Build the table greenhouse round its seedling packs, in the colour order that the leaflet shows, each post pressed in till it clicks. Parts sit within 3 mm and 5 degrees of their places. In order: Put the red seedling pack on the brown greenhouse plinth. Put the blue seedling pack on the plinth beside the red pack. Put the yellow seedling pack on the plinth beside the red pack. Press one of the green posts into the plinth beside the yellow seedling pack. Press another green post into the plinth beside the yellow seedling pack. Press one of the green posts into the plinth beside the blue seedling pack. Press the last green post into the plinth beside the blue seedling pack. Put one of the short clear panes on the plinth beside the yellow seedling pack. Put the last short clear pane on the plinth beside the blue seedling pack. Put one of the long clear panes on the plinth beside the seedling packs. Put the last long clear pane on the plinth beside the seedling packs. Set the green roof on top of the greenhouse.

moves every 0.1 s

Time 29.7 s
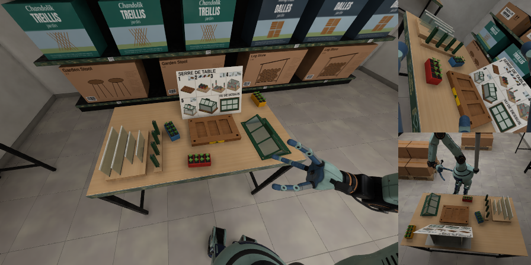C554 R567605295408507540537478590142t500418647i571541647m429541647e588523251 E515553

Rt500501500i499500500m501500500
R498499504498499498500t500512500i490494500m510494500
R494498511494498495500
R490500518490498489500t500510499i491495499m509495499
R486504523487498483500t500507499i491495499m509495499
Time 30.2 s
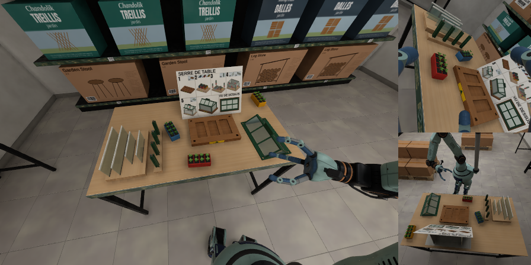C554 R564605300409523535532484593121t500431647i559534647m441534647e581520250 E515553

R485507523486499478500t500506500i490495500m510495500
R485508522487501475500t500505500i490494500m510494500
R483509520488502474500t500506500i489494500m511494500
R482510518490503474500t500507500i490494500m510494500
R479513519491504473500t500508500i496497500m504497500
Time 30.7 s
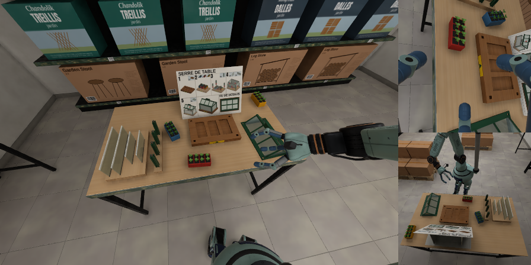C554 R555612312432569526529492595090t500442646i544525647m456525647e563512241 E515553

R476516521492505473500t500509500i497498500m503498500
R470519522494506477500t500509500
R464524523494506483500t500501500i492496499m508496499
R460528521491504492500t500513498i478488495m522488495
R458530518488502500500t500507499i493496499m507496499
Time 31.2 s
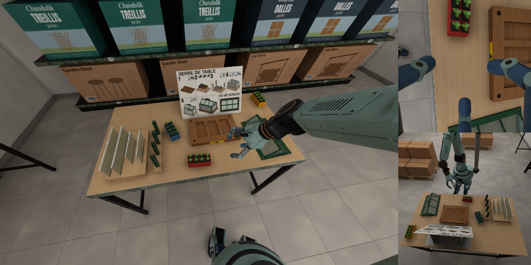C554 R537625324459589518534497594060t500455646i530518644m470518644e556512243 E515552

R457530513487502503500t500500501i507504501m493504501
R456531508486502501500t500495501
R457531503487502496500
R458531500489502491500
R468526499493502491500
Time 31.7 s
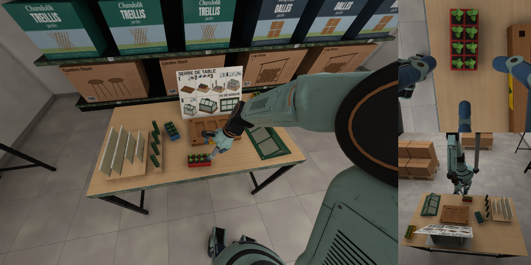C554 R513642327466594498539515591079t500452646i541524646m459524646e549521264 E515553

R480520498497501493500
R491512498
R497505499500501499500
hold
hold
R500501500
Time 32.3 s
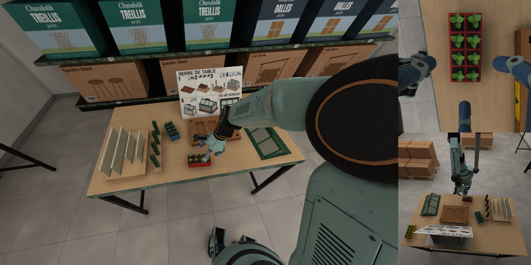C554 R510646326471596498541515590079t500452646i541524646m459524646e544524268 E515553

R500508500
R499515500500499500500
R499520501
R499520501
R500520500
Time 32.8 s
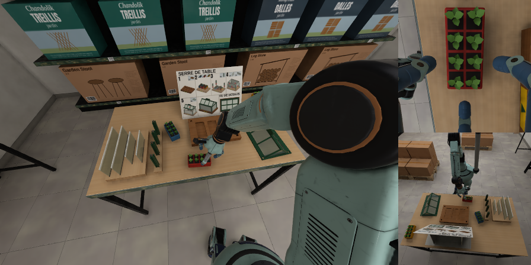C554 R509654326471596497540515590079t500452646i541524646m459524646e543528273 E515553

R500519500t500505500i496497500m504497500
R500517500
R500513500t500505500i496497500m504497500
R500508500t500505500i496498500m504498500
Rt500505500i496498500m504498500
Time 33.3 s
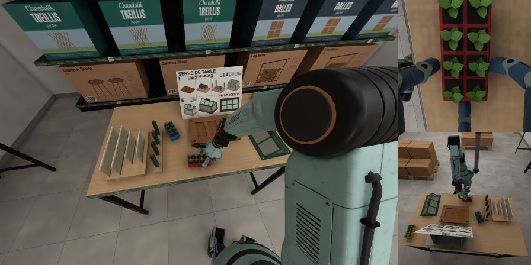C554 R509663326471596497540515591068t500458647i536521646m463521646e542532278 E515553

R500500500t500505500i496498500m504498500
Rt500499500i500500501m504498500
Ri501500500m504498500
Rt500499500m504498500
Rm504498500
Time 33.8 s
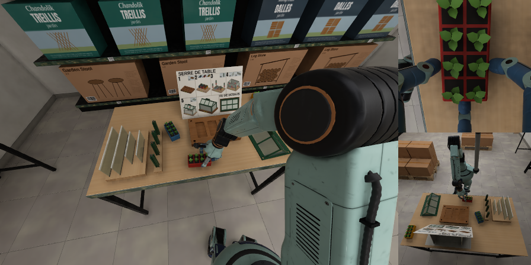C554 R509663327471596497540515591063t500459647i536521647m469518646e542532278 E515553

Rm504498500
Rm504498500
Rm504498500
Rt500504499i495497499m504497499
Rt500511498i486492497m511493496
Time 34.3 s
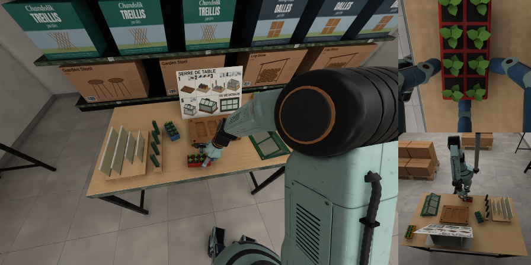C554 R509663327471596497540515591057t500460646i535520646m474515646e542532278 E515553

Rt500517496i479488494m518489492
Rt500517495i480488493m519489491
hold
Rm518491492
R500499500i481487493
R500494500
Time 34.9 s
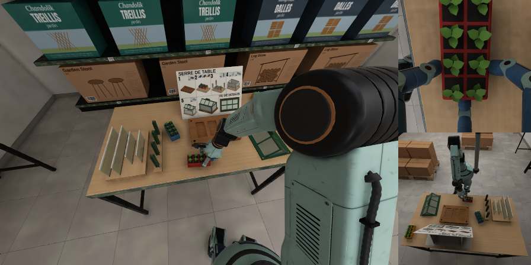C554 R509662326471596497540515590054t500462646i533520646m476514646e542532278 E515553

R500488500
R500482500
R500478500
R500477500
R500481499
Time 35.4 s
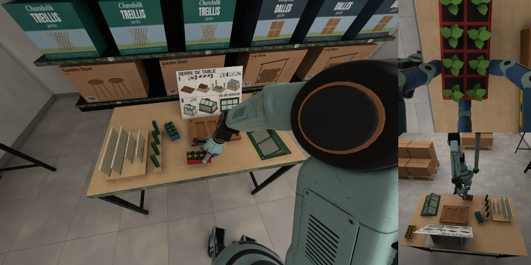C554 R509652327471596498540514591054t500462646i533520646m476514646e543527272 E515553

R500489500
R500496500
hold
hold
R499494506500505501500
R497489513500510501500
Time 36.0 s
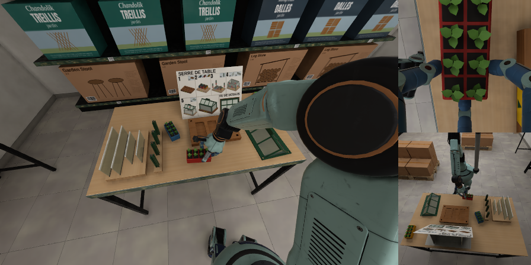C554 R509649328471596498543515589054t500462646i533520646m476514646e544525270 E515553

R495488521500517500500
R494490527500522500500
R496492530501526500500
R499493531501527501500i482486493
R502495530500527501500
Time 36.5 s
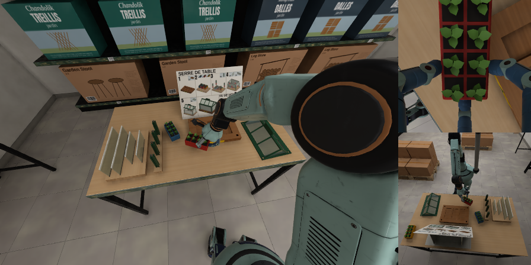C554 R507644342473596511575514564054t500462646i533520646m476514646e542527272 E515553

R504496529500527500500
R506497528501527500500
R509497527501528500500
R513498526501528500500
R516500526501527500500
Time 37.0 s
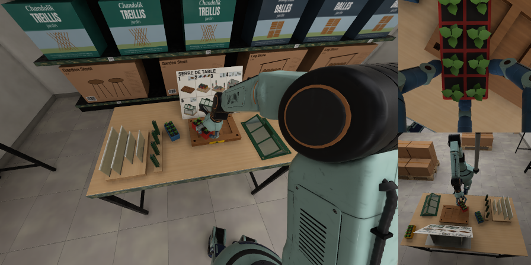C554 R511643358482596523597514517054t500462646i533519646m476514646e542530276 E515553

R519501525501527500500
R521503524500527500500
R521509521501525500500
R519515517501521500500
R511517509501512500500
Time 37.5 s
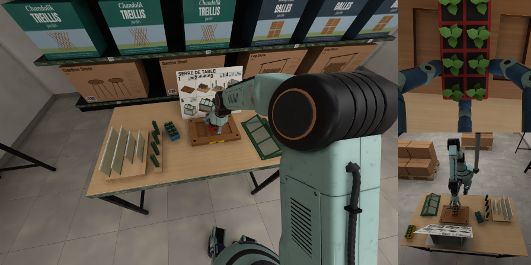C554 R523647371494595529595515471054t500462646i534519646m476514646e542536282 E515553

R504516502
R501511499
R500503500
Ri481486493m516491493
hold
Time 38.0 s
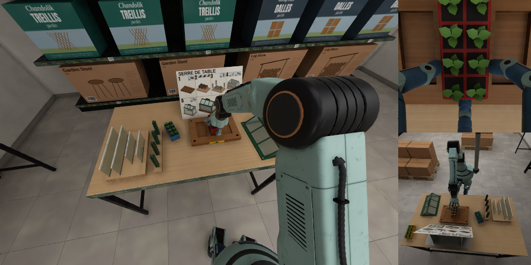C554 R524652371495595530594515468054t500462646i533519646m476514646e542538284 E515553

R500500499500500499500
R499502499502501498500
R499505499504501496500
R499506500504500496500
R498506500503500497500
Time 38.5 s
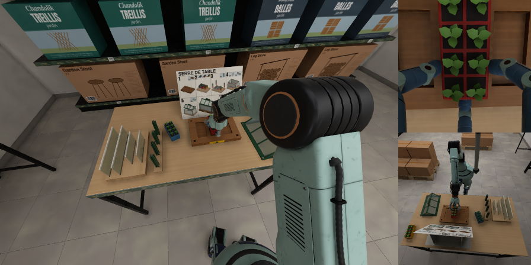C554 R523654371500594534594511468054t500462646i533519646m476514646e540538284 E515553

R498506499502500498500
R499505499
R499504498
R499502498499500501500
R501503499497501503500
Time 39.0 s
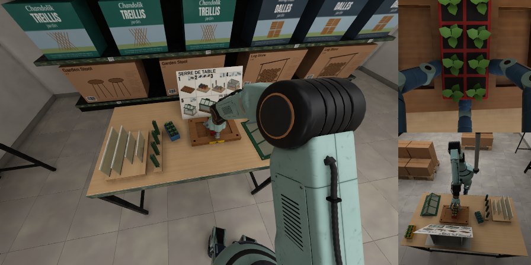C554 R523656371501594534594511468054t500462646i534519646m476514646e539539285 E515553

R502504501496500505500
R502505502497500504500
R501504502498500502500
hold
hold
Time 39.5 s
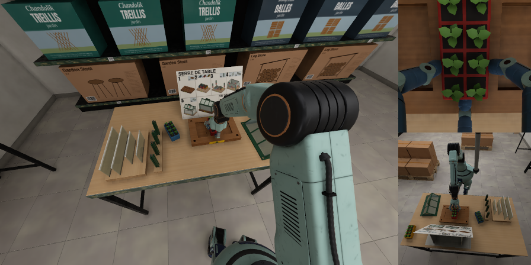C554 R523658371496595530593514467054t500462646i534519646m476514646e541542287 E515553

hold
Rt500508498i490493497m508495497
Rt500501500i499500500m501500500
Rt500498500i502501500m498501500
Rt500497500i502501500m497502500
Rm498501500
Ri501500500
R500498500t500501500
R500490500t500502500i499500500m495503500
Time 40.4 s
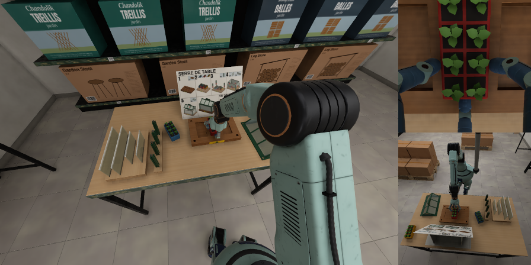C554 R523658371496595530593514467060t500459646i537521646m473516646e541541287 E515553

R499481499t500496500i503502500m488506500
R493473496500499500500t500493500i505503500m487507500
R484468494501497501500
R469474490503494501500
R457486487504492501500
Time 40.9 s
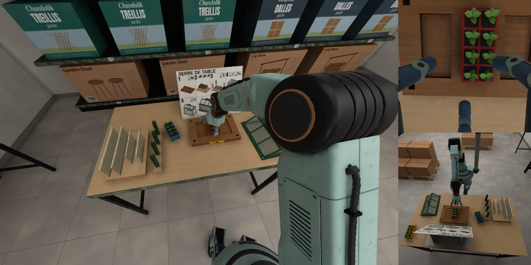C554 R516644369494594532595516472078t500453646i541524646m460523646e539534280 E515553

R451493487505491502500
R450495490505491503500m499501501
R449497494503491502500
R448499497500492501500
R449501500497492499500
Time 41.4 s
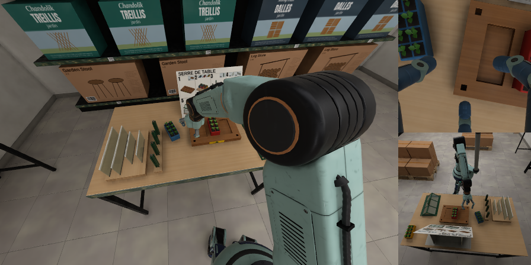C554 R488642364486592536597520489079t500453646i541524646m459524647e529534277 E515553

R448502503495491497500
R452504506494492497500
R458507508495493498500
R470510507497495499500
R482510504499497500500
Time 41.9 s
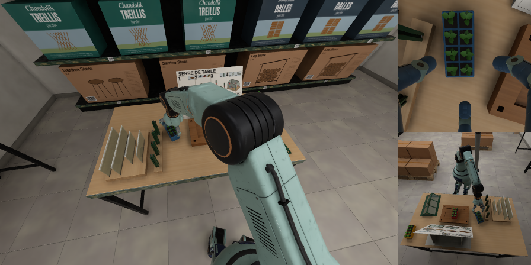C554 R464645366487596526599514501079t500453646i541524646m459524647e516547284 E515553

R492506502
R498502500
hold
hold
R500508501
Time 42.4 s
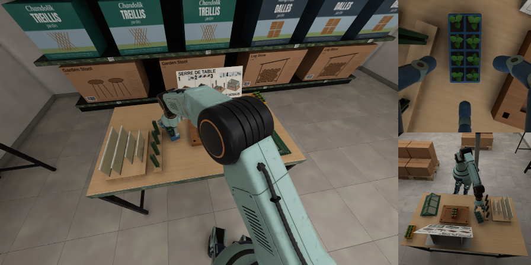C554 R462647367486596525599514502079t500453646i541524646m459524647e515549285 E515553

R500516501
R500520500
R500520500
R500520500
R500519500t500505500i496498500m504497500
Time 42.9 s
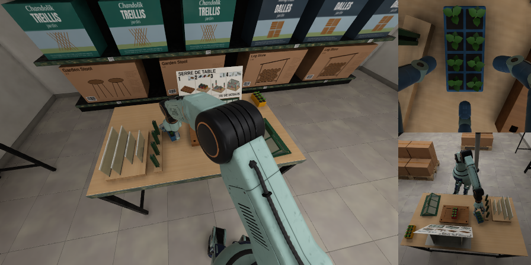C554 R462657367486596525599514502079t500453646i541524646m459524647e513554287 E515553

R500518500
R500513500t500505500i496497500m504497500
R500508500t500505500i496497500m504497500
Rt500505500i496498500m505497500
Rt500504500i496498500m505498500
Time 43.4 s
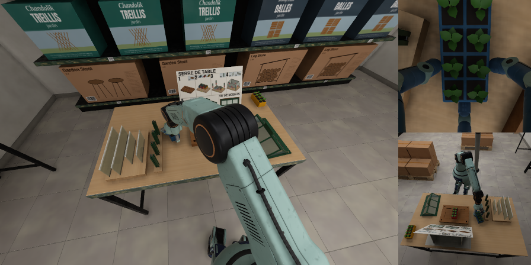C554 R462663367486596525599514502065t500460646i536521646m464520647e512557289 E515553

Rt500499500i500501500m505498500
Rt500499500i501500500m505497500
Rm505497500
Rm505497500
Rm502499500
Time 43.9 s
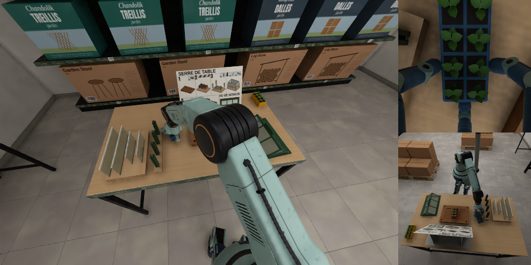C554 R462663367486596525599514502061t500460646i536521647m471517647e512557289 E515553

Rt500506499i492495498m508495497
Rt500513497i484491496m515491494
Rt500518495i478487493m520488491
hold
Rm518490492
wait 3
R501499500
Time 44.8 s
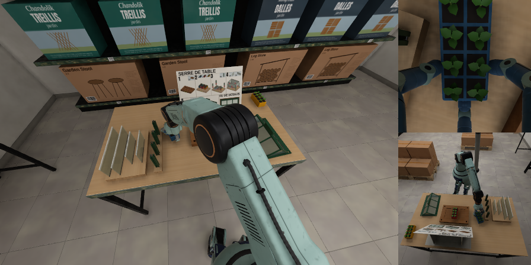C554 R462663367486596525599514502055t500462646i533520646m474515646e512557289 E515553

R501494500
R500488500
R500482499
R500477499
R500477500
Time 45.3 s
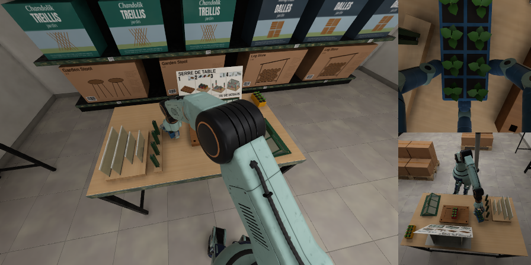C554 R462654367486596526599514502055t500462646i533520646m474515646e513553287 E515553

R500481500i481487493
R499488500
hold
hold
hold
R507494502500501500500
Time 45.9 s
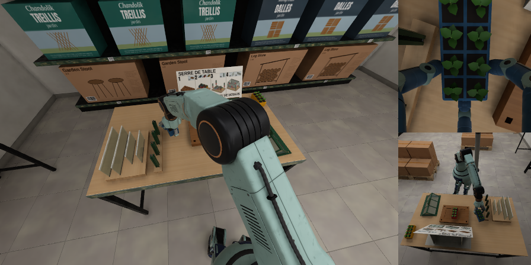C554 R462650367486596525599514502055t500462646i533520646m474515646e514551286 E515553

R515488503501503500500
R528487505501506500500
R539488506500509500500
R546491506500511500500
R549494503500512500500
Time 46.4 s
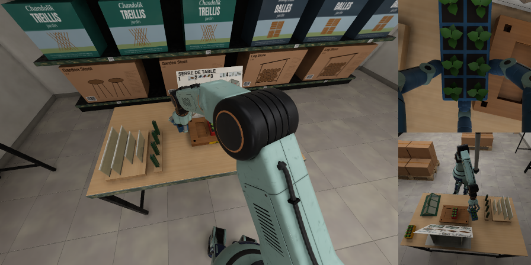C554 R478644370489595528598514489055t500462646i533520646m474515646e522544284 E515553

R550497500500512500500i481486493
R549500497501512500500
R542508495500510499500
R533515495500508499500
R517518497
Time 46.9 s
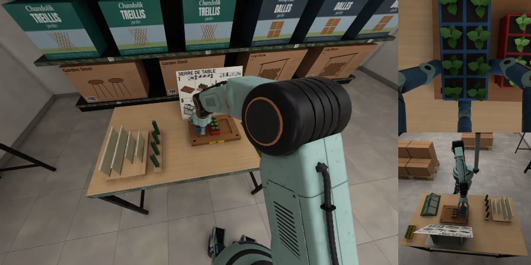C554 R503647369495595530594515469055t500462646i534519646m475515646e533538282 E515552

R505516499500501500500
R500510500
hold
Ri481486493m517491493
hold
hold
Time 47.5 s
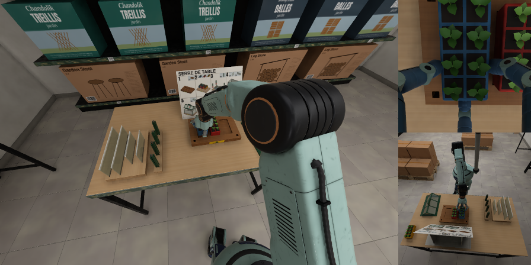C554 R504652368495595530594515469055t500462646i534519646m475515646e533540284 E515553

R500502500502501498500
R499505500504501496500
R499506499504500496500
R499505499503500497500
R499505499502500498500
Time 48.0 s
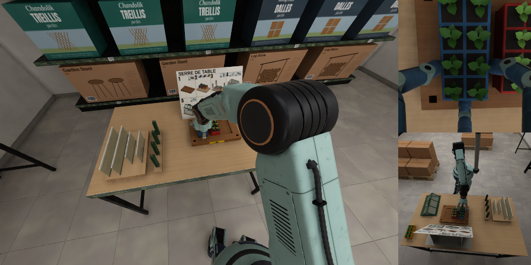C554 R504654368500594534594511469055t500462646i534519646m475515646e531540284 E515553

R499506499
R499504498
R499502498499500501500
R500503499497500503500
R502505501496500505500
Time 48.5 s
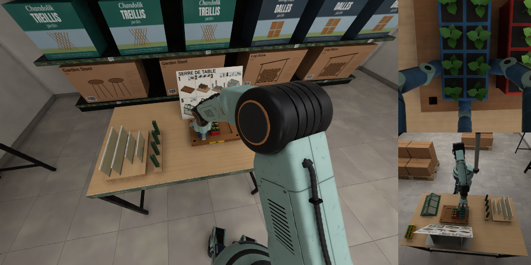C554 R503657368499594533594512468055t500462646i534519646m475515646e531541285 E515553

R502505502497500504500
R501503502498500502500
R500501501m516491494
hold
hold
Rt500508498i490493497m508495497
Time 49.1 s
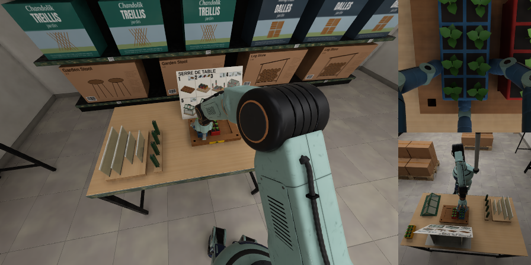C554 R504658368495595529594514468055t500462646i534519646m475515646e532543286 E515553

Rt500501500i499500500m501500500
Rt500498500i502501500m498501500
Rt500497500i502501500m498501500
Rt500498500
hold
R500499500t500502500
R500492500
R500484500
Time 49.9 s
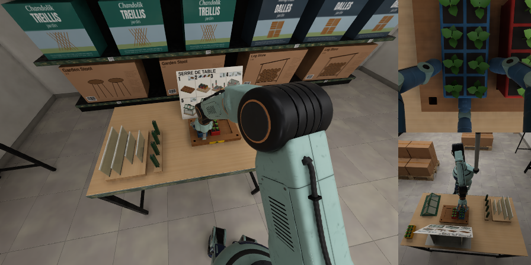C554 R504656368495595530594514468060t500460646i537521646m472516646e532542286 E515553

R501474500
R500467500i498499500m494504500
R500465499t500499500m493504500
R500467500
R500475500
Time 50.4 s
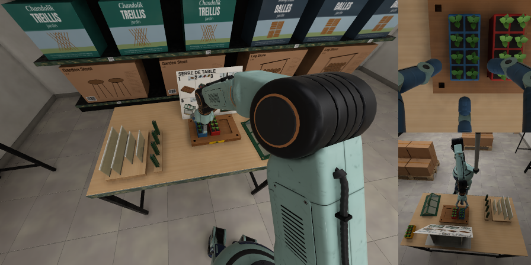C554 R504639368495595530594515468064t500460646i535520646m466520646e534535280 E515553

R500483500
R500493500
hold
hold
B501500501
B506497508
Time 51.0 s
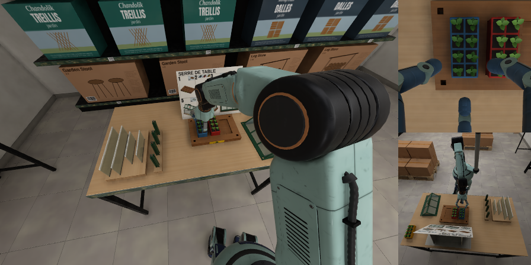C554 R504636368496595530594514468064t500460646i535520646m466520646e535533278 E515553

B516492523
R501500502500500501500 B528486539
B537482551
R502501502 B544480560
B549478567
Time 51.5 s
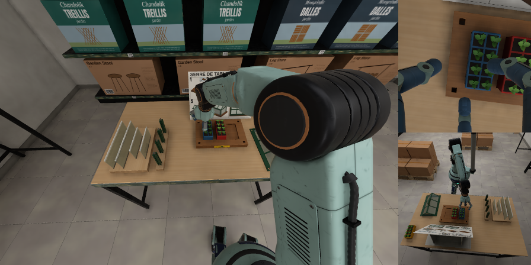C554 R504636369495595530593515468064t500460646i535520646m466520646e534533278 E515553

B550478569
B548479566
B541481557
B533484547
B524489534
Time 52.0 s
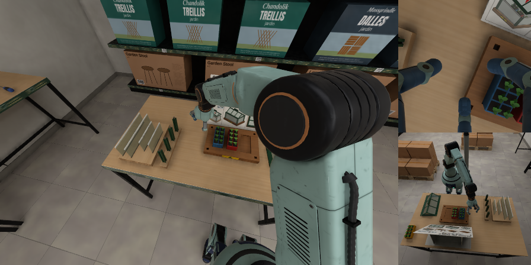C554 R504636368495595530593515468064t500460646i535520646m466520646e534533278 E515553

B512494518
hold
hold
hold
hold
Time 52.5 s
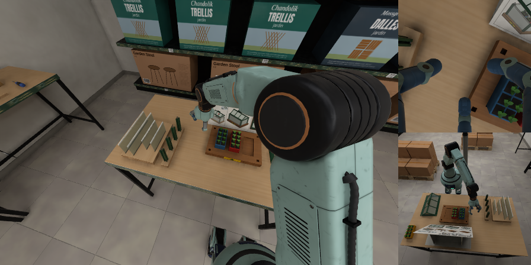C554 R504636368495595530593515468064t500460646i535520646m466520646e535533278 E515552

hold
hold
hold
R509496497t500494500i506504500m494503500
R520493494500501500500t500492500i507504500m493504500
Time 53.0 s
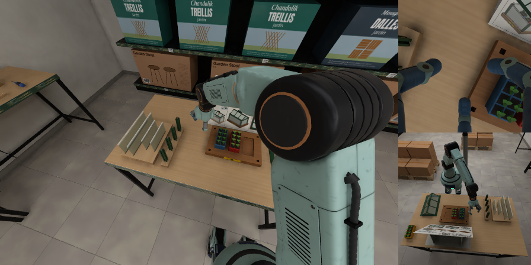C554 R506635368495595530593515468067t500458646i536520646m464520646e536532277 E515553

R533492491501502500500
R544494488501503500500
R550496487502503500500
R552497488503503500500
R552498489503504499500
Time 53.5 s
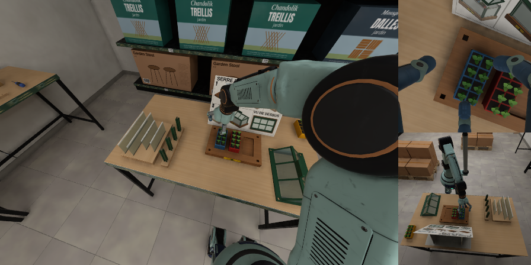C554 R529632362496594533592517464080t500452646i542524646m459524646e546525269 E515553

R553499490503504499500
R552500491504504498500
R553500493504504497500
R553500494504504497500
R554501495503504497500
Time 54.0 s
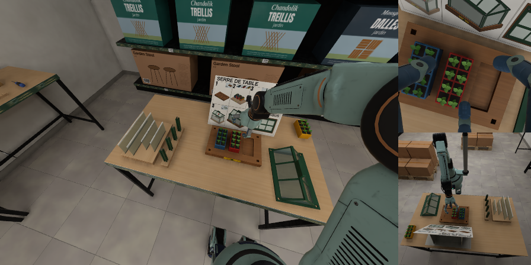C554 R559632358501591540589517458080t500452646i542524646m459524646e555521263 E515553

R554502497503504496500
R554502498502504495500
R553502500501504496500
R553502501501504496500
R553503502500504497500
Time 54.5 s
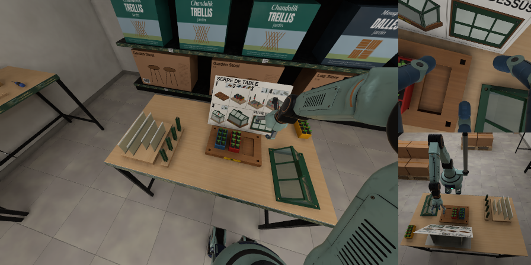C554 R589633357510590543587513453080t500452646i542524646m459524646e564522263 E515553

R553503504499504498500
R554504505498504499500
R553504507497504500500
R553504508496503501500
R553505509496503502500
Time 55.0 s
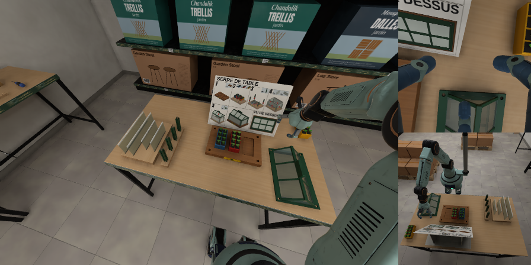C554 R618635360513592538584511446080t500452646i542524646m459524646e576530271 E515553

R553506511496503504500
R552507512495503505500
R552508513496503504500
R551510514497503504500
R549513515498502503500
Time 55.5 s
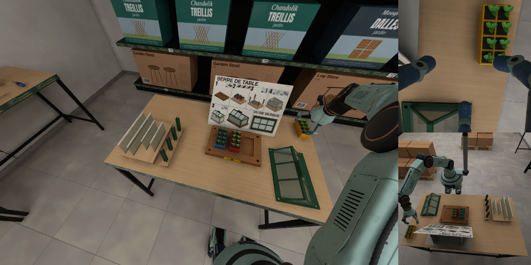C554 R647639366506596529579513441080t500452646i542524646m459524646e594550281 E515553

R543515514500502502500
R529515510
R516514506501501500500
R506507503
hold
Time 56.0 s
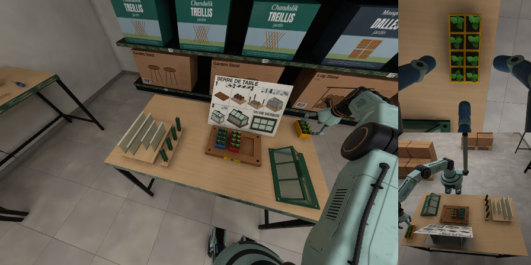C554 R661647370504596528578515439080t500452646i542524646m459524646e604569286 E515553

hold
R499508500500501499500
R499517501
R499521501
R500520500
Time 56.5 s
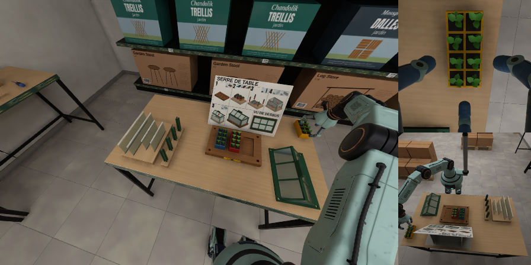C554 R661653370505596528577514438080t500452646i542524646m459524646e604571287 E515553

R500519500
R500519500t500505500i496498500m504498500
R500517500
R500513500t500505500i496498500m504498500
R500508500t500505500i496498500m504498500
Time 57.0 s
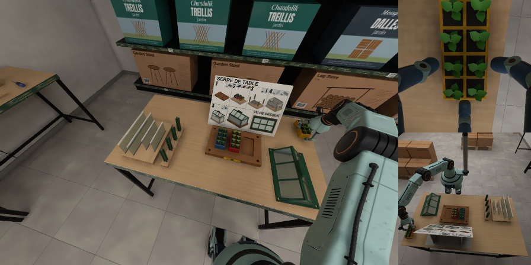C554 R661662370505596528577514438072t500457646i538522646m462522646e605575288 E515553

R500503500t500505500i496498500m504498500
Rt500505500i496498500m504498500
Rt500501500i496498500m504498500
Rt500499500i501500500m504498500
Ri501500500m504498500
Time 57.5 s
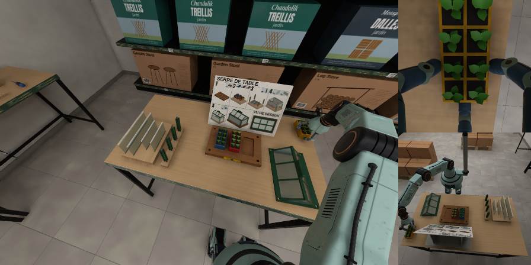C554 R661663370506596528577514438063t500460646i535521647m468519646e605575288 E515553

Rm504498500
Rm504498500
Rm503498500
Rm499500500
Rt500507499i492495498m507495498
Rt500513497i483490496m515491495
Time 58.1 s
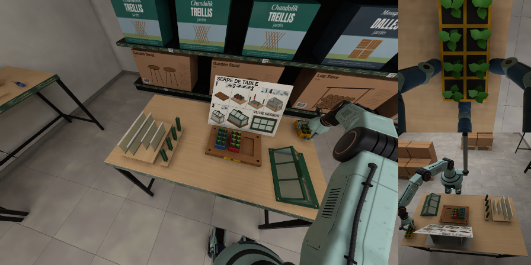C554 R661663370506596528577514438058t500461646i534520646m472516646e605575288 E515553

Rt500517495i478487493m520488491
Rm519489492
Ri481488493m518490492
hold
R500499500
R500494500
R500488500
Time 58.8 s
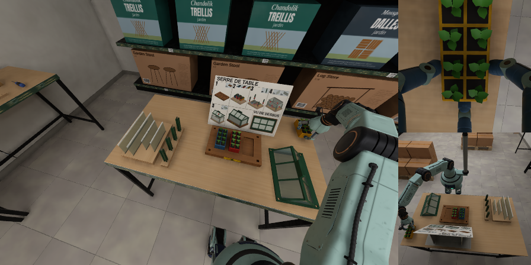C554 R661661370506596528577514438055t500462646i533520646m474515646e605575288 E515553

R500482500
R500477499
R500476500
R500481500
R500489500
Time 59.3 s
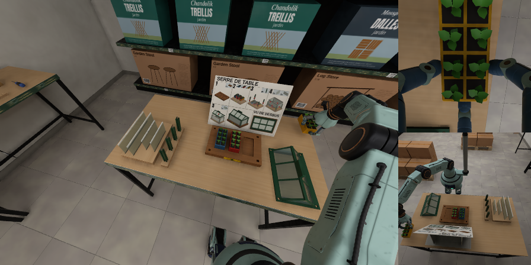C554 R661651370506596528577514438055t500462646i533520646m474515646e604570287 E515553

R500496500
hold
hold
R497490498
R493480495
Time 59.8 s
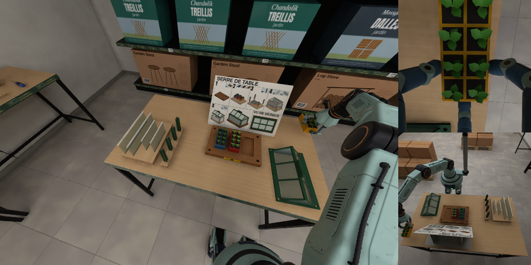C554 R660648370506596528577514438055t500462646i533520646m474515646e603568286 E515553

R483473488500501500500i482487494m518491493
R472473480
R462477475500501500500
R457484473500501500500
R454490474500501500500
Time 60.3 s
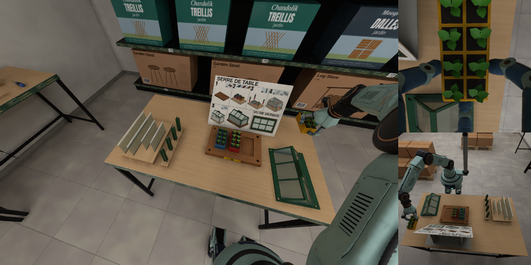C554 R641636358507595529576514437055t500462646i534519646m474516646e591543277 E515553

R452495475
R452498477499501501500
R451499478
R449501480500501500500
R449503482500501500500
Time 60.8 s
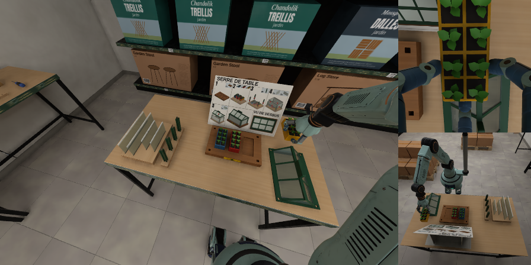C554 R614636346508595529575514435055t500462646i534519646m474516646e576526266 E515553

R449505484500501501500
R449506487500501501500
R449507489499501500500
R448509490499501500500
R449511493500501501500
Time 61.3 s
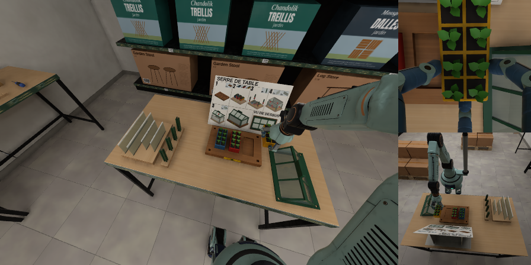C554 R586640340508595529574514434055t500462646i534519646m474516646e564520260 E515553

R450512495
R455516496500501500500i480487493m516489493
R464520498
R479521499
R493519500
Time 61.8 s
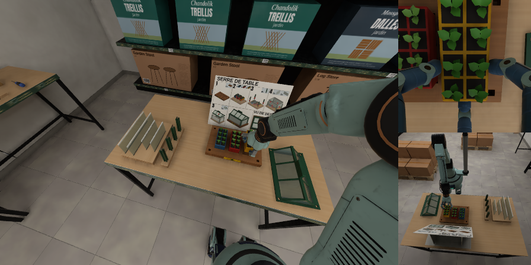C554 R567650338509595528573513433055t500462646i534519646m474515646e557522264 E515553

R500511500
hold
hold
hold
R500502500502500502500
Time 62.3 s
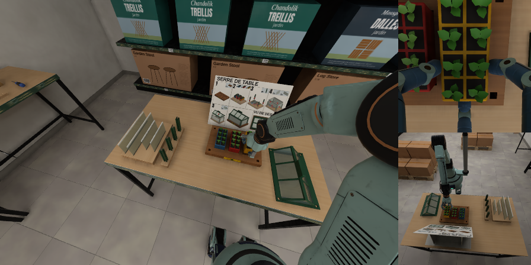C554 R567652338508595529573514433055t500462646i534519646m474515646e557523266 E515553

R500504500504501504500
R501505499505501504500
R501505499504501503500
R501505499
R501505499501500500500
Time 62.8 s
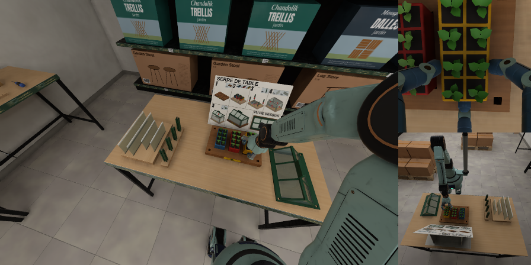C554 R567655338503594534571522433055t500462646i533519646m474515646e559524267 E515553

R501504498
R501503497499500499500
R499504498497500498500
R498504501495500496500
R499504502496500496500
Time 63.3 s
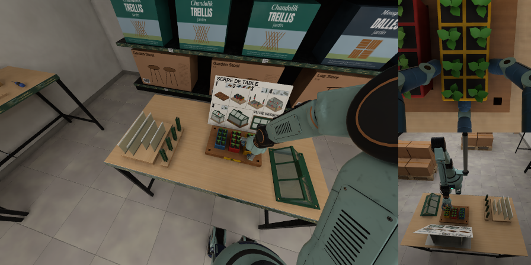C554 R567657338507595530572516432055t500462646i534519646m474515646e558525269 E515553

R499504502i481487493m516491494
R499502501500500499500
hold
hold
R501500500500500500500t500512497i485490495m512493495
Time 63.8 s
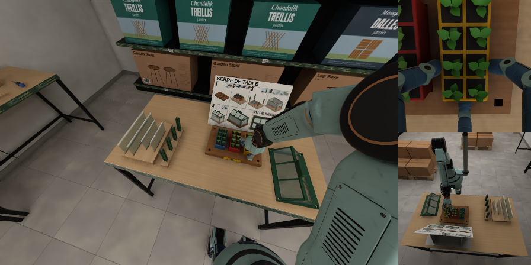C554 R567658338509595529572514432055t500462646i534519646m474515646e558526271 E515553

Rt500504499i495496499m504498499
Rt500499500i501500500m499501500
R500499501t500498500i502501500m498501500
hold
R500500500
hold
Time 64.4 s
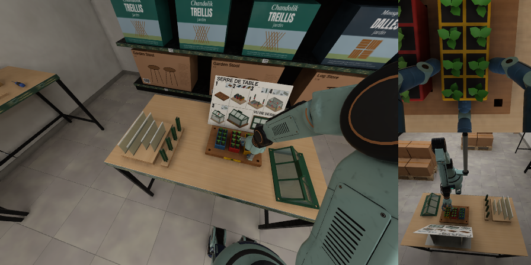C554 R567658338509595529572514432061t500459646i536520646m472516646e558526271 E515553

R500498500
R500490500
R498480500500499500500t500505500i495498500m503499501
R490471501500496500500t500511500i490495500
R480467502500492501500t500511500i490495500m503498500
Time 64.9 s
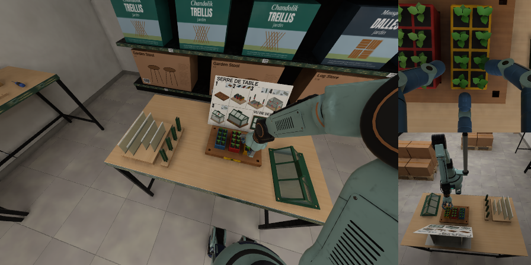C554 R564648339507595530575514435050t500467646i530517646m474515647e557522265 E515553

R467472503500486501500t500511500i490494500m504497500
R456480503501482501500t500504500i496498500m504497500
R450486503502480500500t500504500i496498500
R448487502503479500500t500503499i495497498m505498498
R449488500503479500500t500509497i487493495m512493495
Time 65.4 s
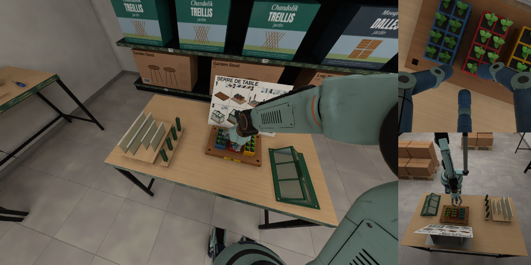C554 R539638340497594534593516465032t500476646i521512645m480512645e551517257 E515553

R448489499503478499500t500502500i497498499m503498499
R448489498503478498500t500506498i493496497m508496497
R448490496503479498500t500496502i506503503m493504503
R449491495503480499500
R448490494502479499500t500495502
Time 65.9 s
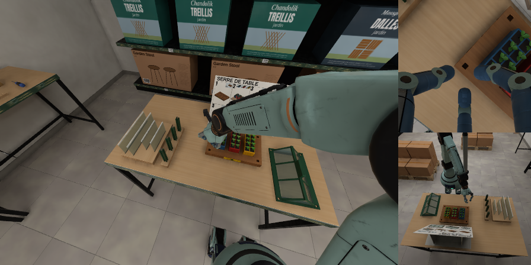C554 R510632338487592536599512505031t500476646i520511646m480511646e545516255 E515553

R448491493501478499500
R447492492499478500500
R449492491498478501500
R449493490497478502500
R450494489496478503500
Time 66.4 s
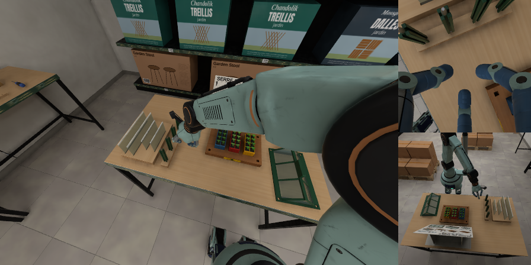C554 R481627333474593525588513545034t500475646i521512646m478512646e537518256 E515553

R450495488496478503500
R453497488497479503500
R457499488498481503500
R468502490499486502500
R480505493499491501500
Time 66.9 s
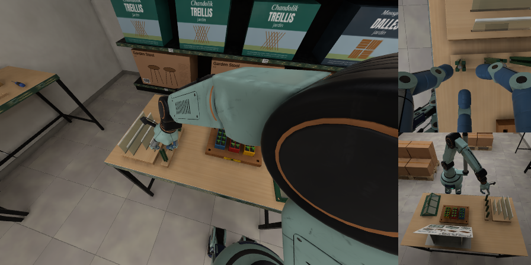C554 R459627326465593511568517571034t500475646i522512646m478512646e529522261 E515553

R491504497
R497502500500499501500
hold
R501500500
hold
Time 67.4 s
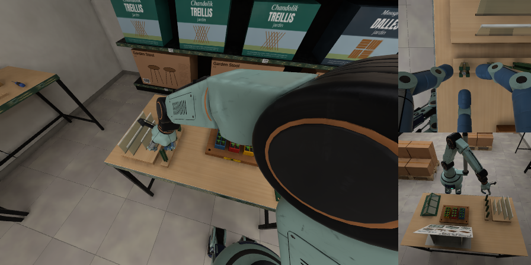C554 R457628326464593510567518572034t500475646i522512646m478512646e527523262 E515553

hold
R500508500
R500515500
R500519500
R500519500t500506500i495498500m505497500
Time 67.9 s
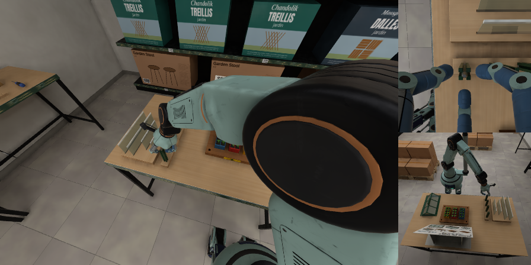C554 R457634325464593509567518572033t500475646i521512646m478512647e526525264 E515553

R501518500t500503500i498499500m502499500
R501517500t500506498i491495497m509495497
R500516500t500505500i496498500m504498500
R500513500t500504501i497498501
R500507500t500497501i503501501m502499501
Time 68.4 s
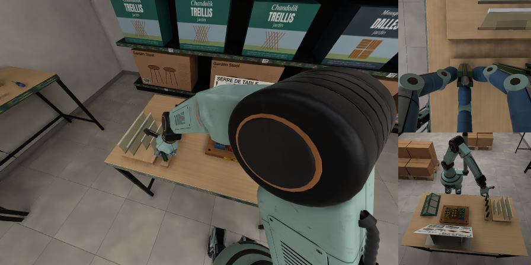C554 R457642326464593509567518572020t500482647i516510647m485509646e523528267 E515553

Rt500501500i499499500m501500500
Rt500508496i491494495m508495495
Rt500515493i483490491m515491491
Rt500516492i480488488m517490489
Ri483487489m512493493
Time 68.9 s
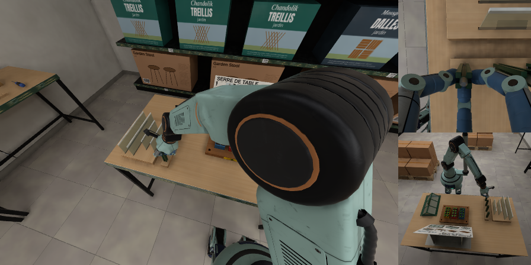C554 R457643325464593510567518572009t500486645i511509645m492504642e523528267 E515553

Rt500508497i491491494m505498498
hold
R500495500i491490494
R500490500
R500485500
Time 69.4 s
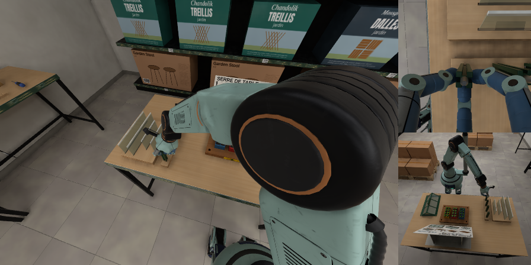C554 R457640325464593510567518572010t500485646i512509645m492504643e524527267 E515553

R500483500
R500483500t500510495i491488493m505499497
R500485500t500512494i490487492m507498496
R500491500t500513493i488485490m508496495
Rt500515492i486484489m510495494
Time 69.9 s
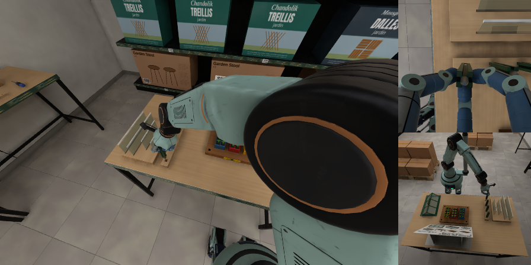C554 R457633325464593510567518572010t500485646i512509645m493504642e526525264 E515553

hold
Ri486484489
R501499500m509496494
R505492499500501500500
R513485499500504500500
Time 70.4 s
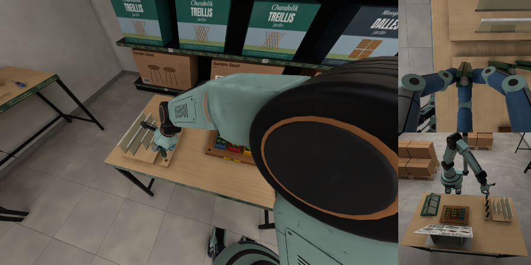C554 R459630325464593510568518571010t500485646i513509645m494504642e527524263 E515553

R528483498500509500500i487483489
R542484498499514500500
R550487499499516500500
R553489500500517500500m508496495
R553491501500518499500
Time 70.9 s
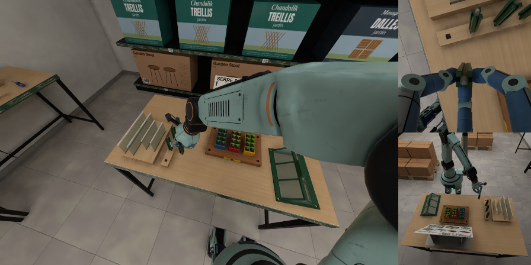C554 R483623325467593519584519550009t500485646i513508645m494504642e540516252 E515553

R554491503499518499500
R554492505499518499500i487482488m507497496
R553492506500518499500
R553492508500519499500
R552493509499519499500
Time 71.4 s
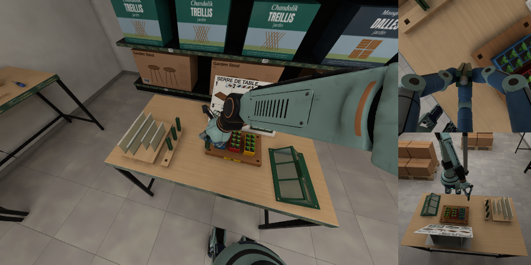C554 R513618329476593529596519518009t500484646i513508645m494504642e550511242 E515553

R552494512499518499500
R552494513500518499500m505497497
R552494515500518499500
R551495516500518499500
R550496518499519499500
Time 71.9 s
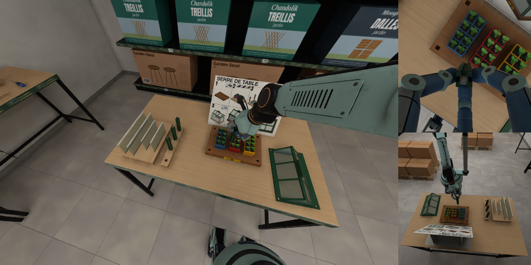C554 R542615337487593534597520484009t500484646i513508645m494504642e553511240 E515553

R550496520499519499500
R551497522500519499500t501515492i486481489m504498498
R550499523500518499500
R549501524500518499500
R549505526500518499500
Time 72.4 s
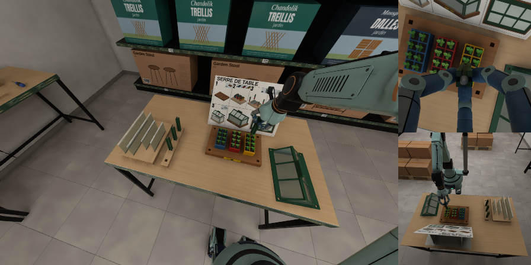C554 R570614349499594535585519452010t500484646i514508646m494504642e557514249 E515553

R545513525500517500500
R540523524501516500500
R528534517501511499500
R515541510500506499500t501515491i486481487m503499498
R506535504
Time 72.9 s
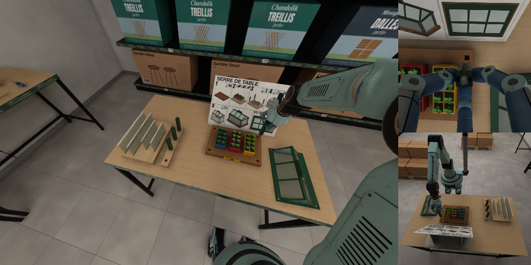C554 R586631358506594534574519435010t500484646i514508646m494504642e563522264 E515552

R501524501
R500512500
hold
Rt501516492m502499499
hold
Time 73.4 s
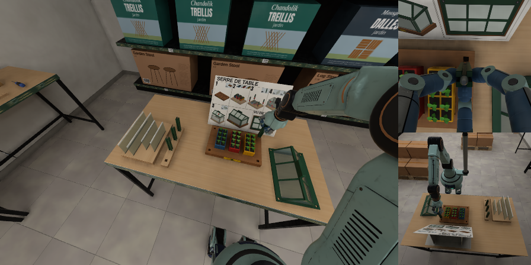C554 R586635358506594535574519435010t500484646i513508646m494504642e564524267 E515553

hold
R501501503500501499500
R502501506500502499500
R502502508500502500500t501516492i486482488m502499500
R502502507500502500500t501516492
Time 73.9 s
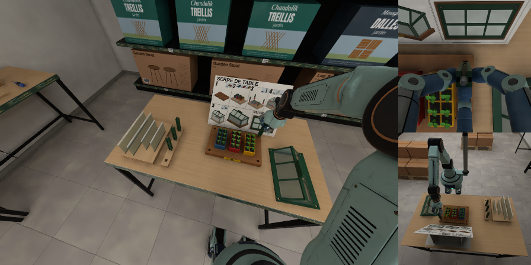C554 R587636361508594535572519433010t500484646i513508646m494504643e564526269 E515553

R501502504t501516492
R500503501500501500500t501516492
R500505500t501516492
R500506500t501516492m501499499
Rt501516492
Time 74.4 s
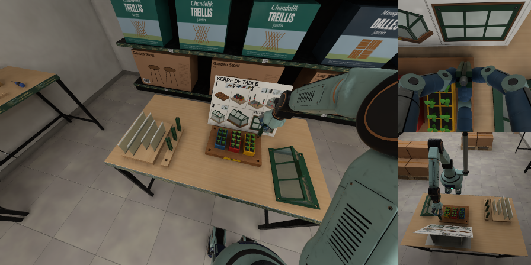C554 R587638361508593535571519433010t500484646i514507645m494503643e564527271 E515553

Rt501516491
Rt502516492
Rt502516492
Rt502516492m501500500
R499498498t502516492
R499493496t502516492
R498493493499499500500t502516491
R497495491497498501500t502516491m501499499
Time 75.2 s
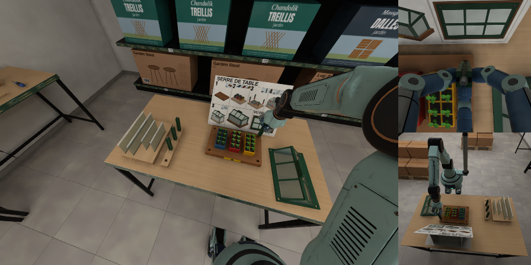C554 R586636359508594534572518433010t500484646i513508646m494504643e564525269 E515553

R498498494t502516491
Rt502516492
Rt502516492
Rt502516492
Rt502516492
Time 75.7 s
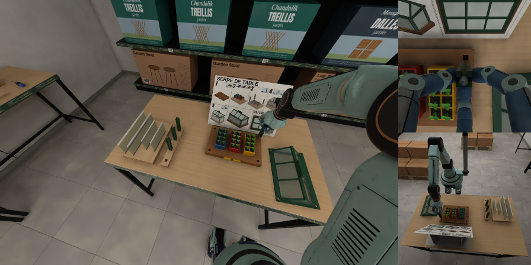C554 R586635358507594532572517433010t500484646i513508646m494504643e564525268 E515553

R501501503t502516492
R502501507t502516492
R503502509t502516492
R502502508t502516492m501500500
R501502504t502516492
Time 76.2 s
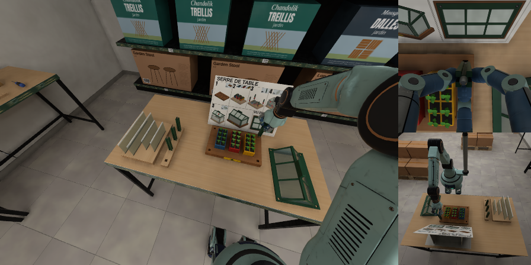C554 R587636361507594532572517433010t500484646i513508646m493504643e565527271 E515553

R500503501t502516492
R500505500t502516492
R500506500t502516491
R500504500t502516491
Rt502516492
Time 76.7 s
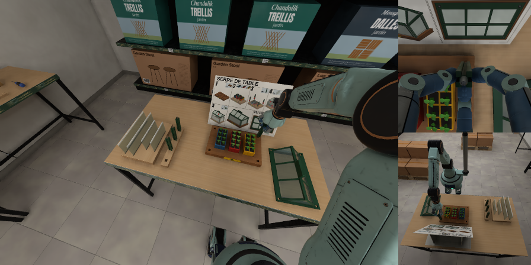C554 R587638361507594532572517433010t500484646i513508646m493504643e565528272 E515553

Rt502516492
Rt502516492
R500501499t502516492
R500504499501501500500t502516492
R500508499t502516492
R500509499501501500500t502516492
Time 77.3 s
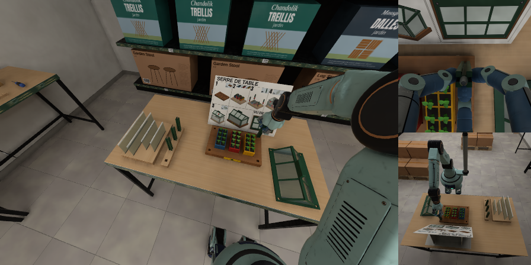C554 R587641361507594533572518433010t500484646i513508646m493504643e565528272 E515553

R500508500t502516492
R500505499t502516492
Rt502516492
Rt502516492i485483488
Rt502516492m500499500
Rt502516492
R500501500t502516492
R499499500t502516492
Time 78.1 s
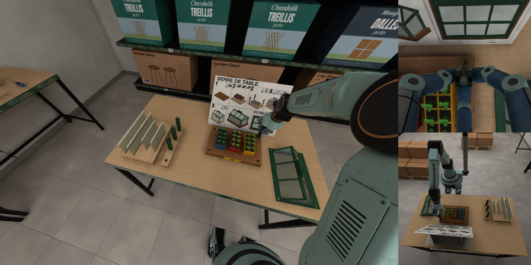C554 R587641361507594534571519433010t500484646i513507645m493504643e565528273 E515553

R499499500t502516492
R500498500t502516491
Rt502516491m501499499
Rt502516491
Rt502516491
Rt502516492
R500499499t502516492
R500501499t502516492
R500504499t501512494i489486491
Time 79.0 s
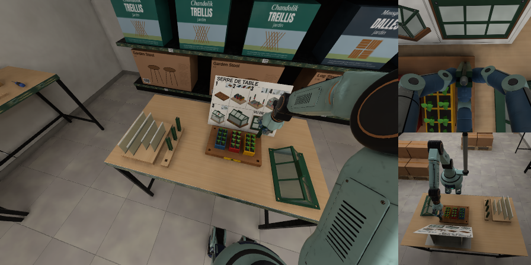C554 R587641361507594534572518433010t500484646i513508645m493504643e565528273 E515553

Rt500504498i496495498m501500500
Rt500499500i501501500m499501500
Rt500497500i502502500m497502500
R500503500t500497500i503502500m496502501
hold
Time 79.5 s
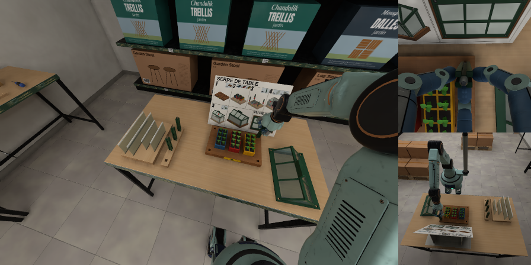C554 R587642361507594533571518433017t500480646i516510646m491505643e565529273 E515553

hold
Rm496502501
Rt500499500i501500500m494504501
Rm494504502
Rt500499501i501501501m495503502
Rt500499501i501501501
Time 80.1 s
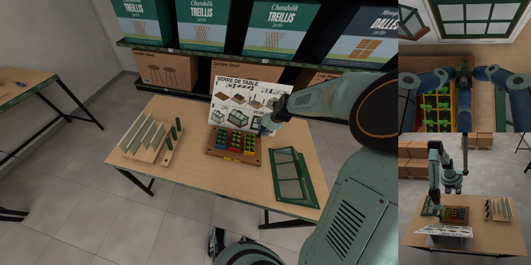C554 R587642361507594533571518432025t500479646i518510646m484510645e565529273 E515553

Rm498501501
R500499500m498501501
R500490500
R499480500t500497500i503501500m496502500
R495470497500498500500m497502500
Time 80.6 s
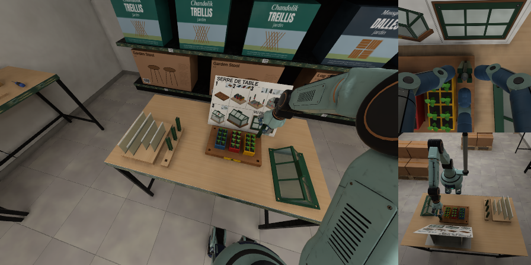C554 R586636361507594533572518433030t500477647i520512647m480512646e565527271 E515553

R488465494499495500500
R473472487500490500500
R459486482501485499500
R454493481501483498500
R452495481501482498500
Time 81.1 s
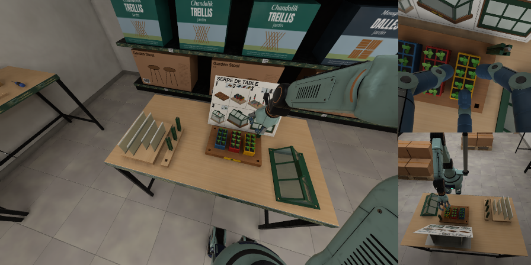C554 R568625353501593536586517452034t500475647i521512647m479513647e558519259 E515553

R452496482502482498500
R451497483502481497500
R450498485501481497500
R450498487501482497500
R450498489501483497500
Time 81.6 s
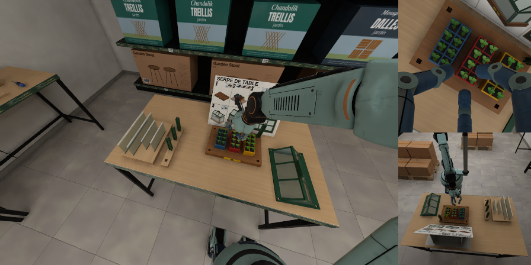C554 R540623344495592538598512485034t500475647i521512647m479513647e552514250 E515553

R450498490501482497500
R450500491501482498500
R450500493500482499500
R450500495499482500500
R450500496499481501500
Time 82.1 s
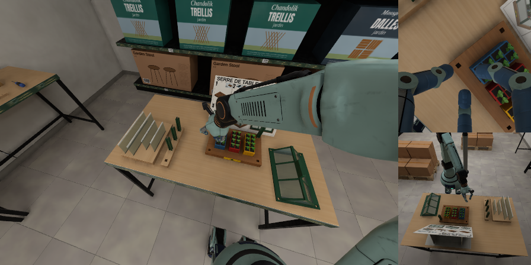C554 R512623340485592535598508520034t500475647i522512647m479513647e547514250 E515553

R452500498499481502500
R452501499497482503500
R452501502496482503500
R453502503496482503500
R452502504496482504500
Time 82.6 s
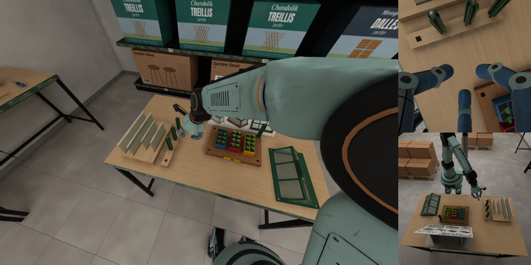C554 R485624340472593522585513551034t500475647i522512647m479513647e539519258 E515553

R453503505496482504500
R454505506497483503500
R457506507498485502500
R468507506499488502500
R481508504500493501500
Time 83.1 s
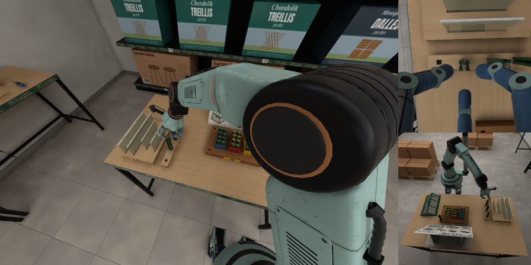C554 R463627342465593509568518571034t500475647i522512647m479513647e528528269 E515553

R492505502501497501500
R498501500
hold
hold
R500508501
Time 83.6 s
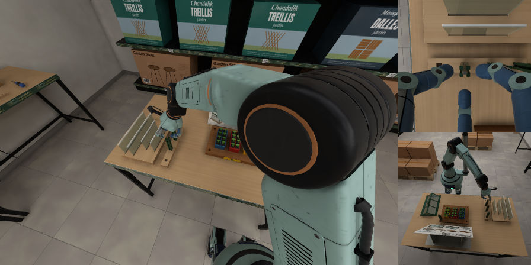C554 R462628342464593510566518573034t500475647i522512647m479513647e527529270 E515553

R500515500
R500519500
R500519500t500506500i494497500m505497500
R500518500i491495500m509494500
R500518500t500506500i495497500m506496500
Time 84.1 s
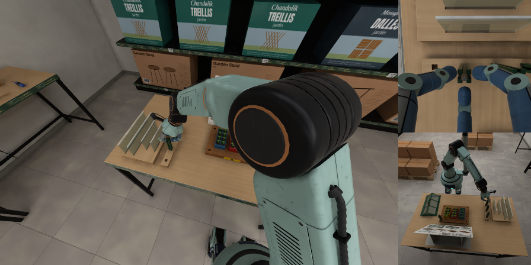C554 R462638342464593510566518573022t500480647i516509647m484509647e525532274 E515553

R500516500t500506500i495497500m505497500
R500513500t500504498i495497497m504498498
R500507500t500509495i487492492m511494493
Rt500514492i481488487m516491489
Rt500515492i481487488m514492490
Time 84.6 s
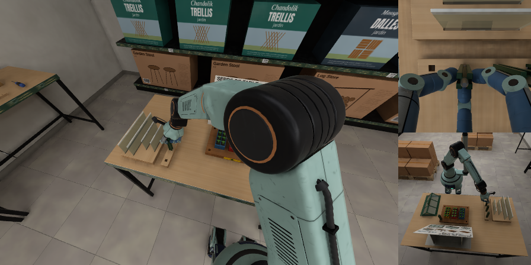C554 R462643342464593510566518573012t500484646i512509645m491505643e524534276 E515553

Rm512493493
Rt500509495i490489493m506497497
hold
hold
R500500500t500510496
R500496500i491488494
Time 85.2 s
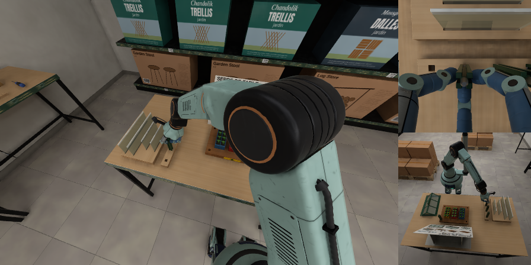C554 R462643342464593510566518573012t500483646i512509645m491505643e524534276 E515553

R500490500
R500485500
R500483499
R500483500t500511495i491487493
R500485500
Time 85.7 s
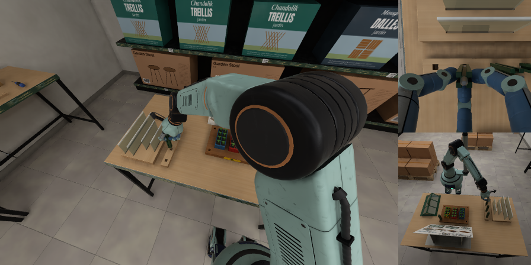C554 R462635342464593510566518573012t500483646i512509646m492505643e525532273 E515553

R500491500499500500500t500512494i490486492
Rt500514494i488485491m507496496
Rt500515492i486484489m509495494
Rt500516492i485483488m510495494
R501499499
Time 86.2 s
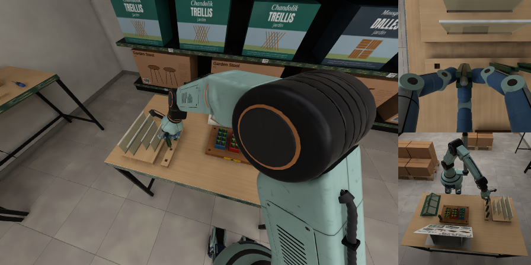C554 R462633342464593509566519572011t500483646i512508646m492504643e526531272 E515553

R507494496
R515490493
R528487487
R538487483
R544488481i486482488m508495495
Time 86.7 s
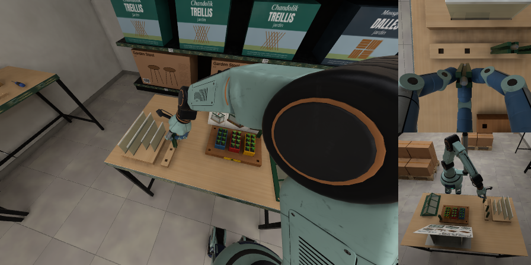C554 R473628337464593509566519572011t500483646i513508646m493504643e533524266 E515553

R547489481
R548490481
R549492483
R550493485499501500500
R550493486
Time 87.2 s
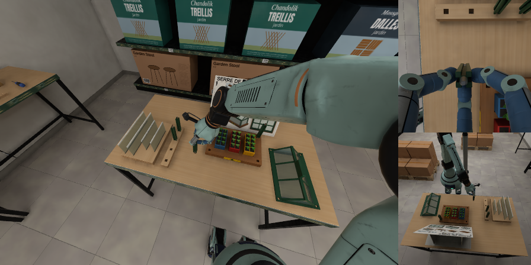C554 R500622328463592510567519572011t500483646i513508646m493504643e546515252 E515553

R550494488t500517491i486482488m507496496
R550495490
R551496491
R552497492
R552498494
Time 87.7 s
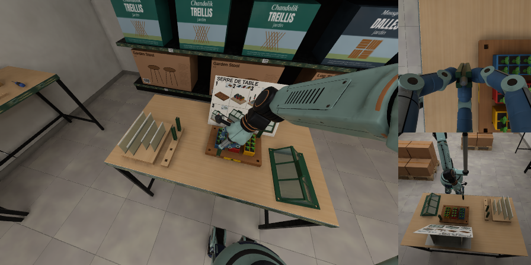C554 R528620322463592510567520572011t500483646i513508646m493504643e554512243 E515553

R551499496
R552500498t500516492i486481488m506496497
R552502500499501499500
R553504501
R553506503
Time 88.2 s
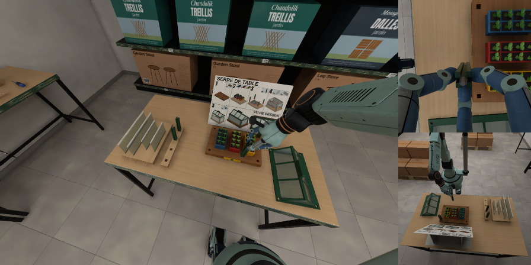C554 R557620321463592509567520571011t500483646i513507646m493504643e559513245 E515553

R551510504
R550515505
R542522505
R533527505m504497497
R519525503
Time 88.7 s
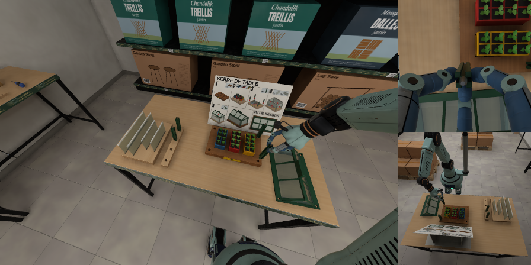C554 R580630323463592509567521571011t500483646i513507646m493504643e569519256 E515553

R508520501
R502511500
hold
hold
hold
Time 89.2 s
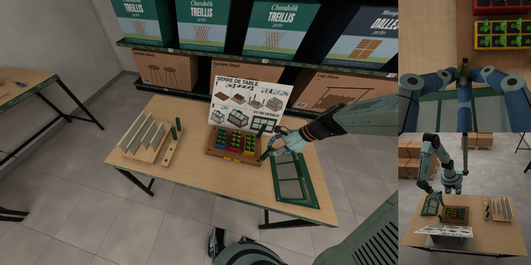C554 R583635323463593509568520571011t500483646i513507646m493504643e571521259 E515553

R497500501500501499500
R493501502499502499500
R492501502499502499500
R494502502499502499500t501517491m503497498
R497503501
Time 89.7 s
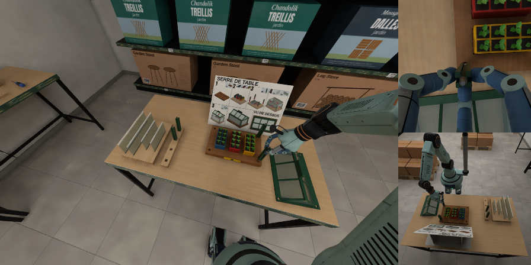C554 R580636324465593508570520568011t500483646i513507646m493504643e570521259 E515553

R499504500
R500505500
R500505500
R500503500
hold
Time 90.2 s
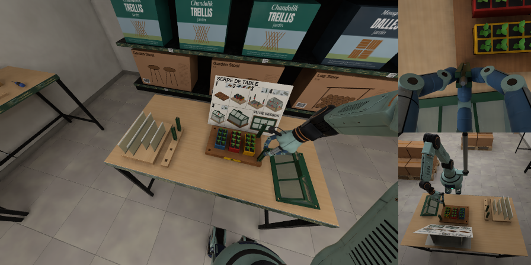C554 R580638324465593508570520568011t500483646i513507646m493504643e570521260 E515553

hold
R499504500500501500500
R499508500500502499500t501517491m502497499
R499509500
R499508500
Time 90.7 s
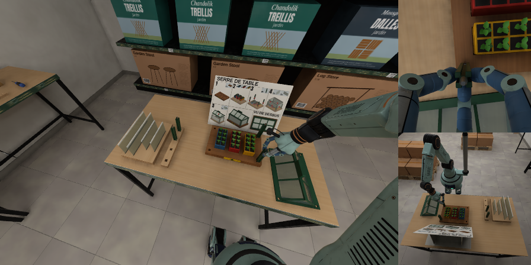C554 R579641324466594509572519567011t500483646i513507646m493504643e571522261 E515553

R500506500
hold
Rt501516492i485484488
R498504500499500500500t501516492m500498500
Rt501516492
Rt501516491
Rt501516491m500498499
R499501500t501516491
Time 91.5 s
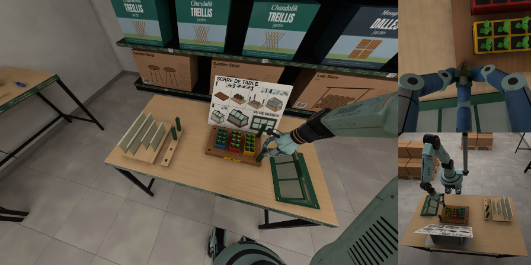C554 R579641324466594509571520567010t500484645i514507645m493503643e571522262 E515553

R499499500t501516492
R499499500t501516492
R499498501t501516492i484483488m501499500
Rt501516492
R499499500t501516492
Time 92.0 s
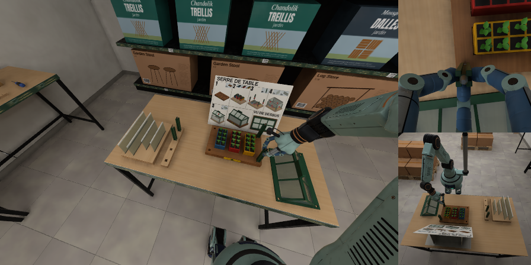C554 R579641324466594509572520567011t500484646i514507646m493503643e571522262 E515553

Rt501516491m501499499
Rt501516491
R500499500t501516491
R500494500t501516492
R500489500t501516492
R502488499t501516492m501500500
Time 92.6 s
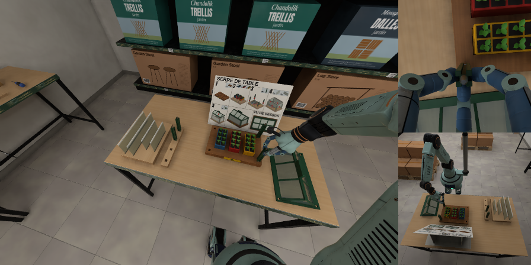C554 R579638324466594509572519567011t500484646i514507646m493503643e570521260 E515553

R505489499500499501500t501516492
R509493498t501516491
R510497497501498501500t501516491
R507499498t501516491
Rt501515492i484482487
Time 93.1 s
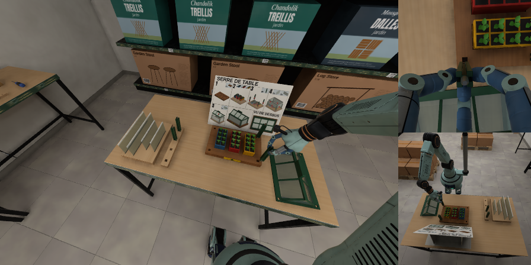C554 R583635323465593509570520569011t500484645i514507646m493504643e571521259 E515553

Rt501515492m502500499
Rt501515492
Rt501515492
R497501501t501515492
R493502502501500499500t501515492
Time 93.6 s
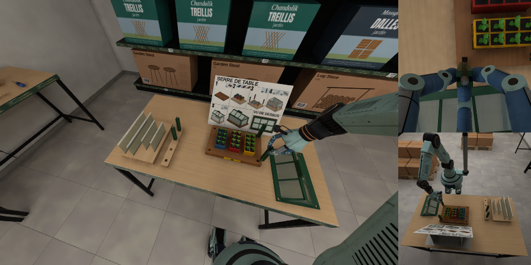C554 R583635323465593509570520569010t500484645i514507646m493504643e571521259 E515553

R492502502501500498500t501515492
R493502501t501515492
R496502501501500499500t501515492
R499503501t501515492
R500505500t501515492
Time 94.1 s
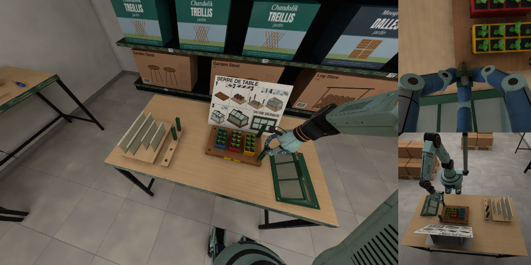C554 R580637324467594510570517569010t500484645i514507646m493504643e569520259 E515553

R500506500t501515492
R500504500t501515492
Rt501515492
Rt501515492
Rt501515492
Rt501515492
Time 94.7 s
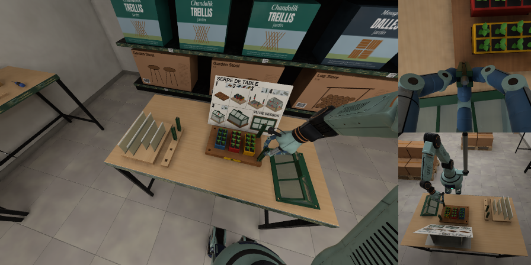C554 R580638324467594510570517569010t500484645i514507646m493504643e570521260 E515553

R500504500t501515492
R499508499t501515492
R499510499501500500500t501515492m501500500
R500510500t501515492
R500507500t501515492
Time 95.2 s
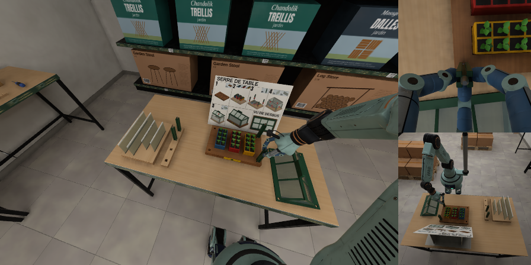C554 R580642324467594512570516569010t500484645i514507645m493504643e571522261 E515553

Rt501515492
Rt501515492
Rt501515493
Rt501515493
R500502500t501515493
R500499500t501515493
R499499500t501515492
R500499500t501515492
R500499500t501515492m502499499
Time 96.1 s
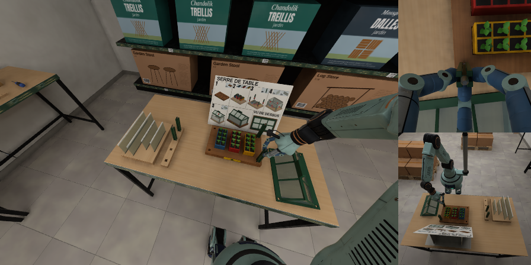C554 R579641324467594511570516569011t500484645i514507646m493504644e570522261 E515553

Rt501515492
Rt501515492
Rt502515492
Rt502515492
R500502500t502515492
R500504500t501511495i487487491
R500504500t500504499i496495498m501500500
Rt500499500i501501500m499501500
Rt500497500i502501500m497502500
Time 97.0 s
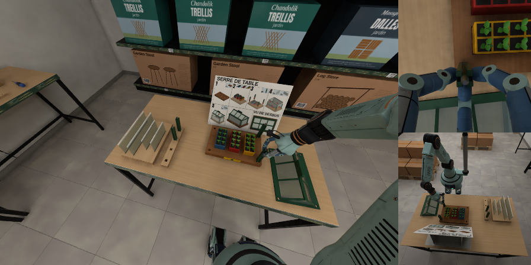C554 R580642324467594511570516570013t500482646i516509646m493504643e571522261 E515553

Rt500497500i503501500m496502501
hold
Rt500499500m498501500
hold
Rm498501500
Ri500501500m494503501
Rt500499500i501501500m493504502
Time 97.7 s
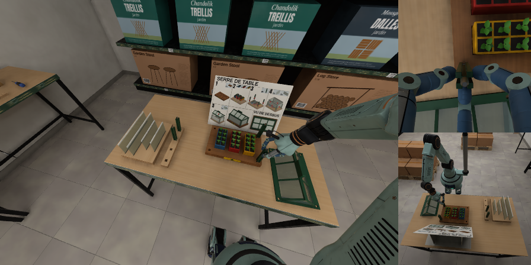C554 R579642324467594511570516569021t500480646i518509646m488507644e571522261 E515553

Rm494503502
Rt500499501i501501501
R500499500t500499501m498501501
R500490500
R499479500t500497500i502502500m496502501
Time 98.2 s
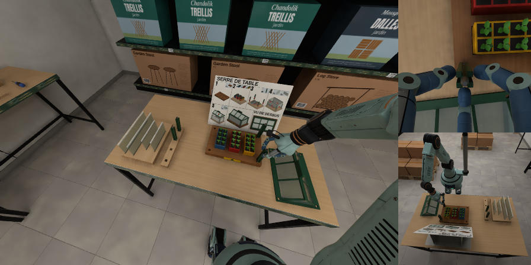C554 R579641324467594511570516569027t500478647i519511647m482511646e570521260 E515553

R497466502t500497500
R491460505500499499500
R477465512500499498500i501501500m499501500
R463475520501500496500
R455483524503501494500
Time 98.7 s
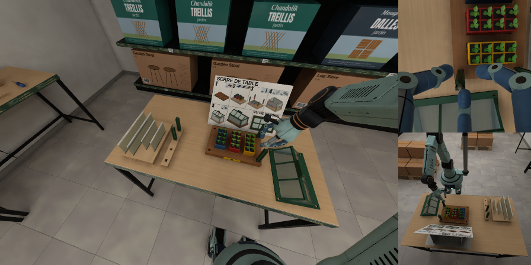C554 R570623329471595512570513570034t500475647i521512647m478512647e563516252 E515552

R452487523506501493500
R452491521509501492500
R452493520510501492500
R451495520510501493500
R450496519510501495500
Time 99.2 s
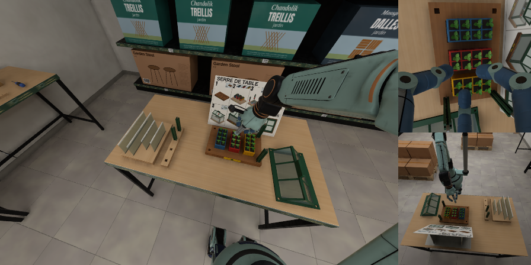C554 R543618342486595527572491569034t500475647i521513647m478513647e554514249 E515553

R450497518508501499500
R450498517506500502500
R450500516503499504500
R449501515500498506500
R449501514496498508500
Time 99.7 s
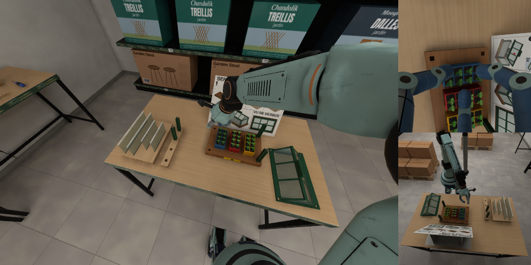C554 R515617351483592534572488568034t500475647i521513647m478513647e547517255 E515553

R448502514493497509500
R448504513491497509500
R448506512489497508500
R449507510489497507500
R448509509491497506500
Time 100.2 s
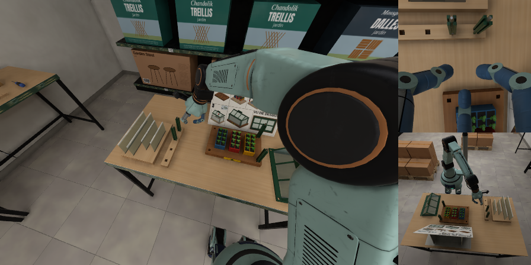C554 R486619357469594517569510571034t500475647i521513647m478513647e536527271 E515553

R451513507494497505500
R458517505496498504500
R471517503
R485515502
R495509501
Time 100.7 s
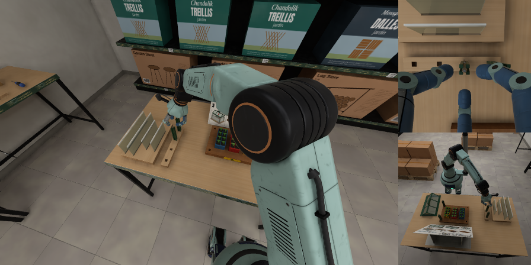C554 R466627359465593509567518572034t500475647i521513647m478513647e526538280 E515553

hold
hold
R500500500
R500502500
R500508500
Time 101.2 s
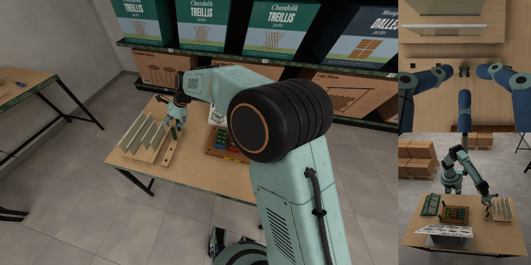C554 R466628359464593510567518572034t500475647i521513647m478513647e526538280 E515553

R500514500499500500500
R500518500
R500519500t500506500i495497500m505497500
R500518500t500502499i497498499m503498499
R500517500t500507497i491494496m509494496
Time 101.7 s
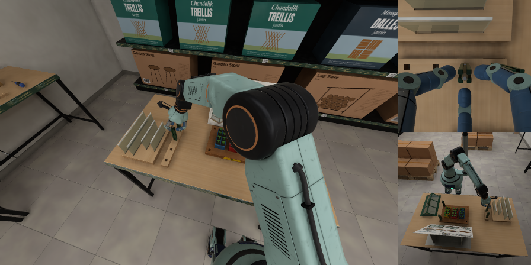C554 R466637359464593509566519572027t500479646i519511647m481511647e525541283 E515553

R500516500t500505500i496497500m504497500
R500513500t500502501i498499501m502499501
R501508500t500496502i503502502m501500502
Rt500501500i498499499m501500500
R500500500t500509497i490494495m509495495
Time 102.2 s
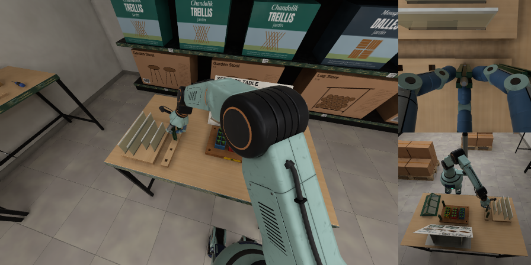C554 R466643359464593509566519572021t500480647i516510647m486508647e524543285 E515553

Rt500515493i482489490m516491490
Rt500516492i481488488m517490489
Ri483487489m513493492
Rt500509496i489490494m506496497
R500499500i491489494m506497497
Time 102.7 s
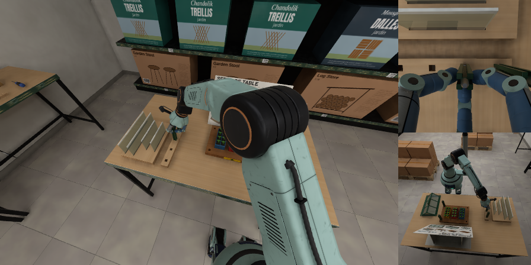C554 R466643359464593509567519572012t500484646i512510645m491505643e524543285 E515553

R500495500
R500490500t500510495
R500485500
R500483500
R500483500i491488493
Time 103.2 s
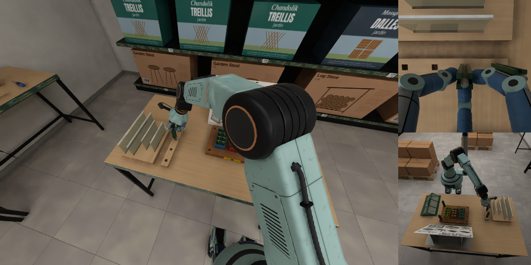C554 R466637359464593509567519572012t500483646i512510645m491505643e525541283 E515553

R500485500
R500490499t500512494i490486492m508496495
Rt500514493i488485490m509495494
Rt500515492i486484489m511494493
hold
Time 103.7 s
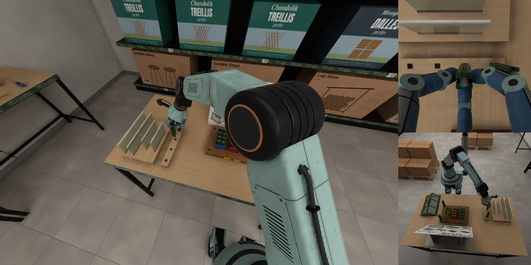C554 R466633359464593509567519572011t500483646i512509645m492505643e525540282 E515553

R501499501
R506495504i486484489
R513491507
R524490513
R534491517500501500500
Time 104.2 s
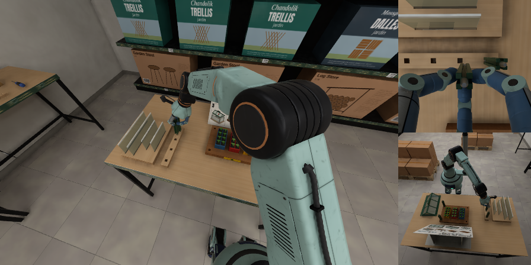C554 R472630363464593509567519572011t500483646i512509645m492505643e528539282 E515553

R542494520i487483489m510495494
R544496519
R545498518
R547499516499501500500
R548501514t500516492i486483489m509495495
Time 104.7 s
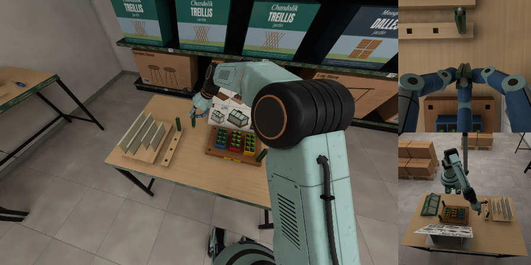C554 R497628372464593509568520571011t500483646i513508645m493505643e539541286 E515553

R547503513500501499500
R548504510
R547505508
R544508506500501500500i486482488m508495495
R538511505
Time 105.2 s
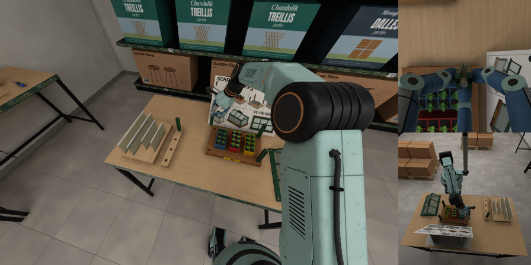C554 R522631378464593509568519570011t500483646i513508645m493504643e549543289 E515553

R525513503
R511513501
R503508500500500499500
Ri487482488m507496496
R500500500
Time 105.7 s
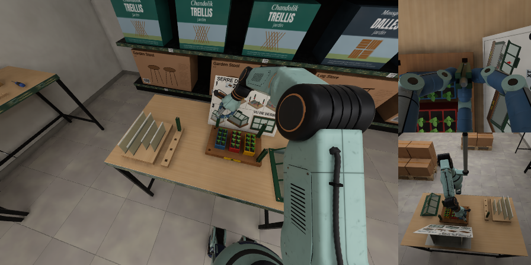C554 R530635379465593509569519570011t500483646i513508645m493504643e552545291 E515553

hold
hold
R497500501
R494501501499501499500m506496496
R492502501
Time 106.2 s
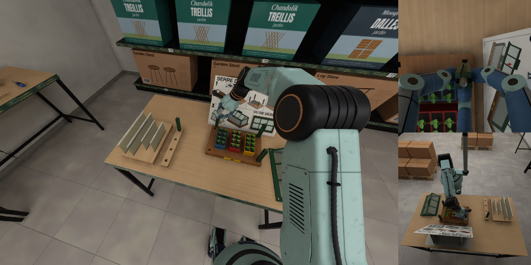C554 R528636379466594509570519569011t500483646i513507645m493505643e552546291 E515553

R493502501
R496503500499500500500t501516492m505496497
R499504500
R500505500
R501505500
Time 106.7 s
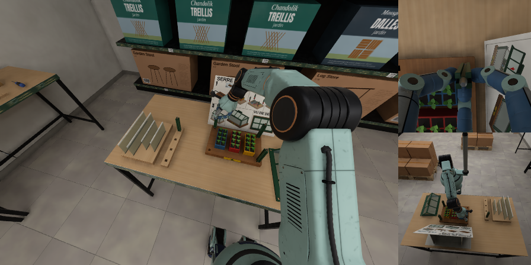C554 R526638379466594508570520569011t500483646i513507645m493504643e551547292 E515553

R500503500
R500501500
hold
hold
R500504501499501499500t501516491m504496497
R499508501
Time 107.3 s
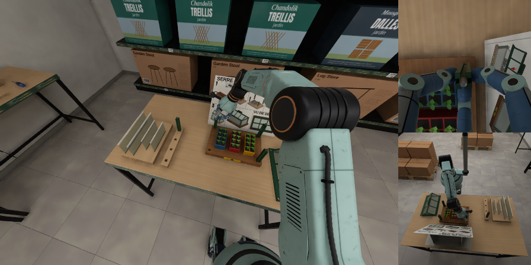C554 R526639379466594507570520568011t500483646i513507645m493504643e550548293 E515553

R499510501499501500500
R500508500
R500505500
hold
Rt501516492m503497499
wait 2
R499501500
R499500500t501517492
R499499500
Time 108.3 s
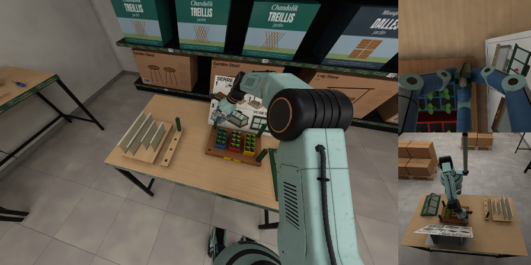C554 R526642379466594507571520568011t500483646i513507645m492504644e550549294 E515553

Rt501517492m503496498
R500499500t501517492
Rt501517491
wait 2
R499502500t501517491m502496498
R499504500t501513493i489487492m502497498
R500505500t500504498i496495498m501499500
Rt500499500i501500500m499501500
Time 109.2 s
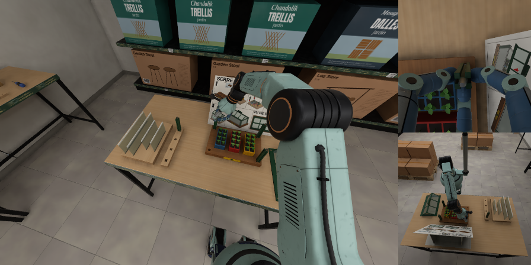C554 R526642380466594507571520568012t500482646i514507645m492504643e550550294 E515553

Rt500497500i503502500m497502501
Rt500497500i503502500m496502501
R499501500
hold
Rm495503501
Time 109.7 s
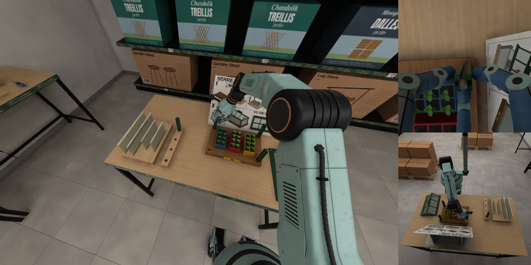C554 R526643379467594507571520568020t500478646i517510645m488506644e550550294 E515553

Ri502501501m494504502
Rm494504502
hold
R500499500
R500491500
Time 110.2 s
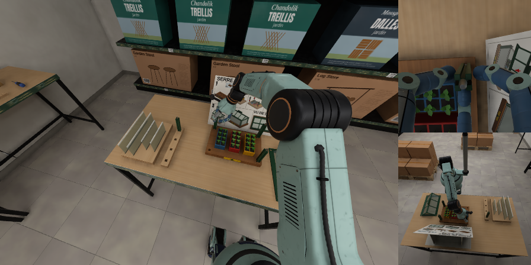C554 R526642379467594507571520568026t500478646i518510646m482510646e550550294 E515553

R500480500t500497500i503502500m496502500
R499467499
R495460497m497502500
R480462493503500499500
R465472488507500497500
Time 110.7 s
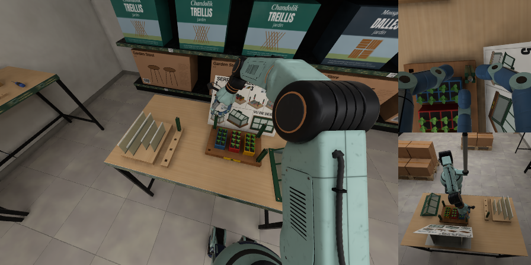C554 R520624377468594511571517568033t500475646i521512646m478512646e548542288 E515553

R455482486510500496500
R451490488512501496500
R449496492509500498500
R449500496503499501500
R449505501496497504500
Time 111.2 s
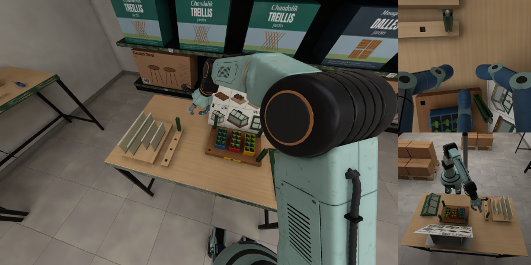C554 R493621373471593523571505570034t500475646i521512646m478512646e538534279 E515553

R451507504491496505500
R453510507491497504500
R459512508493497503500
R471513506496498503500
R484512504
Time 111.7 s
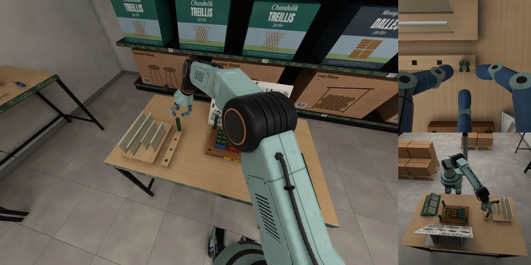C554 R472627376465593509567519572034t500475646i521512646m478512646e526550290 E515553

R494507501
R499502500
hold
hold
R500507500
R500515500
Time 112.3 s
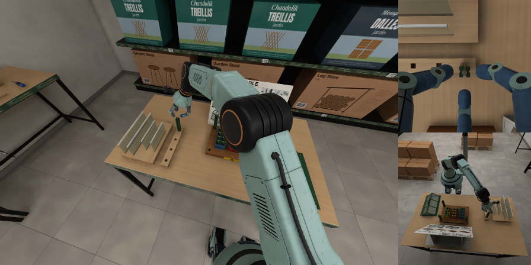C554 R471629376464593509567519572034t500475646i521512646m478512646e525552291 E515553

R500519500
R500519500t500505500i496497500m505497500
R500519500t500503500i499499499m502499499
R500517500t500506498i492495497m508495497
R500515500t500504500i497498500m504498500
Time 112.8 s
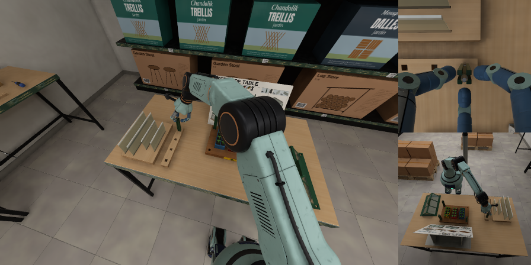C554 R471639376464593509567519572025t500479646i518510645m482510645e525555293 E515553

R500513500t500503501m502499501
R500508500t500497502i504502502m501499502
R500503500500499500500m503498501
R500500500t500503499i497499499m503499499
Rt500511496i488493495m509495494
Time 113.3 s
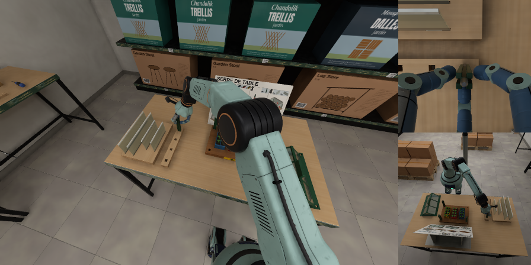C554 R471643376464593509566519573022t500480647i518510646m486508647e525556294 E515553

Rt500505500i496498500m502499500
Rt500501500i500499500m500500501
Rt500507496i492494495m507496497
R500500500t500513493i484489490m515491490
R500495500t500515492i482488489m517490489
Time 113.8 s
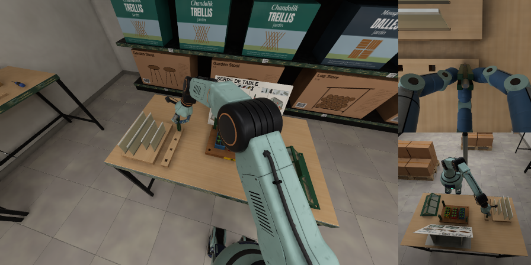C554 R471643376464593509566519573013t500484646i514509645m491506645e525556294 E515553

R500490500t500509496i489491494m509495495
R500485500
R500483500
R500483500
R500485500t500510495i489490493m510495494
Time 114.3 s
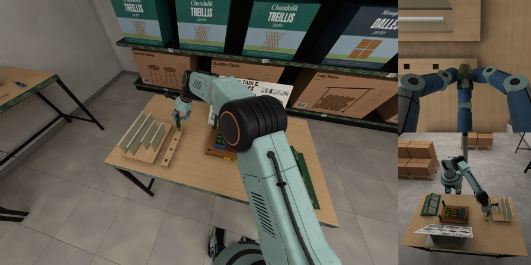C554 R471636376464593509566519573013t500484646i514509645m491505645e525554292 E515553

R500490500t500512494i487489492m512494493
Rt500513493i485488490m513493491
Rt500514493i484488489m514492491
hold
R501499499
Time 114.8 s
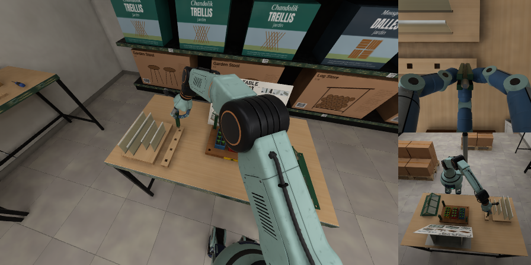C554 R471633376464593509566519573012t500484646i514509645m492505644e525553292 E515553

R505494494
R510490487
R519489476
R528491466500500499500
R535493463i485487490m513493492
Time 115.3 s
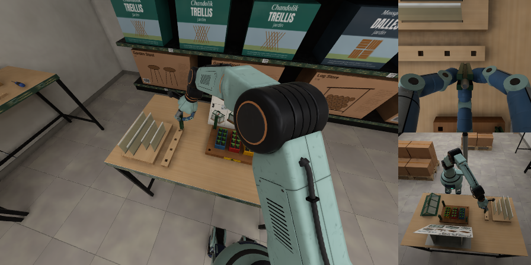C554 R479629366464593509566518573012t500484646i514509645m492505644e531540283 E515553

R538496464
R540499466499501499500
R542501468
R544503471499500499500
R546505474
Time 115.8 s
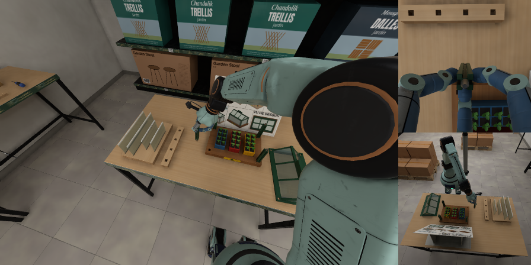C554 R502628348465593510567518572012t500484646i514509645m492505644e543525269 E515553

R544508478
R540511483499500498500
R527514489
R513514495i485486489
R504509499
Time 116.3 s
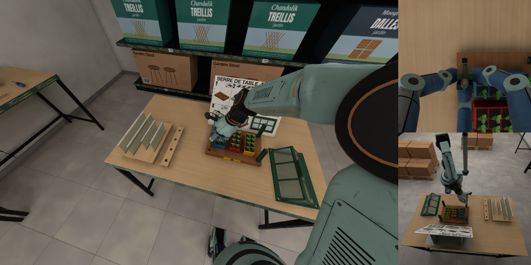C554 R519634340466594509567517572012t500484646i514509645m492505644e549522265 E515553

hold
hold
hold
R497501501
R493502501499500500500
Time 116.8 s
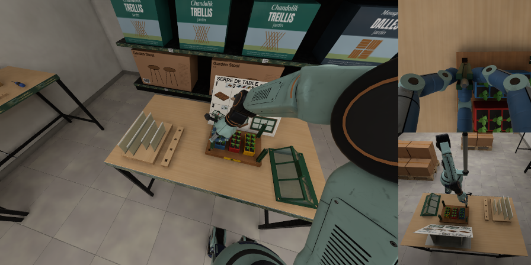C554 R518636340467594509567517572012t500484646i514508645m492505644e549522266 E515553

R491502501
R492501502t500515492i485486489m512493492
R496502501
R500503500
R500505500
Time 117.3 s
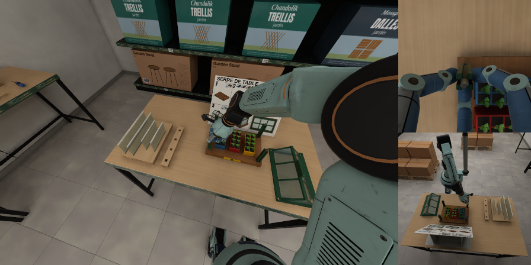C554 R516637340467594508567518572012t500484646i514508645m492505644e548523267 E515553

R500505500
R500504500
Ri485485489m511493493
hold
hold
R500504501499501500500
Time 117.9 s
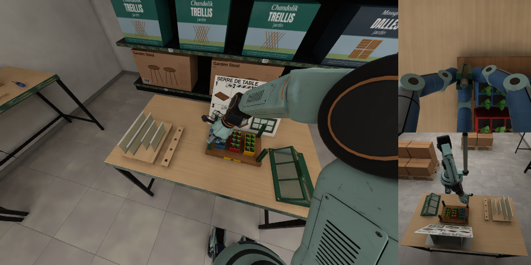C554 R516638340467594508567518572012t500484646i515508645m492505644e548524268 E515553

R500508502498502500500
R500509502
R500508501
hold
hold
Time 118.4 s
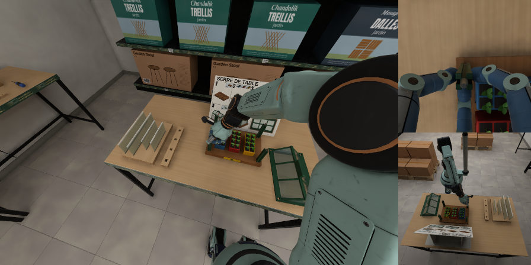C554 R516642341467594507569519570012t500484646i515507645m492504644e547526271 E515553

Rt501515492m510494494
hold
hold
R499501500
R499499500
R500499500
R500498500t501516491m509494494
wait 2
R500501500
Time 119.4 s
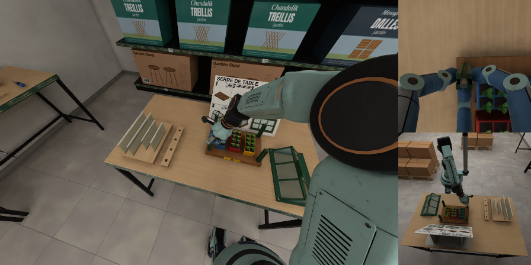C554 R516641341467594507569519570012t500484645i515508645m492505644e548525270 E515553

R500504500t501512494i488489492m507495496
Rt500504498i496496498m502499499
Rt500499500i501501500m499501500
Rt500497500i502502500m497502500
R499503500i502501500
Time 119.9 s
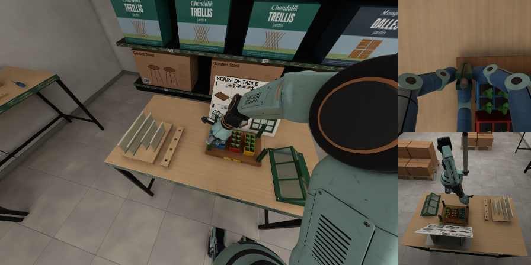C554 R516642341467594507569519570016t500481646i516509645m491505644e547526271 E515553

hold
Ri501500500
hold
hold
R500491500m495503501
R501481499t500499501i500501501m494504502
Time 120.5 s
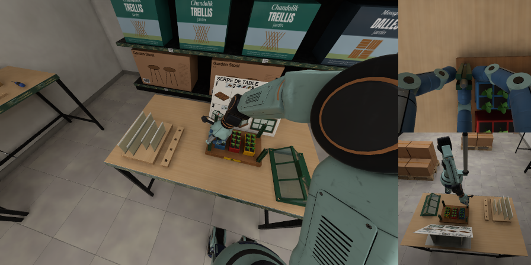C554 R516640341467594507569519570021t500480646i518510645m487508645e548525270 E515553

R502471494i501501501m494503502
R503465488t500499501
R506470476t500499500
R509480468m499501500
R508487473m499501500
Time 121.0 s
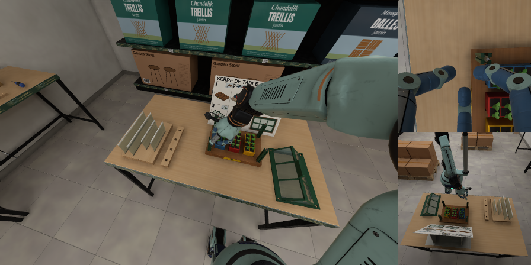C554 R519625330467594508569519570026t500479646i518510646m482510646e550517255 E515553

R505492482
R502497491
hold
hold
hold
B499501500
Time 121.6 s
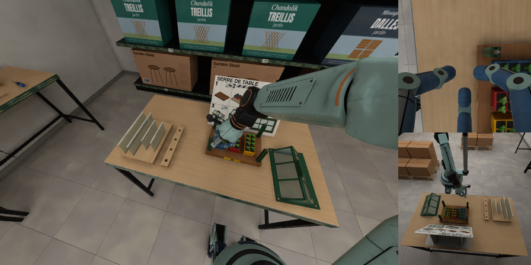C554 R520624326467594507569519570027t500478646i518510646m481511646e551514250 E515553

B499504500
B499508500
B498512500
B497516500
B496520500
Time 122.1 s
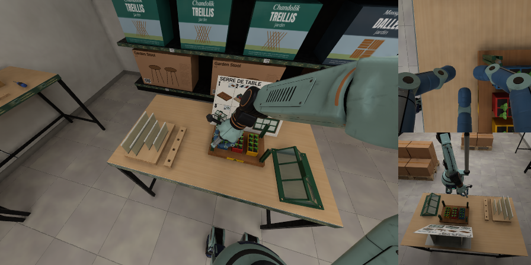C554 R519624326467594507569519570027t500478646i518510646m481511646e551515250 E515553

B495523500
B494526500
B494529500
B494532500
B493534500
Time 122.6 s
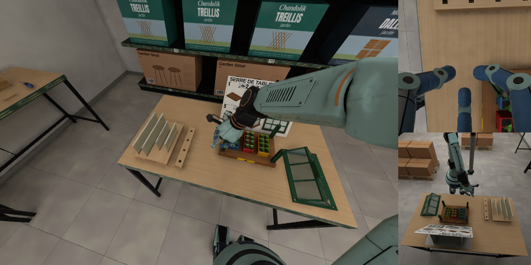C554 R519624327467594507569519570027t500478646i518510646m481511646e551515251 E515552

B493535500
B493536500
B492537500
B492537501
B493537501
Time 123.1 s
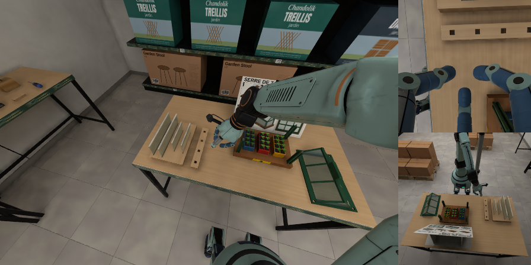C554 R520624327467594507569519570027t500478646i518510646m481511646e551514251 E515553

B493536500
B493535500
B493534500
B493532500
B494529500
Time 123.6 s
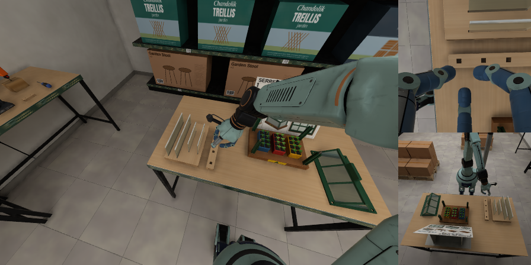C554 R520624326467594507569519570027t500478646i518510646m481511646e551514251 E515553

B495527500
B495523500
B496520500
B497517500
B497513500
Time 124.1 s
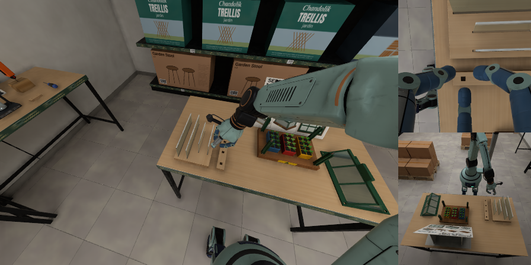C554 R520624327467594507569519570027t500478646i518510646m481511646e551514251 E515552

B498509500
hold
hold
hold
E491500
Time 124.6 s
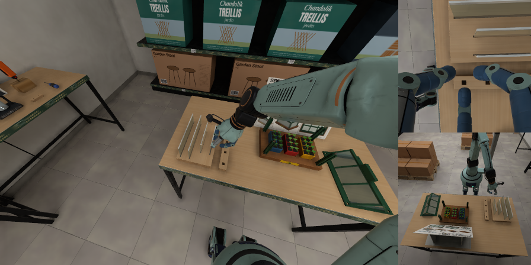C554 R519624326467594507569519570027t500478646i518510646m481511646e551515250 E515553

E468500
E436500
E408500
E395500
E402500
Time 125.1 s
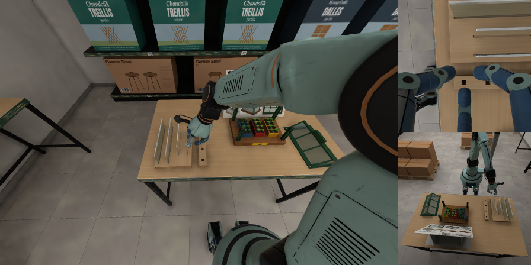C554 R485624327466594496541519589027t500478646i518510646m481511646e540515266 E495553

E431500
hold
hold
hold
hold
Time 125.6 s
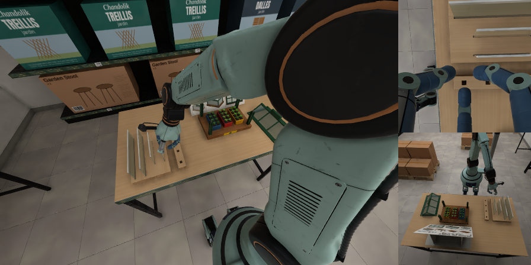C554 R462624321468594488519519596027t500478646i518510646m481511646e530515275 E482553

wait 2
R500499500
R500491500t500502499i497499499m503498499
R499480500t500507497i491495496m509495496
R498467500501500500500t500503499i497498499m503498499
R495458500503500499500t500507498i492495496m508495496
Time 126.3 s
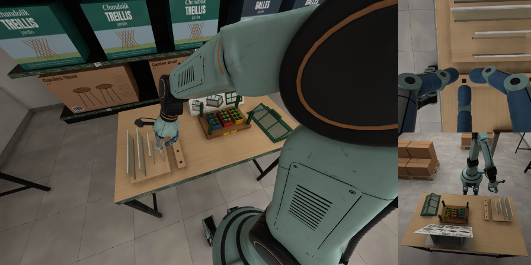C554 R462615321468594488519518597015t500483644i513508644m487507644e533513272 E482553

R491453499505501499500t500499501i501500501m500500501
R486454500507501499500t500496502i505503503m495503503
R481461503511501498500
R478473505515501498500
R478487509517502499500
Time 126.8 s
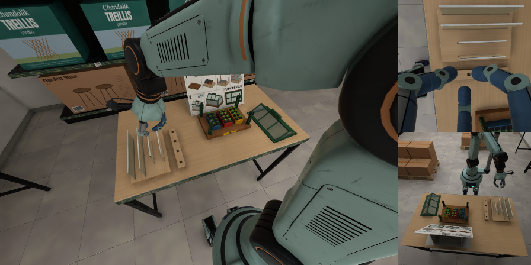C554 R453593323471596507521500598023t500480646i517510646m483510646e537511265 E482553

R480502513518502499500
R484517517518502498500
R490529520517502498500
R495539521517502497500
R499545520516502496500
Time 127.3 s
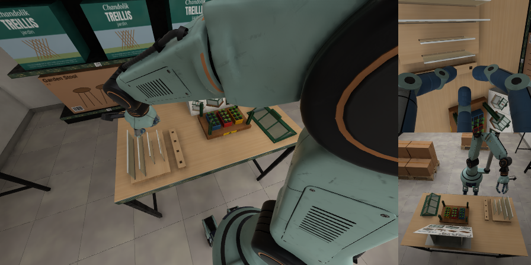C554 R446604333476589538524467592024t500480646i517510647m483510647e530512267 E482553

R501548517513502497500
R502550514511502497500
R503549511508501498500
R503544507505500499500
R503534503
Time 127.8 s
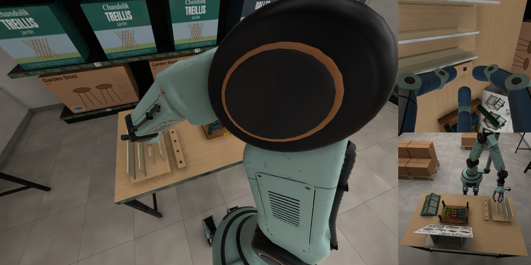C554 R447629341481582554524451584024t500480646i517510647m483510647e516519275 E482553

R502522501
R502512500
R501504500
hold
hold
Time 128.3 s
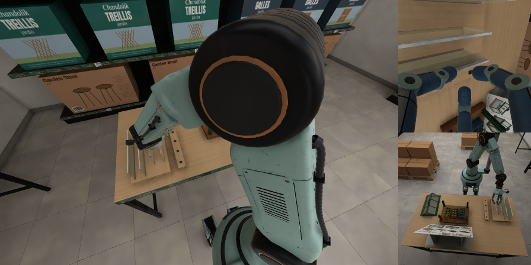C554 R447635341481582554524450584024t500480646i517510647m483510647e513521277 E482553

R500508500500501499500
R500517500t500505500i496497500m504498500
R499521500
R500519500t500505500i495497500m505497500
R500517500t500505500i495498500m505497500
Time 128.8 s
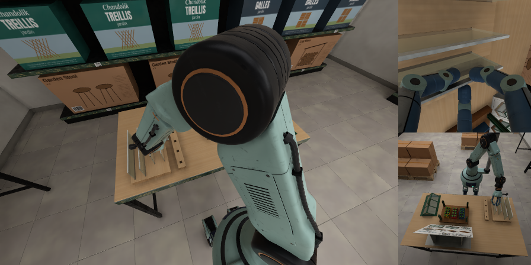C554 R447644341482582554524450583014t500485646i513507647m487508647e509524280 E482553

R500515500t500504500i495498500m505497500
R500508500t500505500i495497500m505497500
R500503500t500505500i495497500m501499500
Rt500499500i494497499
Rt500501499i497499498m504497498
Rt500508496i490495493m513492493
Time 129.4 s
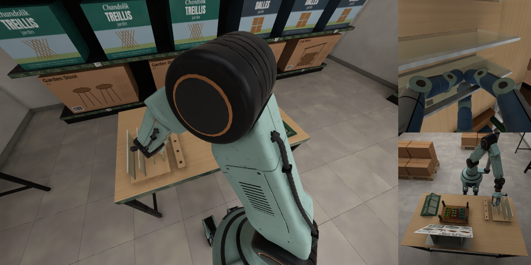C554 R447647341482582554524450583004t500490646i507503647m490506647e506526282 E482553

Rt500515492i482490487m521487486
Rt500519489i477488482m526485481
Ri478489483
Rt500517490i478490484
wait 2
R500499500
R500494500
R500488500
R501482500
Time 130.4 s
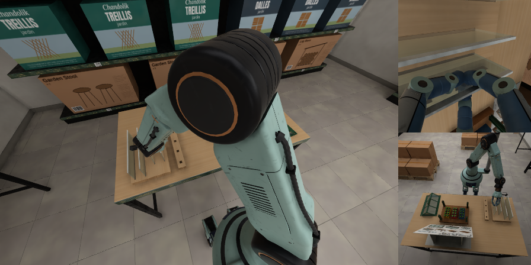C554 R447645341482582554524450583000t500492646i506502645m491506647e508525281 E482553

R500478500
R500478499
R500481499i479491485
R500489500m524484481
hold
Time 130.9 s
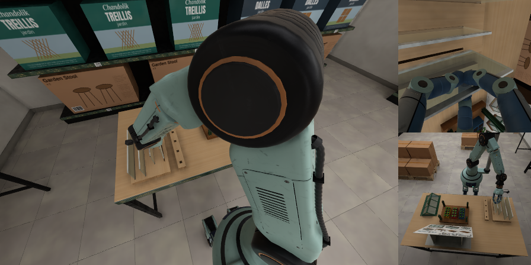C554 R447634341482582554524450583000t500493645i506502645m491506647e513521277 E482553

hold
hold
R502491502
R506481505
R515474512
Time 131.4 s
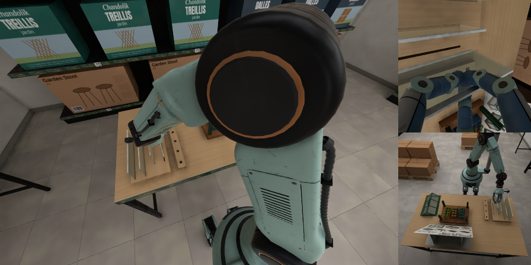C554 R448630342482582554524450583000t500493645i506502645m491505647e516519276 E482553

R523471519
R529472525499500500500t500517489i478489483
R533475528499501499500
R536479529499501499500
R537482529t500516490
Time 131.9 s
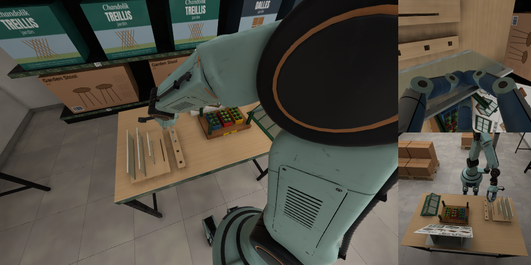C554 R465616356483583553524451584000t500493645i506502645m491505647e529514274 E482553

R539483530499501499500
R539485529
R540486529
R541488528500500498500
R542489526499501498500
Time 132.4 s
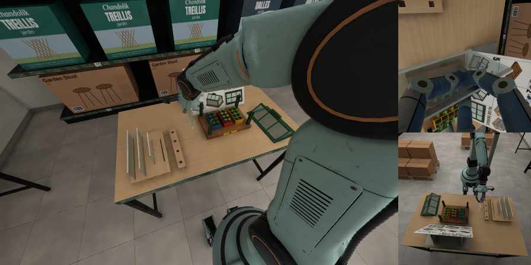C554 R487609372484584552524452585000t500493645i506502645m491505647e536513273 E482553

R543489527
R543491526
R544492525499500499500
R544492524499501498500
R545493524
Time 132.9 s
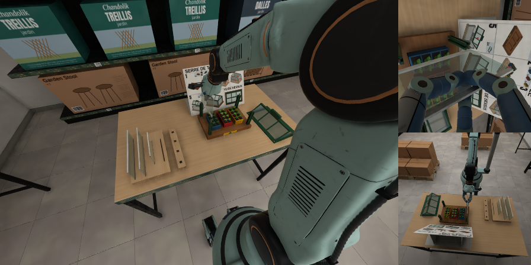C554 R511603386486585550525454585000t500493645i506502645m491505647e540514277 E482553

R546495523499501499500
R546495521
R546496520
R547496520500501499500
R548498520499501498500
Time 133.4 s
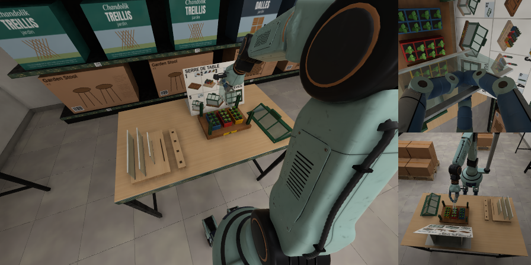C554 R537601398487586549525455586000t500493645i506502645m491505647e545516285 E482553

R548500519
R548502518499501499500
R547504516
R545509514499501499500
R539513512
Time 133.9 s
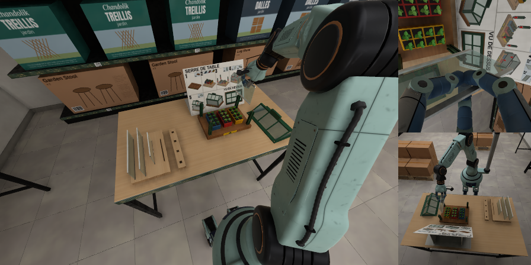C554 R563603407489588547526457587000t500493645i506502645m491505647e553522296 E482553

R524515507
R510515503
R503508500
hold
R500500500
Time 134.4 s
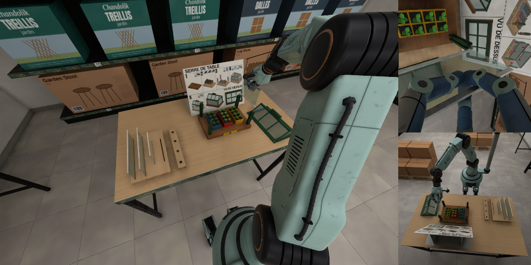C554 R570609409489588547526457587000t500493645i506502645m491505647e556525299 E482553

hold
hold
hold
R499500499
hold
hold
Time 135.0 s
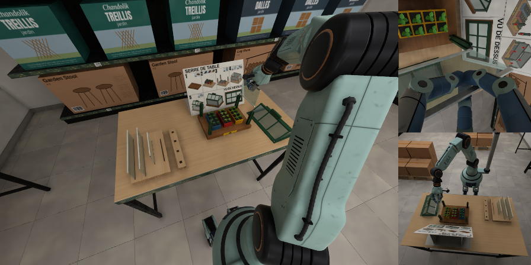C554 R570609409489588547526457586000t500493645i506502645m491505647e556525299 E482553

hold
R500504500500501500500
R499507500501501499500
R499509501501501499500
R500508501
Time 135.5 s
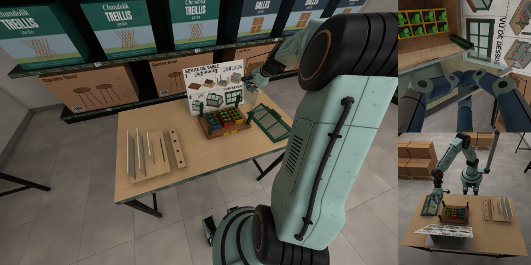C554 R570612409491587548527456586000t500493645i506502645m491505647e556525300 E482553

R500507501
R499504501
R499504499502500501500
R501504496505500502500
R502505494506500502500
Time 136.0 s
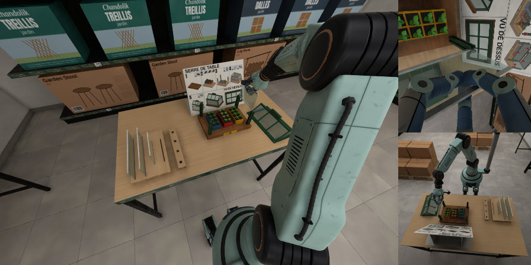C554 R570615409489585552527452584000t500493645i506502645m491505647e556525299 E482553

R502506494506500502500
R502506497
R501506498
R500504499
hold
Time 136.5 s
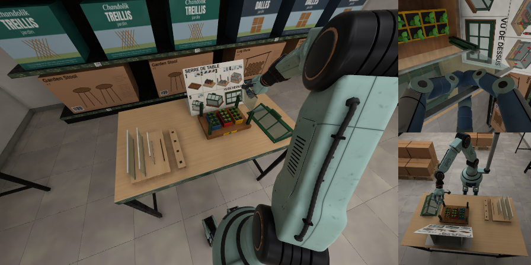C554 R570618407488582555528450582000t500493645i506502645m491505647e556524298 E482553

hold
R500509501499500500500
R500518502498500499500
R499526503498500499500
R499530503497500499500
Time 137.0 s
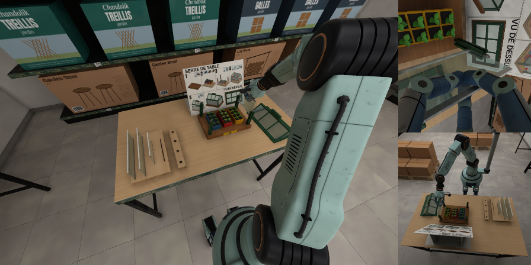C554 R570626408489584553528452583000t500493645i506501645m491505647e557527302 E482553

R499532502497500499500
R499531503497501499500
R499527504i479490484m525486482
R499520503500500500500
R499511500502500501500
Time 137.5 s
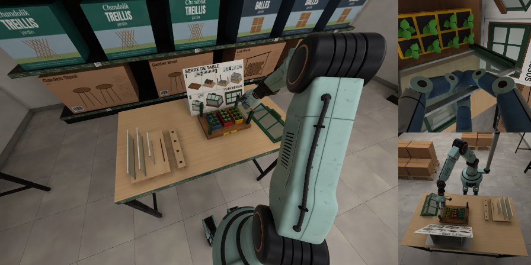C554 R570640408489586550528454584000t500492646i506501645m491504647e558533309 E482553

R500505499503500501500
R500503498503500501500
R501503497503500501500
R501502497503500501500
R501501497503500501500
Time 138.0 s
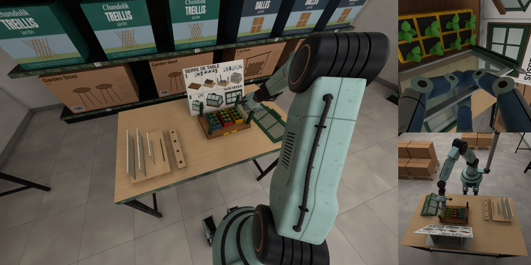C554 R570642407488582555529450581000t500493645i506501645m491505647e559533309 E482553

hold
R501501498
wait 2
R501500498t500513493i483492489m519488487
R501499498t500504498i494497497m507496497
Rt500499500i501500500m499500500
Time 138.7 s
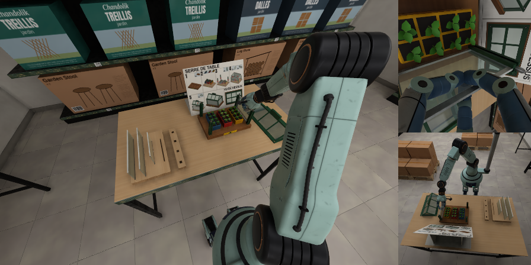C554 R570642407487582556529449581001t500492646i506502646m491506647e559532309 E482553

Rt500497500i503501500m498501500
Rt500495499i504502499m496502499
Rt500493500i507505500m494503499
Rt500493501i506506501
Rm497501500
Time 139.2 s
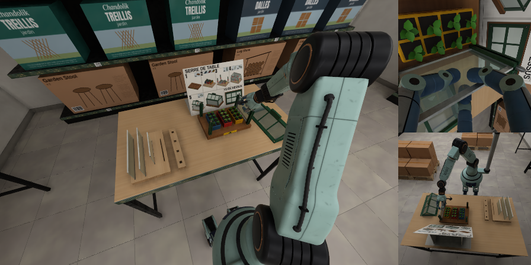C554 R571642407487582556529449581016t500484646i513506646m485509647e559532309 E482553

R500499500
R500490500i501501500
R498479499t500498500i503502500m499501500
R488473497
R476473494498499500500
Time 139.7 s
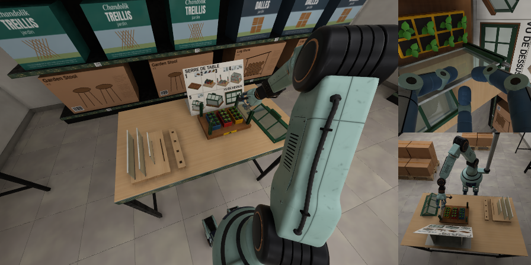C554 R568634407487582556529449581022t500481646i516510646m483510647e557529304 E482553

R462480490497499499500
R452490487497500498500
R448495485497500498500
R447497483497499499500
R448498482497499499500
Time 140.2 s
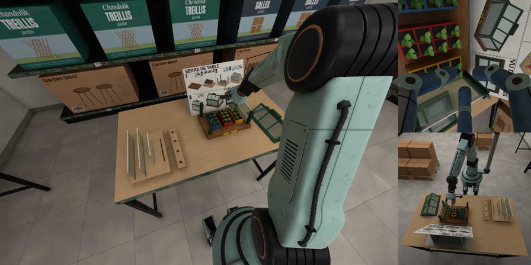C554 R543628399489585552527452584024t500480646i517510646m483510647e546522296 E482553

R449499482497500499500
R449499481497499500500
R449500479497499501500
R450500479497499502500
R450500478497499503500
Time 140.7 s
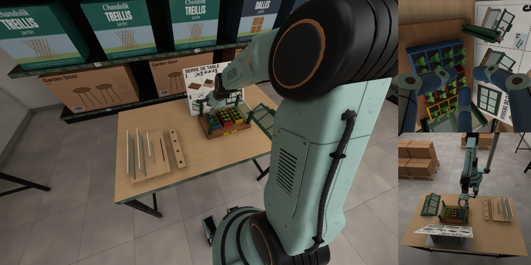C554 R515627388489587547525456586024t500480646i517510646m483510647e538519290 E482553

R451501477497498504500
R452501476497498504500
R451501475497498504500
R452501474497498504500
R454502473
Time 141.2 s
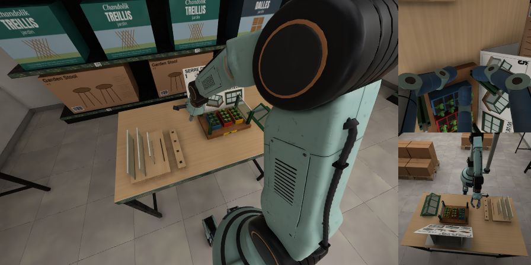C554 R488628374482589543525462589024t500480646i517510646m483510647e531519286 E482553

R453502472499499502500
R453503472499499501500
R454503471499499500500
R456504470500499499500
R456504468501500498500
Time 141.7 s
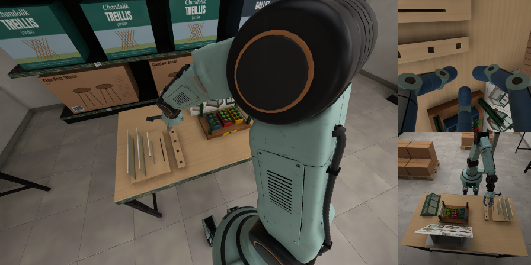C554 R462629358481589542524463590024t500480646i517510646m483510647e522519282 E482553

R455505467502500498500
R457505468502500498500
R460507469502500498500
R464508471502500499500
R473508478
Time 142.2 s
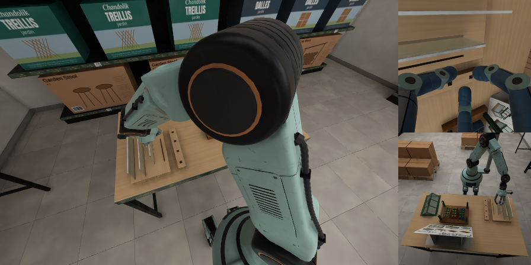C554 R439633341485588546523458588024t500480646i517510646m483510647e509523279 E482553

R483508486
R492505493500499501500
hold
R501500500
R501500500500500500500
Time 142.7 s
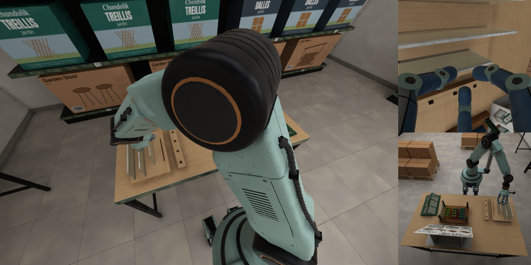C554 R435635337484587546522458588024t500480646i517510646m483510647e506525278 E482553

R500502501
R500508501
R500516500t500505500i496498500m505497500
R500520500
R500520500t500505500i496498500m505497500
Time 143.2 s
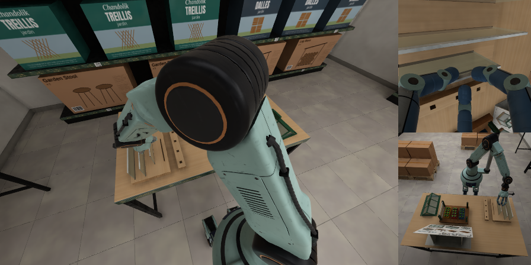C554 R435641337485587546522458588017t500484646i515509646m486508647e503527280 E482553

R500517500t500505500i496498500m505497499
R500515500t500505500i496498500m505497500
R500508500t500505500i496497500m504497500
R500503500t500499500i496497500m499500500
Ri496497500m500500499
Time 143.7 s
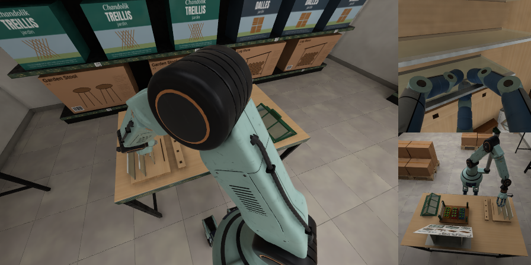C554 R435647337485587546522458588007t500489647i510506647m490506648e501530282 E482553

Ri495498500m500500499
Ri495498500
Rt500503498i495498497m505497497
Rt500511495i487493491m514491492
Rt500517491i479489484m522487485
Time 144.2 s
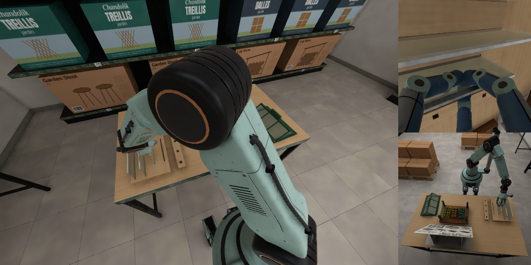C554 R435647337485587546522458588002t500491645i506502646m490505646e501530282 E482553

Rt500517491i478489483m524487483
hold
Rt500515491
R500499500
R500494500
R500488500
R500482499
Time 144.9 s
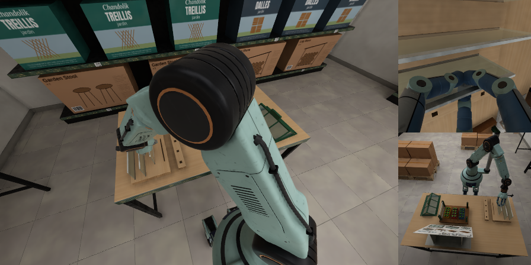C554 R435644337485587546522458588000t500492645i505502645m491505646e502529281 E482553

R500478499
R501478500
R500481501
R500489500
R500496500
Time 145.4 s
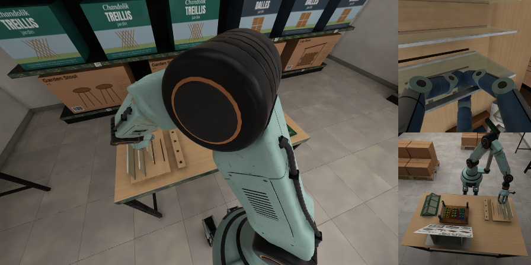C554 R435635337484587546522458588000t500492645i505502645m491505646e506525278 E482553

hold
hold
R504494505m523487483
R510487511
R519482520499500499500
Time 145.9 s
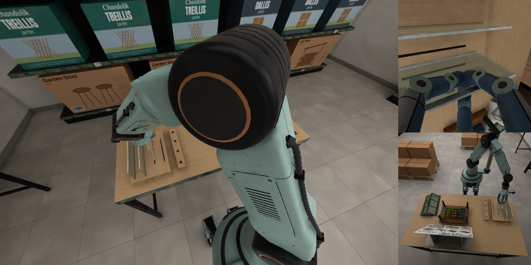C554 R437632340485587546522458588000t500492645i505502645m491505646e509523278 E482553

R526480527
R531480532499501499500
R535481533499501499500
R536482532498501499500
R536482532
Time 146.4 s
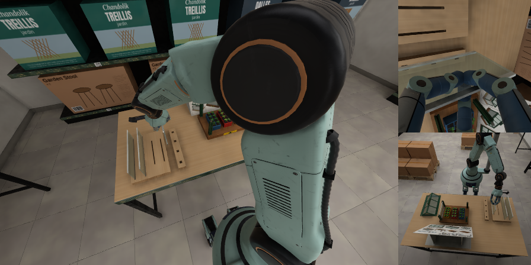C554 R454621356486589543522460589000t500492645i505502645m491505646e520519280 E482553

R537483531499500499500
R538485529499500499500m523486483
R540485529499501499500
R540485528499501499500
R541486527499500498500
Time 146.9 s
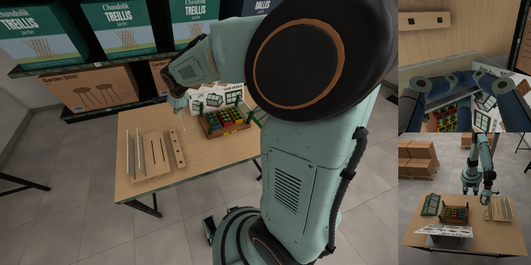C554 R476613373488590541523462590000t500492645i505502645m491505646e529517282 E482553

R542487525499500498500
R544488525499501499500
R544489523499501499500
R542493521499501499500
R539496518499501499500
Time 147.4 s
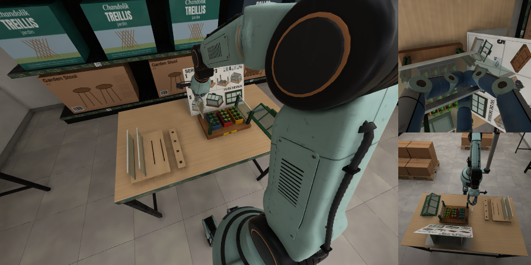C554 R500607386489591539523464591000t500492645i505502645m491505646e535517285 E482553

R526503512499500499500
R513508506
R505507502
hold
hold
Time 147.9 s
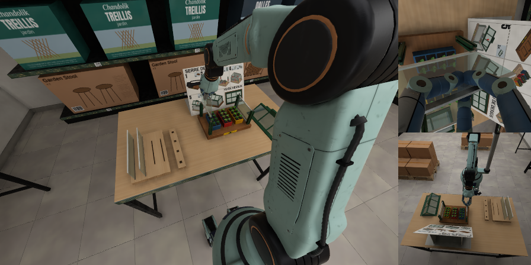C554 R508609389490592538522465591000t500492645i505502645m491505646e537518287 E482553

hold
R500503500500500499500
R499507500
R499509500
R500509500
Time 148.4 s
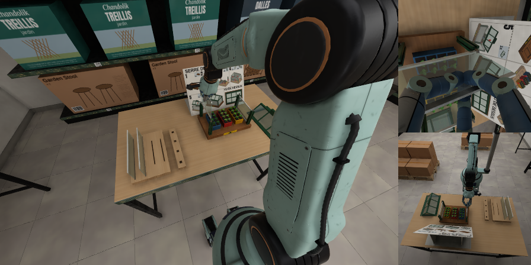C554 R508612389491592538522465591000t500492645i505502645m491505646e536519288 E482553

R500506500
R500504501
R500504499503500501500
R501505496505500502500
R502505495506500502500
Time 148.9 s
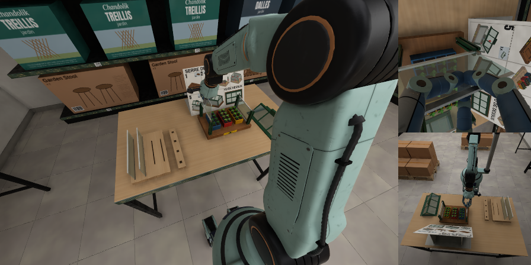C554 R508615389489590543523461589000t500492645i505502645m491505646e536518287 E482553

R502506495505500501500
R501506496503500501500
R501506498
hold
hold
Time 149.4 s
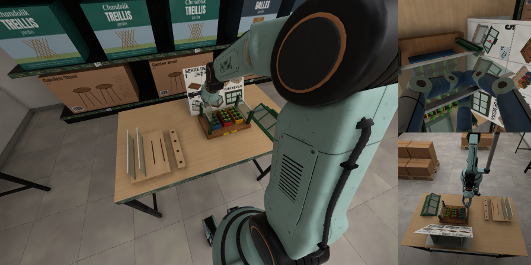C554 R508617388488588546523457587000t500492645i505502645m491505646e537518286 E482553

hold
R499509500499500499500
R499519501498500499500
R499527503498500499500
R499529503498500499500
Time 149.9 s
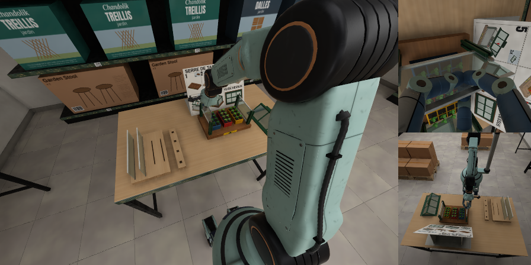C554 R508627388489589544523459589000t500492645i505501645m491504646e536520290 E482553

R499531502497500499500
R499531503497500499500
R499527504
R499520503m523488484
R500511501502500501500
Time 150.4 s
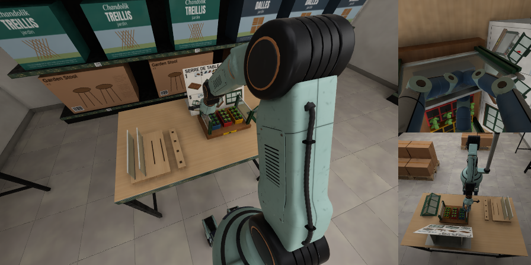C554 R508640388490591541522462590000t500492645i505501645m490504646e533526299 E482553

R500505499503500501500
R501502498503500501500
R501502497503500501500
R501502497503500501500
R501502497503500501500
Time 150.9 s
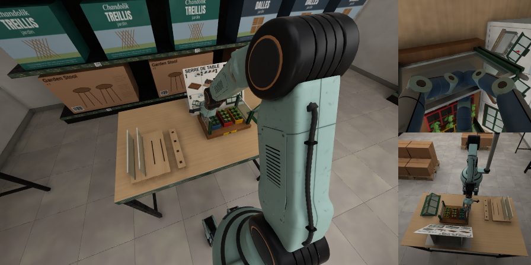C554 R508642388488588546523457587000t500492645i505502645m491505646e533525298 E482553

hold
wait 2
R501500498t500508496i489494493m512493493
Rt500499500i499500500m501500500
Rt500498500i502501500m498501500
Rt500496500i503502500m497501500
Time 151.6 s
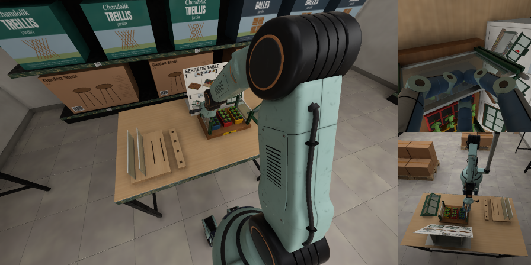C554 R508642387488587547523456587005t500490645i508503646m489507647e533525298 E482553

Rt500493500i508505499m495502499
Rt500491501i509506500m495503500
R500499500i507505500m497502500
R500498500t500498501i503503501
R500490500i500501501
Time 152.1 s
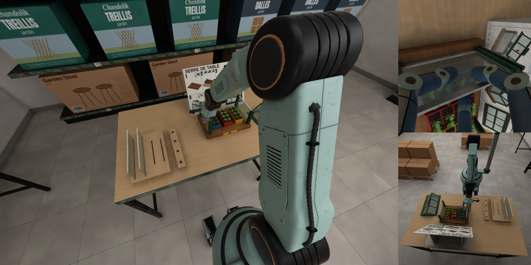C554 R508641387488588547523457587021t500482646i516509646m484509646e533525297 E482553

R498480500t500499501i501501501m498501501
R490472496m498501500
R479471492
R466479487500500501500t500499500
R456490483
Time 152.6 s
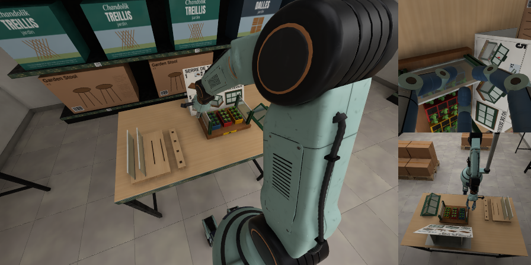C554 R497628383488587547524456587023t500480647i517510647m483510646e533520289 E482553

R452496480499499502500
R452498478498498504500
R453499477498498505500
R453500475497498506500
R454501474497498506500
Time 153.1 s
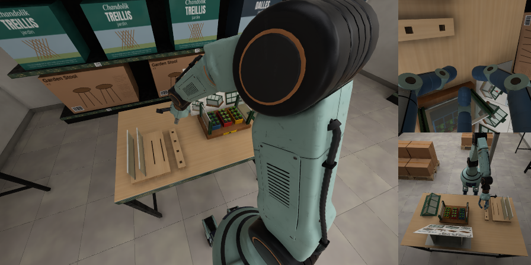C554 R470627370480588544524461589024t500480647i517510647m483510646e526520286 E482553

R454502473498498505500
R455502471
R456503469
R458504469502500500500
R458505467504501498500
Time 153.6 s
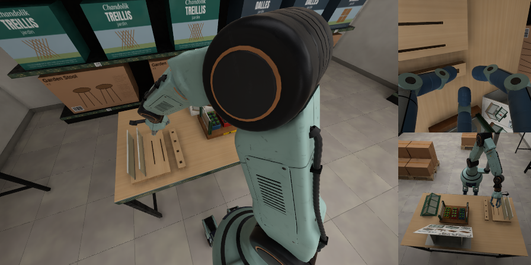C554 R446629353478587545524461589024t500480647i517510647m483510646e517521282 E482553

R458505466506501497500
R460506466506501497500
R463508466506501498500
R467509469505501499500
R476510477503500500500
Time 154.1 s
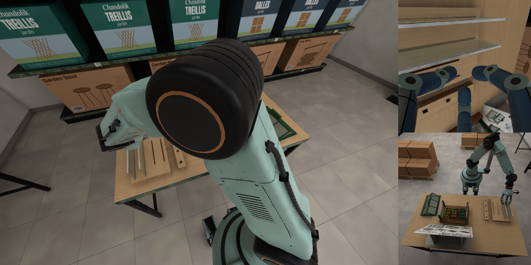C554 R426633335482582554524450583024t500480647i517510647m483510646e502526277 E482553

R486509487
R494506494
R499502498500500500500
hold
R500500500
R500501501
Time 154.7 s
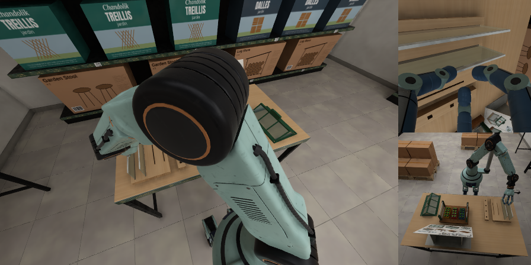C554 R423635333482582554524450583024t500480647i517510647m483510646e499528276 E482553

R500508500
R500516500t500505500i495498500m504498500
R500520500
R500520500t500505500i495497500
R500518500t500505500i495497500m504498500
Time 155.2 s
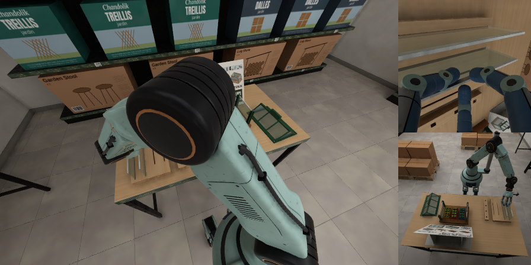C554 R423643333482582554524450583015t500485647i513508647m486508646e495532278 E482553

R500515500t500505500i495497500
R500508500t500505500i495497500m504498501
Rt500505499i495497499m504498500
Rt500506500i495497500m500500499
R500500500t500503498i495497497m506497497
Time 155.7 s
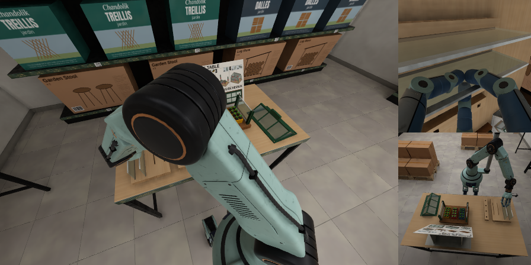C554 R423647333482582554524450583004t500492647i507504648m488507647e493534278 E482553

Rt500510494i486492490m515491491
Rt500516489i479488483m523487485
Rt500518489i477487482m524486483
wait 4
R500499500
R500494500
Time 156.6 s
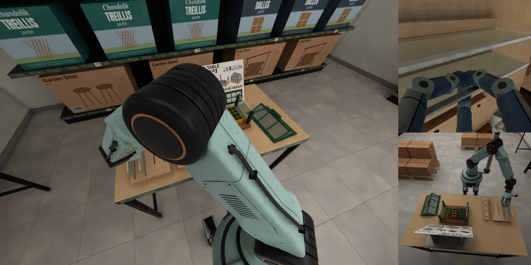C554 R423647333482582554524450583000t500493646i505502646m490505646e493534278 E482553

R500488500
R501482500
R501478499
R500478499
R500481500
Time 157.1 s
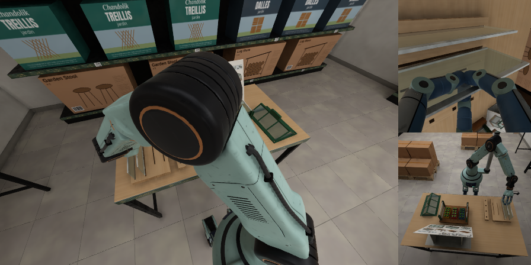C554 R423637333482582554524450583000t500493646i505502646m490505646e498529276 E482553

R500489500
hold
R499499500
hold
hold
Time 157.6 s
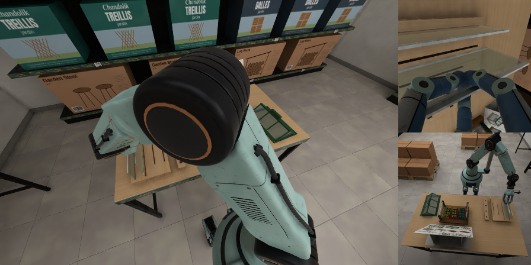C554 R423634333482582554524450583000t500493646i505502646m490505646e499528276 E482553

R502491501
R503480503500501500500
R509470510500504500500
R515465518500508500500
R521466526500511500500
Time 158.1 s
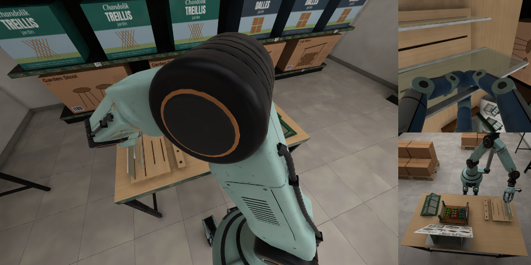C554 R427623337485582555529450582000t500493646i505502646m490505646e505524275 E482553

R526471531500513500500
R530476534499515500500
R531480534499516499500
R532483535500516499500
R534485536500516499500
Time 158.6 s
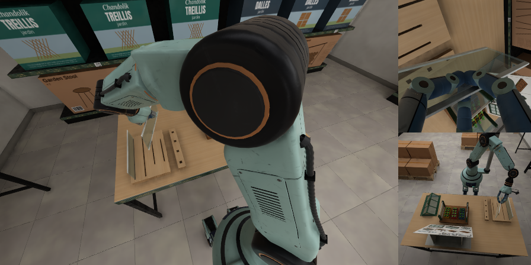C554 R443610356501583556550451571000t500493646i505502646m490505646e511522279 E482553

R536487535500517500500
R536490534500517500500
R536491534500517499500
R537493534500517499500
R538494533500516500500
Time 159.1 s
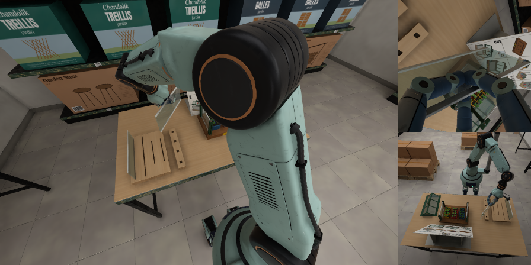C554 R464604375519583552571452552000t500493646i505502646m490505646e514524286 E482553

R539494532500516500500
R540496531499517499500
R540497531499517499500
R540498530500517500500
R541498529500517500500
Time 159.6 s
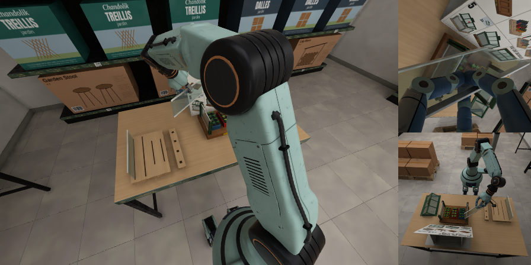C554 R487602392534584542584453528000t500493646i505502646m490505646e516530296 E482553

R542499529500517500500
R543500529500517500500
R543501527500516500500
R544502526500516500500
R544503525500517499500
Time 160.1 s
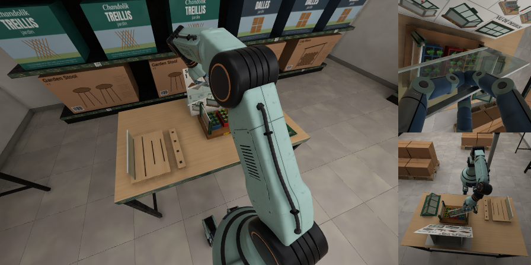C554 R512603407544585528589454500000t500493646i505502646m490505646e520540310 E482553

R544504525500516499500
R542506523500515500500
R538508519500513500500
R526511513500509500500
R512511506500505500500
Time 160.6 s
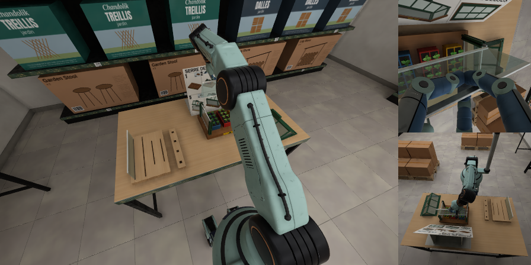C554 R533607418550585515586454478000t500493646i505502646m490505646e526555324 E482553

R504507502
R501502500501500499500
hold
hold
R499504500
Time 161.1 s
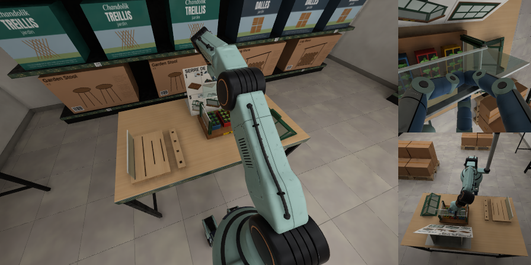C554 R534609418551585515585453476000t500493646i505502646m490505646e526556325 E482553

R500508500499500500500
R500509500
R500508500
R501506500
R502504500
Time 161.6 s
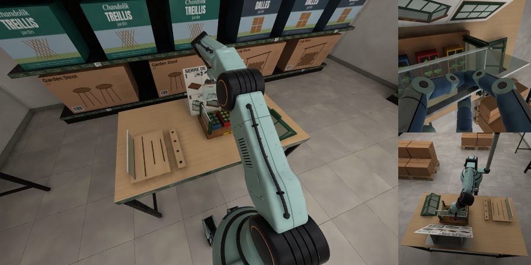C554 R534613418551585514585453476000t500493646i505502646m490505646e526557325 E482553

R500504500501500499500
R498504500501500497500
R496505499501500496500
R496507499501500497500
R497506499501500498500
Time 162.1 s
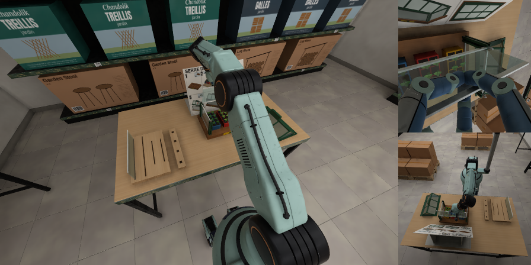C554 R533616418554582516583450476000t500493646i505502646m490505646e525557325 E482553

R499505499
R500503499
R500501500
hold
hold
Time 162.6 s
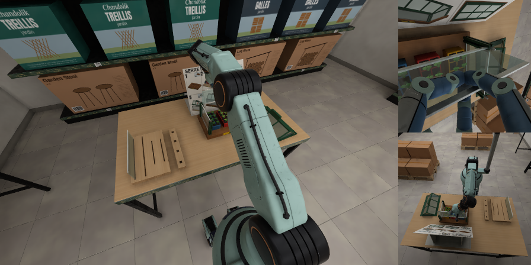C554 R533618418555582516583449475000t500493646i505502646m490505646e524557325 E482553

R500508500
R501517500500500501500
R501524501499500502500
R502528501499500502500
R502530501499500502500
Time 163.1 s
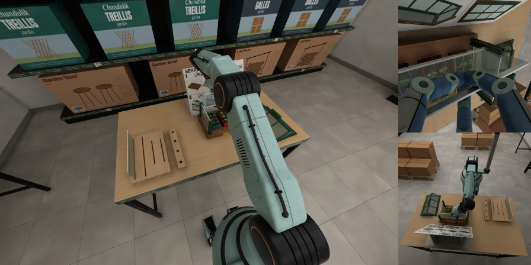C554 R533628418553583515584451476000t500493646i505502646m490505646e524560326 E482553

R501530500
R501527501500500501500
R501521501
R500513500
R498507500501500498500
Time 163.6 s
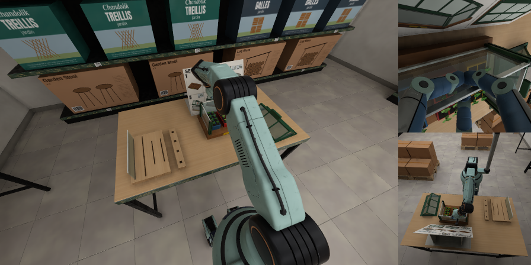C554 R534640418552584514584452476000t500493646i505502646m490505646e524564328 E482553

R497504500501500497500
R497503500501500497500
hold
R499500500
hold
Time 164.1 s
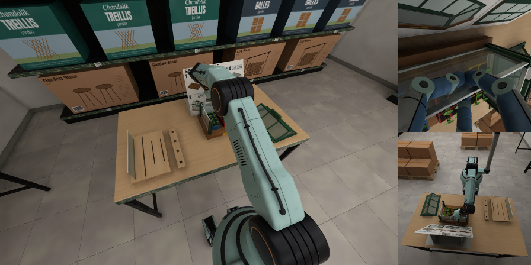C554 R533642418555582516582449475001t500493646i506503646m490505646e523565328 E482553

hold
Rt500509495i488493492m513493492
Rt500499500i499500500m501500500
Rt500498500i502501500m498501500
Rt500496500i503502500m497502500
Rt500493500i508505500m494504500
Rt500493500i508505500m494504499
Rt500494501m497502500
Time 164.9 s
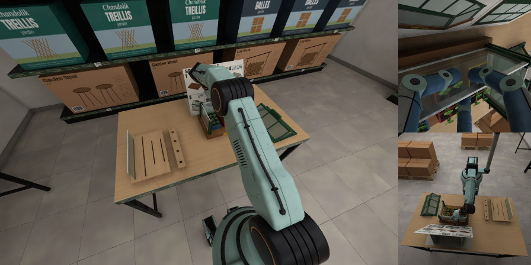C554 R533642418555582516582449475018t500484646i513507646m483509646e523565328 E482553

R500498500m501500500
R500490500
R499480499t500497500i502502500m500501500
R494470496500498500500m499501500
R485464493500495501500
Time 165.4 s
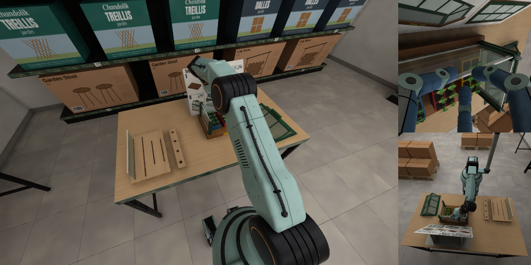C554 R531631417555582517583449477023t500480647i517510646m483510647e523561326 E482553

R472471487501490503500
R463482481502486506500
R460488479503485508500
R463492479503486509500
R465495480503485510500
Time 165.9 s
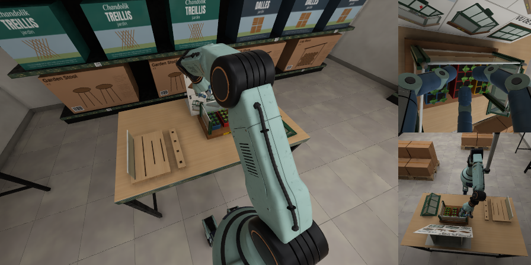C554 R510623408538586534592461498024t500480647i517510646m483510647e521542312 E482553

R468496481504486511500
R468496481504486512500
R469497481503486512500
R469498480502485511500
R468498480502485511500
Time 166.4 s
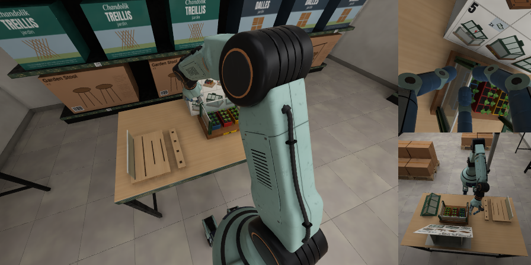C554 R492621397508589546595480522024t500480647i517510646m483510647e523529299 E482553

R466499479502485510500
R464499476502485509500
R462499474501484507500
R460500472500483505500
R458501470500484502500
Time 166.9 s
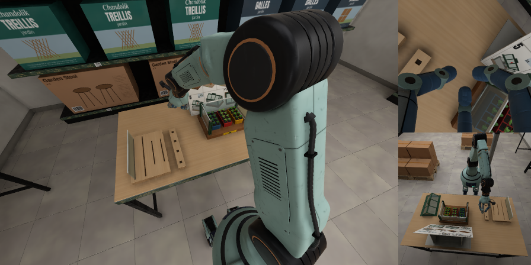C554 R470621383483587547586490549024t500480647i517510646m483510647e524523291 E482553

R457502469501485498500
R458502468501485495500
R460503468502486492500
R460503467503487490500
R460504466504487489500
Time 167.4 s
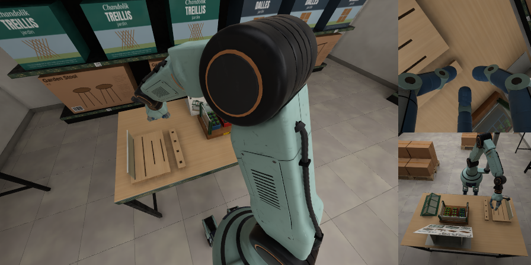C554 R447622365483587546568477570024t500480647i517510646m483510647e516524286 E482553

R460505466505487488500
R462505466505488489500
R462507464506488490500
R463508463507488491500
R464509463506487492500
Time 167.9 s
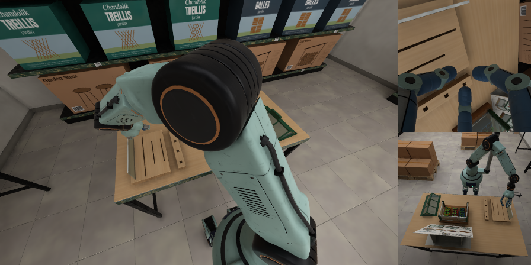C554 R426626345489584553544457579024t500480647i517510646m483510647e503528280 E482553

R465511463505487494500
R468514465504487496500
R473516469503488498500
R482516479501492500500
R491514488500495500500
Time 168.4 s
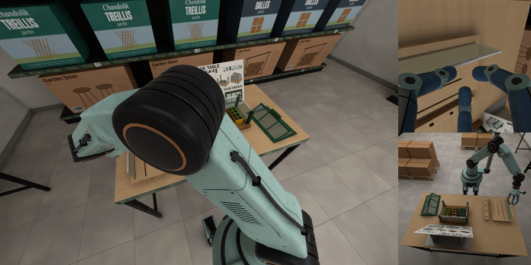C554 R412634329483582555525450583024t500480647i517510646m483510647e493532275 E482553

R497509496
R499503499
hold
hold
R500508500
R500516501t500505500i496498500m504497500
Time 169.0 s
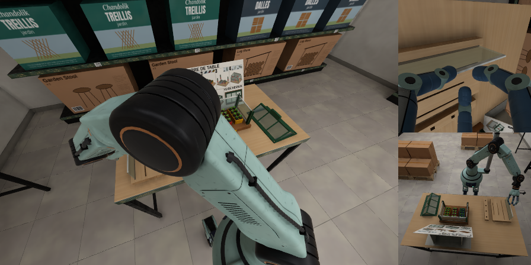C554 R411636329482582554524450583024t500480647i517510646m483510647e491534275 E482553

R500520501
R500520500t500505500i496498500m504497500
R500517500t500505500i496497500m505497500
R500515500t500505500i496497500
R500509500500500501500t500505500i496497500m505497500
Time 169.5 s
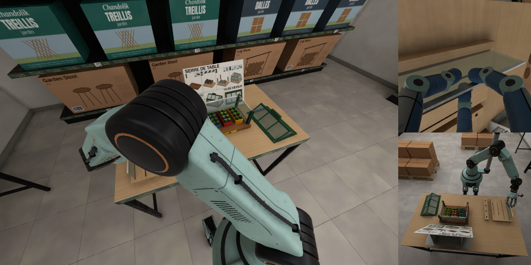C554 R411646329482582554524450583009t500488647i511506647m489506647e487538276 E482553

Rt500505500i496498500m505497500
Rt500499500i495498500m501500499
Ri495497500
Rt500499499i494497499
Rt500509496i491495494m512493494
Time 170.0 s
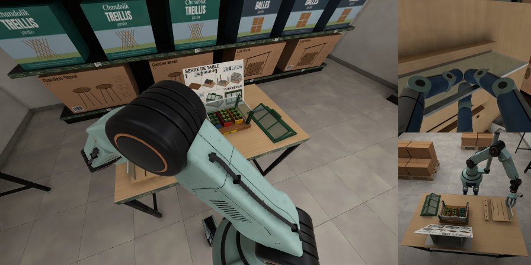C554 R411647329481582554524450583006t500489647i507503648m489507647e487538276 E482553

Rt500517492i483491487m521488488
Rt500520488i477488481m527485481
Rt500519489i478489482
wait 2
R500498500
R500494500
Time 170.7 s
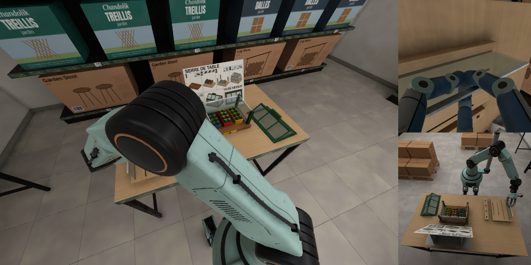C554 R411647329481582554524450583000t500493646i506502646m491506647e487538276 E482553

R500488500
R500482499
R500477499
R500477500
R500480500
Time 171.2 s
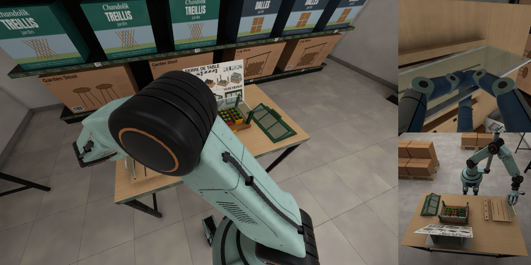C554 R411637329481582554524450583000t500493645i506502646m491506647e491534275 E482553

R500490500
R500496500
hold
hold
R504492503500502500500
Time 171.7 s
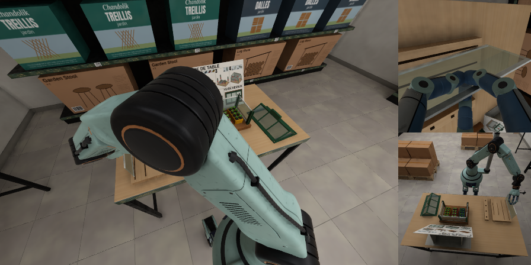C554 R411634329482582554524450583000t500493645i506502646m491506647e492533274 E482553

R510484507500504500500
R521480513500508499500
R530478519500512499500
R536479523499514500500
R540481525499515500500
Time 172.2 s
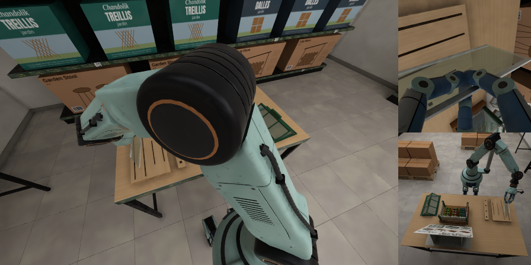C554 R426623338492582556540451577000t500493645i506502646m491506647e500527275 E482553

R542483525500516499500
R542483524500516499500
R542485523499516499500
R543486523499517499500
R544487522500517500500
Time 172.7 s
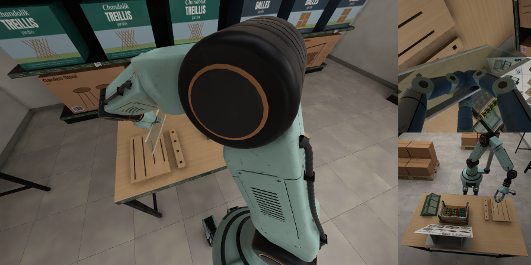C554 R450615352510583555562452562000t500493645i506502646m491506647e511522278 E482553

R544488521500517500500
R545488521499517499500
R545489520499516499500
R546490520500517500500
R545490519500517500500
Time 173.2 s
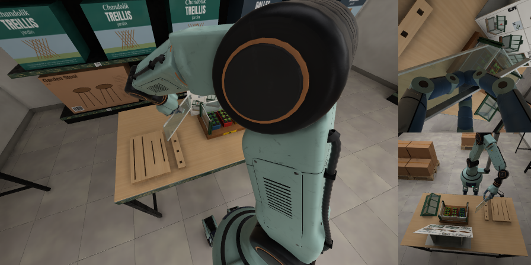C554 R477609363526584548579453540000t500493645i506502646m491506647e519520280 E482553

R545490517499516499500
R546491516499516499500
R548492516500517500500
R548493516500517500500
R548493515500517500500
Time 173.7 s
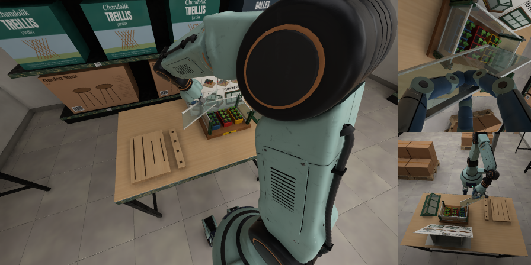C554 R504604372539585536587453514000t500493645i506502646m491506647e526519283 E482553

R548494513500516499500
R549495512499517499500
R549496512499517500500
R549498512500517500500
R549501510500516500500
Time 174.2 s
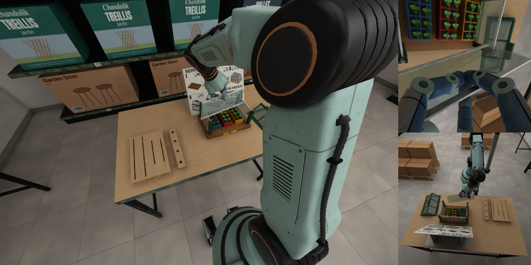C554 R531603378548585521588454486000t500493645i506502646m491506647e532520288 E482553

R547505509500515500500
R540509507500513500500
R526513504500509499500
R512514502500504499500
R503508500
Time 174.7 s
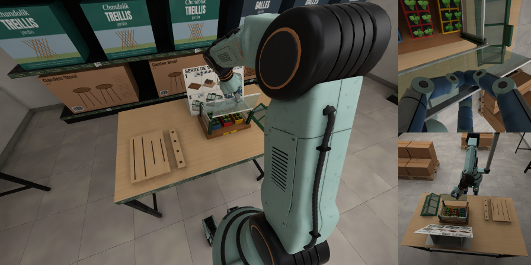C554 R547608381551585512584454471000t500493645i506502646m491506647e535522294 E482553

R500502500
hold
hold
R499504500
R500508500500501501500
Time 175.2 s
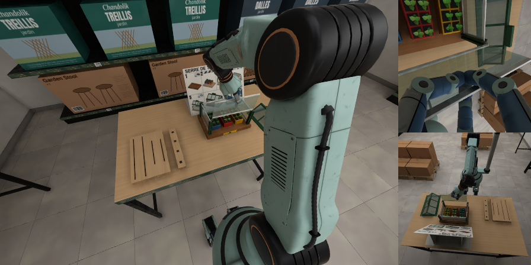C554 R546610381551585512584454471000t500493645i506502646m491506647e535523295 E482553

R500509500
R500508500
R501506500
R501504500
R500504500501500499500
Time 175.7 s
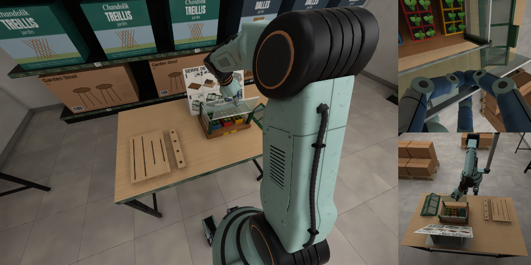C554 R547614381551585512584454471000t500493645i506502646m491506647e535523296 E482553

R498505499501500497500
R496505499501500496500
R497506499501500497500
R498507499501500498500
R499506499
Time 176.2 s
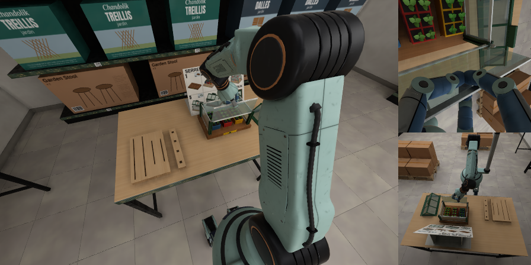C554 R546617380555583513582451470000t500493645i506502646m491506647e533525297 E482553

R499503500
hold
hold
hold
R500508500500500501500
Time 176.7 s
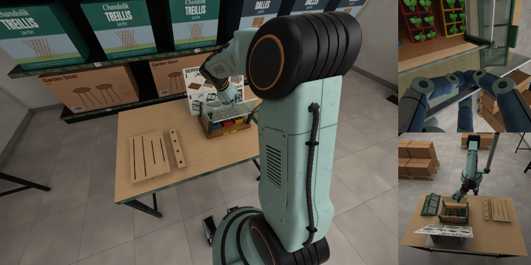C554 R545618381555583513582451470000t500493645i506502646m492506647e533525298 E482553

R501517500
R501524501500500501500m525484481
R501528500499500502500
R501530500
R502530501500500502500
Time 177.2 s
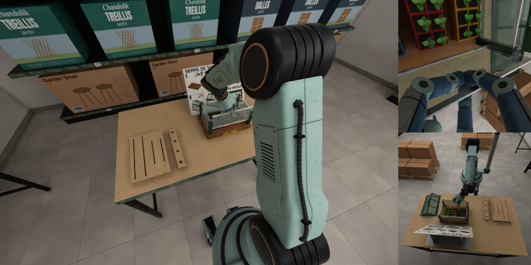C554 R546633381553584512583453470000t500493645i506502646m491506647e532529303 E482553

R502525501
R501520501
R499513501501500499500
R498507500501500498500
R497504500501500498500
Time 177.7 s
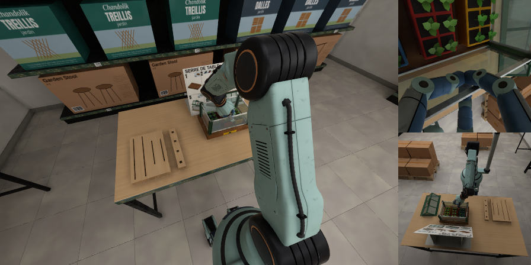C554 R546641381553583513582452470000t500493645i506502646m491506647e531533307 E482553

R497503500501500498500
R498502500501500498500
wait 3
Rt500509495i488494492m513491492
R499499501t500501500i499500500m501500500
Rt500498500i502501500m498501500
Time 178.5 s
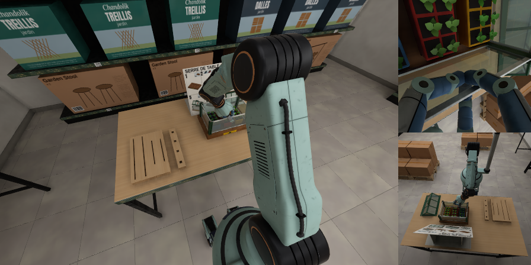C554 R545642381555582514581451469002t500493646i507503646m490507647e530533307 E482553

Rt500496500i503502500m497502500
Rt500492500i507504500m494503499
Rt500492500i507504500m494502498
Ri506504500m497501499
Rm499499500
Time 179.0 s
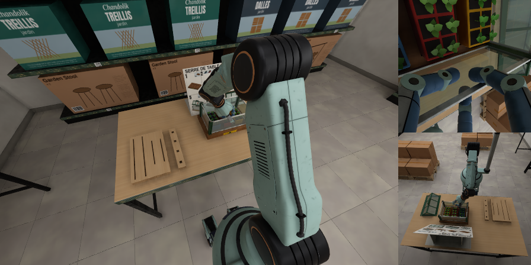C554 R545641381555582514581451469018t500484646i514507646m484510646e530533307 E482553

R500493499t500499501
R501483499t500496501i503502501m498501501
R504472501500500502500t500489500i509506500m492505500
R508463504501501504500t500490500i508505500
R517466507502501508500
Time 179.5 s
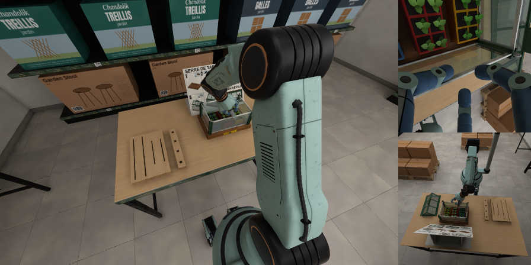C554 R547630381553584514583453468035t500474646i522512646m478513647e533528302 E482553

R527477510504502513500
R531486512506502516500
R531491511507501517500
R531494510509501516500
R533496510510502515500
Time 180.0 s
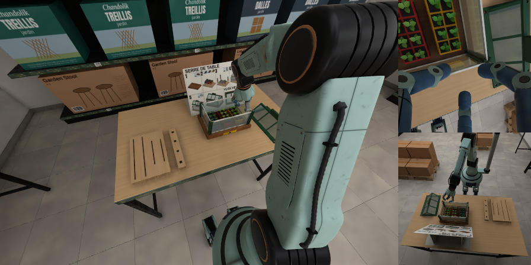C554 R562622387528593523591482462040t500472647i524514646m476514647e545522295 E482553

R538498511510503514500
R546499512511503513500
R550501511510504511500
R550504509507505509500
R550507508505505511500
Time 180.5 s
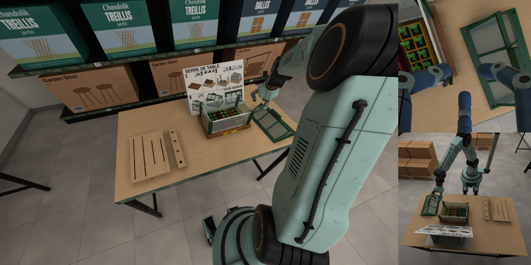C554 R587623394508592538589510455040t500472647i524514646m476514647e557523296 E482553

R549508507504504514500
R547511505504503515500
R542513503506503516500
R538516501508502515500
R535519500508502513500
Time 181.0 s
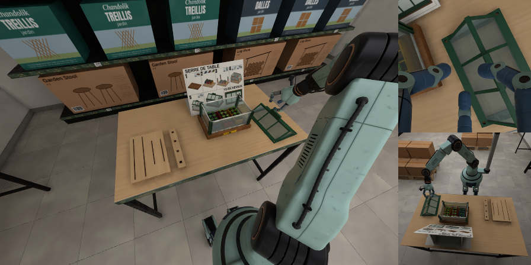C554 R611629396485587547579539452040t500472647i524514646m476514647e576532303 E482553

R525520500506502509500
R514518500504501505500
R505512500
R501505500501500500500
hold
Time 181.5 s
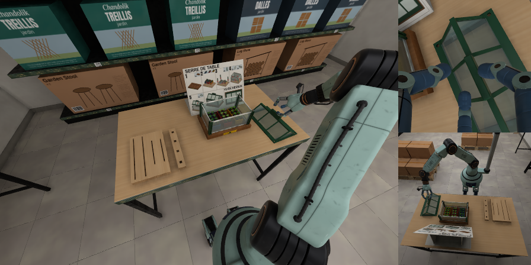C554 R618637396478582552574549454040t500472647i524514646m476514647e584538306 E482553

hold
R500508499
R500517499t500505500i496498500m504497500
R500521500
R500521501t500505500m504497500
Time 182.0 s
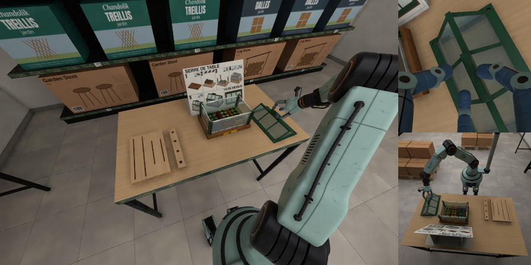C554 R618643396478582553574549454033t500476647i521512646m478512647e585541308 E482553

R499519500t500505500i496498500m504498500
R499515500t500505500i496498500m504498500
R500509499t500505500i499499500m504498500
Rt500505500i501500500m504498500
Rt500505500m504498500
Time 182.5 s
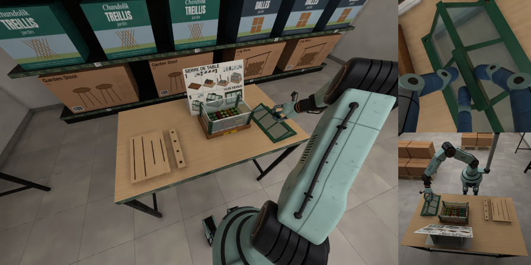C554 R618649396478582553574549454023t500483647i520511647m484509647e587544310 E482553

Rt500505500m504498500
Rt500505500m504497500
Rt500505500m505497500
Rt500505500m505497500
Rt500505500m505497500
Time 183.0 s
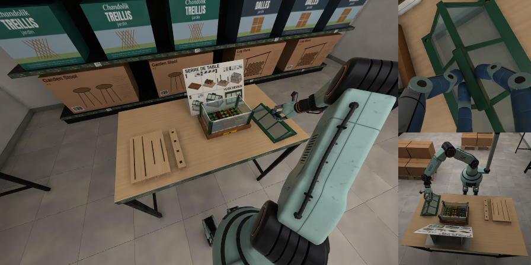C554 R618649396478582553574549454014t500490647i521511647m490506647e587544310 E482553

Rt500506500m505497500
Rm505497500
Rt500510494i487493494m512493492
Rt500519487i475486486m523487481
Rt500522484i471484482m526485476
R500500500t500518488i477487486m521487482
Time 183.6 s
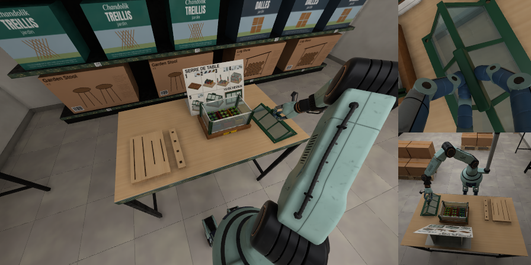C554 R618649396478582553574549454006t500495646i519511646m495504646e587544310 E482553

Rt500517489i477487487m521487483
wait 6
R500499500
R500495500
R500490500
R500484500t500519487i475485484m524486480
R500481499t500521485i472483481m526484477
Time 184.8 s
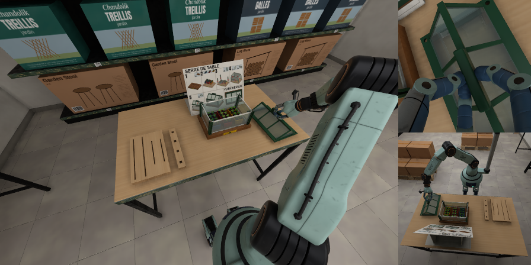C554 R618646396478582553574549454006t500495646i518512646m495504646e586542309 E482553

R500481499t500524483i470481479m528483474
R500484500t500523483i470481478
R500491500
hold
R500498500
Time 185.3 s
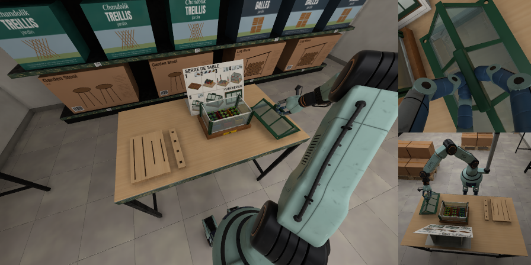C554 R618640396478582552574549454006t500495646i518511646m495504646e584539307 E482553

hold
hold
hold
R500490500
R500478500
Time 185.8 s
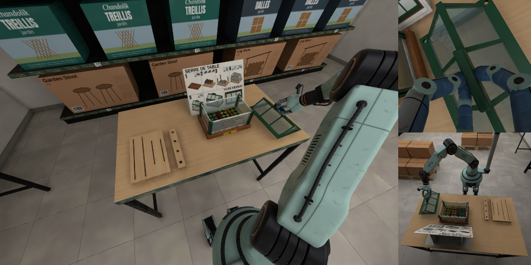C554 R618636396478582553574549454006t500495646i518511646m495504646e584539306 E482553

R499465499
R497456500500498500500
R491452501500495500500
R485452503500491500500
R474458506500485500500
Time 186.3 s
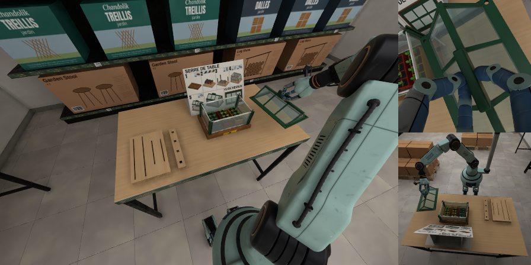C554 R613613397473582550578549462006t500495646i518511646m495504646e579531300 E482553

R464465508500479500500
R457475508500475500500
R454483507500473500500
R452489506501472500500m528483474
R452492505501473500500
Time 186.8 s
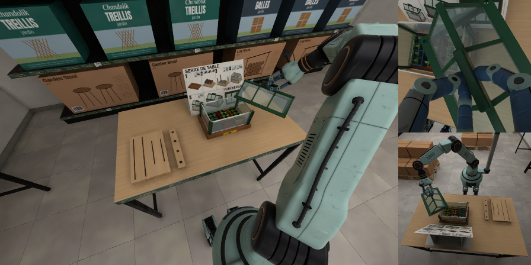C554 R588602400454583532588548503006t500495646i518511646m495504646e574532304 E482553

R451495503500472500500
R451497502500472500500
R452498500501472501500
R451500498501472501500
R452501496500473500500
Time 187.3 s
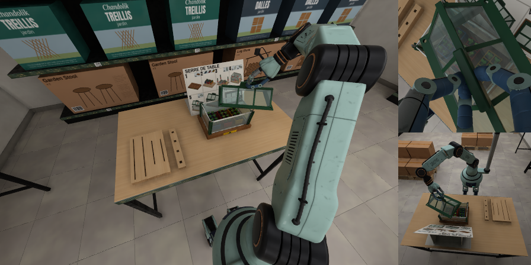C554 R560601399444583505574547547006t500495645i518511646m495504646e567538313 E482553

R451503495500473500500
R455507494501475501500
R461513493500478501500
R478515496500487500500
R493516499500495500500
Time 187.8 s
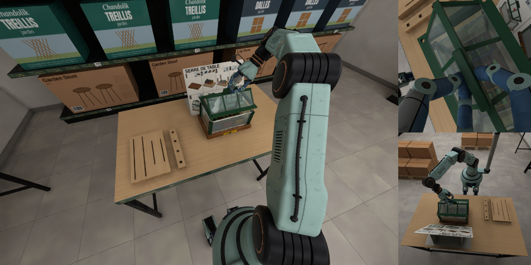C554 R542607396447583484552547571006t500495645i518511646m495504646e559545320 E482553

R499509499
hold
R500499500
hold
R501500500
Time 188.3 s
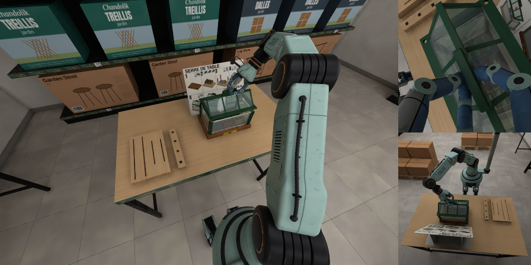C554 R541609396446583484552547571006t500495645i518511646m495504646e559545320 E482553

R501504500501501500500
R500507500
R500508500
R500509500500500499500
R500508500
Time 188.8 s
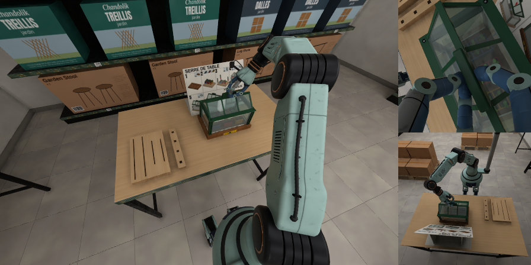C554 R541614396447583485553547571006t500495645i518511646m495504646e558545320 E482553

R500507500
hold
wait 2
R501503500
R500506500t500518488i476486485m522486481
Rt500507496i491495496m508495495
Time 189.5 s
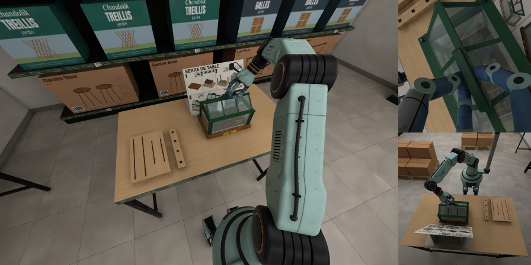C554 R541615396447583485553546571006t500495646i519510645m495503645e559546321 E482553

Rt500499500i500501501m499501501
Rt500498499i502503500m497502500
Rt500496500i503503500m496503500
Rt500481500i514509500m484510500
Rt500477500i514508500
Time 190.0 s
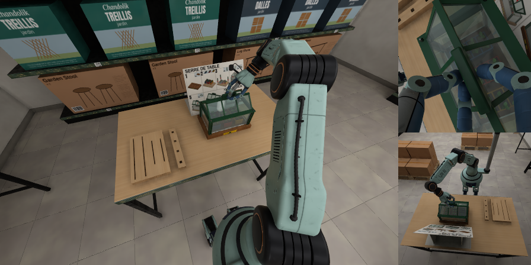C554 R541617396447583485553546571021t500486646i525514646m488507646e558546321 E482553

Rt500485500i507504500m488507500
Rt500495500i498499500m494503500
Ri494496501
Ri492495500
Ri494497500
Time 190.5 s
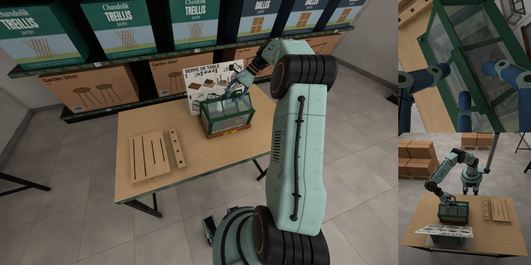C554 R541617396447583485553546571043t500471646i528516647m476514646e558546321 E482553

hold
hold
hold
hold
R500493500
R500484499
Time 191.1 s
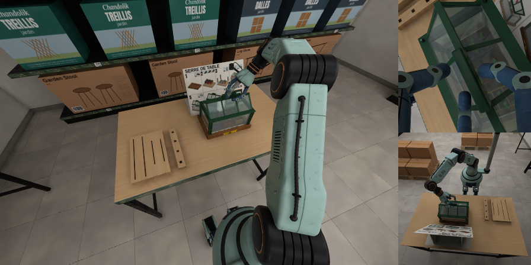C554 R541614396447583485553546571040t500471646i524514647m476514646e558546321 E482553

R501474497
R501467493
R501463484
R500465476
R501469474
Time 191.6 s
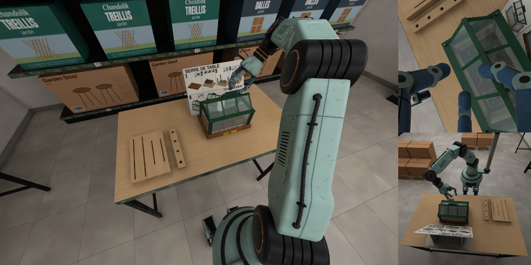C554 R542596388447584486553546571040t500471646i524514647m476514646e558536313 E482553

R501475476
R501482482
R501489488
R501495494
R500498498
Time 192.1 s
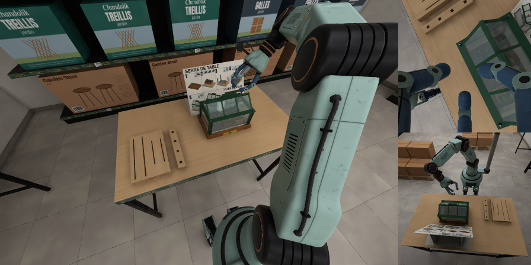C554 R542589381447584485553546571040t500471646i524514647m476514646e557529305 E482553

hold
hold
hold
hold
hold
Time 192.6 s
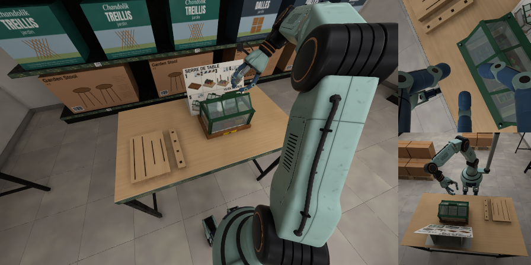C554 R542589381447583485553546571040t500471646i524514647m476514646e556529305 E482553

hold
hold
hold
hold
hold
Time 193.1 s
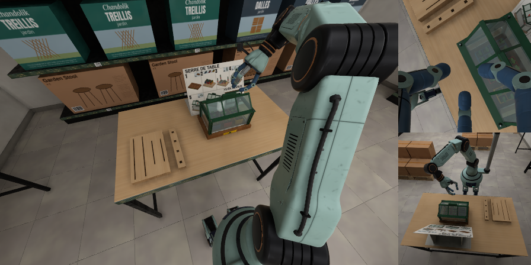C554 R542589381447583485553546571040t500471646i524514647m476514646e556529305 E482553

done
